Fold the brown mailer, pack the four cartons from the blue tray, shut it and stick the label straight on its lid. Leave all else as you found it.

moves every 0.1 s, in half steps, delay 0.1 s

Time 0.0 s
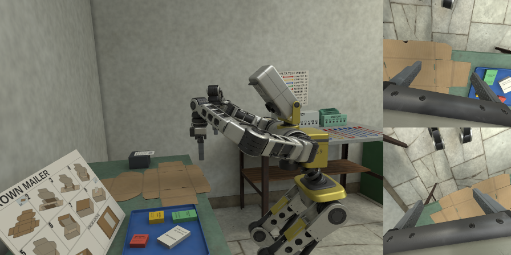C510 R529567581500600499497499400110e554545641 L507578511500600500497500400110e550553462

hold
R500496500 L500496500
R500488500e500488500 L500488500e500488500
R500478500e500476500 L500478500e500476500
R500468500e500466500 L500468500e500466500
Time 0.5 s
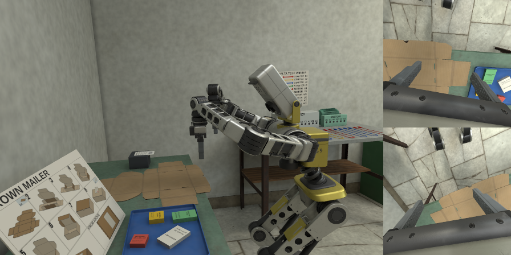C510 R529565581500600499497500400110e554542640 L507575512500600500497500400110e550550462

R500458500e500460500 L500458500e500460500
R500448500e499454497 L500448500e499454502
R500448500e499452497 L500448500e501452503
R500456500e500456500 L500456500e500456500
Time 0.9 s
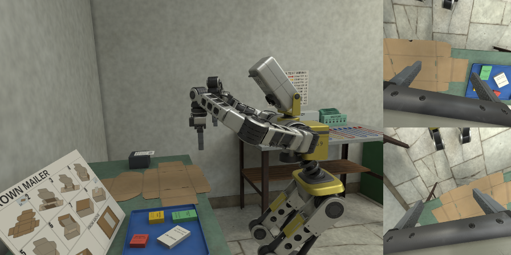C510 R529554581500600499497499400110e554532640 L507565511500600500497500400110e550540462

R500458500e500456500 L500458500e500458500
R500458500e500458500 L500458500e500458500
R500458500e500458500 L500456500e500458500
R500458500e500458500 L500458500e500458500
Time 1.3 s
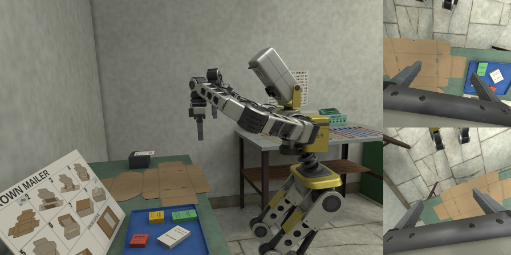C510 R529544581500600499497499400110e554523640 L507555511500600500497500400110e550531462

R500458500e500458500 L500460500e500458500
R500458500e500458500 L500460500e500458500
R500460500e500458500 L500458500e500458500
R500458500e500458500 L500458500e500458500
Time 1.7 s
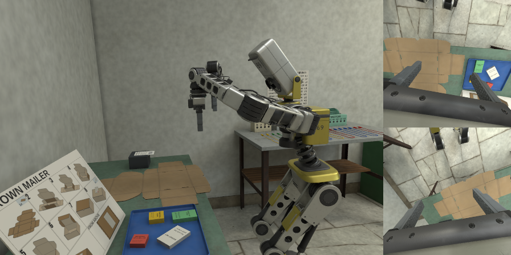C510 R529535581500600500497500400110e554513640 L507546511500600500497500400110e550521462

R500458500e500458500 L500458500e500458500
R500460500e500460500 L500460500e500458500
R500462500e500460500 L500462500e500460500
R500462500e500462500 L500462500e500462500
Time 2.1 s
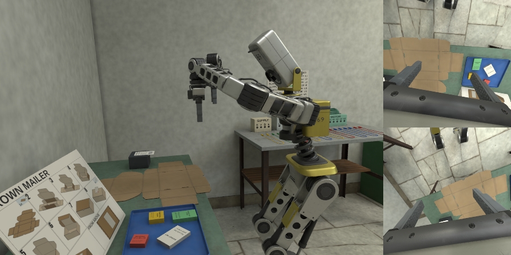C510 R529526581500600500497500400110e554504640 L507537511500600500497500400110e550512462

R500464500e499464502 L500464500e500464500
R500472500e500466504 L500472500e499466497
R500484500e500478504 L500484500e500478496
hold
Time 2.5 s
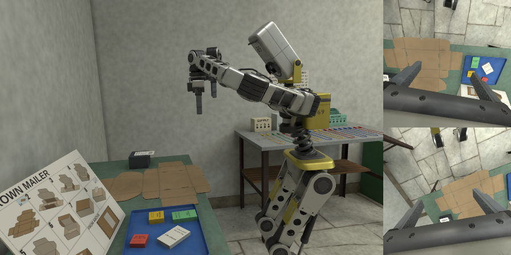C510 R529520581500600499497499400110e554497641 L507531511500600500497500400110e550505462

hold
hold
hold
hold
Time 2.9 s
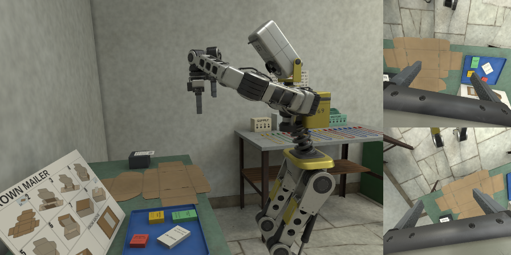C510 R529520581500600499497499400110e554498641 L507531511500600500497500400110e550505462

R509504482487508494500e508494510 L504502524514490500500e506494494
R516508463472518488496e514490518 L507506545528482496496e511492486
R522506457467524484500e510502522 L511504554535476493500e511502483
R524502454465528481500e503518521 L515500559540474489500
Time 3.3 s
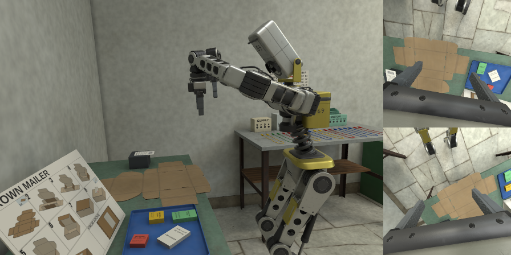C510 R532521575507598483485484402106e556497644 L509532519501598517509517402106e552505459

R525498449462530474500e502526523 L516496562543470487500
R525490449461534471495e501528522 L517488563544466483495
R526480450462536467500e502530523 L521478565546464475500
R526474450461538461500e504530524 L520470562549462471500
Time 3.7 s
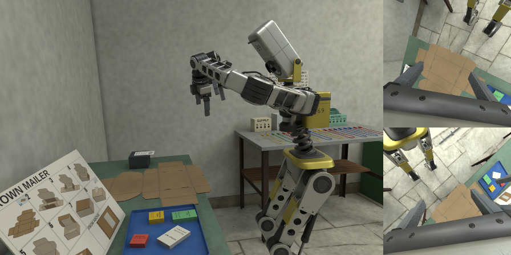C510 R539518562520583449451463421101e556503648 L514528535506584554541547422101e553510456

R521466452459540456500e506530525 L518462558548460464500
R516456456460542451495 L516452554550458458495
R507448462459544444500 L512446550551456452500
R500440467461546438497 L507438542550456446497
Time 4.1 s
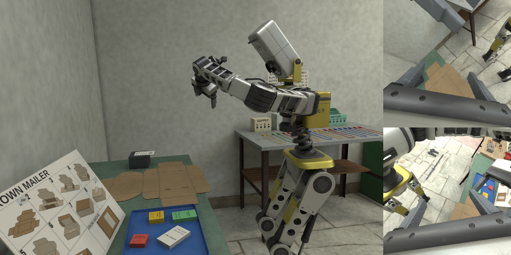C510 R541509554525558422420467450096e558509654 L516519546507559580574551456096e555516451

R487436475461546433500 L499434532551456440500
R477434483460546428497 L489432521553458434497
R464436494460546424500e523520531 L478432510553458427500e519516477
R452440505460544421497e526514530 L471434498553458422497e526506474
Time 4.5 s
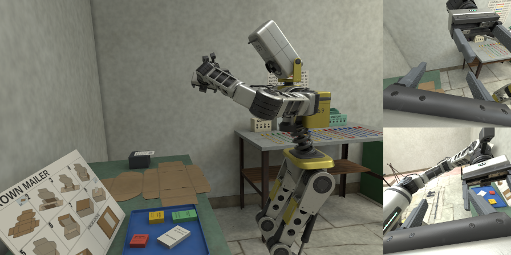C510 R536495550515520403401509487090e561514660 L514504551498522598599514499090e558520447

R439446519459544418500 L462442486554460421500
R427456530459544415496 L451450472554462418496
R417480547462542410500 L438450452558460414500
R414504566462540406500 L425450427563456410496
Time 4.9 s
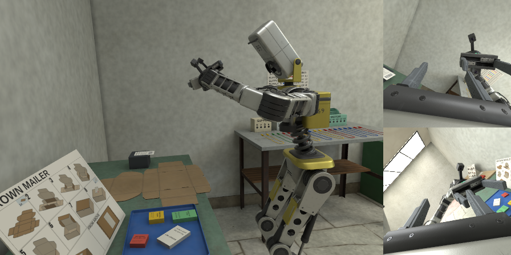C510 R521485555485486402425566502083e566517665 L504494547471492595584450522083e564521441

R413506575458544408497 L437492430562464409500
R413520575458542408494 L438512433559464412497
R414540581456542411500 L439532427558464414500
R422556588455542413497 L446546424558462414497
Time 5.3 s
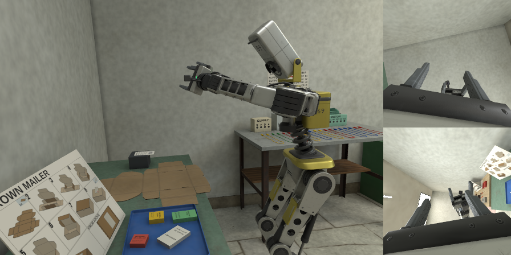C510 R502490572443481420484598488077e577514672 L490496531437484576527404502077e572516436

R436574592454544415500 L455566420557462416500
R448588595455546418497 L466580418555460419497
R463602593457546421500 L480594419551458421500
R481610592459546422500 L494602426550456423500
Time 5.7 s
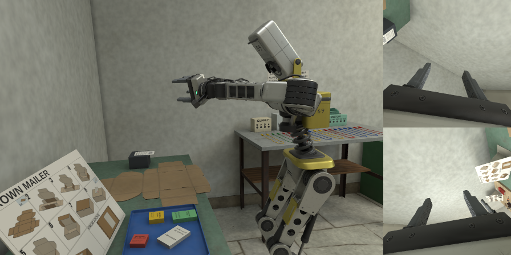C510 R490509593415504448533581451071e585511676 L483513513413505549472413460071e579512433

R499616589461546426500 L511608429547456425500
R515618582463548430495 L525608433543454430495
R531618576469548433500 L539608437540454433500
R545614571471548437500 L552606443535454437500
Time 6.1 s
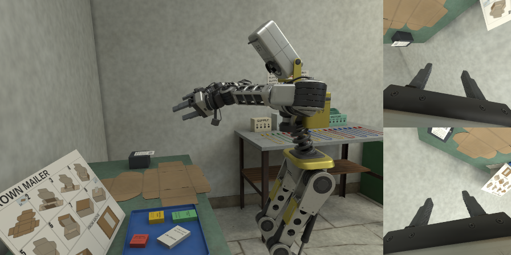C510 R493534612412540474542539418066e591514679 L488537498413541526456455422066e584514430

R559606565474548439500 L562600449528454440500e516506493
R566598560478546444496 L571594455524454442496e516502493
R573588553482544449500 L575582459521456447500
R577580546486542451500 L579572464516458451500
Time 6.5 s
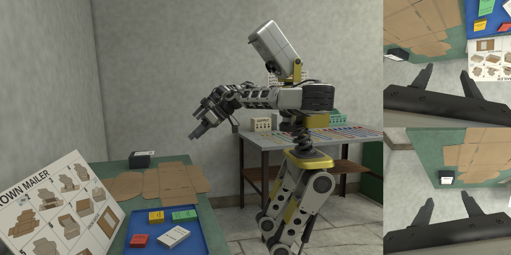C510 R508557625431572492520509402062e596517681 L503557488432572510475489404062e589516428

R578568537489540453500 L578564469511462455500
R573554531492534460500 L572552474508466460500
R545530519498520477500 L545528485506480475500
R515510507500506493503 L514508497503494492503
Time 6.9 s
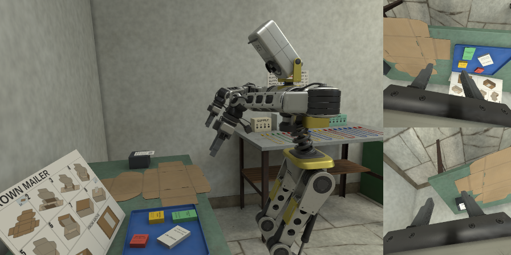C510 R523568632452588501497500400062e600519682 L518568482453588502497500400062e592518427

hold
R496500500500500500495 L498500499498500499497
hold
hold
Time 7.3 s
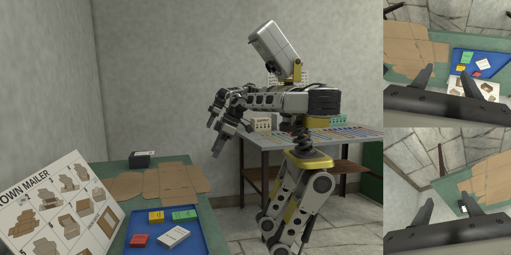C510 R523569632453588501497500400060e599519682 L518569482454589501497500400060e591518427

R500498500 L499498502
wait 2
B501500501
B508500505
B522500514
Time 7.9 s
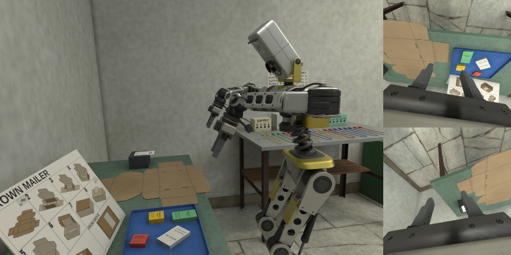C510 R522568632453588501497500400060e597519682 L518568482453588501497500400060e591518427

B537501524
R494504499 L495504497500500500500 B549501531
B555502534
B555502535
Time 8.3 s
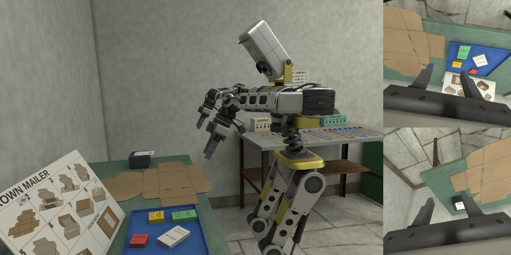C510 R499568623453588498505500400060e566519679 L506568473453588497505500400060e582518424

B550502532
B541501527
B528500519
L501498503 B513500509
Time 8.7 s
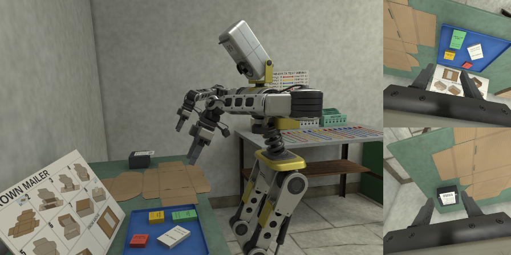C510 R470569610454588493514500401060e537519673 L492569461454588493515500401060e575518421

hold
hold
L503500499
hold
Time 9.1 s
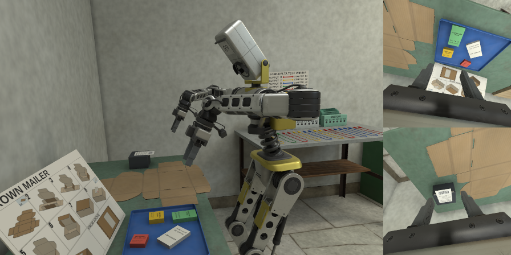C510 R471568610453588493515500401060e537519673 L493568461454588493515500401060e574518421

hold
hold
R492510479501482498503 L509510531499512494495
R484520457503464499509 L516522564495526490488
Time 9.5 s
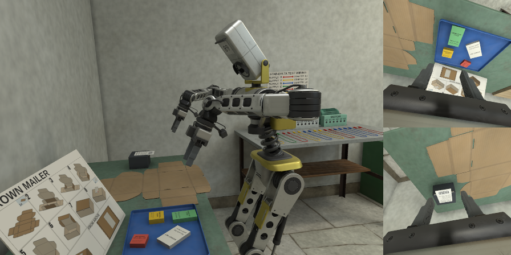C510 R470569608454588491520500402062e535519672 L493569464455589494511499401056e573518421

R478528441504450498500 L522530589492536486500
R477532431504440498505 L530536603493542481493
R476532426504436498500 L531538609492546479500e406470533
R474534425502434497506 L530538611491546480493e397470544
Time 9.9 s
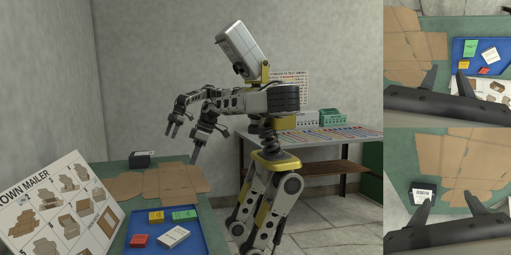C510 R464577591465590473564502423080e524518666 L500578489468595501476493403034e556513426

R476534426502434497500 L530536611493544481500e394478557
R477534427504434498505 L533536610494544480493e393488570
R476534429504434498500 L532536607494546480500e397494582
R476534429504434498506 L532538607493546481493
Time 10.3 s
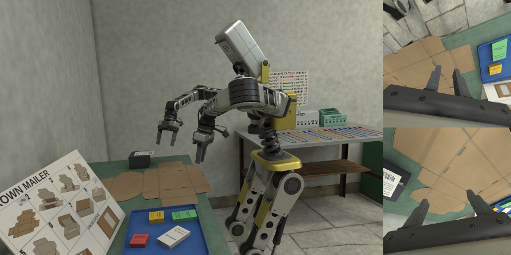C510 R459584577482591464591502458085e510518654 L506585510482598503447493415027e532509441

R476538429504434498500 L531538609493546481500
R476544429503436499503 L530540606493548481491
R480562431498446499500e455542418 L529554598494552482500
R483578437494460499500e467552425 L525568589497554486496
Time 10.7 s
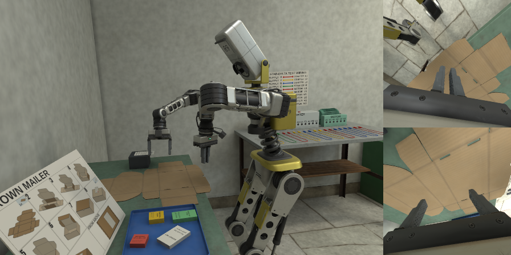C510 R454594561502592461600500504094e498526636 L513595533497600501419498441011e514515465

R488586450491476499500e479558440 L520580574499556490500
R493584462490490501500 L513584558501556491495
R495570474492498502500 L508572540501546494500
R496552483494500501500 L505554526502532497500
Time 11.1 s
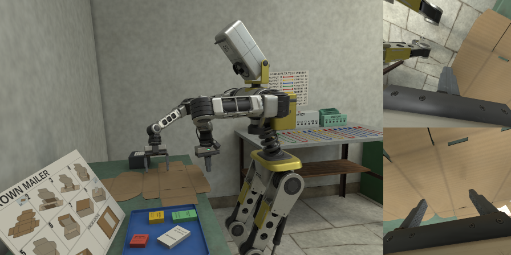C510 R452612552507589455599499515094e495539625 L517612547504600500403504477000e509527481

R498538492497500501500 L501528513503516499500
R498530499 L501508503
R500524500 L500500500500500500500
R500528500
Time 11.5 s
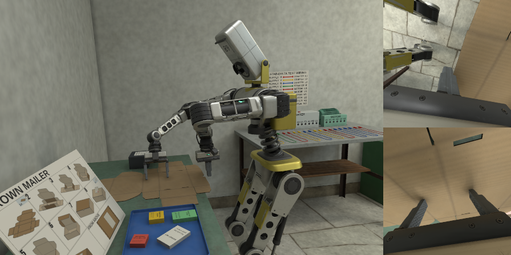C510 R452617551507588453599500515094e495543623 L517616548505600501401505484000e508530483

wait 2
R502528501
hold
L497502498
L495502497
hold
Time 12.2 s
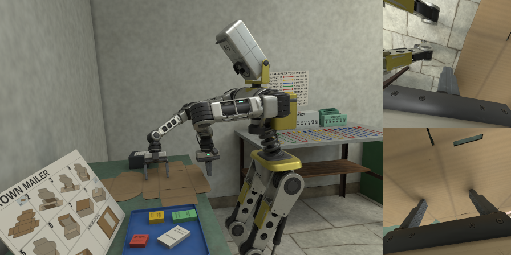C510 R452617551507588453599500515094e495543623 L517616548505600501401505484000e508530483

L496500500
hold
hold
L499514497e500502504
L500524496e500504504
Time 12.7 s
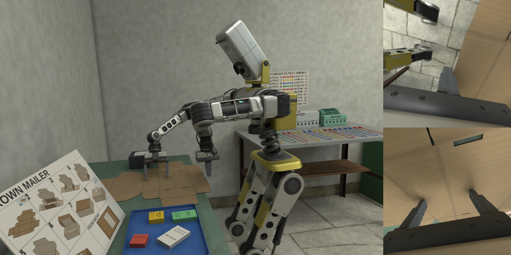C510 R452617551507588453599500515094e495543623 L517617548505600501401505484000e508530483

L493518496e500504500
L483506497e501506494
L479502496e501504494
L480502497e500498500
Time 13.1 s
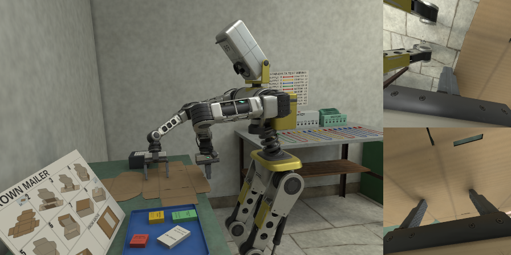C510 R452617551507588453599500515094e495543623 L515619547505600501401505484000e509532483

L485502498
hold
L487496499501500503500
L487490499
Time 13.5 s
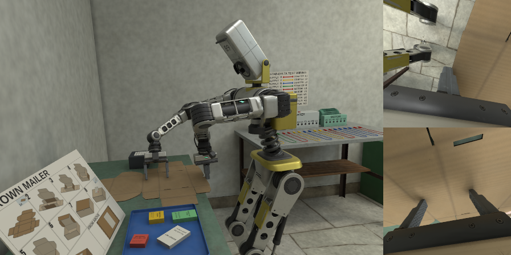C510 R451617551507588453599500515094e495543623 L515619547506600501401506485000e509531482

L487482499
L485476498
L482470498
L479464499
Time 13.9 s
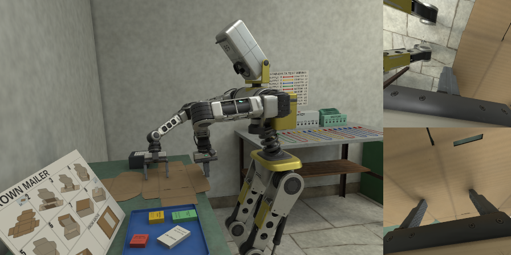C510 R451617551507588453599500515094e495543623 L514614547506600501401506485000e509528481

L473458497
L464456497
L457460494
L449466494
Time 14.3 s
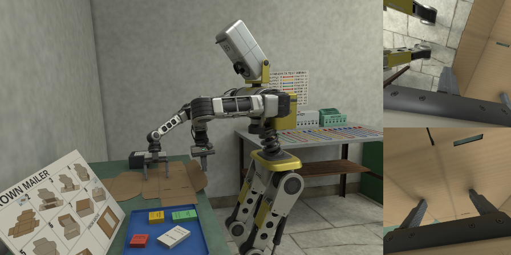C510 R451617551507588453599500515094e495543623 L510606546506600501401506485000e509523479

L446474492
L443484493500500504500
L441500489499500513500e501488498
L440514484497500524500e501484503
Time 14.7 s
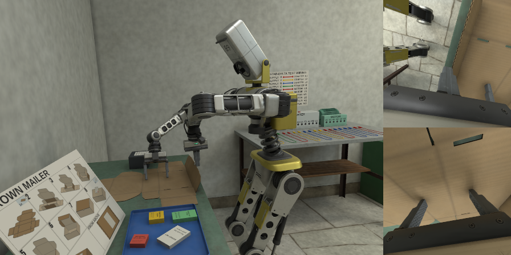C510 R451617551507588453599500515094e495543623 L499600544502600500401502485000e509520478

L440526479496498526500
L444532477497500524500
L450542474498500518500
L457544475498500511500
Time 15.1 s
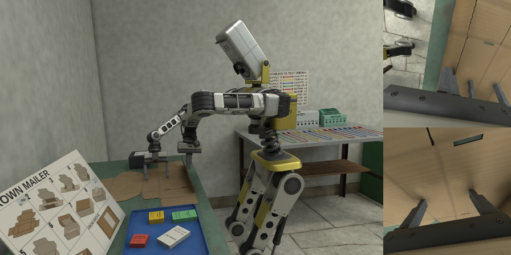C510 R451617551507588453599500515094e495543623 L488606540485599499402485485000e509521477

L465544481497498501500
L473542486501498491500
L481542486501498487500
L482544487501498487500
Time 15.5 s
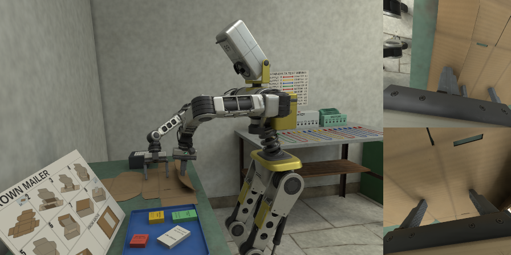C510 R451617551507588453599500515094e495543622 L483611539489599500402489485000e509526477

L487540487
L490538486498498496500
hold
L491534488
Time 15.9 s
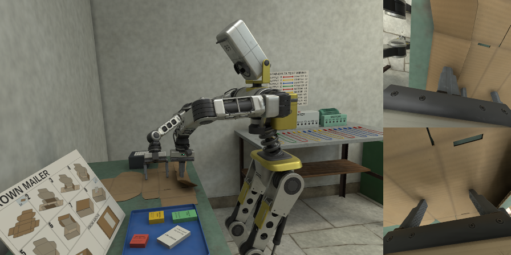C510 R451617551507588453599500515094e495543622 L483612539492600500401492485000e509527478

hold
hold
hold
hold
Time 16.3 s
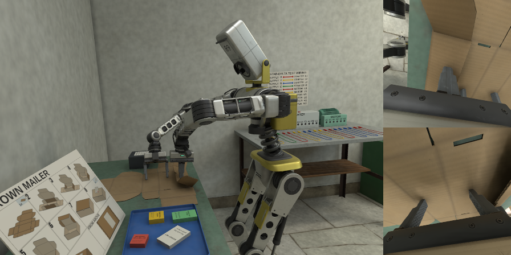C510 R451617551507588453599500515094e495543623 L482613539492600500401492485000e509528478

hold
hold
hold
hold
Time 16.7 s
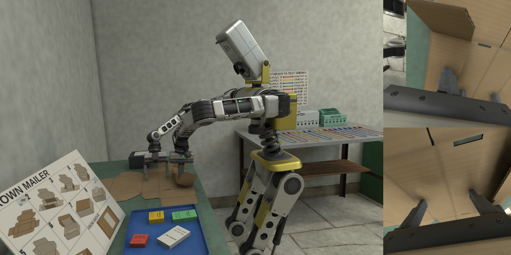C510 R451617551507588453599500515094e495543623 L482614539492600500401492485000e509528478

hold
hold
hold
hold
hold
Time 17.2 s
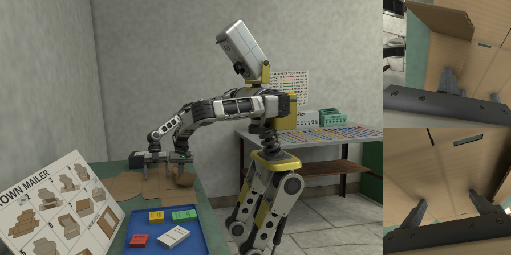C510 R451617551507588453599500515094e495543623 L482614539492600500401492485000e509528478

hold
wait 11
L500514488
L507500488496498502500
Re502512497 L517482487495498508500e501470494
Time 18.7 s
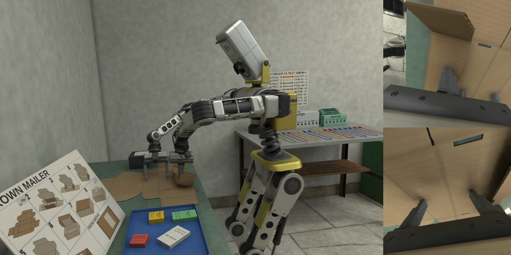C510 R451617551507588453599500515094e495543623 L482614539491600500401491485000e509527477

L527466491
L533458497
L539458501500500493500
L548458502500500488500
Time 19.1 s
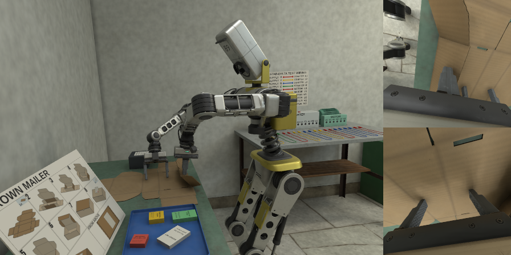C510 R451617551507588453599500515094e496543623 L489606537488599498402488485000e510520474

L551458501502500489500
R503526502 L546458498501498494514
R504510500e498494499 L525460483501480498510e513468480
R509486501504502500503 L504464472502460501504e515468472
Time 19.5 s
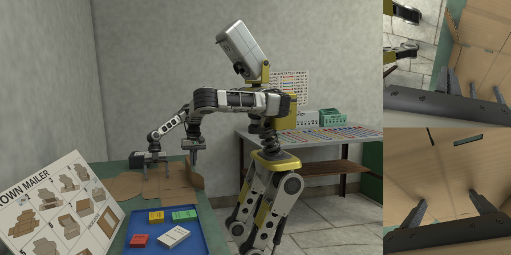C510 R451617551507588453599500515094e495542623 L499596537494600499402493482011e512514470

R522446518515520495500 L498478473505442503500e514482473
R531410541527540491493 L503490480507428504508e510494480
R542406557532558487500 L503496480507422504500e509496482
R546418562530572486500 L500498481507418504508e508496484
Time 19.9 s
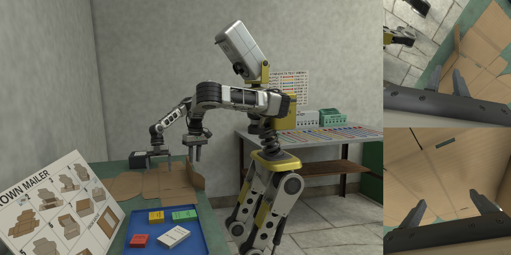C510 R457604556503594465600495494089e496526631 L500591532491600500421493439026e515511465

R550442560524584489500 L502500482508418505500e508498484
R551466555518592494500 L502500482508418505509e509498482
R550480552514596497500 L502498482510418504500e508500486
R548484551511596497503 L502498482510416504512
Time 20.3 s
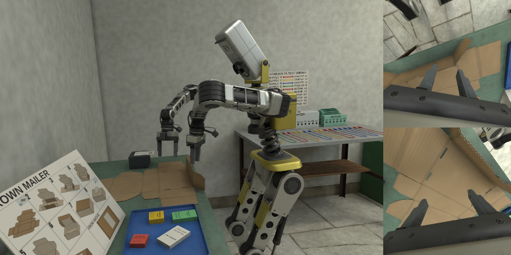C510 R468593568492598482575494434089e502512640 L500591527488599499472496404043e517510461

R549488547509598496500 L502500485507416504500
R550492541507600497496 L500504488507414504513
R548498532502600497500e511486509 L498506492508414503500e498504499
R545506523497600498500e506494506 L500508493508414503513
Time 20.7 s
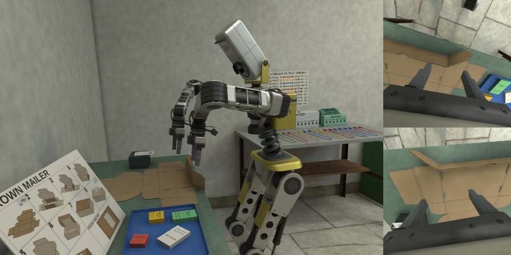C510 R478590578485599496510498400088e505507644 L500591524486599497536502407068e518511459

R541510514491602499500e505500508 L501508494508412503500
R543514510489602498500 L500508496508414503509
R537512509491592499500 L500508496508422503500
R531510507493578500500 L500506496506434501500
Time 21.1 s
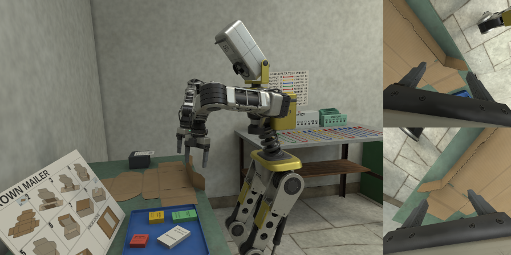C510 R488592581486599501438492422088e506509645 L500592523487599494585508448090e517514459

R521506504496552500500 L501504498503458502500
L500502500502484501500
hold
hold
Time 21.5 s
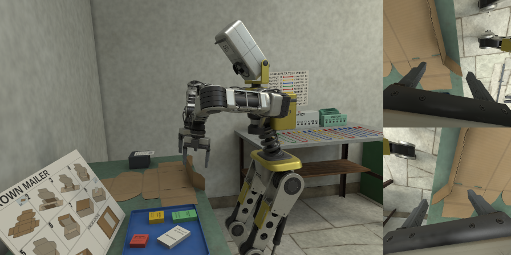C510 R491593582487599503417491444088e506510646 L500593523488599493596510472090e517515459

hold
hold
L502500501
L503500502
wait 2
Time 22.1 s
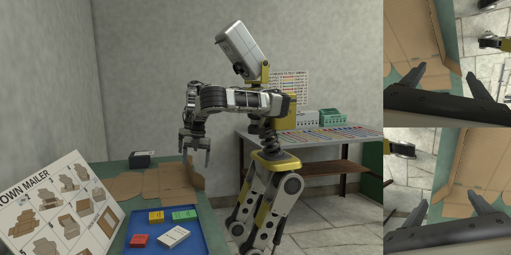C510 R491593582487599503418491444088e506510646 L500593523488599493596509472090e517515459

R500526500 L498526499e496508502
R498550499500502500497e489538495 L498550496500502500496e492522505
R498554503500502500507e491546499 L497554493e494528506
R496544510501502503490e499544506 L497546489497500501480
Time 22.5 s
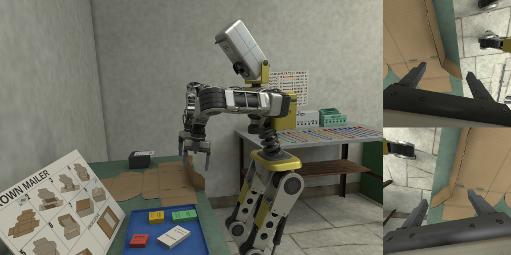C510 R491600582487599504417491445085e504516645 L500600522488599493595509471086e516518460

R492528524506500506480e505534515 L500528474492498502500
R489512536512500507464e510528518 L501512461488498504476
R485504540514502508500e509512512 L496504457484498507500
R481502535515502510480 L492500460482498506480
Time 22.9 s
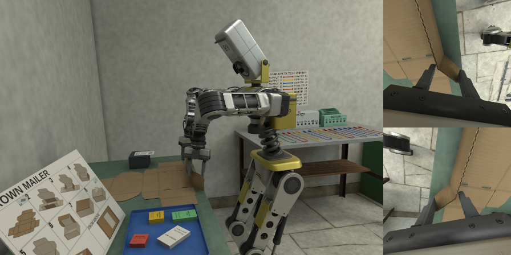C510 R489605588483598509417491445041e505522648 L500606516486598486595509472042e516519459

R474498526514502511500 L482498468482498506500
R473500516514502511486e491508488 L478500475482498506486
R474500507514502508500 L479500485483500504500
R478502505513502506500 L483502489486500500493
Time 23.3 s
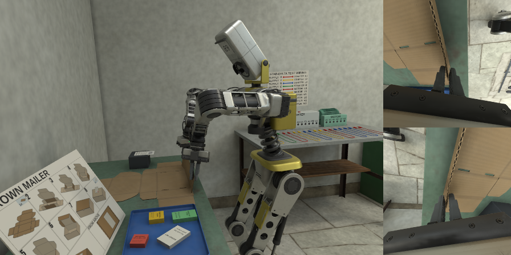C510 R484605592476595520417490445006e504522646 L496605510482595474595510472007e515518463

R484500499509500501495 L484502495492500497500
R490500496503500495500 L489502498497500493500
hold
L498502499
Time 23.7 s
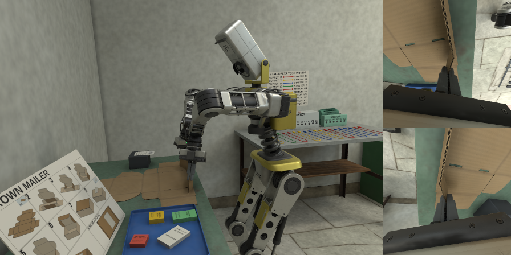C510 R481605592476594524417493445002e502522643 L493605509484594471596507471002e514518464

R500500500
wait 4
R501502503
hold
hold
R487500499503474499500 L492502509497524498500
R472500492506446499500 L483502520494552499500
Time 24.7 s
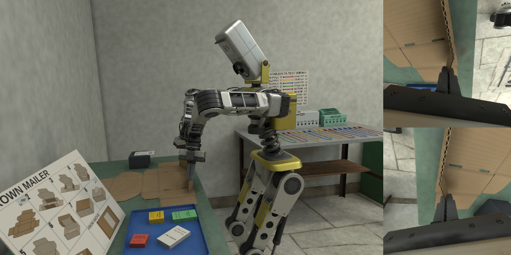C510 R480605592476594524418493443002e502522644 L493605510484594471595507469002e514518464

R467500477506424499500e500486500 L474500526492576497500e496484514
R469500462507408500500e499482494 L470500529491594499500e498478511
R477500450506398501500e499486494 L472502534491602499500e501478503
R487500445506396501500e502502504 L478502538493604500500e503480499
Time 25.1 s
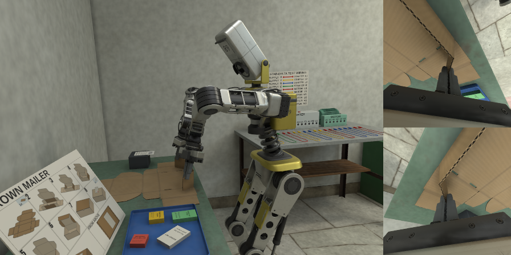C510 R474605586466593509466497406002e503519644 L487605515470593481560503420002e514514466

R501500442506396501500e503506507 L488502542493606500500e503480502
R510502443506396501500e501500503 L497502543493606500500e506486494
R521502447506400501500e502504504 L505504541493602500500e507504481
R529502454506404501500e502502501 L510504537494598501500e507506481
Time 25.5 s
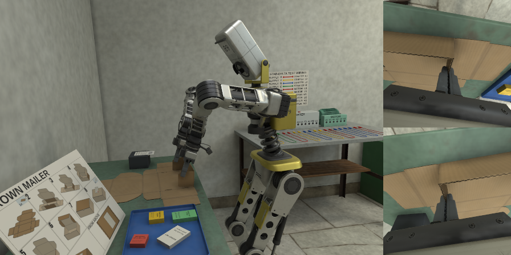C510 R475605573468593483552502414002e503520645 L485605526465593506476498403002e515512464

R536504461507404500500e502506504 L518504535496598500500e507508481
R539504468507406500500 L520504532494594501500e505504489
R536504480504420500500 L520504524496580500500e504508490
R531504489504438500500 L518504516497562501500e503508492
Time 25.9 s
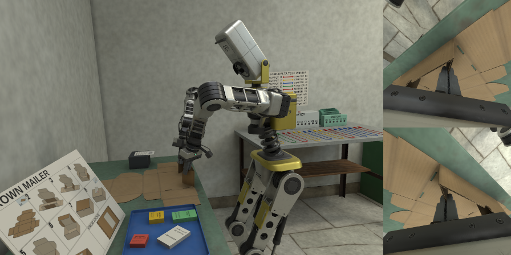C510 R483605566484594470594506466002e503519645 L490605532476594524420495440002e517513461

R519502493503464499500 L509502508499536502500
R507502497 L502502504499514502500
hold
L497502501
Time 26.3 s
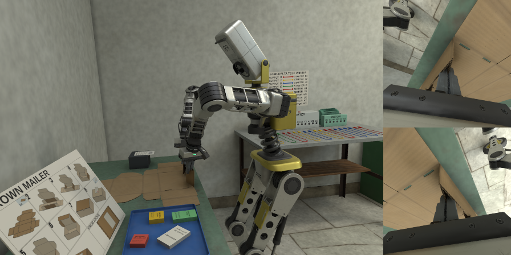C510 R485605566489594469598506481002e503518644 L492605533480594526412494453002e517513461

hold
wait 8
R497502501500506500500 L494502499502494501500
R480502506498540499500 L483502489503460499500
R459500517497578498500 L471502479506422499500
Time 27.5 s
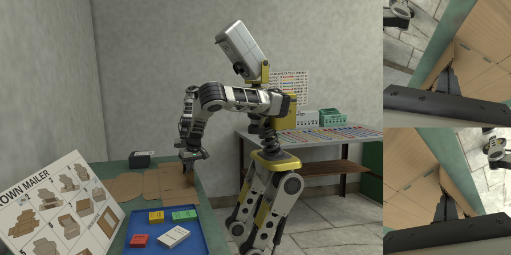C510 R485605566488594469597505477002e503518645 L491605533479594526414495449002e517514460

R449502529497602498500 L468502468506398499500
R451502540498610496500 L475502461506390499500e496524502
R460502548498610496500 L483504456504390498500e495518504
R471502550497602498520 L489504458503396499520e494518506
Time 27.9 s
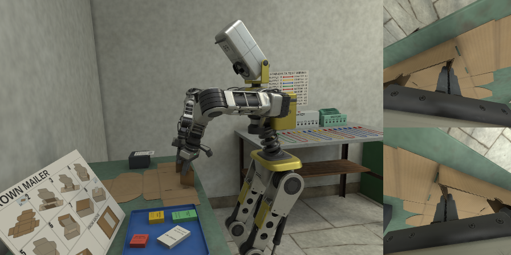C510 R475605572471594483554501416001e503523646 L485605526468594508471499404002e516519460

R483502539497572501500 L496502469502424501500
R491496525499542502529 L499496483502458501530
R495466511500518500500 L496464491500482500500
R491438504501504494540 L488434493501494494540
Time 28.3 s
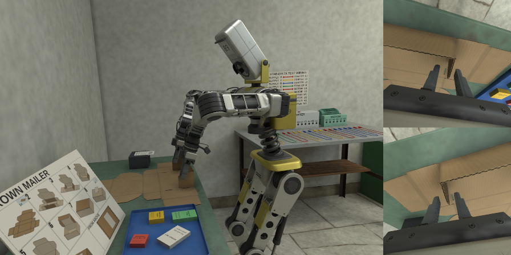C510 R472602579467594496509499400032e504523647 L484602520468594494519500402034e516519460

R459440505501496475540 L457436482507502478500
R425460507500492458537 L422460470512508462535
R411498503498492458500 L408498466514508462500
R414536505497494467500 L411532468515506469500
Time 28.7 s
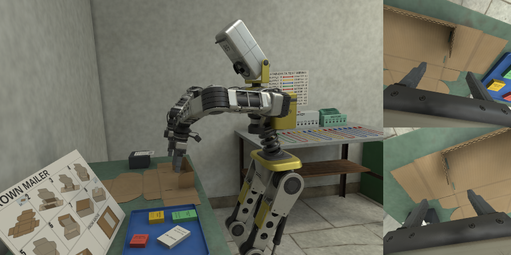C510 R461593580488599496512497401099e501520641 L472593515486599500517503401099e517518458

R423566506498496480500e466542437 L419562471510504480500
R431584504500498493500 L427586473503504492500
R444582503 L444586477
R459566505 L458568484499500502504e488542542
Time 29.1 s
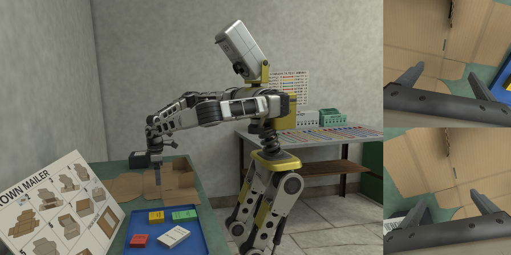C510 R445608581502600494514494401099e495531628 L456607509500600506515506401099e513532468

R476538504 L475540491
R492514502 L490516496
R498502499 L498502499499500502497
hold
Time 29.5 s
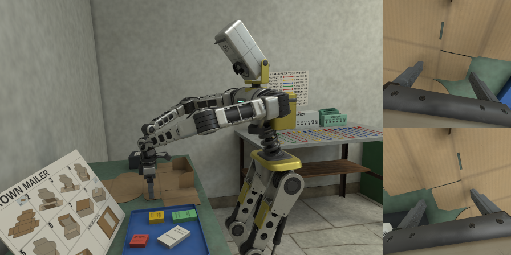C510 R440615582501600494514494401099e494534625 L451615507500600506515506401103e512535472

hold
hold
hold
R496502491500496500500 L508502491500496500500
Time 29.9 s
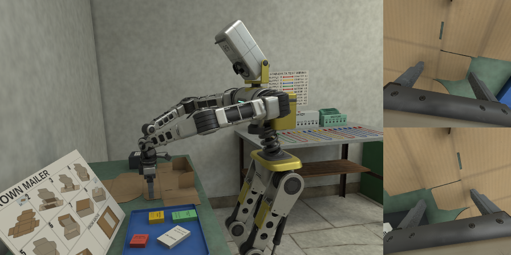C510 R440615582501600494514494401099e494534625 L451615507499600506515506401100e512535472

R496506481500492500500 L515506483500492500500
R497516482 L510516487
R500524493500498500500 L503522499
R501518494 L499518509
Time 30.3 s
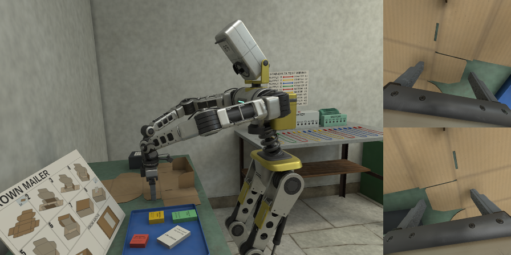C510 R440618579501600494518494402099e494537621 L453618505499600506518506402100e513536469

R501506487 L498506515
R503504480 L497502520
R504502482 L496502518
R504502486 L497502512
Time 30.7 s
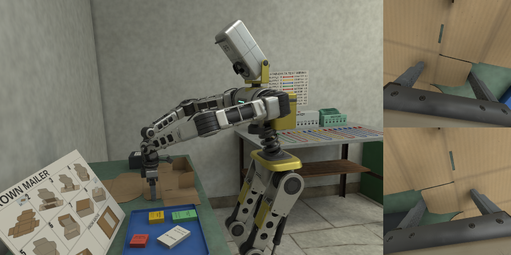C510 R440618577501600495518495402100e493537619 L453618508499600505519505402101e512537472

hold
R502496489 L497496508
R502490489 L499490509
R502482489e497484501 L498482511
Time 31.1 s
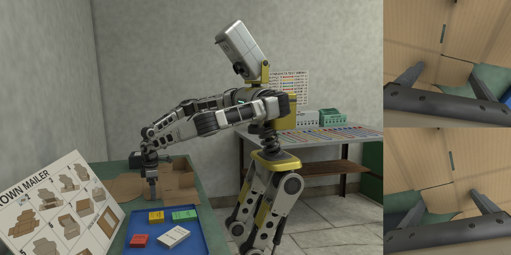C510 R440617576501600496518495402100e493537619 L453617508499600505519505402101e512537472

R503476488496498500495 L498476511503500502495
R503472488 L499470513
R503468483497500498488 L499466516504502500484
R504464482 L497464520504502500500
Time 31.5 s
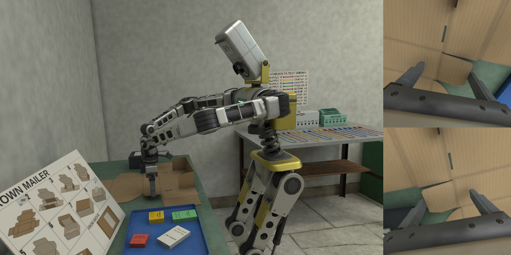C510 R440612577501600496518496402087e493533620 L453611508499600504519504402087e512533470

R506466471496498500483 L495464530504502500483
R506470471 L495468530
R505476473497498498485 L496476528504500500485e493482512
R504476479 L496476521
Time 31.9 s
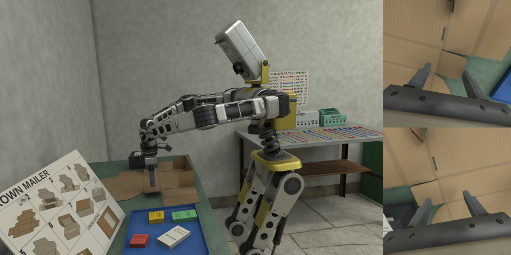C510 R441604571501600494519494402055e493529620 L452604514499600506519506402056e511530472

R508484476496500500491 L495484523503500502491
R506494471483500497500e501498503 L492494528517500503500
R504504467468500494500 L493504534530500505500
R505514465460502492500 L495514535540500508500
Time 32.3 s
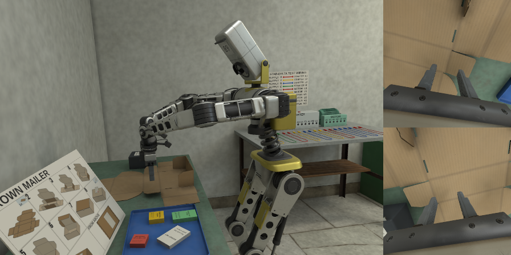C510 R442603564504597478518478404046e493530620 L451603520496598522518522404047e511530472

R508522465458502492500 L494522536542500508500
R508524465464500494500 L492524532538500507500
R505526470471500494503 L493526531529500506503
R504528474479500496500 L494526525520500505500
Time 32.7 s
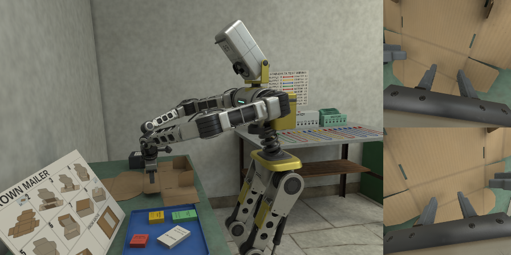C510 R444608558508589456516455412049e495540623 L449608527492589544517545412050e514540467

R504528482487500499495 L497528520512500503495
R505524489 L500526512
R501520494 L499520506
R499512497 L499510502
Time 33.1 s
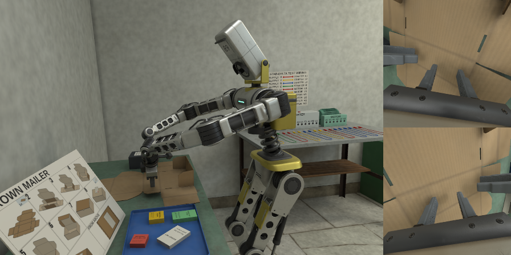C510 R444613555509587451516450415044e495544622 L449613530491587549516550415045e514545469

R499500502503500499500 L501500498
R500484504511500502500 L501484494491500499500
R498470511518500504500 L502470489480500497500
R495466520529500506500 L503466483471500494500
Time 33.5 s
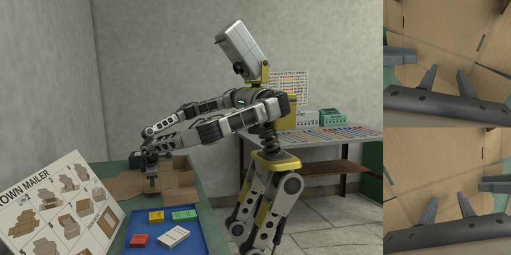C510 R444610556507591460517459410044e495541621 L449609528492591540517541410045e513541470

R494470529538500507500e488446485 L506472471463500491500
R493480538541500507500e488450478 L505480461460500492500
R499486547540498508503 L506490452460500492496
R531484557535492508500 L500508443465502485500e487484544
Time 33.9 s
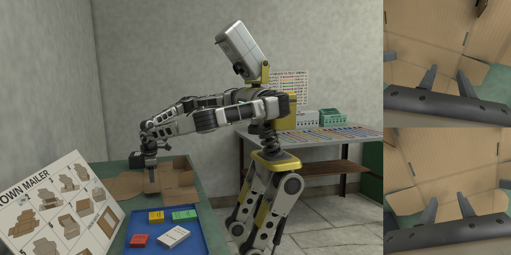C510 R443606564502599485519485403047e492530619 L450606520497599515518515403045e511533474

R563480558529482506509 L494522442471502479490
R577488527513456506500 L486522465482500487500
R581500487498430503509 L485520490
R568510462489416503500e508500521 L489512498
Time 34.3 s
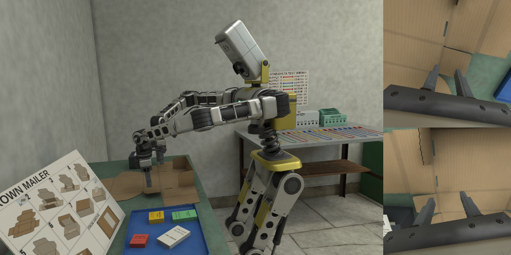C510 R459603569499600497549497413065e495524629 L448610512507600501519500402035e509536486

R551516452485412505510e501508506
R543520449483410504500e499520497
R541524453483410504509e499526497 L500502500500500500466
R535532456483412508500e498528492
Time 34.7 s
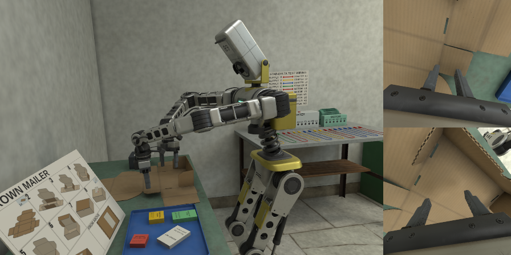C510 R469607559502599485593493464084e495528629 L447611512507600501519500402004e509537487

R527538460484418511504
R518534467485434509500 L499498502
R512530477488452509500
R505526489492474505500
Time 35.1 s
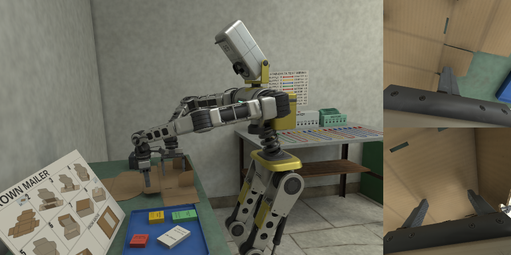C510 R473615552505597475599499515088e495534627 L447611513507600501519500402000e509537487

R502526497
R500524500
R500524500
R499526502
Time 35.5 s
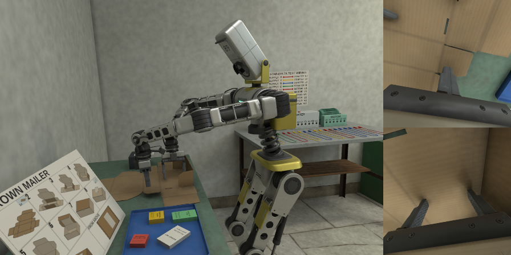C510 R474618551505596474598500519088e495537627 L448610513507600501519500402000e509536487

hold
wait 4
L496502500
L494502499
hold
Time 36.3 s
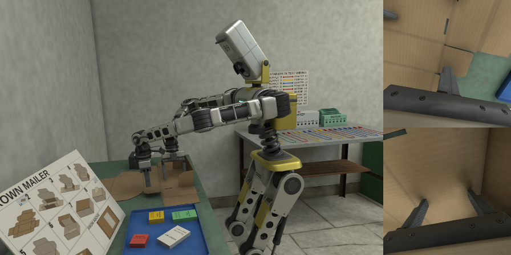C510 R474618551505596474598500519088e495537627 L447610513507600501519500402000e509537488

hold
hold
R495498511504514498497 L505508515500502504500
R489470526508530495490e500468514 L511512531499502506500
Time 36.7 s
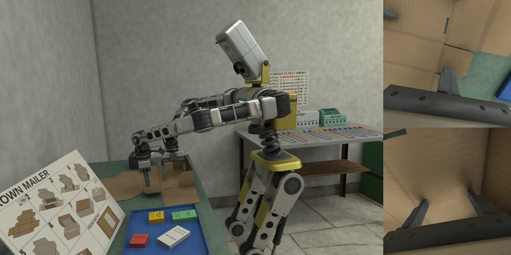C510 R473617552505597475599499516086e495536627 L448611514505600501518500402000e509537487

R479448546512554491500 L516512536499500506500
R474444561516574489500 L517514537500500507500
R464458562518584490500 L513522532499500506500
R454472554517586492504e500470504 L507528526
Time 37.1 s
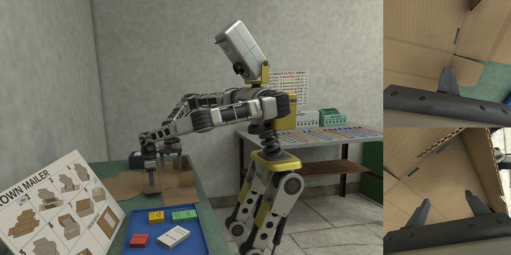C510 R466606565501599486590493457078e497528633 L451616522500600499518499402000e509537486

R453480549516588493500 L505526515
R452484548516588493507 L501520503502500501500
R443492549513586494500 L500518500
R434502553510580495510 L500518500
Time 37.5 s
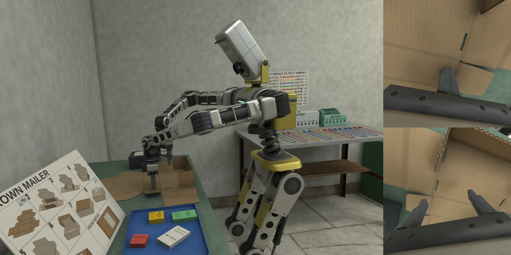C510 R454603576500600497544497410099e496525632 L451618523500600500518500402000e509539488

R428524552501562494500
R430544544495540497500e497530486 L500520500
R451554529496522500500e496532483
R475550510497508501500e496528483
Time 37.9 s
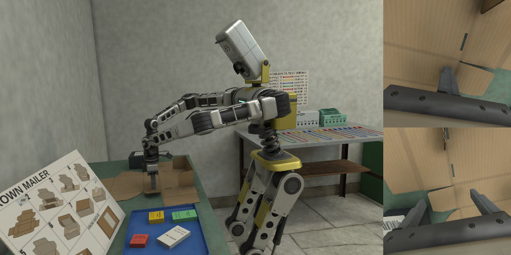C510 R443611584501600495518494402099e495531628 L451618523500600500518500402000e509539488

R488532500
R494512499500500500504
hold
hold
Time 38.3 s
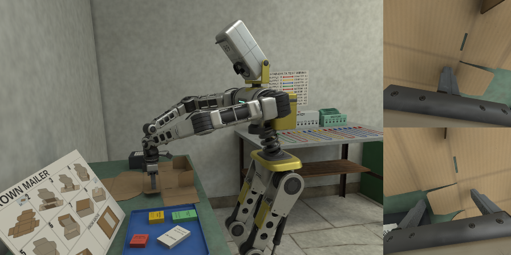C510 R442614584501600494517494402103e495533627 L451618523500600500518500402000e509539488

R498502499500498500497
hold
R497502501500500500500
hold
hold
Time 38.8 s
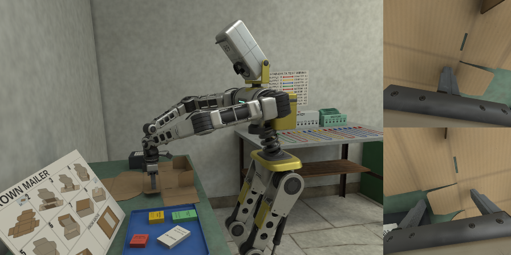C510 R442614584501600494517494402100e495533627 L451618523500600500518500402000e509539488

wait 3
R496504500
hold
hold
R498502499
hold
R498508496
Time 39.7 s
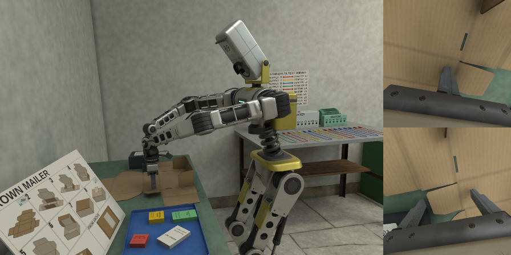C510 R442615584501600494517494402100e495533627 L451618523500600500518500402000e509539488

R499518494
R501520491
R500514486
R498506485
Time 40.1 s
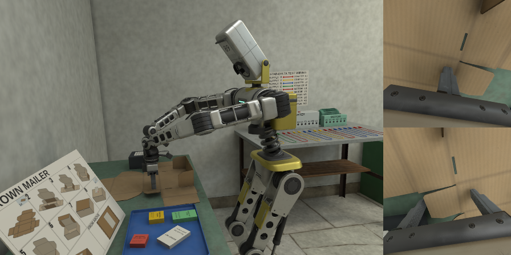C510 R442618582501600494518494402100e494535625 L451618523500600500518500402000e509539488

R500502488
R500498488
R500494488
R500488488
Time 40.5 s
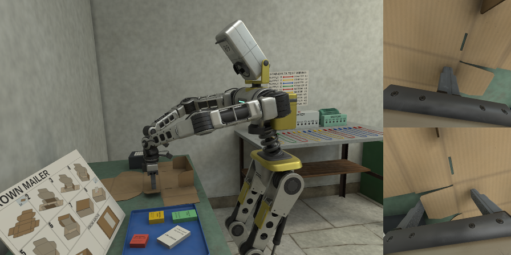C510 R442617581501600495517495402101e494534624 L451618523500600500518500402000e509539488

R500484488
R501478487498500499495
R501472484
R501470479497498498488
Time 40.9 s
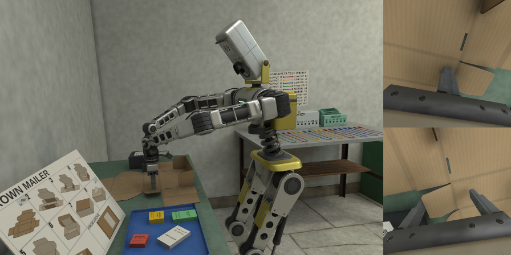C510 R442611580501600495517495402096e494532625 L451618523500600500518500402000e509539488

R498472480
R497476479497500501485
R498476485
R500480486500500500484
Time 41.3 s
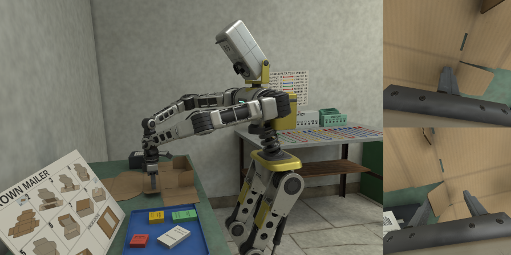C510 R442605576500600494517494402070e494529624 L451618523500600500518500402000e509539488

R500486481e497484489
R500492474490498496491
R495500466475500494500
R496512465464500494500
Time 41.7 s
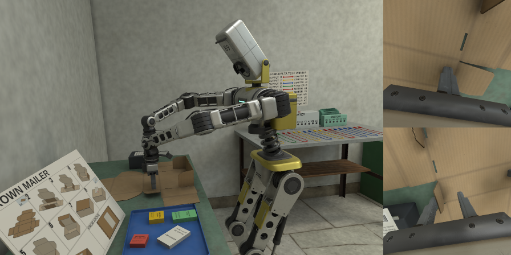C510 R442603570503598482517482403045e493529623 L451618523500600500518500402000e509539488

R500520462458500492500
R503526464459500491500
R504530467466500493500
R504530472476500497503
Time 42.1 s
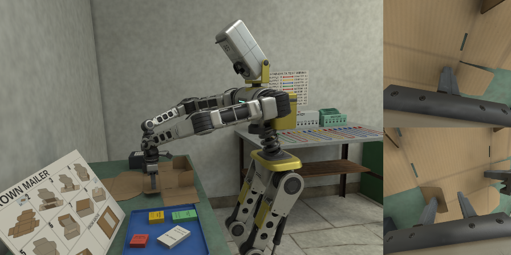C510 R443607563507590458516457411045e495538626 L451618523500600500518500402000e509539488

R502530478483500497500
R501530484
R501526491497500498495
R499518494
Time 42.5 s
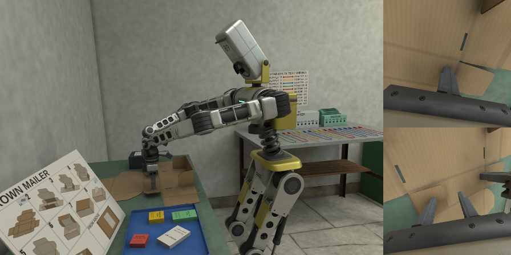C510 R444613559509587451515450415043e496543624 L451618523500600500518500402000e509539488

R498510499500500500500
R497502501506500501500
R497486505515500502500
R493472515524500503500e489454495
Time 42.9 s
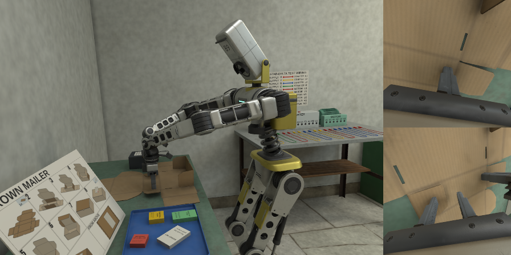C510 R444612560508589456516455412043e495542624 L451618523500600500518500402000e509539488

R491468525534500507500
R490476534538500507500 L499502497500500500514
R491486541541500507500 L499472494500500500512
R512486552538496507503 L499446478502500501539e498460461
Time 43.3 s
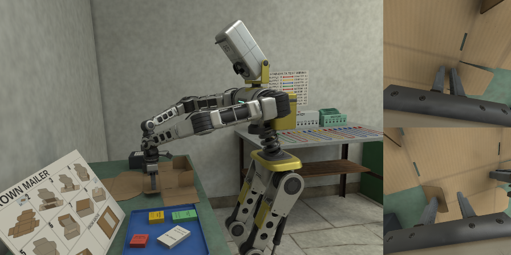C510 R442606567503598482517481403043e493531622 L451616523500600500518500402014e509538486

R549478561534488507500 L502438454506500501500e503456438
R574482544522470507510 L505460442509500501540e513468430
R583494502506444506500 L506490445509500501540
R575506471492422505509 L504520463504500500533
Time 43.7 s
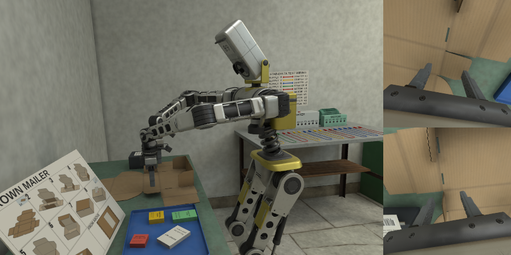C510 R456603575499600498541498409056e496523631 L452608512499600505518505402092e511531472

R557516458486412503500e507508516 L502544485
R544522452485410502509e499514502 L498542499
R541522450483410504500e497520493 L499522502
R538526451484410507509e499528494 L500504500
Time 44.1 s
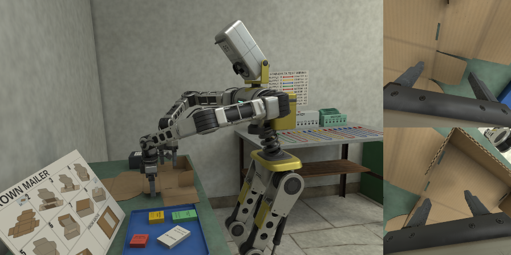C510 R467607565501599486589493456074e496526632 L452615510499600506518506402100e511535473

R532536456482412510500e498534492
R523538463484426511504e497530489
R514534473488444509500e500526496
R508528484491464506500e500522496
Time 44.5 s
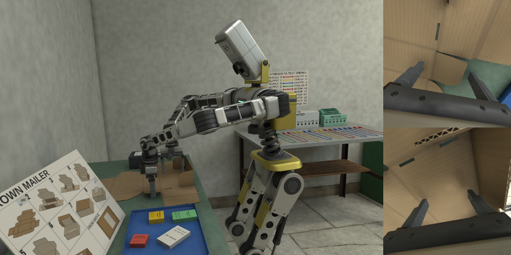C510 R472614556504597476599498511087e496533630 L452615510499600506518506402100e511535473

R504526493e500516496
R501526498e500514496
R500524500500500500500e500512496
R500526500
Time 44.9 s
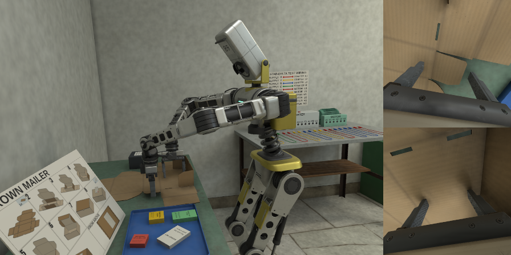C510 R473618555504597475598500517087e496535630 L453614510499600506518506402100e511535473

R500528500500500500500
hold
hold
L498506511
L499508521
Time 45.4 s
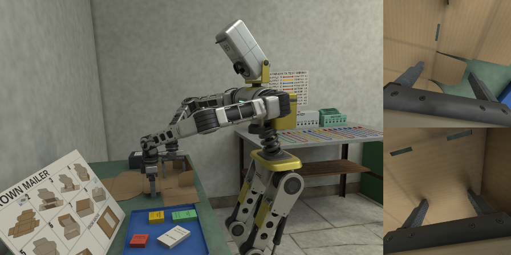C510 R473618555505597475598500517087e496535630 L453615511499600506518506402100e511535473

L497508520
L496504514
L496498510
L496492507
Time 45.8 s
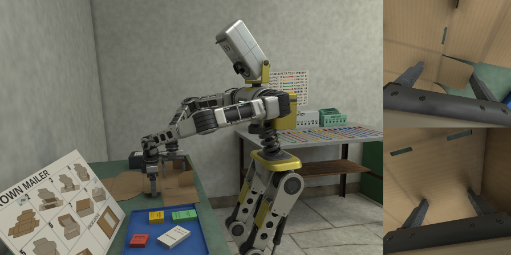C510 R473618555505597475598500517087e496535630 L453615514499600505518505402100e511536475

L496486510
L496484510503502499496
L497480512
L495476516502500501488
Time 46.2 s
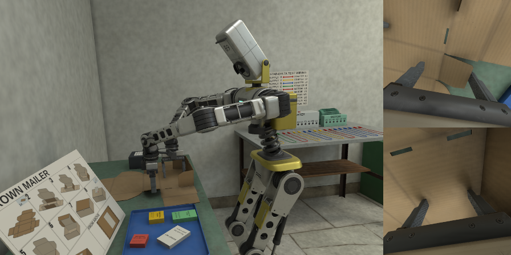C510 R473618555505597475598500517087e496535630 L452611515499600506517506402097e510534475

L492476514
L490480515501500498484
L492480514
L493482515503500499485
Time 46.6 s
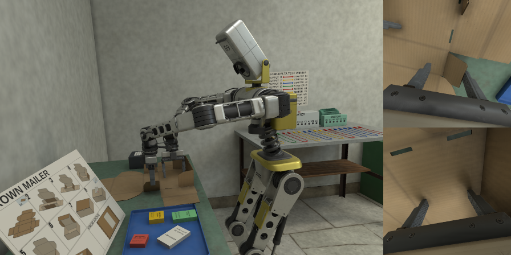C510 R473618555505597475598500517087e496535630 L451606518499600505518505402070e510531477

L493482515
L492488521504502500491
L490496527517500503500e500496496
L489506533530500505500
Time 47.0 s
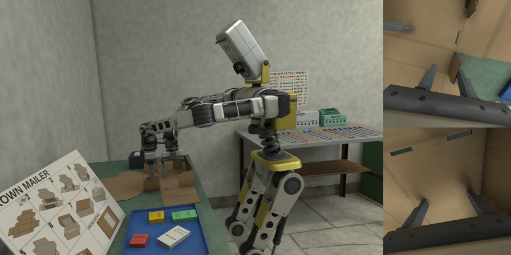C510 R473618555505597475598500517087e496535630 L450602523498599511518512402046e509530478

L490516534539500505500
L491524537542500508500
L490528534538500507500
L491530530530500505503
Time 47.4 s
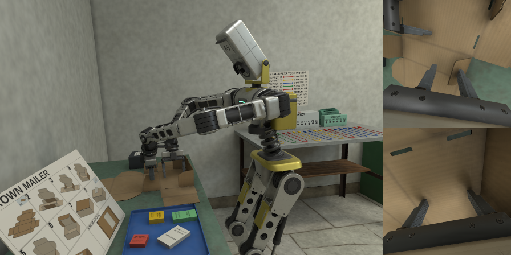C510 R473618555505597475598500517087e496535630 L449607531492590542516543411046e512538472

L492532524521500504503
L494532517512500503496
L495528511
L496522507
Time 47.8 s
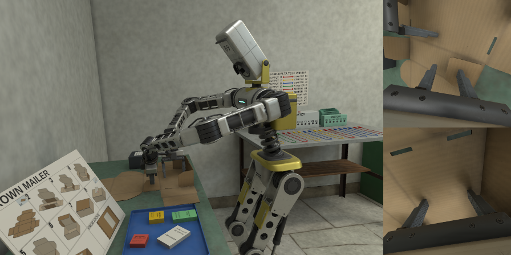C510 R473618555505597475598500517087e496535630 L448613535491587549515550414045e513545474

L496514502
L498504499
L498490496492500497500
L499476490480500495500
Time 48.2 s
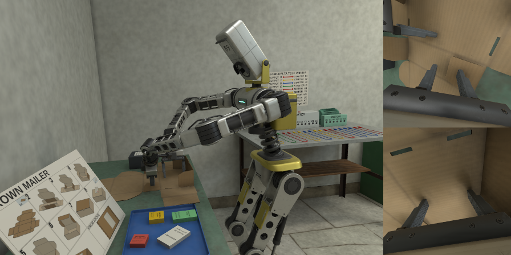C510 R473618555505597475598500517087e496535630 L448611534492589545515546412045e513544474

L500470481471500494500
L502474471464500494500
L504482460460500492500e486452527
L504492453461500490496
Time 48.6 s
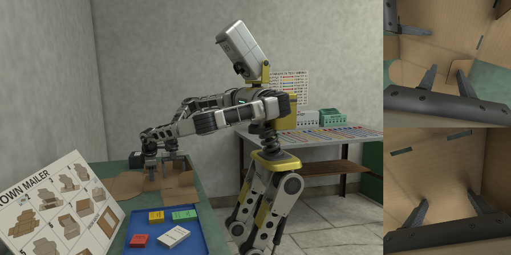C510 R473618555505597475598500517087e496535630 L449606528496597522517523404045e510534478

L495510443465500485500
L488526440469500481493
L483528463482500487500
L483522489
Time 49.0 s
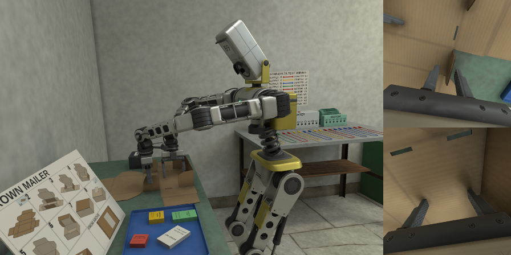C510 R473618555505597475598500517087e496535630 L447609518506600501518500402034e508536491

L489514498
L496508500500502500466
L496504500
hold
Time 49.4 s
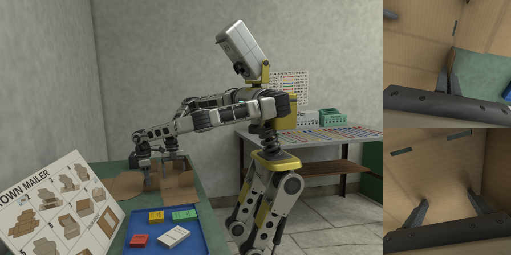C510 R473618555505597475598500517087e496535630 L446610518506600501517500402002e508538494

hold
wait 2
L500498500500500504506
L506492501499500509500
L515486502499500513500
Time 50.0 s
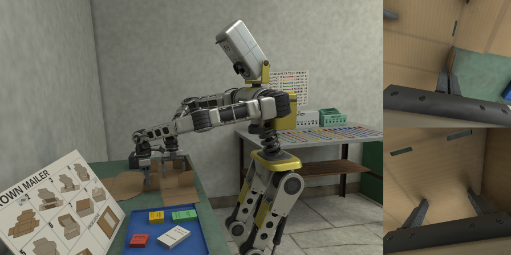C510 R473618555505597475598500517087e496535630 L447610518503600500517499402002e508535488

L523480505498500515500
L534480507497500517500
L539480510497500517500e510452450
L545486511497500520500e510454461
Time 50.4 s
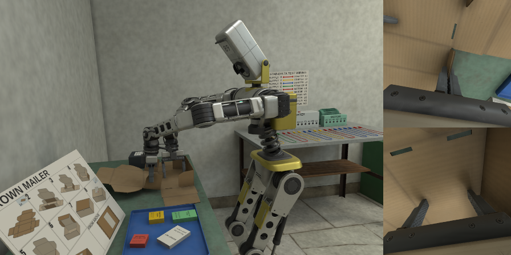C510 R473618555505597475598500518087e496535630 L451607518487599497518500402003e510526474

L546492512496502521500e512462465
L551500513496502521500e509468478
L551510513497502520500
L551520513496502518500
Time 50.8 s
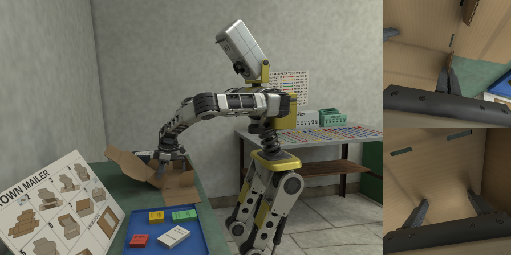C510 R473618555505597475598500519087e496535630 L460604519466594493519500402003e512519469

L548530514496502518500
L544538513498502515500
L538542512499502509500
L530544509
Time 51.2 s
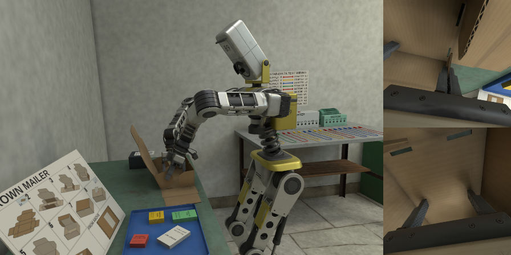C510 R473618555505597475598500519087e496535629 L469608521450586490519500402003e512521469

L521540508
L510530506
hold
hold
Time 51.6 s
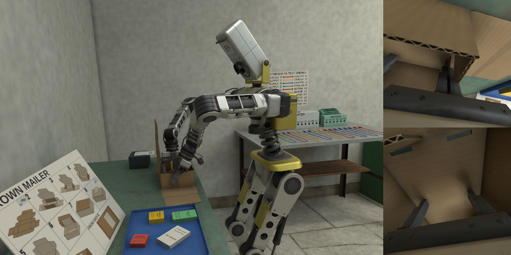C510 R473618555505597475598500519087e496535629 L472612522449586490519500402003e512523470

L499514502500504496490
R498522503500502500496 L498510499
R495496508502502501500
R494462517504504500488
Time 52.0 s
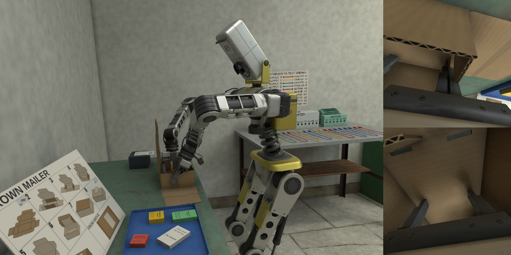C510 R473618555505597475598500519084e496535630 L472612522450586491518500402002e512523469

R492416521504504500500
R491396530506508501485e509436531
R485408554510526499500e518438539 L497508501501500494500
R479430579513546494485e526454549 L496506502502500489500e499494506
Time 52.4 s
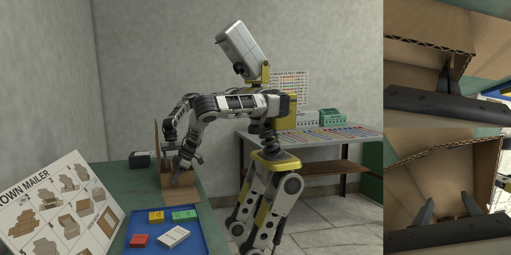C510 R472600561503598479599500513059e499523637 L472612522450586491518500402002e512523469

R478460592512560491500e531470552 L496506502502500489500
R476482596511568493485 L497506501502502489500
R477494597511572493500
R476498598513572494488 L500510500500500496500
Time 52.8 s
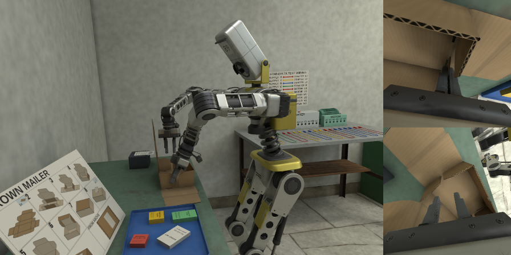C510 R467592582500599487594496466029e506519648 L472611522456589492518500402002e512521469

R475512600513570494500 L500510500
R475532600512568496492e524504529
R476554598511564497500
R478568592510560499500
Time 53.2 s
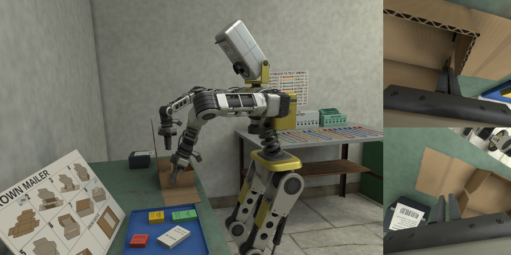C510 R461598607499600497558498419009e511520655 L472611522456589492518500402002e512521469

R481576587509554501500
R481572580508550503491
R483558565508540503500
R489542548506528501500
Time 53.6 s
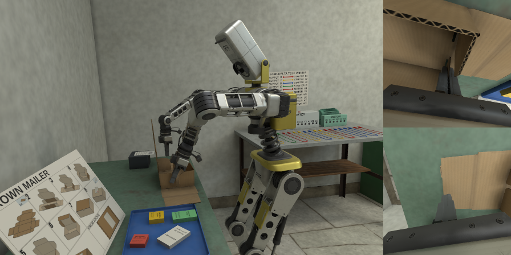C510 R458612623499600503527503404000e513527657 L472611522456589492518500402002e512521469

R495522523503514502500e498502499
R499506506
R498498499500500500500
hold
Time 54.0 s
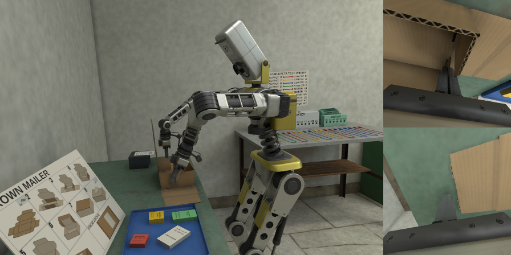C510 R457615627499600505517505402000e512527657 L472611522456589492518500402002e512521469

hold
R498502499
hold
R499510497
R500524496
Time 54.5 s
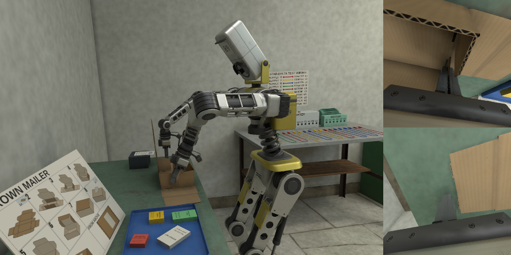C510 R457616627499600505518505402000e512527656 L472611522456589492518500402002e512521469

R503526492500498500500
R503514488
R502506482
R504506474
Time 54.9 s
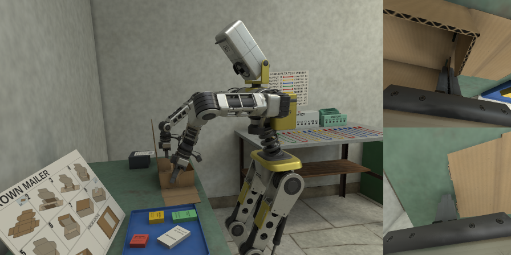C510 R457619625499600506518506402000e511528655 L472611522456589492518500402002e512521469

R505506477
hold
R501502491
R501496491
R502488489
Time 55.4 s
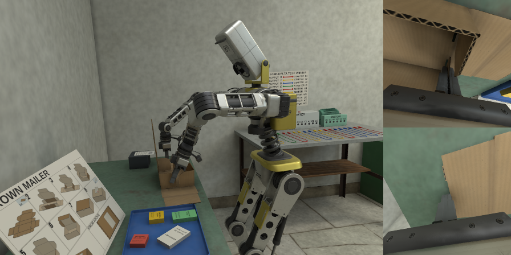C510 R458619623499600506518506402000e511528655 L472611522456589492518500402002e512521469

R502480489
R501474487
R501466484
R502460478
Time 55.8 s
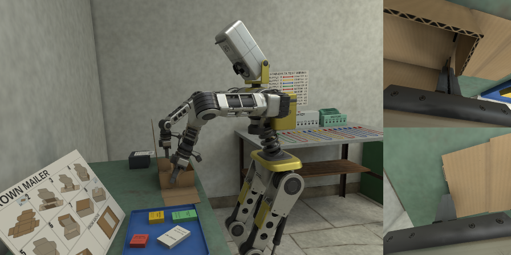C510 R458612622499600506518506402000e512526656 L472611521456589491519500402002e512521469

R502458471e500480500
R504460463e496480495
R505464454e492482490
R507472450e488484485
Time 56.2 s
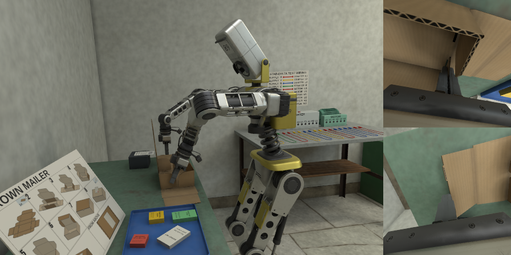C510 R459604617499600507518507402000e511522655 L472611521456589491519500402002e512521469

R509482447e488488485
R508494458e490500489
R504504479e494504494
hold
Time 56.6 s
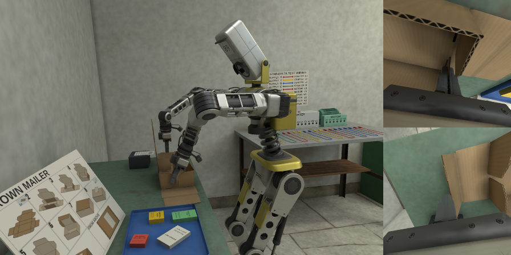C510 R460601609499600506518506402000e509521653 L472611521456589491519500402002e512521469

hold
hold
R501504494480500495500
R503506488457500490500
R503514488448500489500
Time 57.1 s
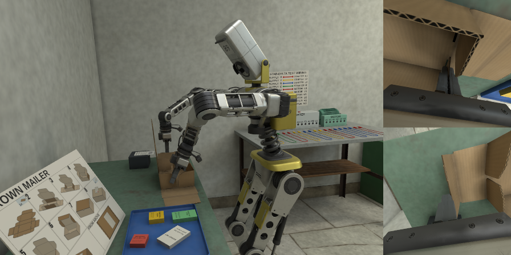C510 R461601608501600495518495402000e512523656 L472611521456589491519500402002e512521469

R501520487447500491500
R499528490453500492500
R499536494464500494500
R500544496479500496500
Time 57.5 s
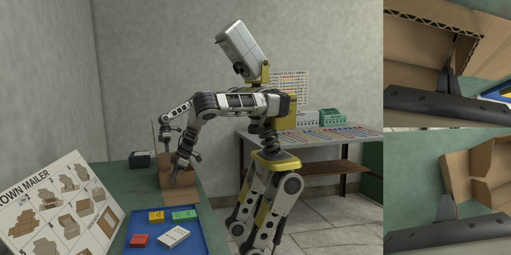C510 R461607606508590457516456412000e516531660 L472611521456589491519500402002e512521469

R501542494
R502510489
R503472483e501480503
R503456476504500500500
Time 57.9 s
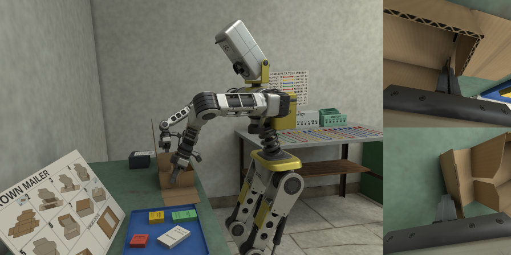C510 R461609604508588454516453413000e515532659 L472611521456589491519500402002e512521469

R504456472509500501500
R505458465511500502500
R507460459510500504520
R505468461508500503500
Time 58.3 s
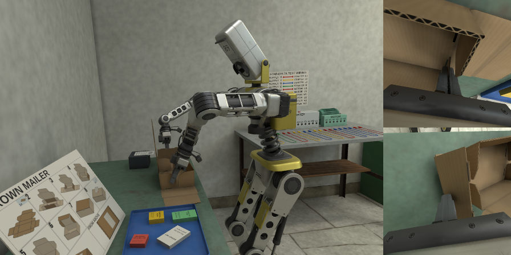C510 R462601598507591459516458411000e514527659 L472611521456589491519500402002e512521469

R506478464509500501539
R506486464507500500500
R507490459506500501513
R507494455506500506500e482484479
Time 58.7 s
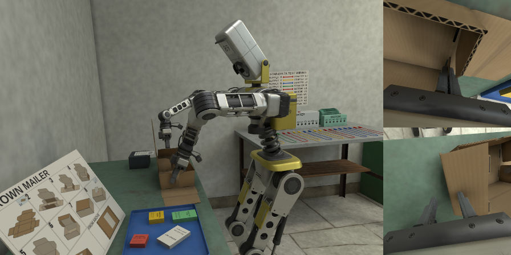C510 R464596590507593464516463408057e511525655 L472611521456589491519500402002e512521469

R508496449506500513500
R506502452508500517500
R504510463509500520500
R501522479509500520500
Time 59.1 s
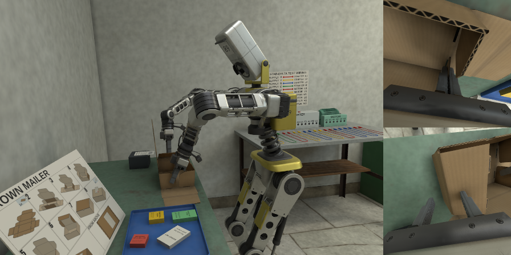C510 R465596580497595469520471406058e508522651 L472611521456589491519500402002e512521469

R500532496511502521490
R500534504513504520500
R499532509513504520490
R499528509513504520500
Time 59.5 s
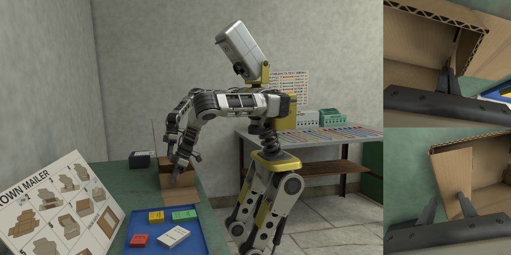C510 R465602579478595479522484404038e507522650 L472611521456589491519500402002e512521469

R501528510514504518487
R499538513515506517500
R499538509514504516491
R499536509515506514500
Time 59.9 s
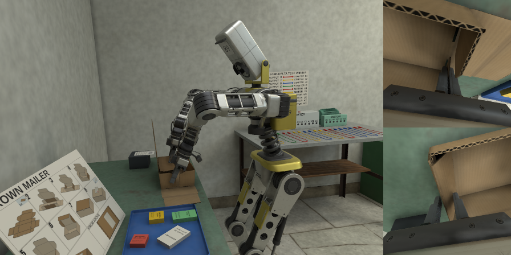C510 R465607579464592488520495402018e505524647 L472611522456589492518500402002e512521469

R499540509517508511497
R497534512520508505500e477510462
R498526515522510502500
R498520515520510503500
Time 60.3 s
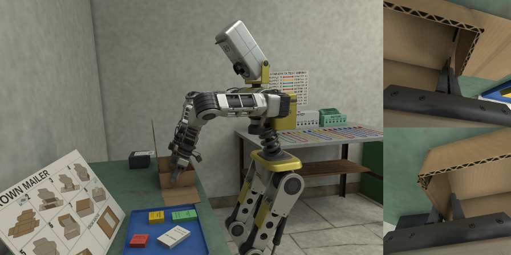C510 R465612580458591499515506401017e501526641 L472611522456589492518500402002e512521469

R497518512516508501500
R499518509512504500500
hold
R499526506
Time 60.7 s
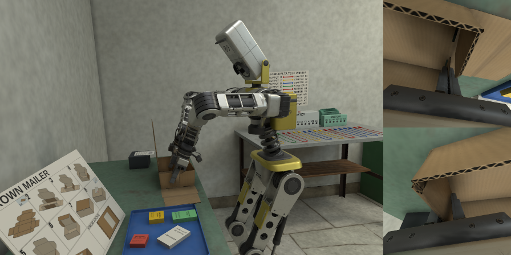C510 R465612581457590507512514402018e499526639 L472611522456589492518500402002e512521469

R501536506504504498491
R501540506
R501540506506502499500
R501546506508504498503
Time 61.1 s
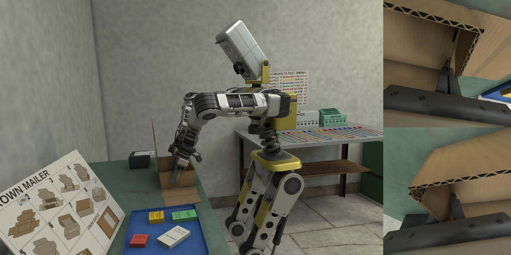C510 R465614582457590505513512402016e500528639 L472611522456589492518500402002e512521469

R501550506510506499506
R499544506
R497536505
hold
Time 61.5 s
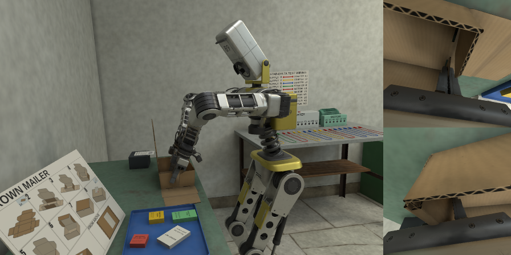C510 R466616582459591507513514402022e499529638 L472611522455589492518500402002e512521469

hold
hold
hold
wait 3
R498516499495500504497 L498508499500500496524
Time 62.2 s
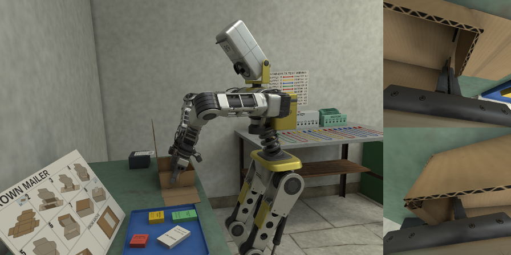C510 R466617582460591508513514402022e499529638 L472611522455589492518500402002e512521469

R500502496486496503492 L500504500
R499496497482494503500 L500480500
R498494499482494503492e517494529 L504448500501500498497
R497496501488496504500 L511428490500500496500
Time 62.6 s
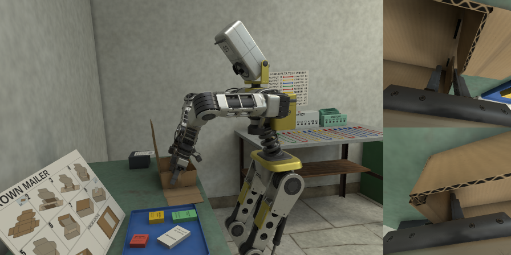C510 R466616580461592496516502401011e502528644 L472608522457590492518500402026e513518468

R496498500498498503497 L517424473500500488492e525442464
R497498501501500503500 L524444447505500477500e537452445
R498500503 L530472422506500468494
R496502521 L531500409505500465500
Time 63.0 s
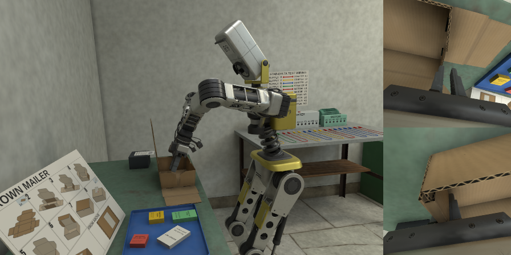C510 R466615581460592493518500402009e503528645 L477594513468595495518500402008e521508456

R493502538502500501513 L527522408505500465500
R493504534508504503500 L519548417501500472500
R495508516514506504500 L513566426498500480492
R497512505513506501500 L510572435498498485500
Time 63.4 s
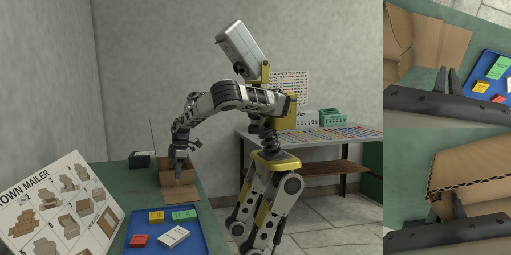C510 R465615587459591496516503401022e504527647 L482601494491599497517498401000e527515445

R498518503511506502500 L506568445497498486500e508552484
R498518503 L503554457497500489500e507542488
L501538468497500493500
L499518483
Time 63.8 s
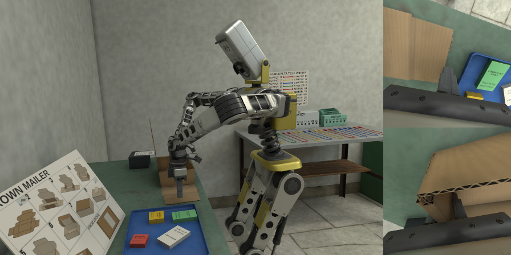C510 R465616586459591501514508401022e503528645 L483614483500600495518495402000e528523443

R498516503
hold
hold
L499502502501500498500
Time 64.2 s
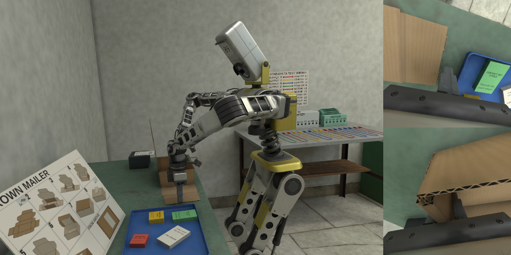C510 R465616586459591501514508401022e503528645 L483615482500600495518495402000e528523443

L499504502
L501516498
L502528497
L500522504
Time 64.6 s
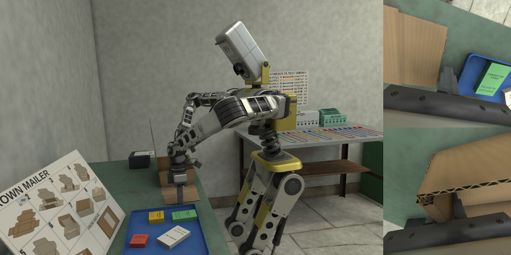C510 R465616587459591502514508401022e503528645 L484618481501600495518495402000e528525443

L498508515
L496504521
L496504521
L496504514
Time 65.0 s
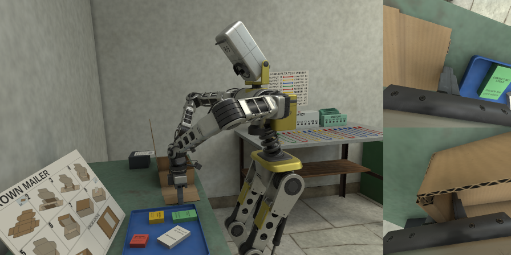C510 R465616587459591502514508401022e503528645 L484619484501600494518494402000e526526445

hold
L497498512
L497492512
L497482512
L496474514
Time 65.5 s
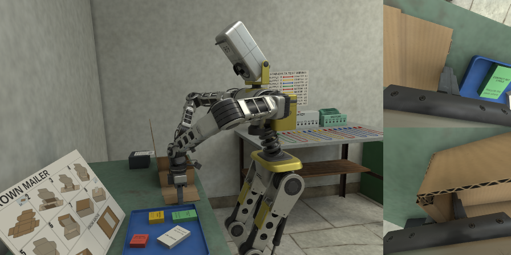C510 R465616586459591501514508401022e503528645 L484618484501600493518493402000e527525444

L496468518
L495464523
L494460529e496478507
L494458536e494474510
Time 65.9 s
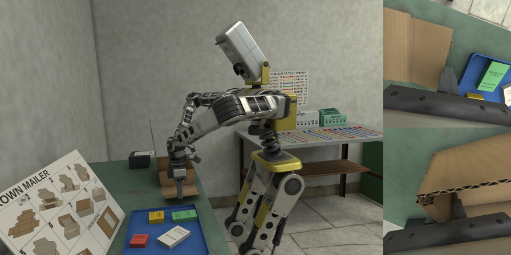C510 R465616587459591502514508401022e503528645 L483610486501600493518493402000e527521445

L493462545e487480518
L492468551
L491480553
L491492549
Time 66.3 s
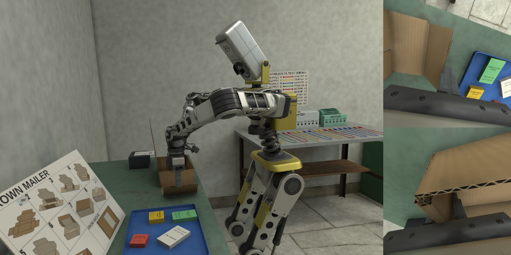C510 R465616587459591502514509401022e503528645 L482602494501600494518494402000e524517449

L494500532
L497502512
hold
hold
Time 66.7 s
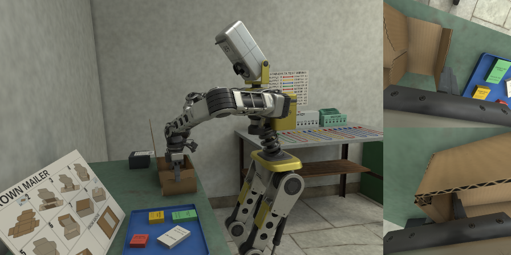C510 R465616587459591502514509401022e503528645 L481601499501600495518495402000e522517451

hold
L497504508521500504500
L496508514542500508500
L497514512551500508500
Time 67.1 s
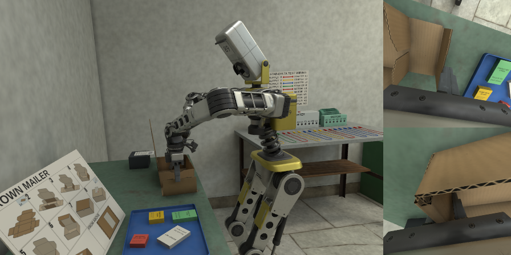C510 R465616587459591502514509401022e503528645 L481602500498599510518511402000e526520445

L497520512553500509500
L496528510547500508500e544546459
L497536505536500506500
L497544505521500504500
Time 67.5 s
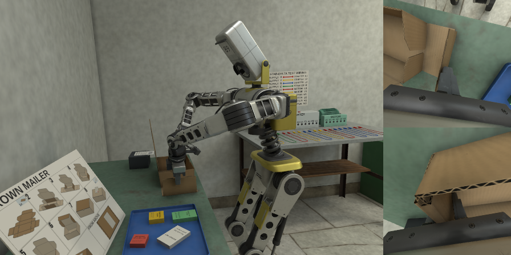C510 R465616587459591502514509401022e503528645 L481606502493591541516541410000e536530436

L497542505
L496510510
L497474517
L495456523496500500500
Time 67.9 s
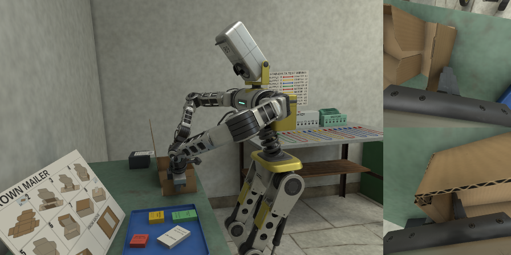C510 R465616587459591502514509401022e503528645 L480610503492588547516547413000e536533436

L494456529491500499500
L492458535489500498500e473466521
L492462540490500496520e468464529
L493470538492500497500
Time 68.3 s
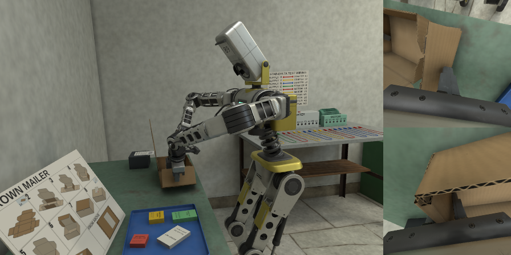C510 R465616587459591502514509401022e503528645 L479601509492591541516542411000e531526440

L494478536491500499540
L493486538491500499525
L492490540494500499515
L490494546492500505500
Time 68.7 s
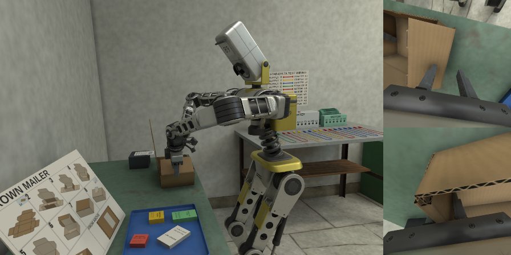C510 R465616587459591502514509401022e503528645 L478596518493593536516537408057e525522447

L487496551489500510500
L488502549485500512500
L490510539484500514500
L495522520485500517500e481484535
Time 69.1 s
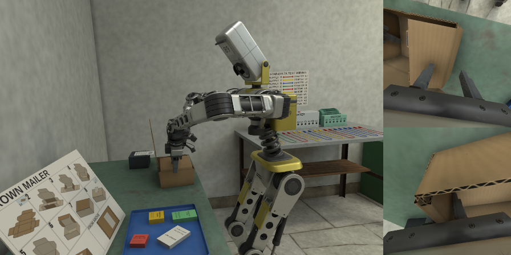C510 R465616587459591502514509401022e503528645 L476596528486595527514529405058e518519456

L498532503483498515490e486490527
L499534494482496514500e485490531
L501532491480496513490e485494531
L500528493480496513500
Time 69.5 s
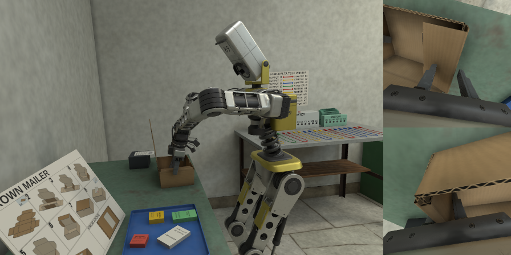C510 R465616587459591502514509401022e503528645 L475602529474595514513518403039e515516463

L501528494480494513488
L502536489479494511500
L501536494482496510490
L501536491481494507500
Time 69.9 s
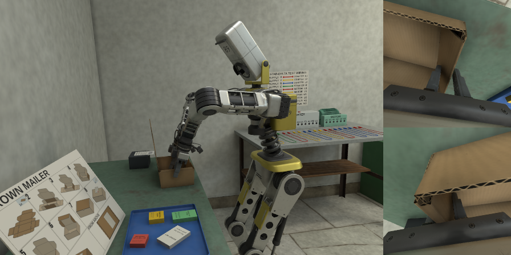C510 R465616587459591502514509401022e503528645 L476606528463593500515507401020e512518470

L501540491480492502496
L502536489479490499500
L501528487479492496500
L503524488480492495500e491508537
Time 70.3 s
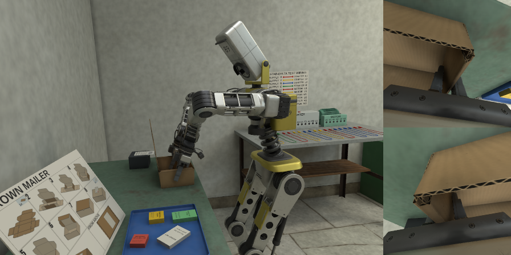C510 R465616587459591503514509401022e503528644 L476611527460591486521494402017e509521478

L502518489484492495500e493504534
L501516494e495510523
L500516496
L500526496
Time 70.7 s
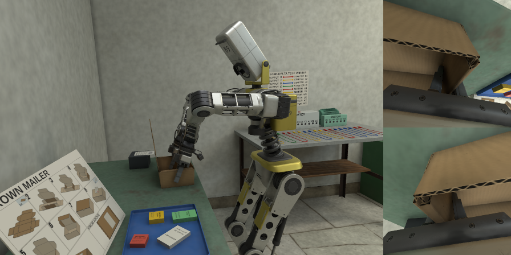C510 R465616587459591503514509401022e503528644 L476612526462590478523486404018e509520481

L500536496495498497504
L500540496
L500538496
L498532496
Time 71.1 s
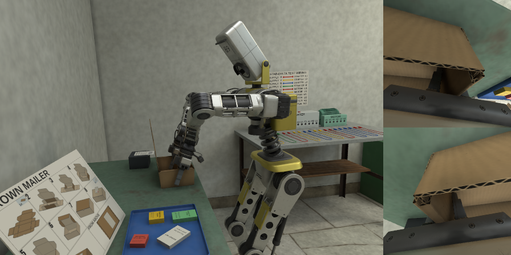C510 R465616587459591503513509401022e503528644 L476616526463590478523486404023e509523482

L498536496e497530505
L498538496e499534506
hold
L496536495
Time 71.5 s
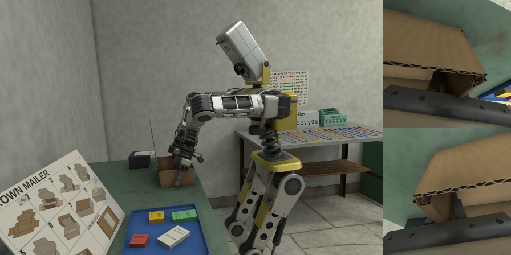C510 R465616587459591503513509401022e503528644 L477616526464591478523486404022e509525481

L496536495
hold
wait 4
L493518496495496504497
L493504496495496504493
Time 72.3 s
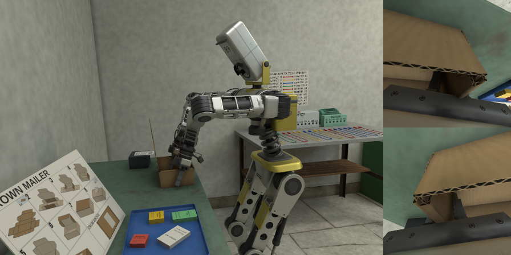C510 R465616587459591503513509401022e503528644 L477616526465591479522486404022e509525481

L492492495494498506495
L490482496494498506495
L494486494
L496496491
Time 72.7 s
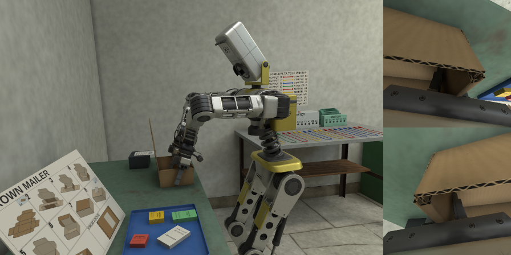C510 R465616587460591502514508401022e503528645 L476614526465591478523486404018e509523480

hold
L495502492
L497510493
L497520493493498503509
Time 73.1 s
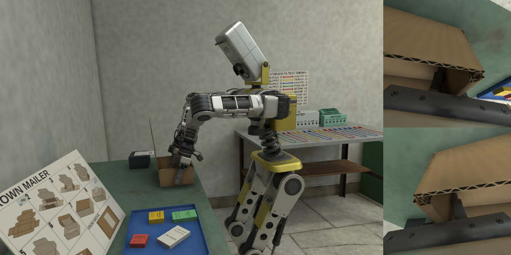C510 R465616586459591502514508401022e503528645 L476615526465591479523487404018e509524480

L497524493493498503500
L496524495
L497530493
L497534493493496503509e495516523
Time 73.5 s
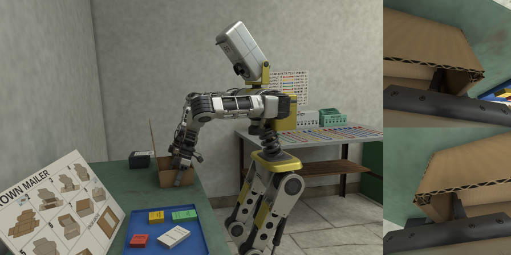C510 R465616586459591503514509401022e503528644 L476616526464591479523487404020e509525480

L497536493
hold
L498534496
hold
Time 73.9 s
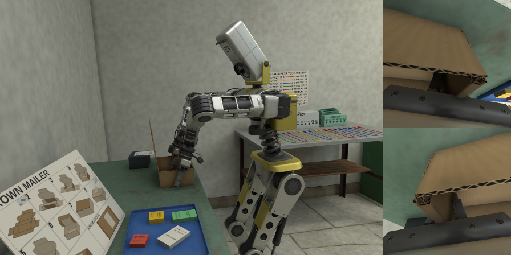C510 R465616586459591503513509401022e503528644 L476617526464591479523486404020e509525480

hold
hold
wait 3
R501510498 L494510499508504505514
R501504494499500502504 L493482503520510505508
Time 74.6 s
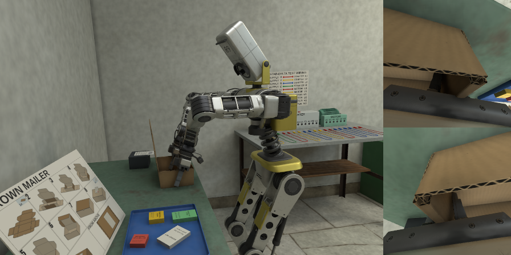C510 R465616586460591503513509401024e503528644 L476616526463592485520492402034e509524478

R501494491494498501500 L504448500516508505500
R503478495488496500500 L523418505508504503500e515444469
R513448501488496500500 L535402505504502500500e519430474
R528422508492496497505 L538404500504500498506e523434470
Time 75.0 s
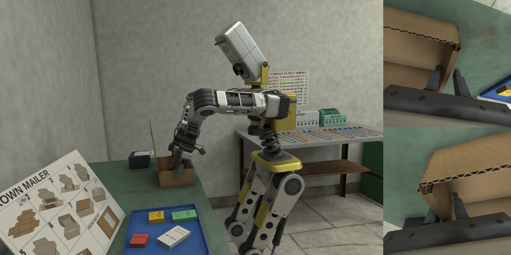C510 R467608586460592495516502401031e506525649 L481598527462592493517500401028e513513470

R533406518495486492500 L534446472503500492500e526462458
R533404530496472491500 L529492443502498489507e530488441
R521432539495456490500 L528512421503498488500e539502426
R509464546494444487505 L532514411503498488507e549504422
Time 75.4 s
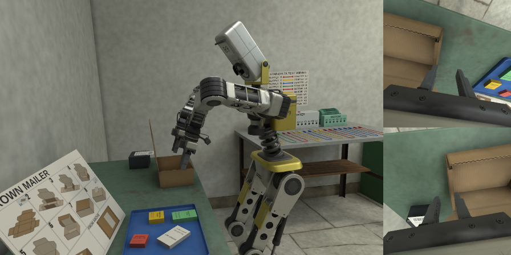C510 R473590593470594483541496409036e519517662 L488595513469595495518500402048e520508457

R503478552492438486500 L532516407503496488500e557506420
R504478554491436488500 L532518407502496485500e562512423
R504478554493434489500 L534518404502498485506e574530419
R505478557494432487500 L538518397502498485500e592546413
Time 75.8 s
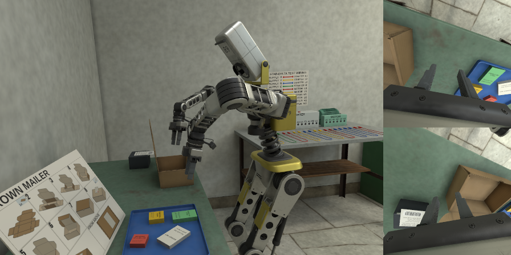C510 R474586604489594468574487434036e531520670 L494598495478597496520501402054e535512439

R506478555493436489504 L540518391502496485507e600544423
R506482544494448491500 L538518390502496485500e599540439
R504490531497464493500e494502499 L540518391502496485507e596534456
R501496513 L538518390503496483500
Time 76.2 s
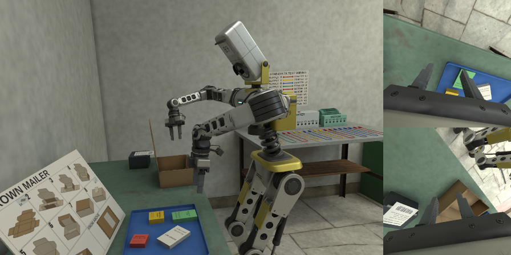C510 R475582613508593463592479468040e531520670 L503601470489599498523501403068e557521424

R501500503500496500500 L537516396502498485504
L532514411501498487500
L524510435501498491500
L511504467500500496500
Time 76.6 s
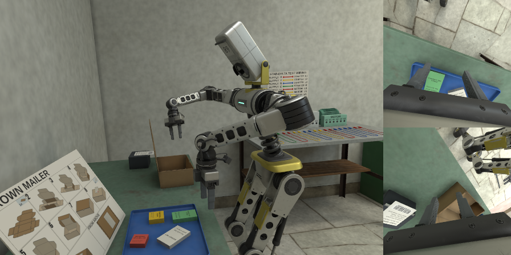C510 R475581614509593463593479469040e531521670 L510604451499600501525501403072e571524421

hold
hold
hold
L500502500
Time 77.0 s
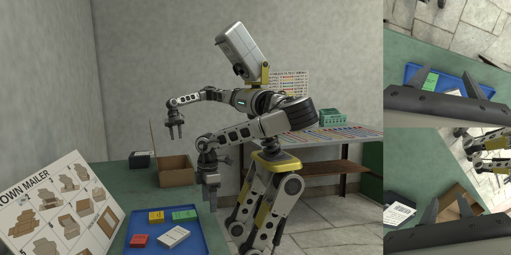C510 R475582614509593463593479469040e531521670 L510605450500600500524500403072e572525421

hold
R502500501 L502502501
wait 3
B502500498
B513500489
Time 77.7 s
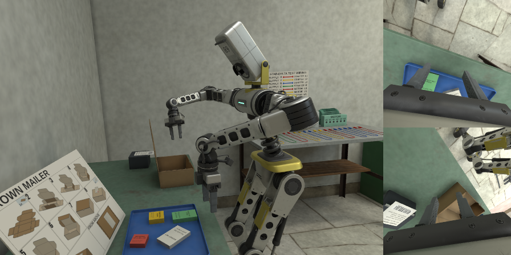C510 R475581614509593463593479469040e531521670 L510605450500600500524500403072e571525421

B528499477
R494504501501500498500 L494502501 B537499471
B534499474
B520500485
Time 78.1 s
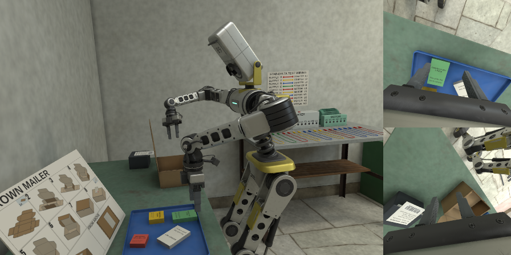C510 R466582621507593463590478462040e527521673 L489605455500600500517500401072e548525421

L506498499
hold
hold
R498502499
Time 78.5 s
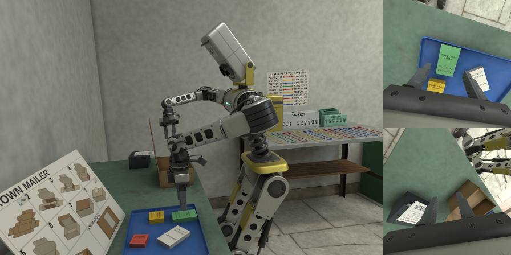C510 R466581621506593463590479461040e526520673 L487605455500600500516500401072e546525421

hold
hold
L500506500
L503532502
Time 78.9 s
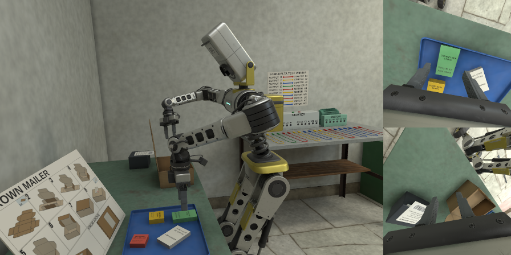C510 R466582621506593463590479461040e526520673 L487605455500600500516500401072e546525421

L507558504
L507558504e483518504
Re500504500 L503544502e486516503
L500522500e492510505
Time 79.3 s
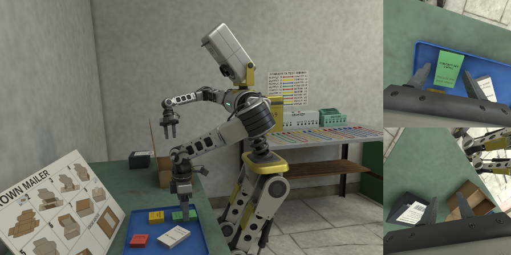C510 R466582621506593463590479461040e526521673 L488617456500600500516500401072e542528421

L498506499
hold
hold
L502500501500500500472
hold
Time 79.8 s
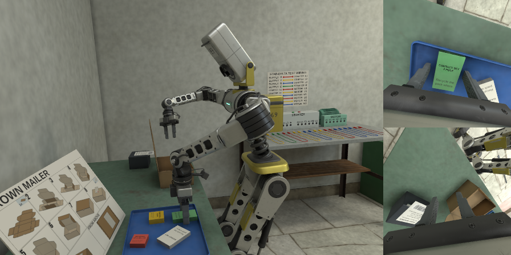C510 R466582621506593463590479461040e526521673 L488617456500600500516500401072e542528421

hold
hold
hold
hold
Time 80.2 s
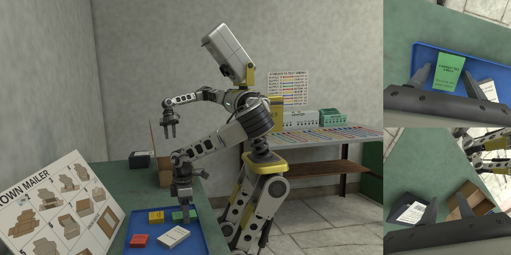C510 R466582621506593463590479461040e526521673 L488617456500600500516500401051e542528421

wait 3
L500500500500500500492
L500492500
L500456500
L498424499
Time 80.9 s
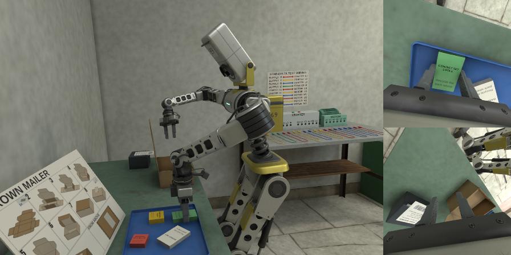C510 R466582621506593463590478461040e526521673 L489616456500600500516500401049e544527421

L500444500
L500480500
hold
hold
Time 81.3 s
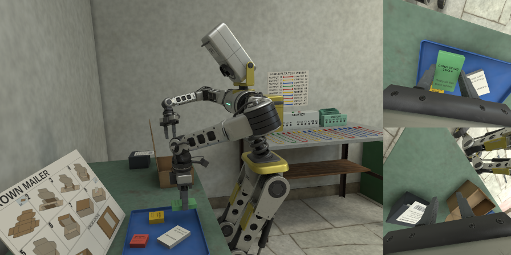C510 R466582621506593463590478461040e526521673 L488606456500600500516500401049e547526420

L495482539
L487464577
L484450598498500499500
L483446607e420470530
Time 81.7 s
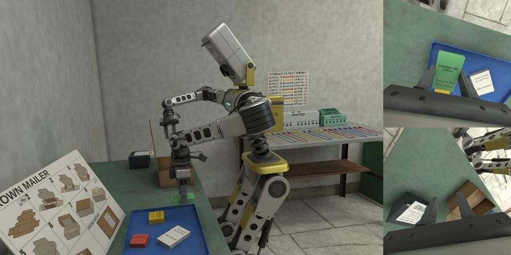C510 R466582621506593463590479461040e526521673 L486599470500600500516500401049e537524423

L483450614e410466543
L483458619e404472556
L480472622e404476567
L481486625
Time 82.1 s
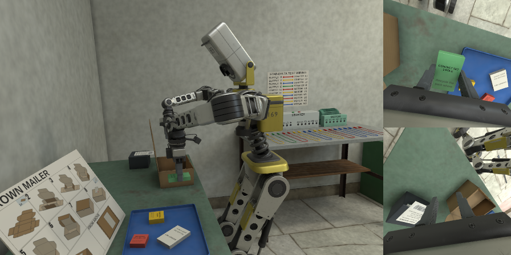C510 R466582621506593463590479461040e526521673 L483590492500600499516499401049e516517435

L481494625
L481498625
L478500626e427498605
L480500627e437500612
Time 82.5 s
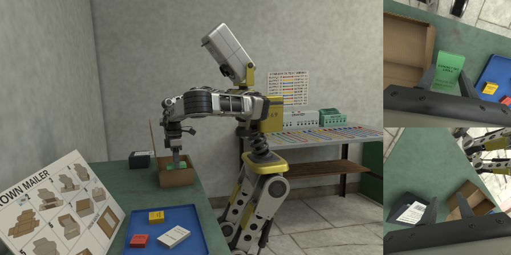C510 R466582621506593463590479461040e526521673 L479589520500600499516499401049e498516457

L480500627e450504610
L478500626e461508615
L478502626e472514617
L479512621e483520614
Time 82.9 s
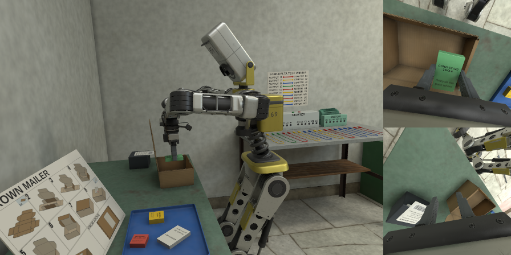C510 R466582621506593463590479461040e526521673 L474589548501600499516499401049e489518483

L484546598e491536601
L487582570e498552579
L490600534
L494600510
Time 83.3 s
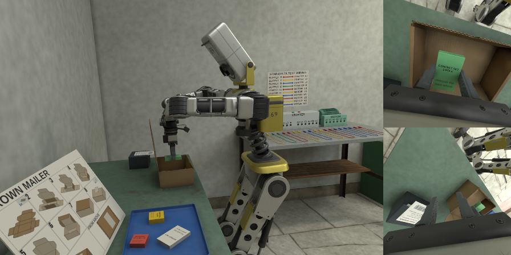C510 R466582621506593463590479461040e526520673 L472602568501600499516499401049e488529502

L497582498
L498556496
L498528496
hold
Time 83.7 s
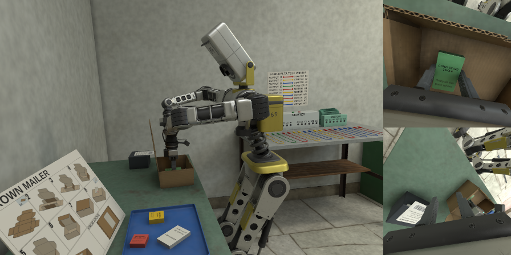C510 R466582621506593463590479461040e526520673 L471618568500600500516500401049e489537503

hold
L499502497500500500517
hold
hold
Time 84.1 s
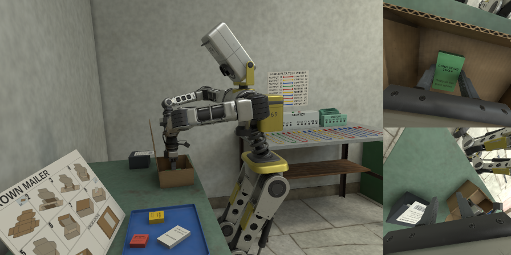C510 R466582621506593463590479461040e526520673 L471618568500600500516500401065e489537503

hold
L502494501
L499464502
L498430499e494456491
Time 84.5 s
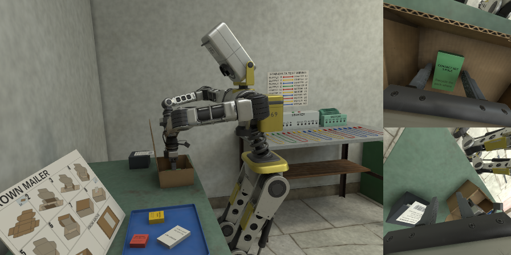C510 R466582621506593463590478461040e526520673 L471612568500600500516500401066e489535502

L500402493500498500500e494438480
L504392482498496499504e497430470
L507410448498492499500
L513440411500488500500
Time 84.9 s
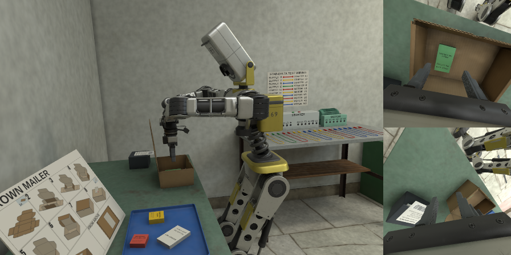C510 R466582621506593463590478461040e526520673 L472593562500600500519500402070e488521494

L515468389500486500500
L517490379499484497500
L518502377499482497500e533490384
L519504375498482499504e543486390
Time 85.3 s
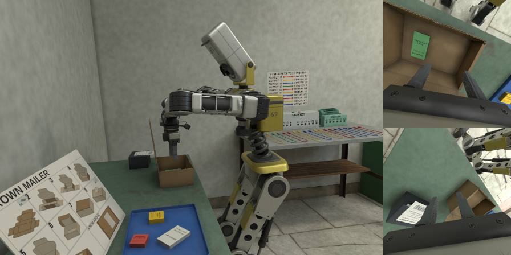C510 R466582621506593463590478461040e526520673 L475589537500600500531500405070e492517469

L517502374500484500500
L517502374500484500500
L518502377498482499500
L518502377498482499500e579504410
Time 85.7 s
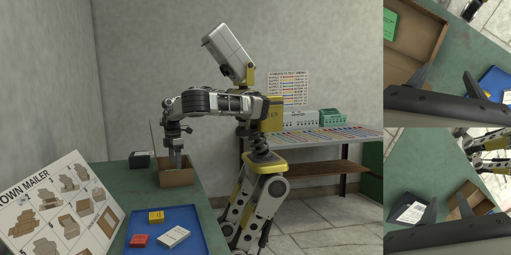C510 R466582621506593463590479461040e526521673 L479589510499600501543501410074e506516445

L518502377498482499500e591502415
L516502376498484499504e597506424
L513502376498484499500
L511500377498484499500
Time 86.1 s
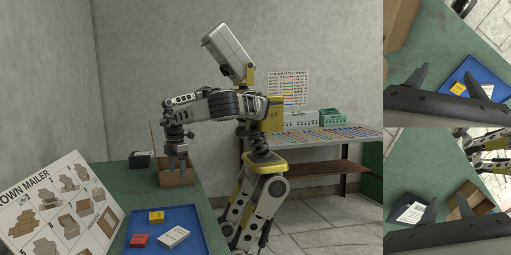C510 R466582621506593463590478461040e526520673 L482589482499600500554501416078e528518428

L505502376498482499500
L496502377498482499500
L494506378500484500500
L492516380500484500504
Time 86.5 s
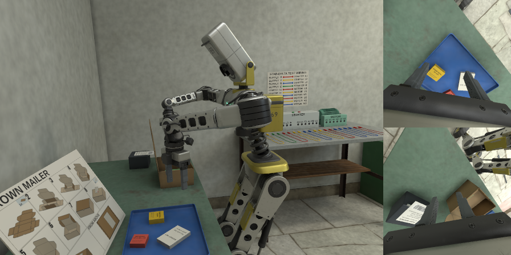C510 R466582621506593463590478461040e526521673 L482590455500600501564501424078e545523421

L492536384498484499500
L493554394498486499500
L493560413498488499500
L495554433499490502500e493504503
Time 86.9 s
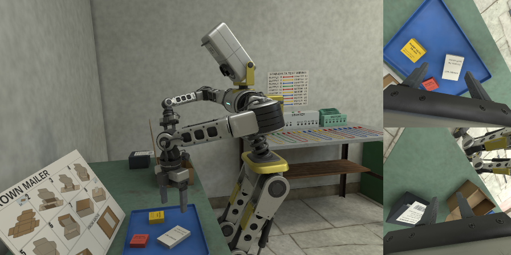C510 R466582621506593463590479461040e526521673 L481600432501600501572500431082e549526420

L494534464e494500501
Le496500502
L499500502498500499503
hold
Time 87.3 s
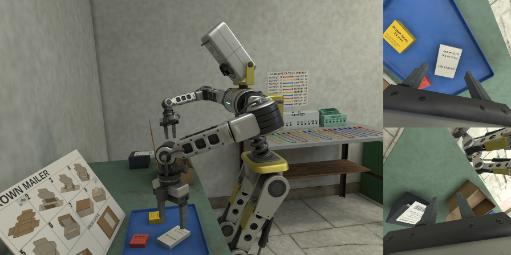C510 R466582621506593463590478461040e526520673 L480604427500600500574500433085e548526420

L500500500500500500495
hold
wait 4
L500498500
hold
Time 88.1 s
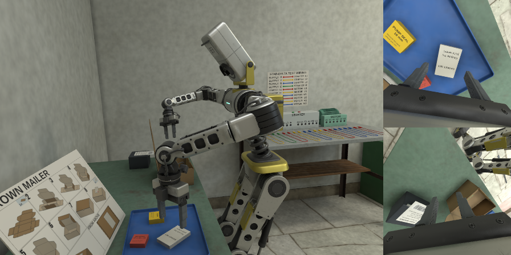C510 R466582621506593463590479461040e526520673 L480604427500600500574500433080e548526420

hold
hold
L499532502
L498562499
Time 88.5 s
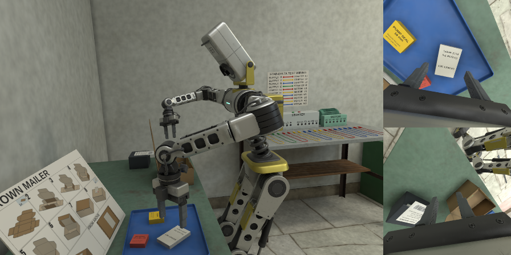C510 R466582621506593463590479461040e526520673 L480607427500600500574500433080e547526420

L498562499
L500546500
L500524500
hold
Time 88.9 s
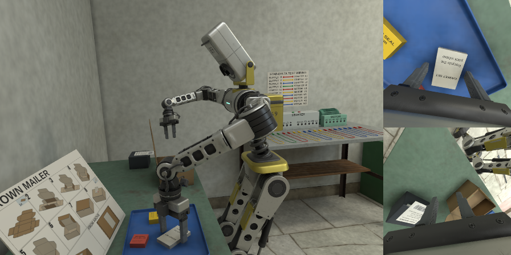C510 R466582621506593463590479461040e526520673 L480617427500600500574500433080e544529421

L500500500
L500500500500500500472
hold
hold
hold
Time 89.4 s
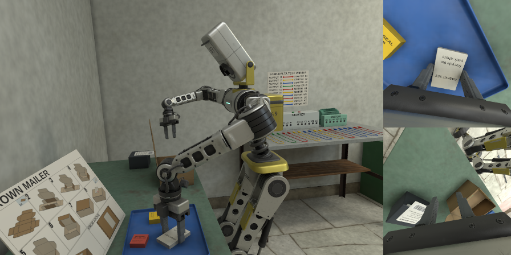C510 R466582621506593463590479461040e526520673 L480617427500600500574500433057e544529421

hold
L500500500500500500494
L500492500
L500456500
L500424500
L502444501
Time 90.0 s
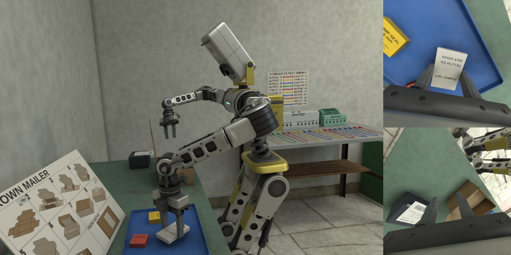C510 R466582621506593463590479461040e526520673 L480608427500600500574500433057e547527420

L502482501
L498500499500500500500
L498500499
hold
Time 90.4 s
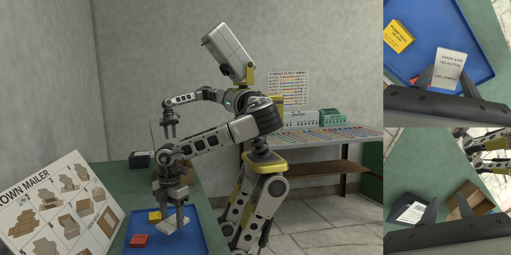C510 R466582621506593463590479461040e526520673 L480606427500600500574500433057e548527420

hold
Re501500498 L500480533500506500500e500490500
L500458568500510500500e496488500
L501444590500514500500e491486504
L501442600500516500500
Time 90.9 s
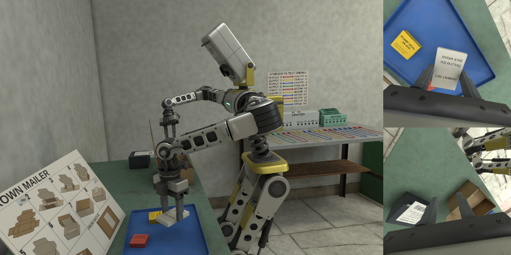C510 R466581621506593463590479461040e526520673 L480600437500600500570500429056e547524420

L500450606500518500500
L500462613501518498500
L500478618501520498500
L500490620501520498500e429478527
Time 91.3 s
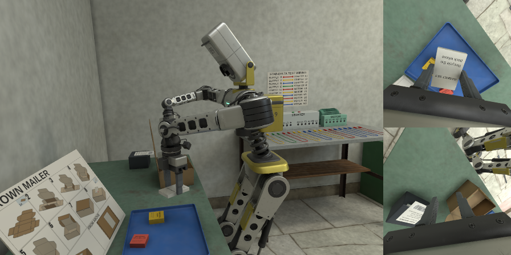C510 R466582621506593463590479461040e526520673 L480590461500600499560500420056e538521423

L500498620500520500500e421478536
L500500620502520501500e418482545
L499500622503520499500e414486555
L498500621501518498500e412488565
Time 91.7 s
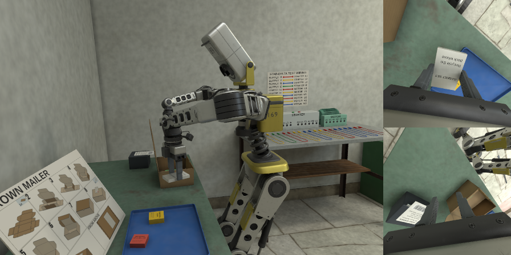C510 R466582621506593463590479461040e526520673 L480589488500600500547500412056e519517433

L494500619500518500500e414490578
L490500621502520501500e420496582
L487500619502520501500e427500591
L484502620502520501500e434500602
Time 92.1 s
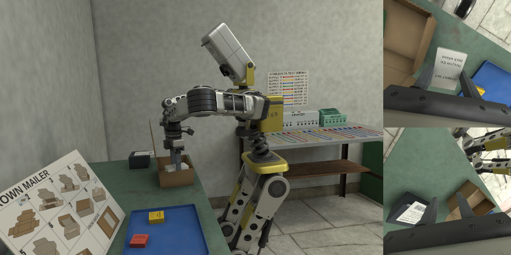C510 R466581621506593463590479461040e526520673 L479589515500600499533499406056e501515452

L483506619502520501500
L484516613500518500500
L488552587500514500500
L491586556502510501500
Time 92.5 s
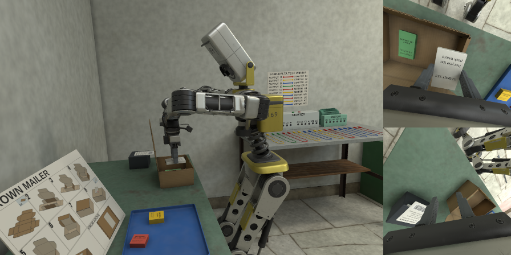C510 R466582621506593463590479461040e526520673 L476592540500600499520499402056e490520475

L494600525e488552538
L497594505
L499574497
L499550497
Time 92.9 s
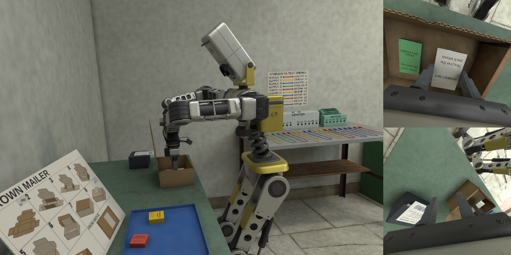C510 R466582621506593463590479461040e526520673 L475613546500600500517500401056e489531481

L499524497
L501508498
hold
hold
L500502500500500500518
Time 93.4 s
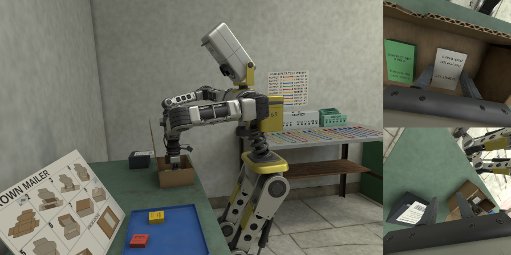C510 R466582621506593463590479461040e526520673 L475617545500600500517500401056e489533481

hold
hold
hold
L500480500
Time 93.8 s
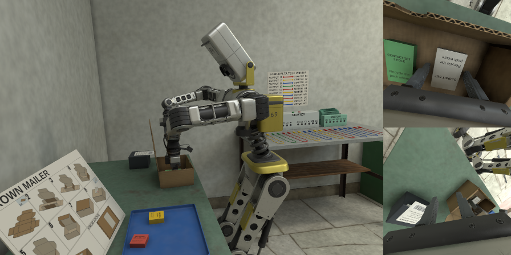C510 R466582621506593463590478461040e526520673 L475618545500600500517500401074e489533481

L500444500
L499410494
L501388487e507430474
L507396459
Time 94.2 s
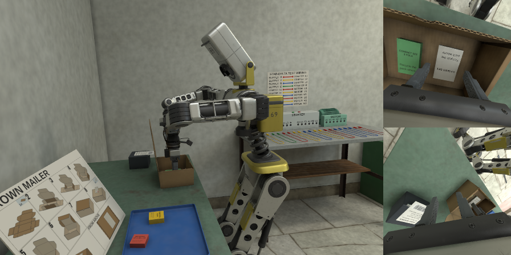C510 R466582621506593463590478461040e526520673 L475603544500600500517500401074e490522477

L510426419
L516462387
L517486374500502500500
L512498371498502499500e568496391
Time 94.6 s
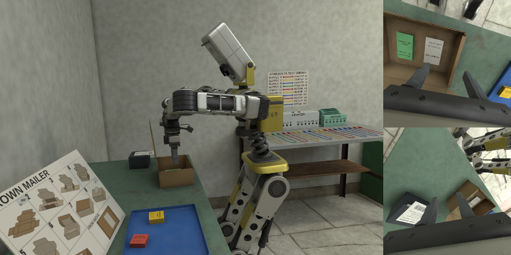C510 R466582621506593463590478461040e526520673 L478589526499600500516501401074e499516455

L505500371e575498403
L493502371e577506414
Re500506500 L479502371e575508429
L468506374e567510445
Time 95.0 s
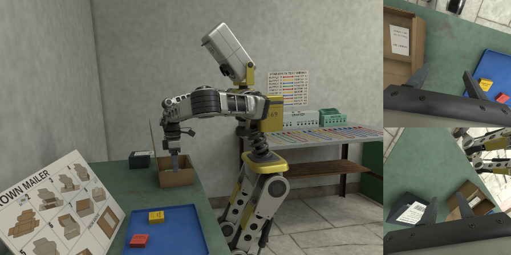C510 R466581621506593463590479461040e526520673 L477589497500600500516500401074e516517436

L460512379e557512458
L458524382
L461544389
L466558403500502500500
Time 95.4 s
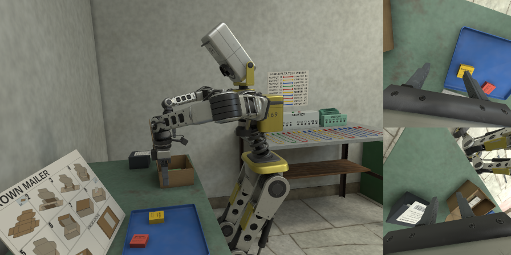C510 R466582621506593463590479461040e526521673 L469593471500600500516500401074e526521429

L470562420
L479546447
L490520478
L498504496
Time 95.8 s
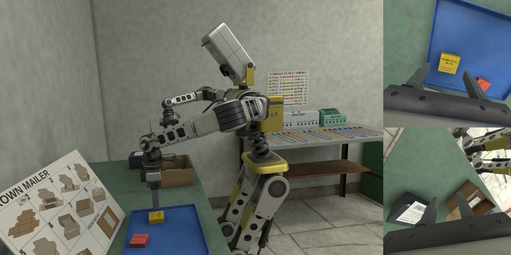C510 R466582621506593463590479461040e526521673 L463604455501600501515501401074e526525428

hold
hold
L501532503e490506505
L501562503e482514510
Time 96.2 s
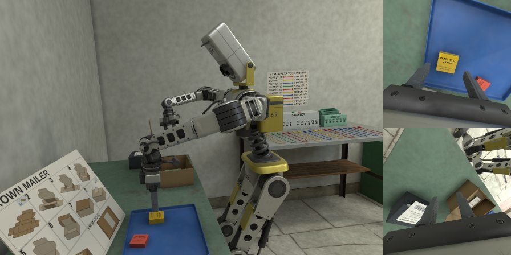C510 R466581621506593463590479461040e526520673 L463607456500600500515500401074e525526429

L500562500
L500546500
L500524500
hold
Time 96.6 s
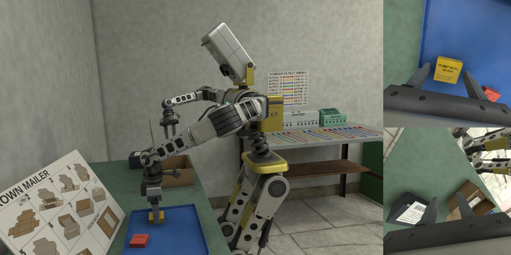C510 R466582621506593463590479461040e526520673 L464617456500600500515500401074e522529430

hold
L502500501500500500472
L500500500
L500500500
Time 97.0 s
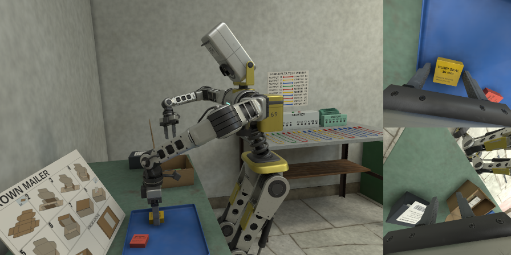C510 R466582621506593463590479461040e526520673 L463617456500600500515500401051e522529430

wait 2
L500500500500500500493
L500492500
L500456500500500500504
L500424500
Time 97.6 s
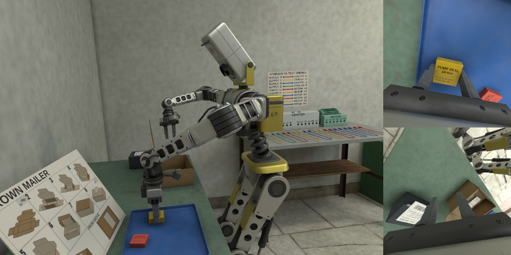C510 R466582621506593463590478461040e526520673 L463611456500600500515500401051e524528430

L500442500
hold
L500500500
hold
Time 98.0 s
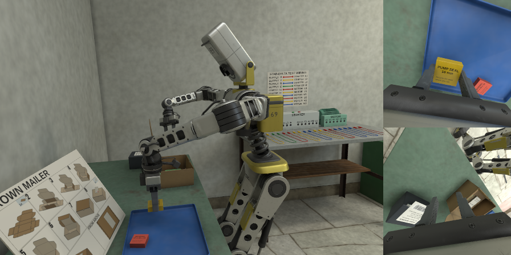C510 R466582621506593463590479461040e526520673 L464606456500600500515500401051e525525428

hold
hold
L508472529
L520444559
L529430582e498468503
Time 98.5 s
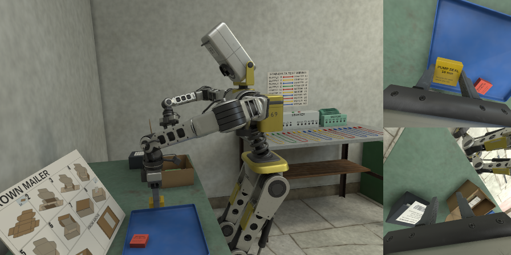C510 R466582621506593463590479461040e526520673 L466600462500600500515500401051e526523428

L535436595e486470510
L539454607e475476517
L540476617e459480528
L538492620
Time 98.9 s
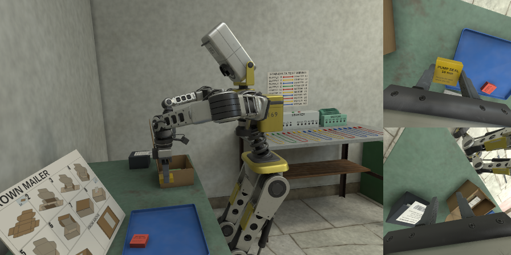C510 R466582621506593463590479461040e526521673 L475589488500600500515500401051e520518432

L533496622500500500500
L522500624
L508502627e421490590
L493500628
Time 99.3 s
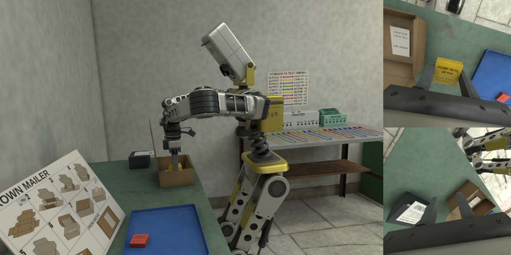C510 R466582621506593463590479461040e526521673 L479589513500600499515499401051e504515448

L483498626
L481500625502498501500
L481502625e455504613
L480500627e465506620
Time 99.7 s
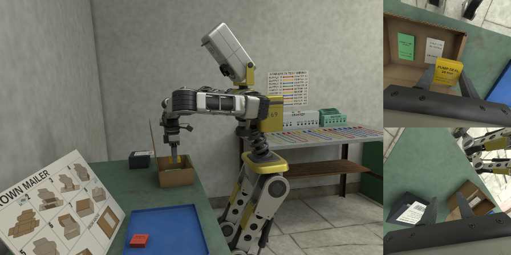C510 R466581621506593463590479461040e526520673 L475589544500600499516499401051e491516473

L479504624e476514617
L481530613e486530614
L484558594e494544600
L488582556502500501500e499554566
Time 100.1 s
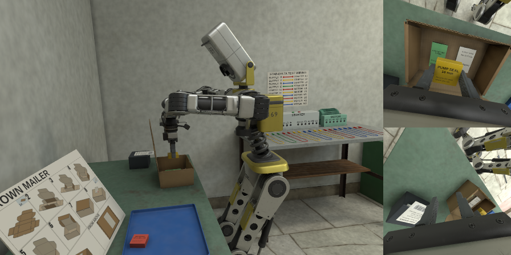C510 R466582621506593463590479461040e526520673 L472598567500600499516499401051e488522498

L492594521e503556530
L494580501
L498556496
L499528497500500500500
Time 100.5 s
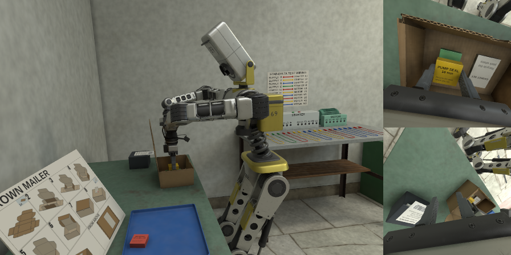C510 R466582621506593463590479461040e526520673 L471612568500600500516500401051e488532503

hold
L498502499
hold
L498502499500500500517
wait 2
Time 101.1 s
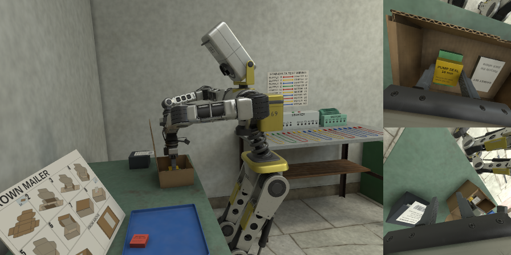C510 R466582621506593463590479461040e526520673 L471614568500600500516500401067e488533503

hold
L500492500
L500464500
L499430497
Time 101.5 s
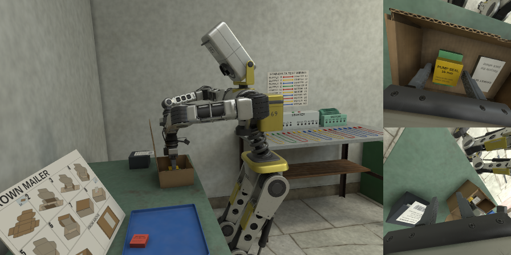C510 R466582621506593463590479461040e526520673 L471612568500600500516500401068e488532502

Re500502500 L503406483e496440472
L505400461e498434454
L511426426500504500500e503448419
L516460395498506499500e510466393
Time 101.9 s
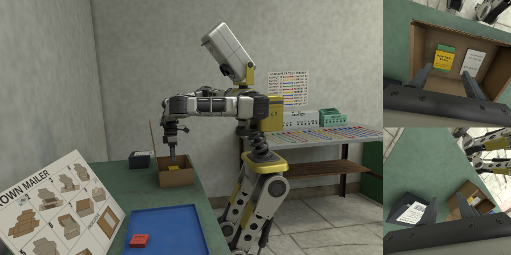C510 R466582621506593463590479461040e526521673 L472591559499600500515500401068e488519491

L519484380498506499500e519478382
L519498375499506497500e529488381
L519502375499506497500e539494385
L518502372498506499500e550498385
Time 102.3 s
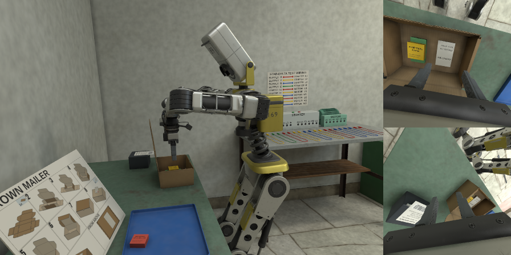C510 R466582621506593463590478461040e526520673 L476589536500600500511500401068e494516465

L517502374498506499500e561496392
L514502375498506499500
L503502374498506499500
L491502374500506500500
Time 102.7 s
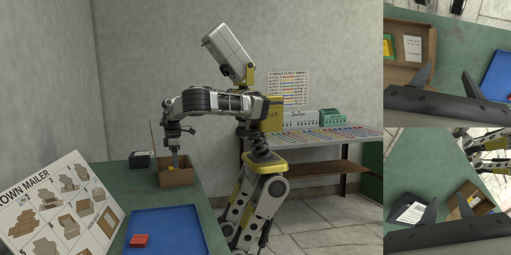C510 R466582621506593463590478461040e526521673 L479589509500600500506500400068e509516442

L478502376500506500500
L469502379498506499500e564506450
L464502381498506499500e553502465
L462502380498506499500
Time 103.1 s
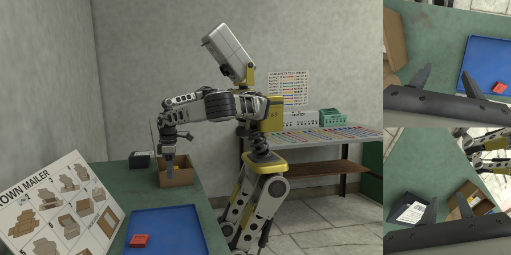C510 R466581621506593463590479461040e526520673 L473589481500600501501501400068e524518430

L462502380498506499500
L463508382500506500500
L461518384499506502500
L460530386497506501500e497510501
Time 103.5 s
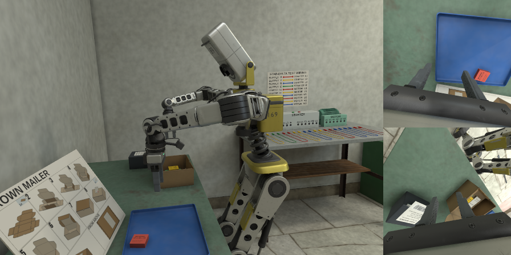C510 R466582621506593463590479461040e526521673 L464591452500600501496501400068e530521426

L463542390497506501500e487510506
L466552396499506502500
L468550407499506502500
L473540426
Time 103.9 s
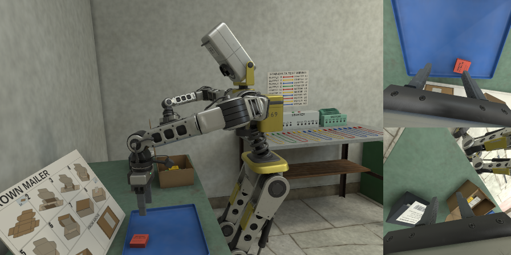C510 R466582621506593463590479461040e526520673 L458600431500600501493501400068e526525428

L484522462
L493508489
hold
hold
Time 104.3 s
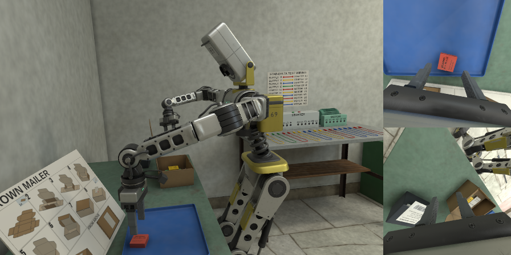C510 R466582621506593463590479461040e526520673 L455604423500600500492500400068e523527430

hold
hold
L501532503
L501562503
L500564500
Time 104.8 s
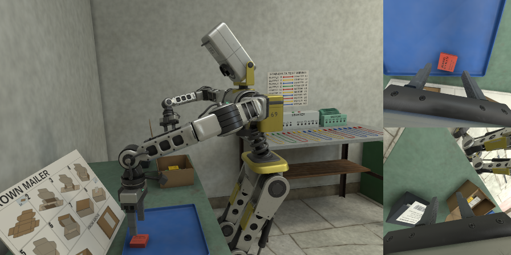C510 R466582621506593463590479461040e526521673 L455609424500600500492500400068e522530431

L500546500
L502524501
hold
hold
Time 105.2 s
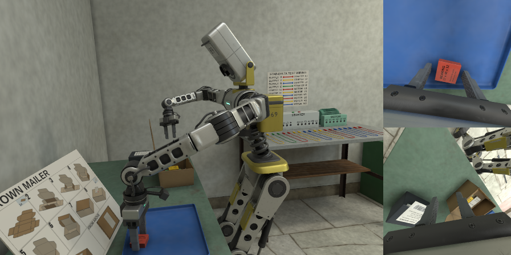C510 R466582621506593463590479461040e526520673 L455617424500600500492500400068e521533432

hold
L500500500500500500472
hold
hold
L500500500
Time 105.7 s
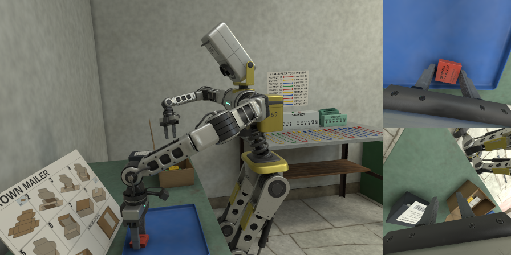C510 R466582621506593463590479461040e526520673 L455617424500600500492500400045e521533432

hold
L500500500500500500493
L500492500
L500456500e507472493
L498424499
L500442500
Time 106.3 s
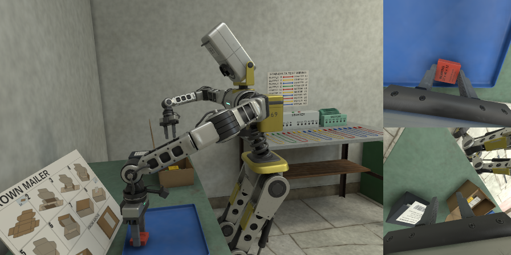C510 R466582621506593463590478461040e526521673 L455611424500600500492500400045e522529430

hold
L500500500
hold
L501496506
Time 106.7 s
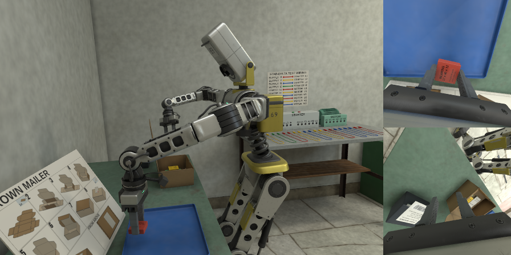C510 R466582621506593463590479461040e526521673 L455606424500600500492500400045e523528430

L510480532500498500500
L519460564500496500500
L528446588500494500500
L532442600501494498500
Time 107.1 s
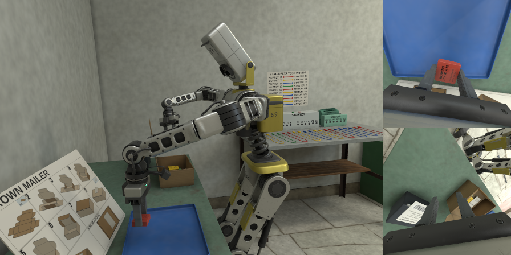C510 R466582621506593463590479461040e526521673 L458600433499600500494500400045e528524427

L535450607501494498500e512474496
L536460612501494498500
L537476615501494498500
L537488618501492498500
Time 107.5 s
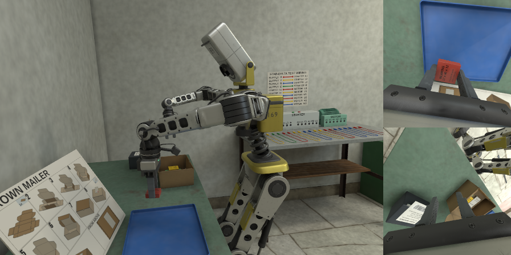C510 R466582621506593463590478461040e526521673 L466590457500600499498499400045e529520427

L538496620501492498500
L538500620501494498500e459488524
L538502620502494501500e451482533
L536500619502492501500
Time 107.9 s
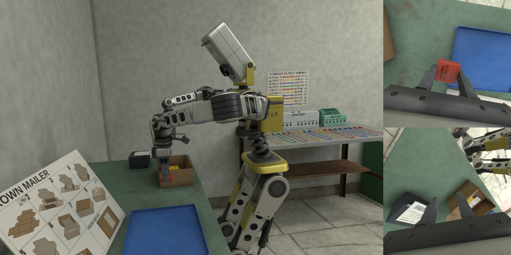C510 R466582621506593463590479461040e526520673 L474589483500600499504499400045e520517433

L526500620501492498500
L515500623501494498500
L503500624501494498500e423494586
L491500624502492501500e428496597
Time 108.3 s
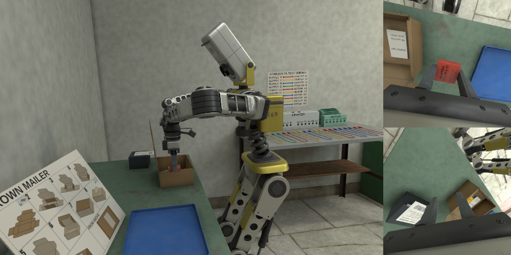C510 R466582621506593463590479461040e526520673 L479589514500600499510499400045e503516449

L485502623502492501500e436498606
L484508620500494500500e446506610
L487536605500494500500e458526598
L489568582e470542583
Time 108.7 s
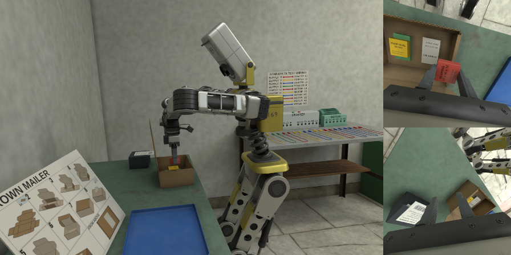C510 R466582621506593463590479461040e526520673 L476593539500600499515499401045e491518472

L491588544502498501500e484550549
L496592514e492552524
L498576499
L499552497
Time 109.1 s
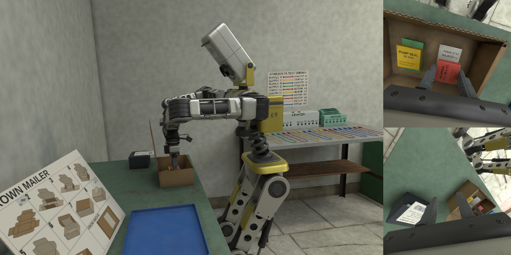C510 R466582621506593463590479461040e526521673 L475609546500600500516499401045e489529481

L499526497
L498508499
hold
hold
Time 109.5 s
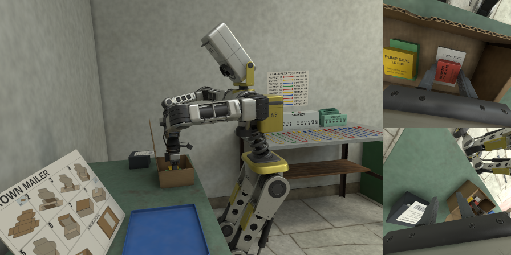C510 R466582621506593463590479461040e526521673 L475614545500600500516500401045e489531481

R477496495486488508500 L500502500500500500539
R451490491470474514500
R433488487458462518500
R423486483451458521500
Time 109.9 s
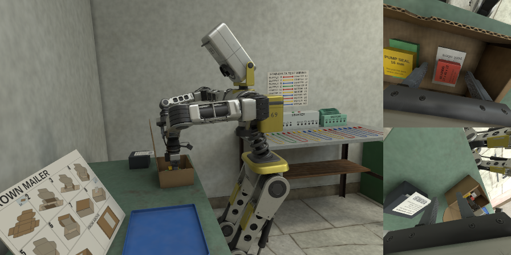C510 R457580620506584446597481482040e521522670 L475615545500600500516500401084e489531481

R423488476453464518500 L500502500
R426490471457470513500 L500506500
R431492464461476509500 L501508498
R440498453467486503500e426552426 L500508500
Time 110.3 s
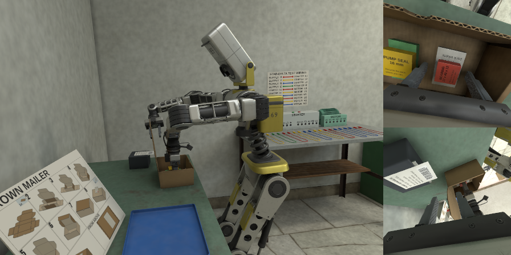C510 R440577613515563424599490511040e503529658 L475616545500600500516500401084e489531481

R446502443473492497500e435556415 L500508500
R458506439480496495500e448548418 L500510500
R485506429e485536467 L500516500
R515502434497502501510 L500520500
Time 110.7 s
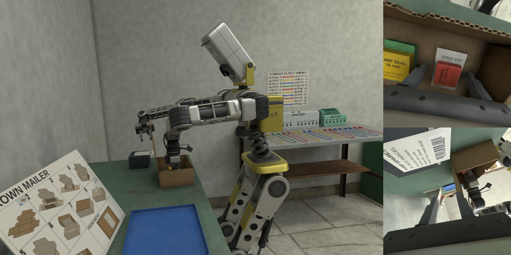C510 R432578599520550416598490517040e493540643 L475618545500600500516500401084e489533482

R541494469499502502500
R552494497500500500519
R547496501
R539494491500500500511
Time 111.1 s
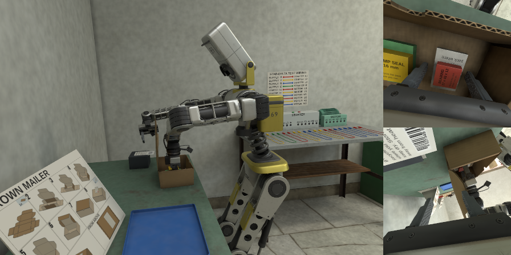C510 R442577594519550416598491516064e501540654 L475618545500600500516500401084e489533481

R535496477
R535496467
R531498454
R528498444499500497495
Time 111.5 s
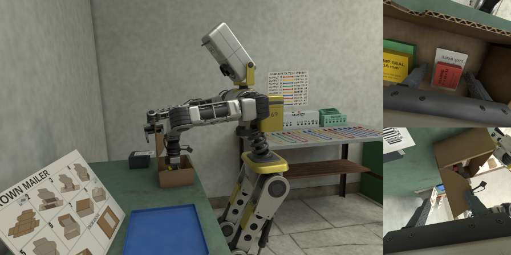C510 R449576587519550416598491516075e506540659 L475618545500600500516500401084e489533481

R519500443e495496497
R508502449498500499488
R501502453
R497502460500500500468
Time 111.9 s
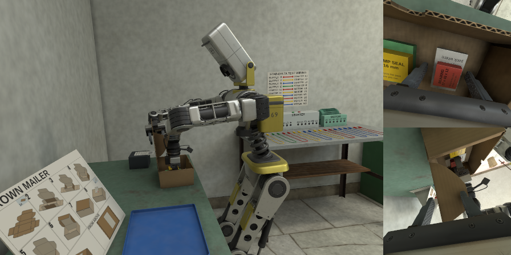C510 R452576576519550415598490517058e504541657 L475618545500600500516500401084e489533481

R495500471
R493502477500500500490
R490502486500502500482
R490502494499500502490
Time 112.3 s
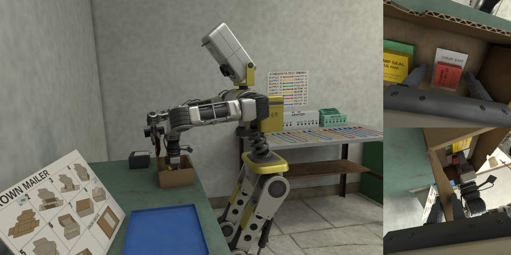C510 R450577571518550415598491516009e502541654 L475618545500600500516500401084e489533481

R493502496499498506495
R495502497497500508495 L502498501
R497502498 L504456500
Re500498500 L506408499500500500497e502442482
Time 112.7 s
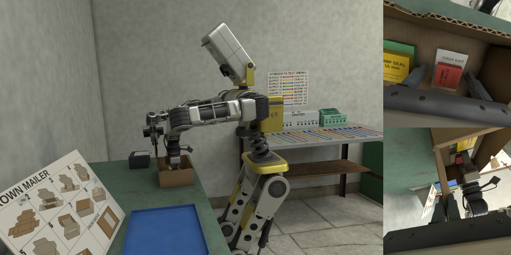C510 R449577571517550415598495517007e501542654 L475615545500600500516500401084e489531481

L507382493502504501500e506426471
L508384476505514503486e517430447
L513406442514532508500
L517430412521550511483
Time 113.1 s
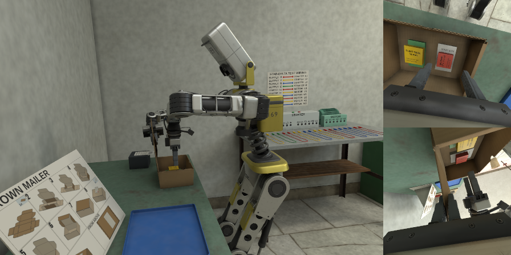C510 R449577571517550415598495517007e501541654 L477591539496600505504506400067e493517468

L520450397527560514500
L520462392527562517483
L517466393526562519500
L510468400527562521487e632522394
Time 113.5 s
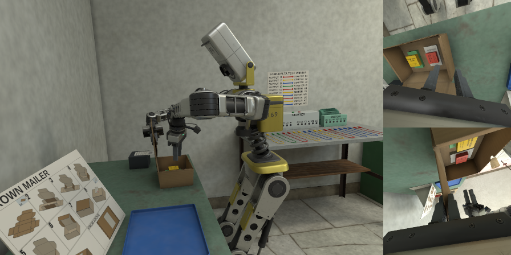C510 R449577571517549415598495517007e501541654 L482580513491595532452524416021e516519435

L488474417530560528500
L467480435530556535490
L453486447531554541500
Re502502501 L446488454533552542490e540544485
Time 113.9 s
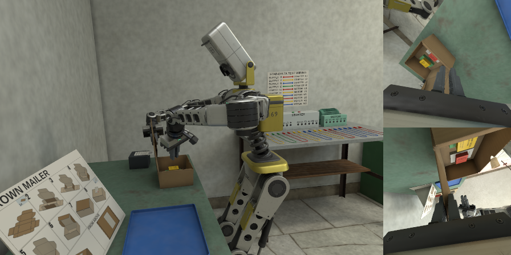C510 R449577571517549415598495517007e501541654 L476576501487583555420523445010e537525423

L434494466537548542500e507556500
L424502478541546540500e475562513
L421510502541534528500
L428518526535518515500
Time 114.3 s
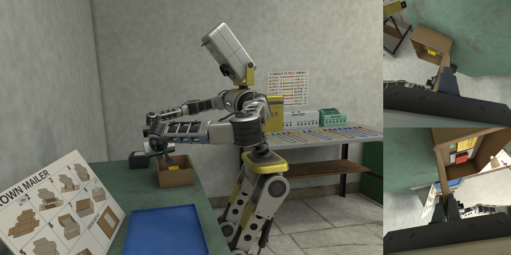C510 R449577571517549415598495517007e501542654 L460576496489558581403511480000e533538426

L454514525522508507500
hold
hold
hold
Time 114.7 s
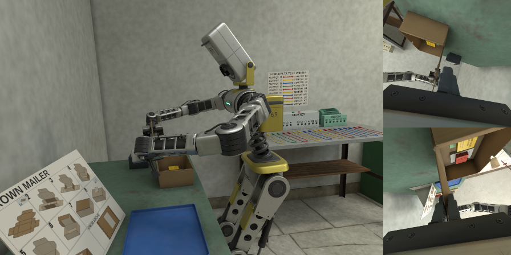C510 R449577571517549415598495517007e501542654 L454577499491550586402510484000e527542429

L498500522500500504500
L497498543499502509500
L498498546499502506500
L501498536
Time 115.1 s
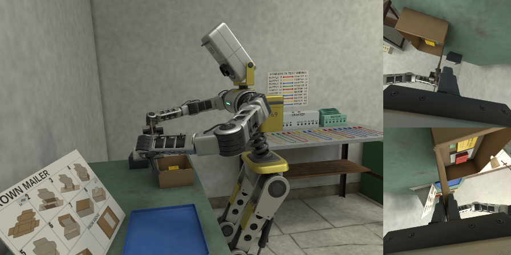C510 R449577571517549415598495517007e501542654 L454577506490550586401506485000e525543430

L520500524
L537498516
L544498516
L545498523
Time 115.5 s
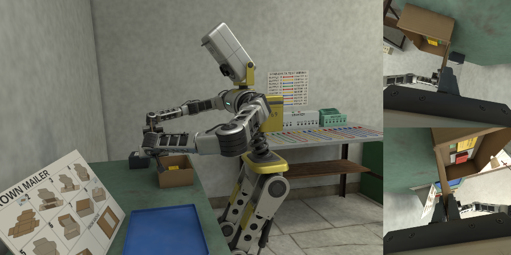C510 R449577571517550415598495517007e501542654 L461576511489550586401505484000e529542428

R500502500502502501500 L542498535
L535498546e501494498
L523498550e488492504
L513498551
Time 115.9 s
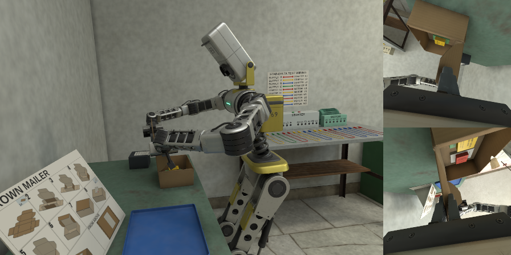C510 R449577571517550415598495517007e501542654 L468576521489550586401506484000e529541428

R500502500500502504500 L505500545500500504500
R506502501499502509500 L503504537498500511500
R513502501497502520500 L510510522497500520500
R522504502496502528500 L519514512495502527500
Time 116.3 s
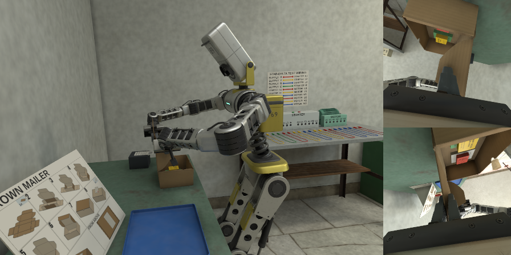C510 R451577571512550414598506517007e504542657 L470577528483550585401494484000e527542429

R528508504495502539500e546500540 L527522505494502536500
R533510504493500545500e553500543 L530528505493500545500
R535514505492500547500e554504538 L528532504493500545500
R533516504493500545500 L523530505494500543500
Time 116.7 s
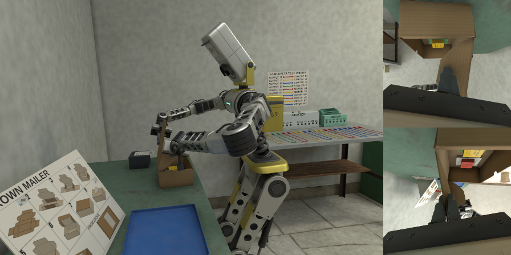C510 R457578572497547412592536516007e515542665 L475582528469547583407465485000e534542426

R530518505494500543500 L520532505492500542500
R528522504493500541500 L518532504492502542500e531540500
R526522504492500540500 L517532503493502541500
R518518502495500527500 L510522504495500527500
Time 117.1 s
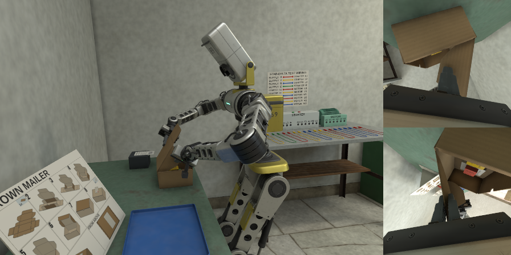C510 R464582573483539410576564513007e525545670 L480589529456539581423437488000e541550426

L502508501497500512500
L499500490
R500504500500500500500 L500498474
R502504501500500504500 L496478457497492489500
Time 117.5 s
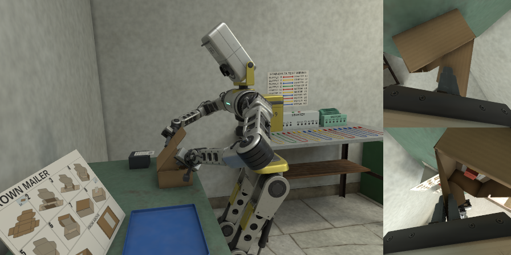C510 R464583573481538409572568513007e526545671 L480590525454538580426434488000e543549425

R504506500499500506500 L488452440496482472500
R506508501498500511500 L481430436497472451500
R509512501498500515500 L475416437495460436500
R509512501497502517500 L484422462493454432500
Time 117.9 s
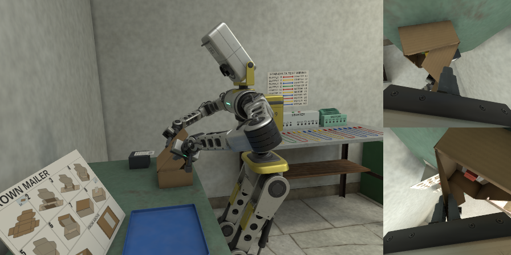C510 R466584574478535409567574512007e529546671 L477576513454555569412460473000e548535421

R509512501497502517500 L491438492491452438500
R506512501498500515500 L497450517491450443500
L504460543491448447500
R500504500499500502500 L510468563488446450500e362478567
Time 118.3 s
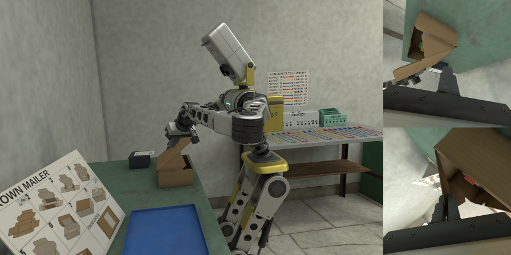C510 R467586574474531409559580511007e531548672 L477564516461579549419496442000e530532426

Re501504498 L514472579487442449500e354454595
L519472590486436447500e361438621
L520478600485434448500e380438644
L521494610484436457500e404452654
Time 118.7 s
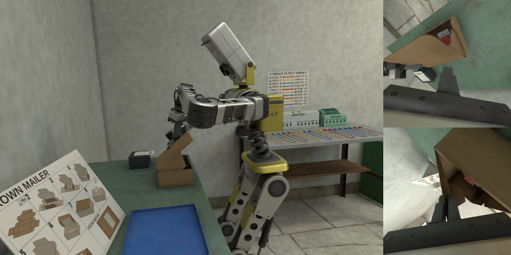C510 R467586574474531409558581511007e532549671 L480558535479595524457513411000e500521452

L520506616483440466500e429464656
L517516617482444472500
L517520609483450478500
L515518597487456483500
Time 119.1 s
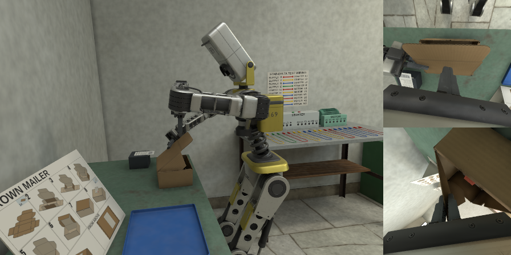C510 R467586574474531409558581511007e532549671 L485561563496600503505503400000e489515486

L510512570491468488500
L504506531
L500502507501498498500
hold
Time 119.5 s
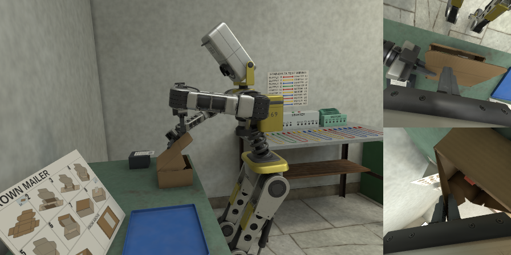C510 R467586574474531408558581511007e532549671 L486562569500600499515499401000e489515498

hold
L516524501500502507500
L532550501499502513500
L529558502496502521500
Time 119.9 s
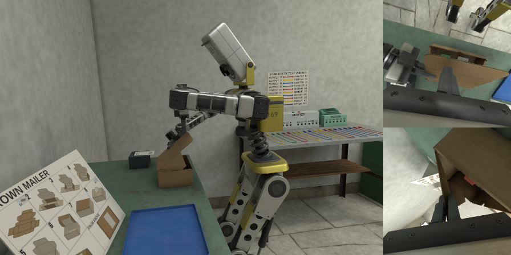C510 R467586574474531408558581511007e532549671 L490569570493600499514500401000e488517498

L518554502496502528500
L506554499495500530500
L495554497495500530500e502500523
L489546498494500532500e503496525
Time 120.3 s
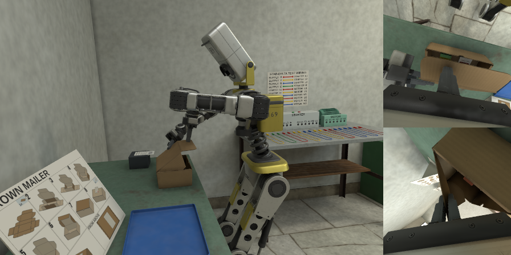C510 R467587574474531409558581511007e532549671 L491580570470595496514500401000e489517502

L486534496495500530500e505494529
L483528497496500526500
L477526495496500521500
L473518495496500518500
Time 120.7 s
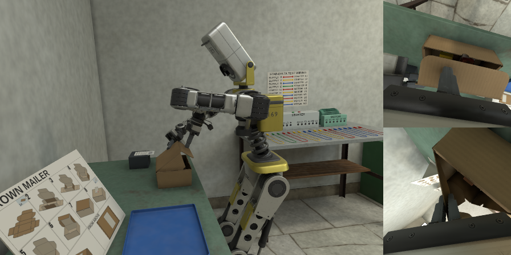C510 R467587574473531409558581511007e532549671 L488585569453588494513500401000e490516508

L473510495497498517500
R504498500 L473504495498498515500
R507500500499498502500 L477504495498500515500
R513510499496498514500e520524498 L492514497
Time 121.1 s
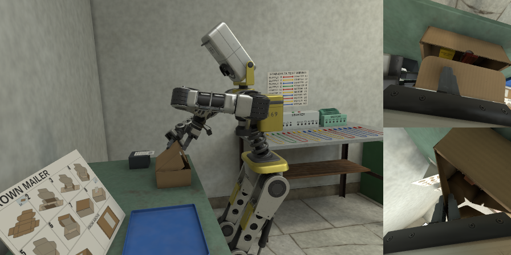C510 R466586574473531409558581510007e532549671 L485587569445583493513500401000e490516510

R517522499495498527500e535544496 L509526501
R519526500493498534500e540552492 L513530501499498502500
R516526501495496530500e539552487 L511526502
R512518500498498518500 L504514500
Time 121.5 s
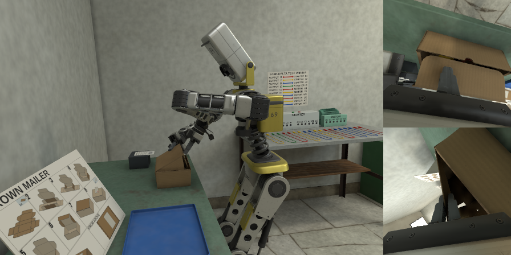C510 R469590574467521408539592507007e539559670 L488593569444582492513500401000e491520513

R507510500499498506500 L498498499
L500466500501500491500
L497438501503500480500
R504504500 L476436497505500470500
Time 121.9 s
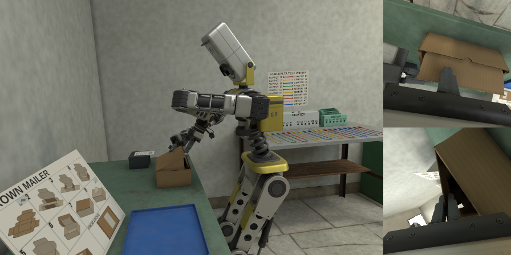C510 R469591574467520408536593507007e541560669 L489586569450586493514500401000e490517509

L450450493505500461500
L450490493505500465500
L465526495504500474500e495524478
L482526498501500487500
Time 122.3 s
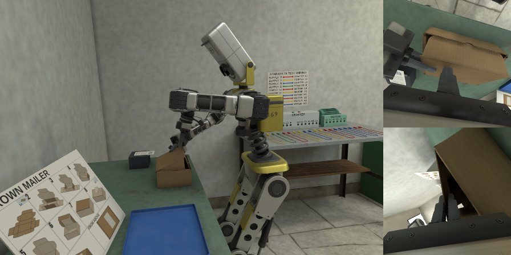C510 R469591574467520408536593507007e541560669 L479584568474596496514500401000e488519499

hold
hold
L500500500
R503502499500500500517
R500496500
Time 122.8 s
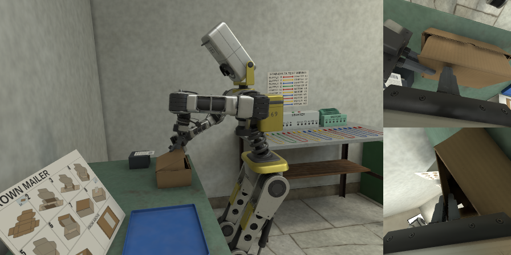C510 R470591574467520408536593507007e541560669 L479584568474597496514500401000e488519499

R496490500
hold
R500494507
R512490538e533492511
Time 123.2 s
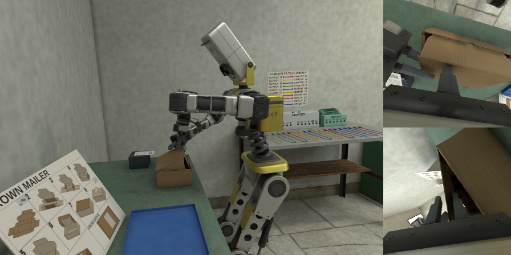C510 R469589575467520408536593507024e541559670 L479584568474597497514500401000e488519499

R524484571e560480521
R526484580500502496500e558462524
R521486572501502491500e542448524
R519486568501502491504e536452518
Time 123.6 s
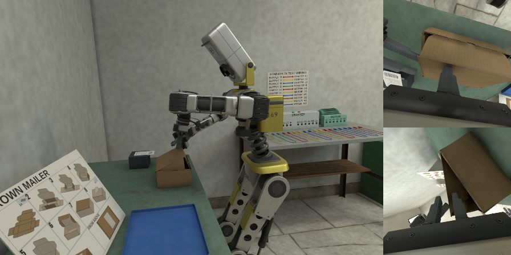C510 R474586588467521408538592507024e552551675 L479584568474596496514500401000e488519499

R509486565507508478500e527444517
R497486554512516458500e514438516
R488486546516522444500e503446511 L503510499499500497500
R484488544518524438500 L509526501501500494500
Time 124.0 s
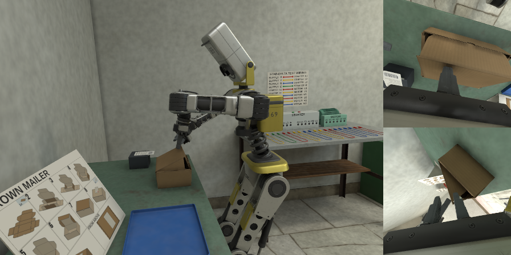C510 R474583603466538414564577509028e556539678 L479585568474597496514500401000e488520499

R485488540518524438500 L515542502501500491500
R483486539519526436500e474478500 L513546501501500491500
R484486542519526432500e462474500 L511542502501500491500
R485486543519528432500e447452498 L506536501501500494500
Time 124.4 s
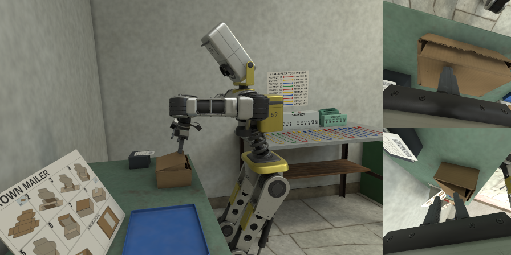C510 R471580610474561425590543503028e550532678 L481593568480598497514500401000e488526499

R488486542520528434504e440438493 L504530500500500496500
R489482540519526436500e435432488 L503524499
R491484537516522440500e436434481 L500520500
R495488527514518452500e446450481 L500512500
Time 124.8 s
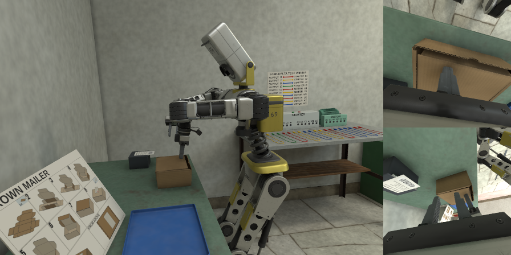C510 R469576621499580440598489485032e536518676 L482599568483598497514500401000e488529499

R496490518510512469500 L499494497
R496494510505506484500 L501468494499502502500
R499498502500502496503 L503440483497506508514
L509428463494514517508e501440475
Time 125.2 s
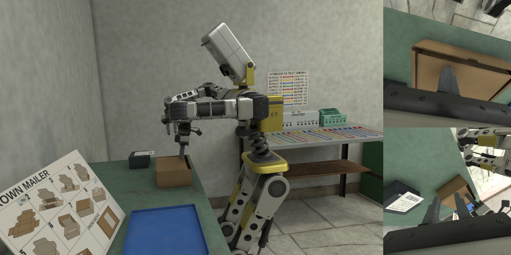C510 R468575623508582443594475478032e531514674 L482595567481598497512500401000e488525497

L514432447491518522510
R500500500502500501495 L512446446491518522500
L510464457493516519500
L506482475
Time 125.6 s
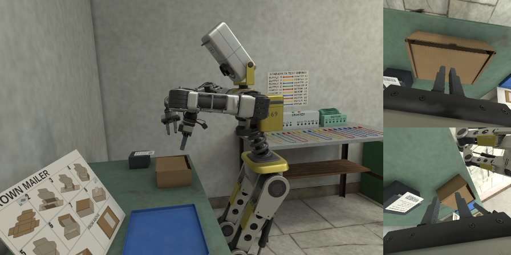C510 R468575623508582444595476478030e531514674 L485581557465594495500495400010e489514490

hold
L500500500498500499500
hold
hold
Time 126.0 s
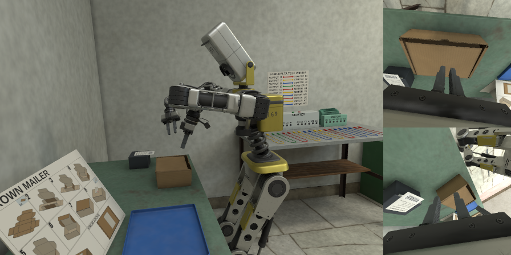C510 R468575623508582444595476478030e531514674 L485580555463593495498494400010e489513489

hold
B499500498
B499500490
B498500477
R501502503 L499500502 B496500463
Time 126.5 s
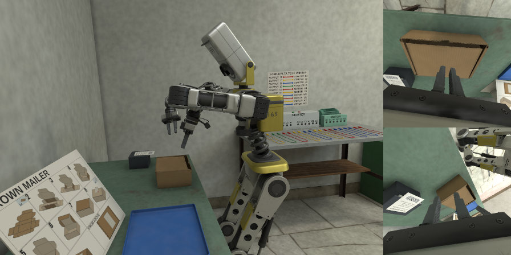C510 R470575625507582444594476476030e536514675 L486580556463593496496493400010e487513492

L501500503 B495500451
B494500441
R502500501 B494501433
B493501429
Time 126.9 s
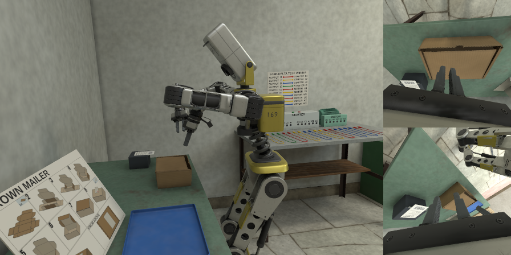C510 R489575643496582443588476459030e561514679 L491580573463593502477493403010e481513508

L500500500 B493500429
B493500431
B494501436
B494501444
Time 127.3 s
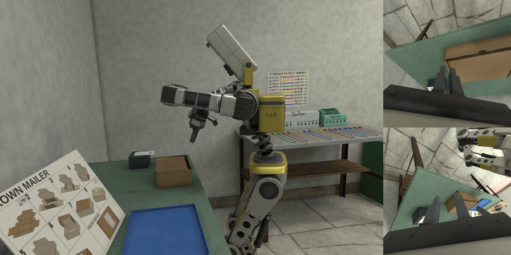C510 R511575657485582445579476443030e592514678 L500580587464593509459493409010e477513528

B495500454
R498500499 B497500467
B499500481
hold
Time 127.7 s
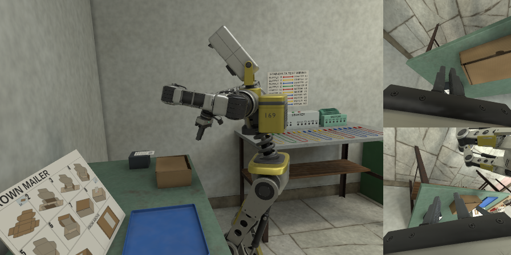C510 R527575664478582447571476433030e607514675 L507580596465593514448493415010e477513538

R497500498 L498500499
R498500499
hold
hold
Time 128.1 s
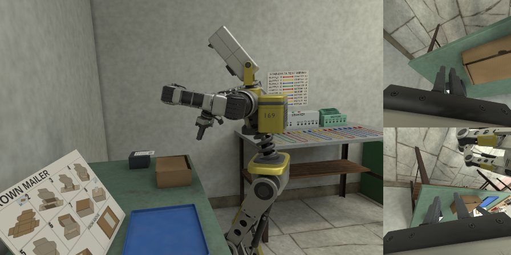C510 R526575663478582447570476433030e607514675 L507580596465593514448493415010e477513538

R500500500 L462504512482514517503
L421510524462530535507
L400512532449538544500
L388510536446540549504
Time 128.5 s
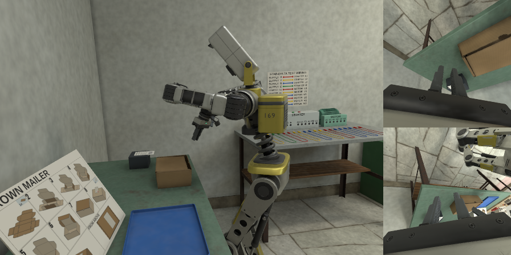C510 R526575663478582448570476433030e607514675 L496581600451587503439469427017e482511545

L384510539445542551500e546500559
L384514539446542549504e538522552
L387522538451540545500e518558535
L393534535457536539500e503586518
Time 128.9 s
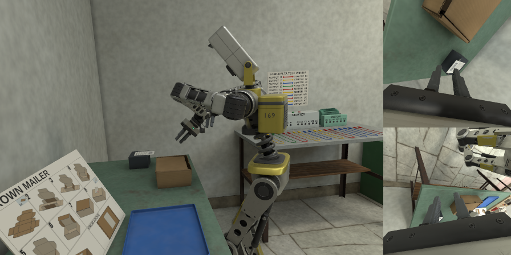C510 R527575664478582448570476433030e607514675 L471584608422562491443424469025e489517555

Re500500500 L409542526468528532500e499586506
L433542517478520524500e500572500
L464526508487510513500e501546498
L489510503495504504504e499518497
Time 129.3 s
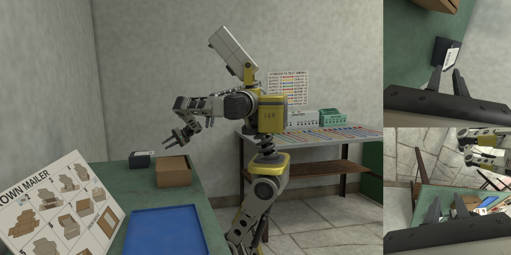C510 R526575663478582448570476433030e607514675 L452593613410542494458409498025e489532556

Le500500500
hold
L502500501503500499497
hold
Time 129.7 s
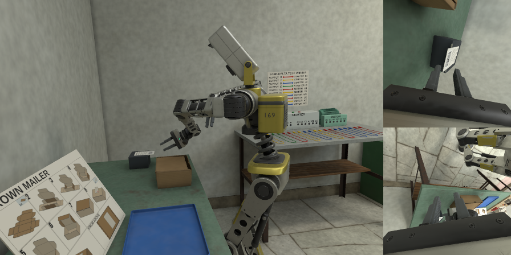C510 R526575663478582447570476433030e607514675 L452593613409542495458409498029e489532556

L500500500500500500500
hold
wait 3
L468520499e491532485
L437536496e485558472
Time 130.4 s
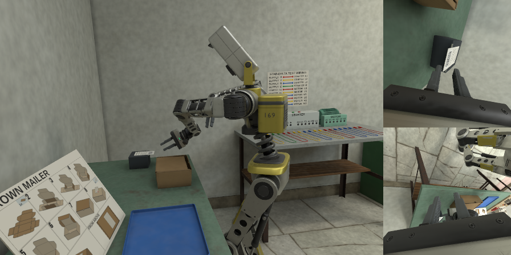C510 R527575663478582447570476433030e607514675 L450595613409542495458409497026e488535555

L429528493
L442510495
L467502496
hold
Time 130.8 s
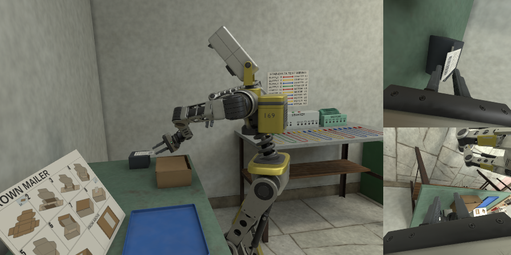C510 R526575663478582447570476433030e607514675 L438598612409542495458409498026e487540552

hold
L502500501500500500474
hold
hold
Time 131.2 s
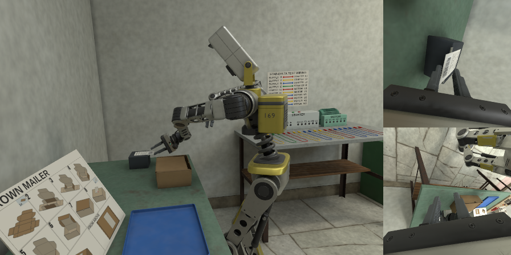C510 R527575663478582447570476433030e607514675 L439598612409542495458409498001e487540552

hold
hold
hold
L497504501
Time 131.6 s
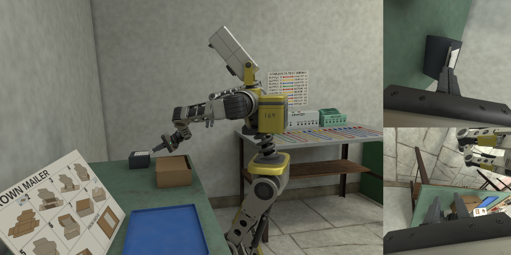C510 R527575663478582448570476433030e607514675 L438597612409541495459409497000e487540552

L502486501
L509464501
L522436502
L532418501
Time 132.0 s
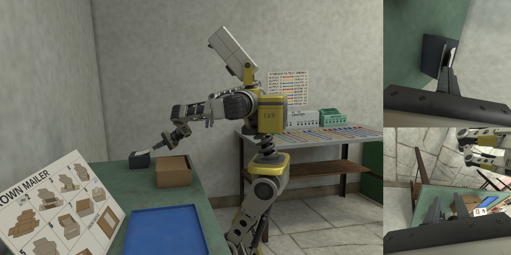C510 R526575663478582447570476433030e607514675 L442587612409542495458409498000e484535551

L537422502e494446499
L539438501
L527464503
hold
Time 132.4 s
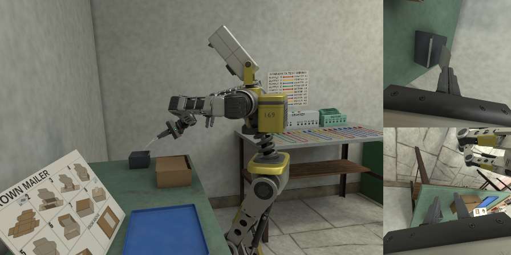C510 R527575663478582447570476433030e607513675 L448576613410542495458409498000e484526550

hold
hold
L501500498
hold
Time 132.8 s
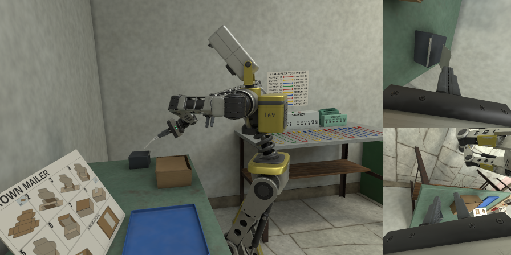C510 R526575663478582447570476433030e607513675 L448576613410542495458409498000e484526550

hold
L519502465
L538502427500498500500
L549502406500496500500
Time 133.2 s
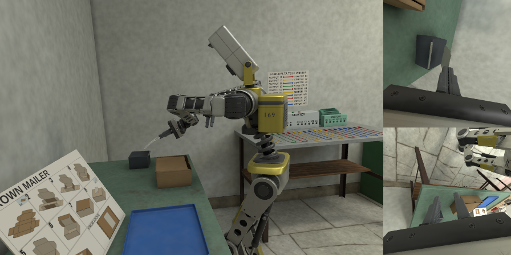C510 R526575664478582447570476433030e607513675 L452577605410542495458409497000e480525545

L555504397500496500500e475474456
L558504395500496500500e487448471
L557502394e501436487
L558504392500494500500e511426497
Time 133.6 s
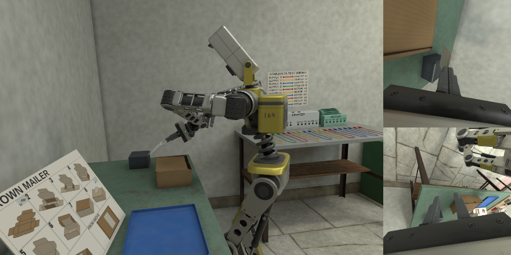C510 R526575663478582447570476433030e607513675 L465577582410542494458409496000e477515538

L555506393e525432513
L549502406498494499500e527446517
L540502424e524462518
L523502455e516482512
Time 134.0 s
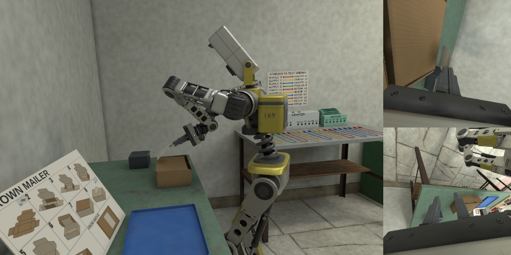C510 R526575663478582447570476433030e607514675 L476578562410543491458409495000e482503541

hold
hold
L500500500500498500500
L500500500
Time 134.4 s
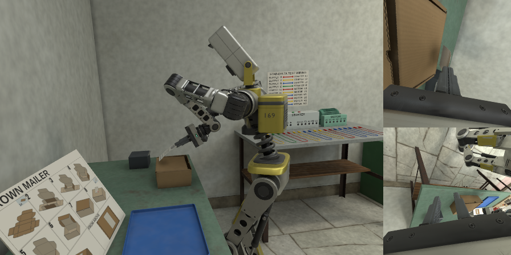C510 R526575663478582447570476433030e607514675 L476578560410543490458410495000e482502541

L500504500
L500516500e509502515
L500528500e518502528
L504532500e515514528
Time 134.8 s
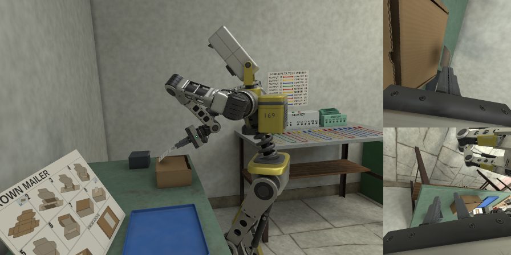C510 R526575663478582447570476433030e607514675 L476582560410542490458409495000e484503545

L509532501e509526524
L513532501
L515532502
L511532502
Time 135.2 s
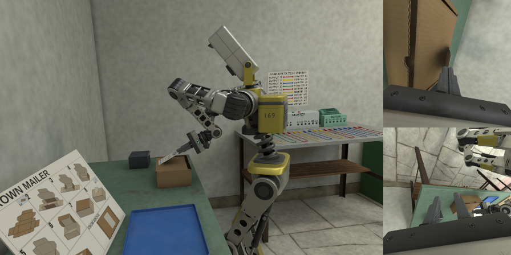C510 R526575663478582447570476433030e607514675 L479588560410542490458409495000e486509550

L509532501e497542508
L507532500
L504530500
L503518502
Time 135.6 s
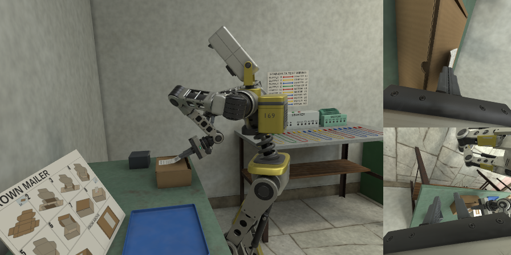C510 R526575663478582447570476433030e607514675 L480595561410542490458409495000e485517552

L502506501500500500514
L502498501500500500510
L503496499
L513494501
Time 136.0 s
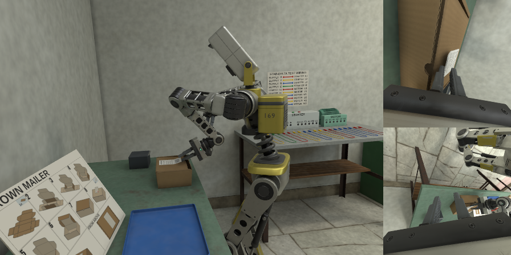C510 R526575663478582447570476433030e607514675 L481596561410542490458409495010e486518552

L524494503
L535492505
L536490503
L522494502
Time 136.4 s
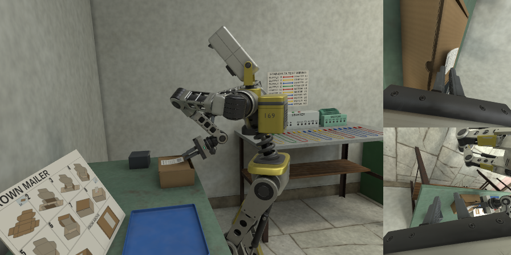C510 R526575663478582447570476433030e607514675 L487594562410542490458409495010e488519555

hold
hold
L500500500
L498498499500500496490
L489492498503500480500
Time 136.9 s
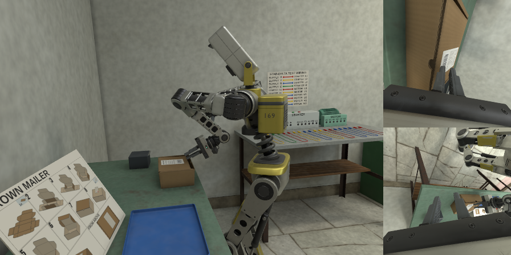C510 R526575663478582447570476433030e607514675 L488594561410542490458409495010e488519554

L476488497503500464500
L458500495504500463500
L448518496506502468500
L464530497503502480500
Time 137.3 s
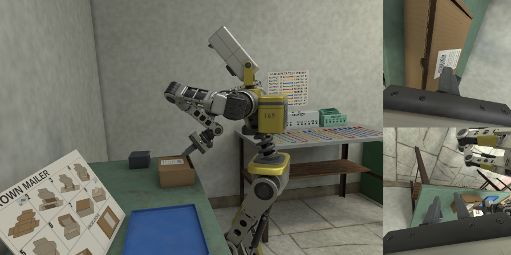C510 R526575663478582447570476433030e607514675 L481593561423563491438422493000e478509537

L487530499
L500518500
hold
L500494500
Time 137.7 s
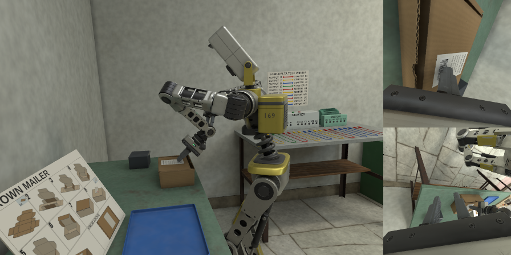C510 R526575663478582447570476433030e607514675 L478598560426567492434425493000e476511535

L491484499
L460484496
L437492491e479496442
L452508494e479520454
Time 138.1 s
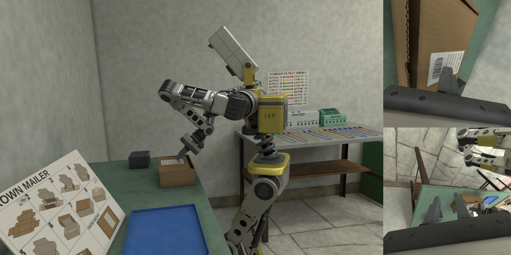C510 R527575664478582447570476433030e607514675 L470595560426567492433426493000e474508528

L485520498e487530483
L500514500e496520500
L502502501e498506499
L499494502e498504492
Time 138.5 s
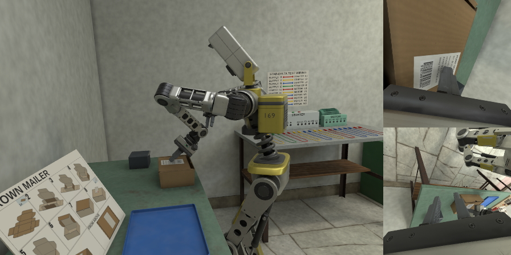C510 R527575663478582447570476433030e607514675 L468597559426567492434425493000e472512525

L491484499e497496482
L460484496e490500456
L434494492e483520433
L450510493e484532446
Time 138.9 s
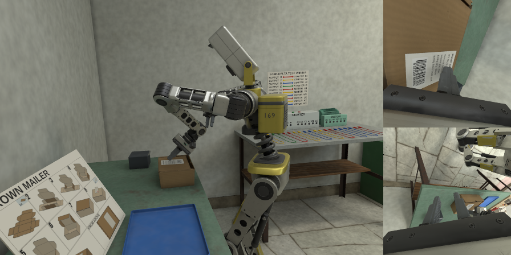C510 R527575664478582447570476433030e607514675 L460595558426567492433426493000e470513516

L483518497e494534482
L502512501e498522499
L502502501e501506503
L499494502
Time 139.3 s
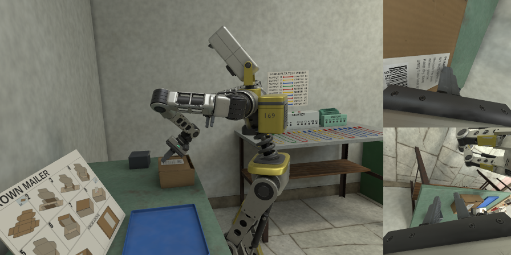C510 R527575663478582447570476433030e607514675 L458597558426567492434425493000e469517513

L496486500
L496486500
hold
hold
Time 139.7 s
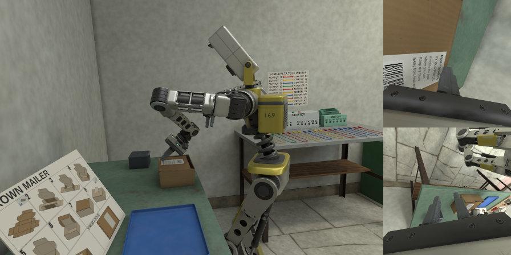C510 R526575663478582447570476433030e607514675 L457595558426567492433426493000e469516512

hold
L500462500500498500525
L500422500500500500540
L503402499500500500536
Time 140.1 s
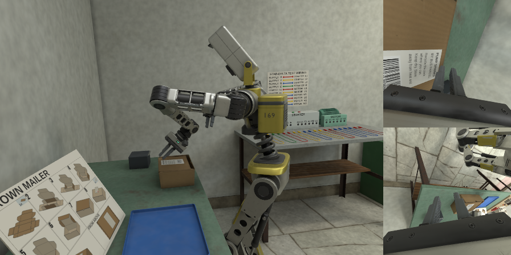C510 R526575664478582447570476433030e607514675 L457586558426567492433426492040e469511509

L501402498500500500520e518436471
L498418499
L499442502
L500470500
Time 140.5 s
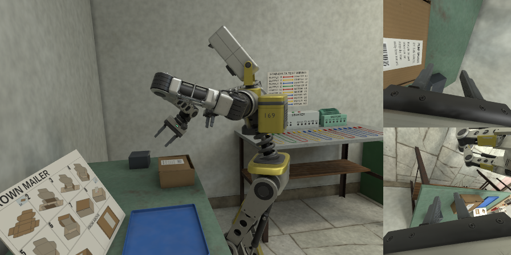C510 R526575663478582447570476433030e607514675 L458569558426567492433426492060e473500503

hold
hold
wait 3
L497500501
hold
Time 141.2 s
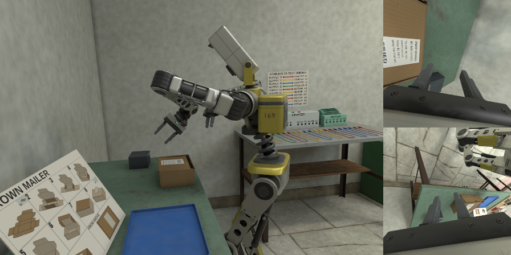C510 R526575663478582447570476433030e607514675 L458567558426567492433426492060e473499503

hold
hold
hold
hold
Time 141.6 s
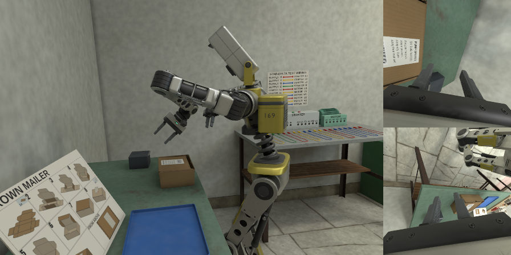C510 R526575663478582447570476433030e607514675 L457567558426567492433426492060e473499503

hold
hold
hold
hold
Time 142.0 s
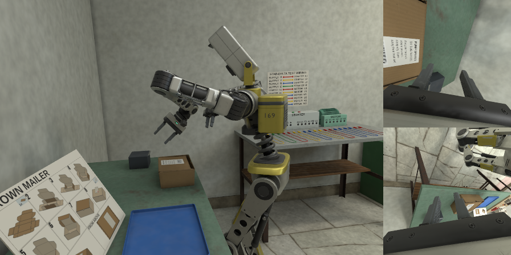C510 R526575663478582447570476433030e607514675 L457567558426567492433426492060e473499503

done
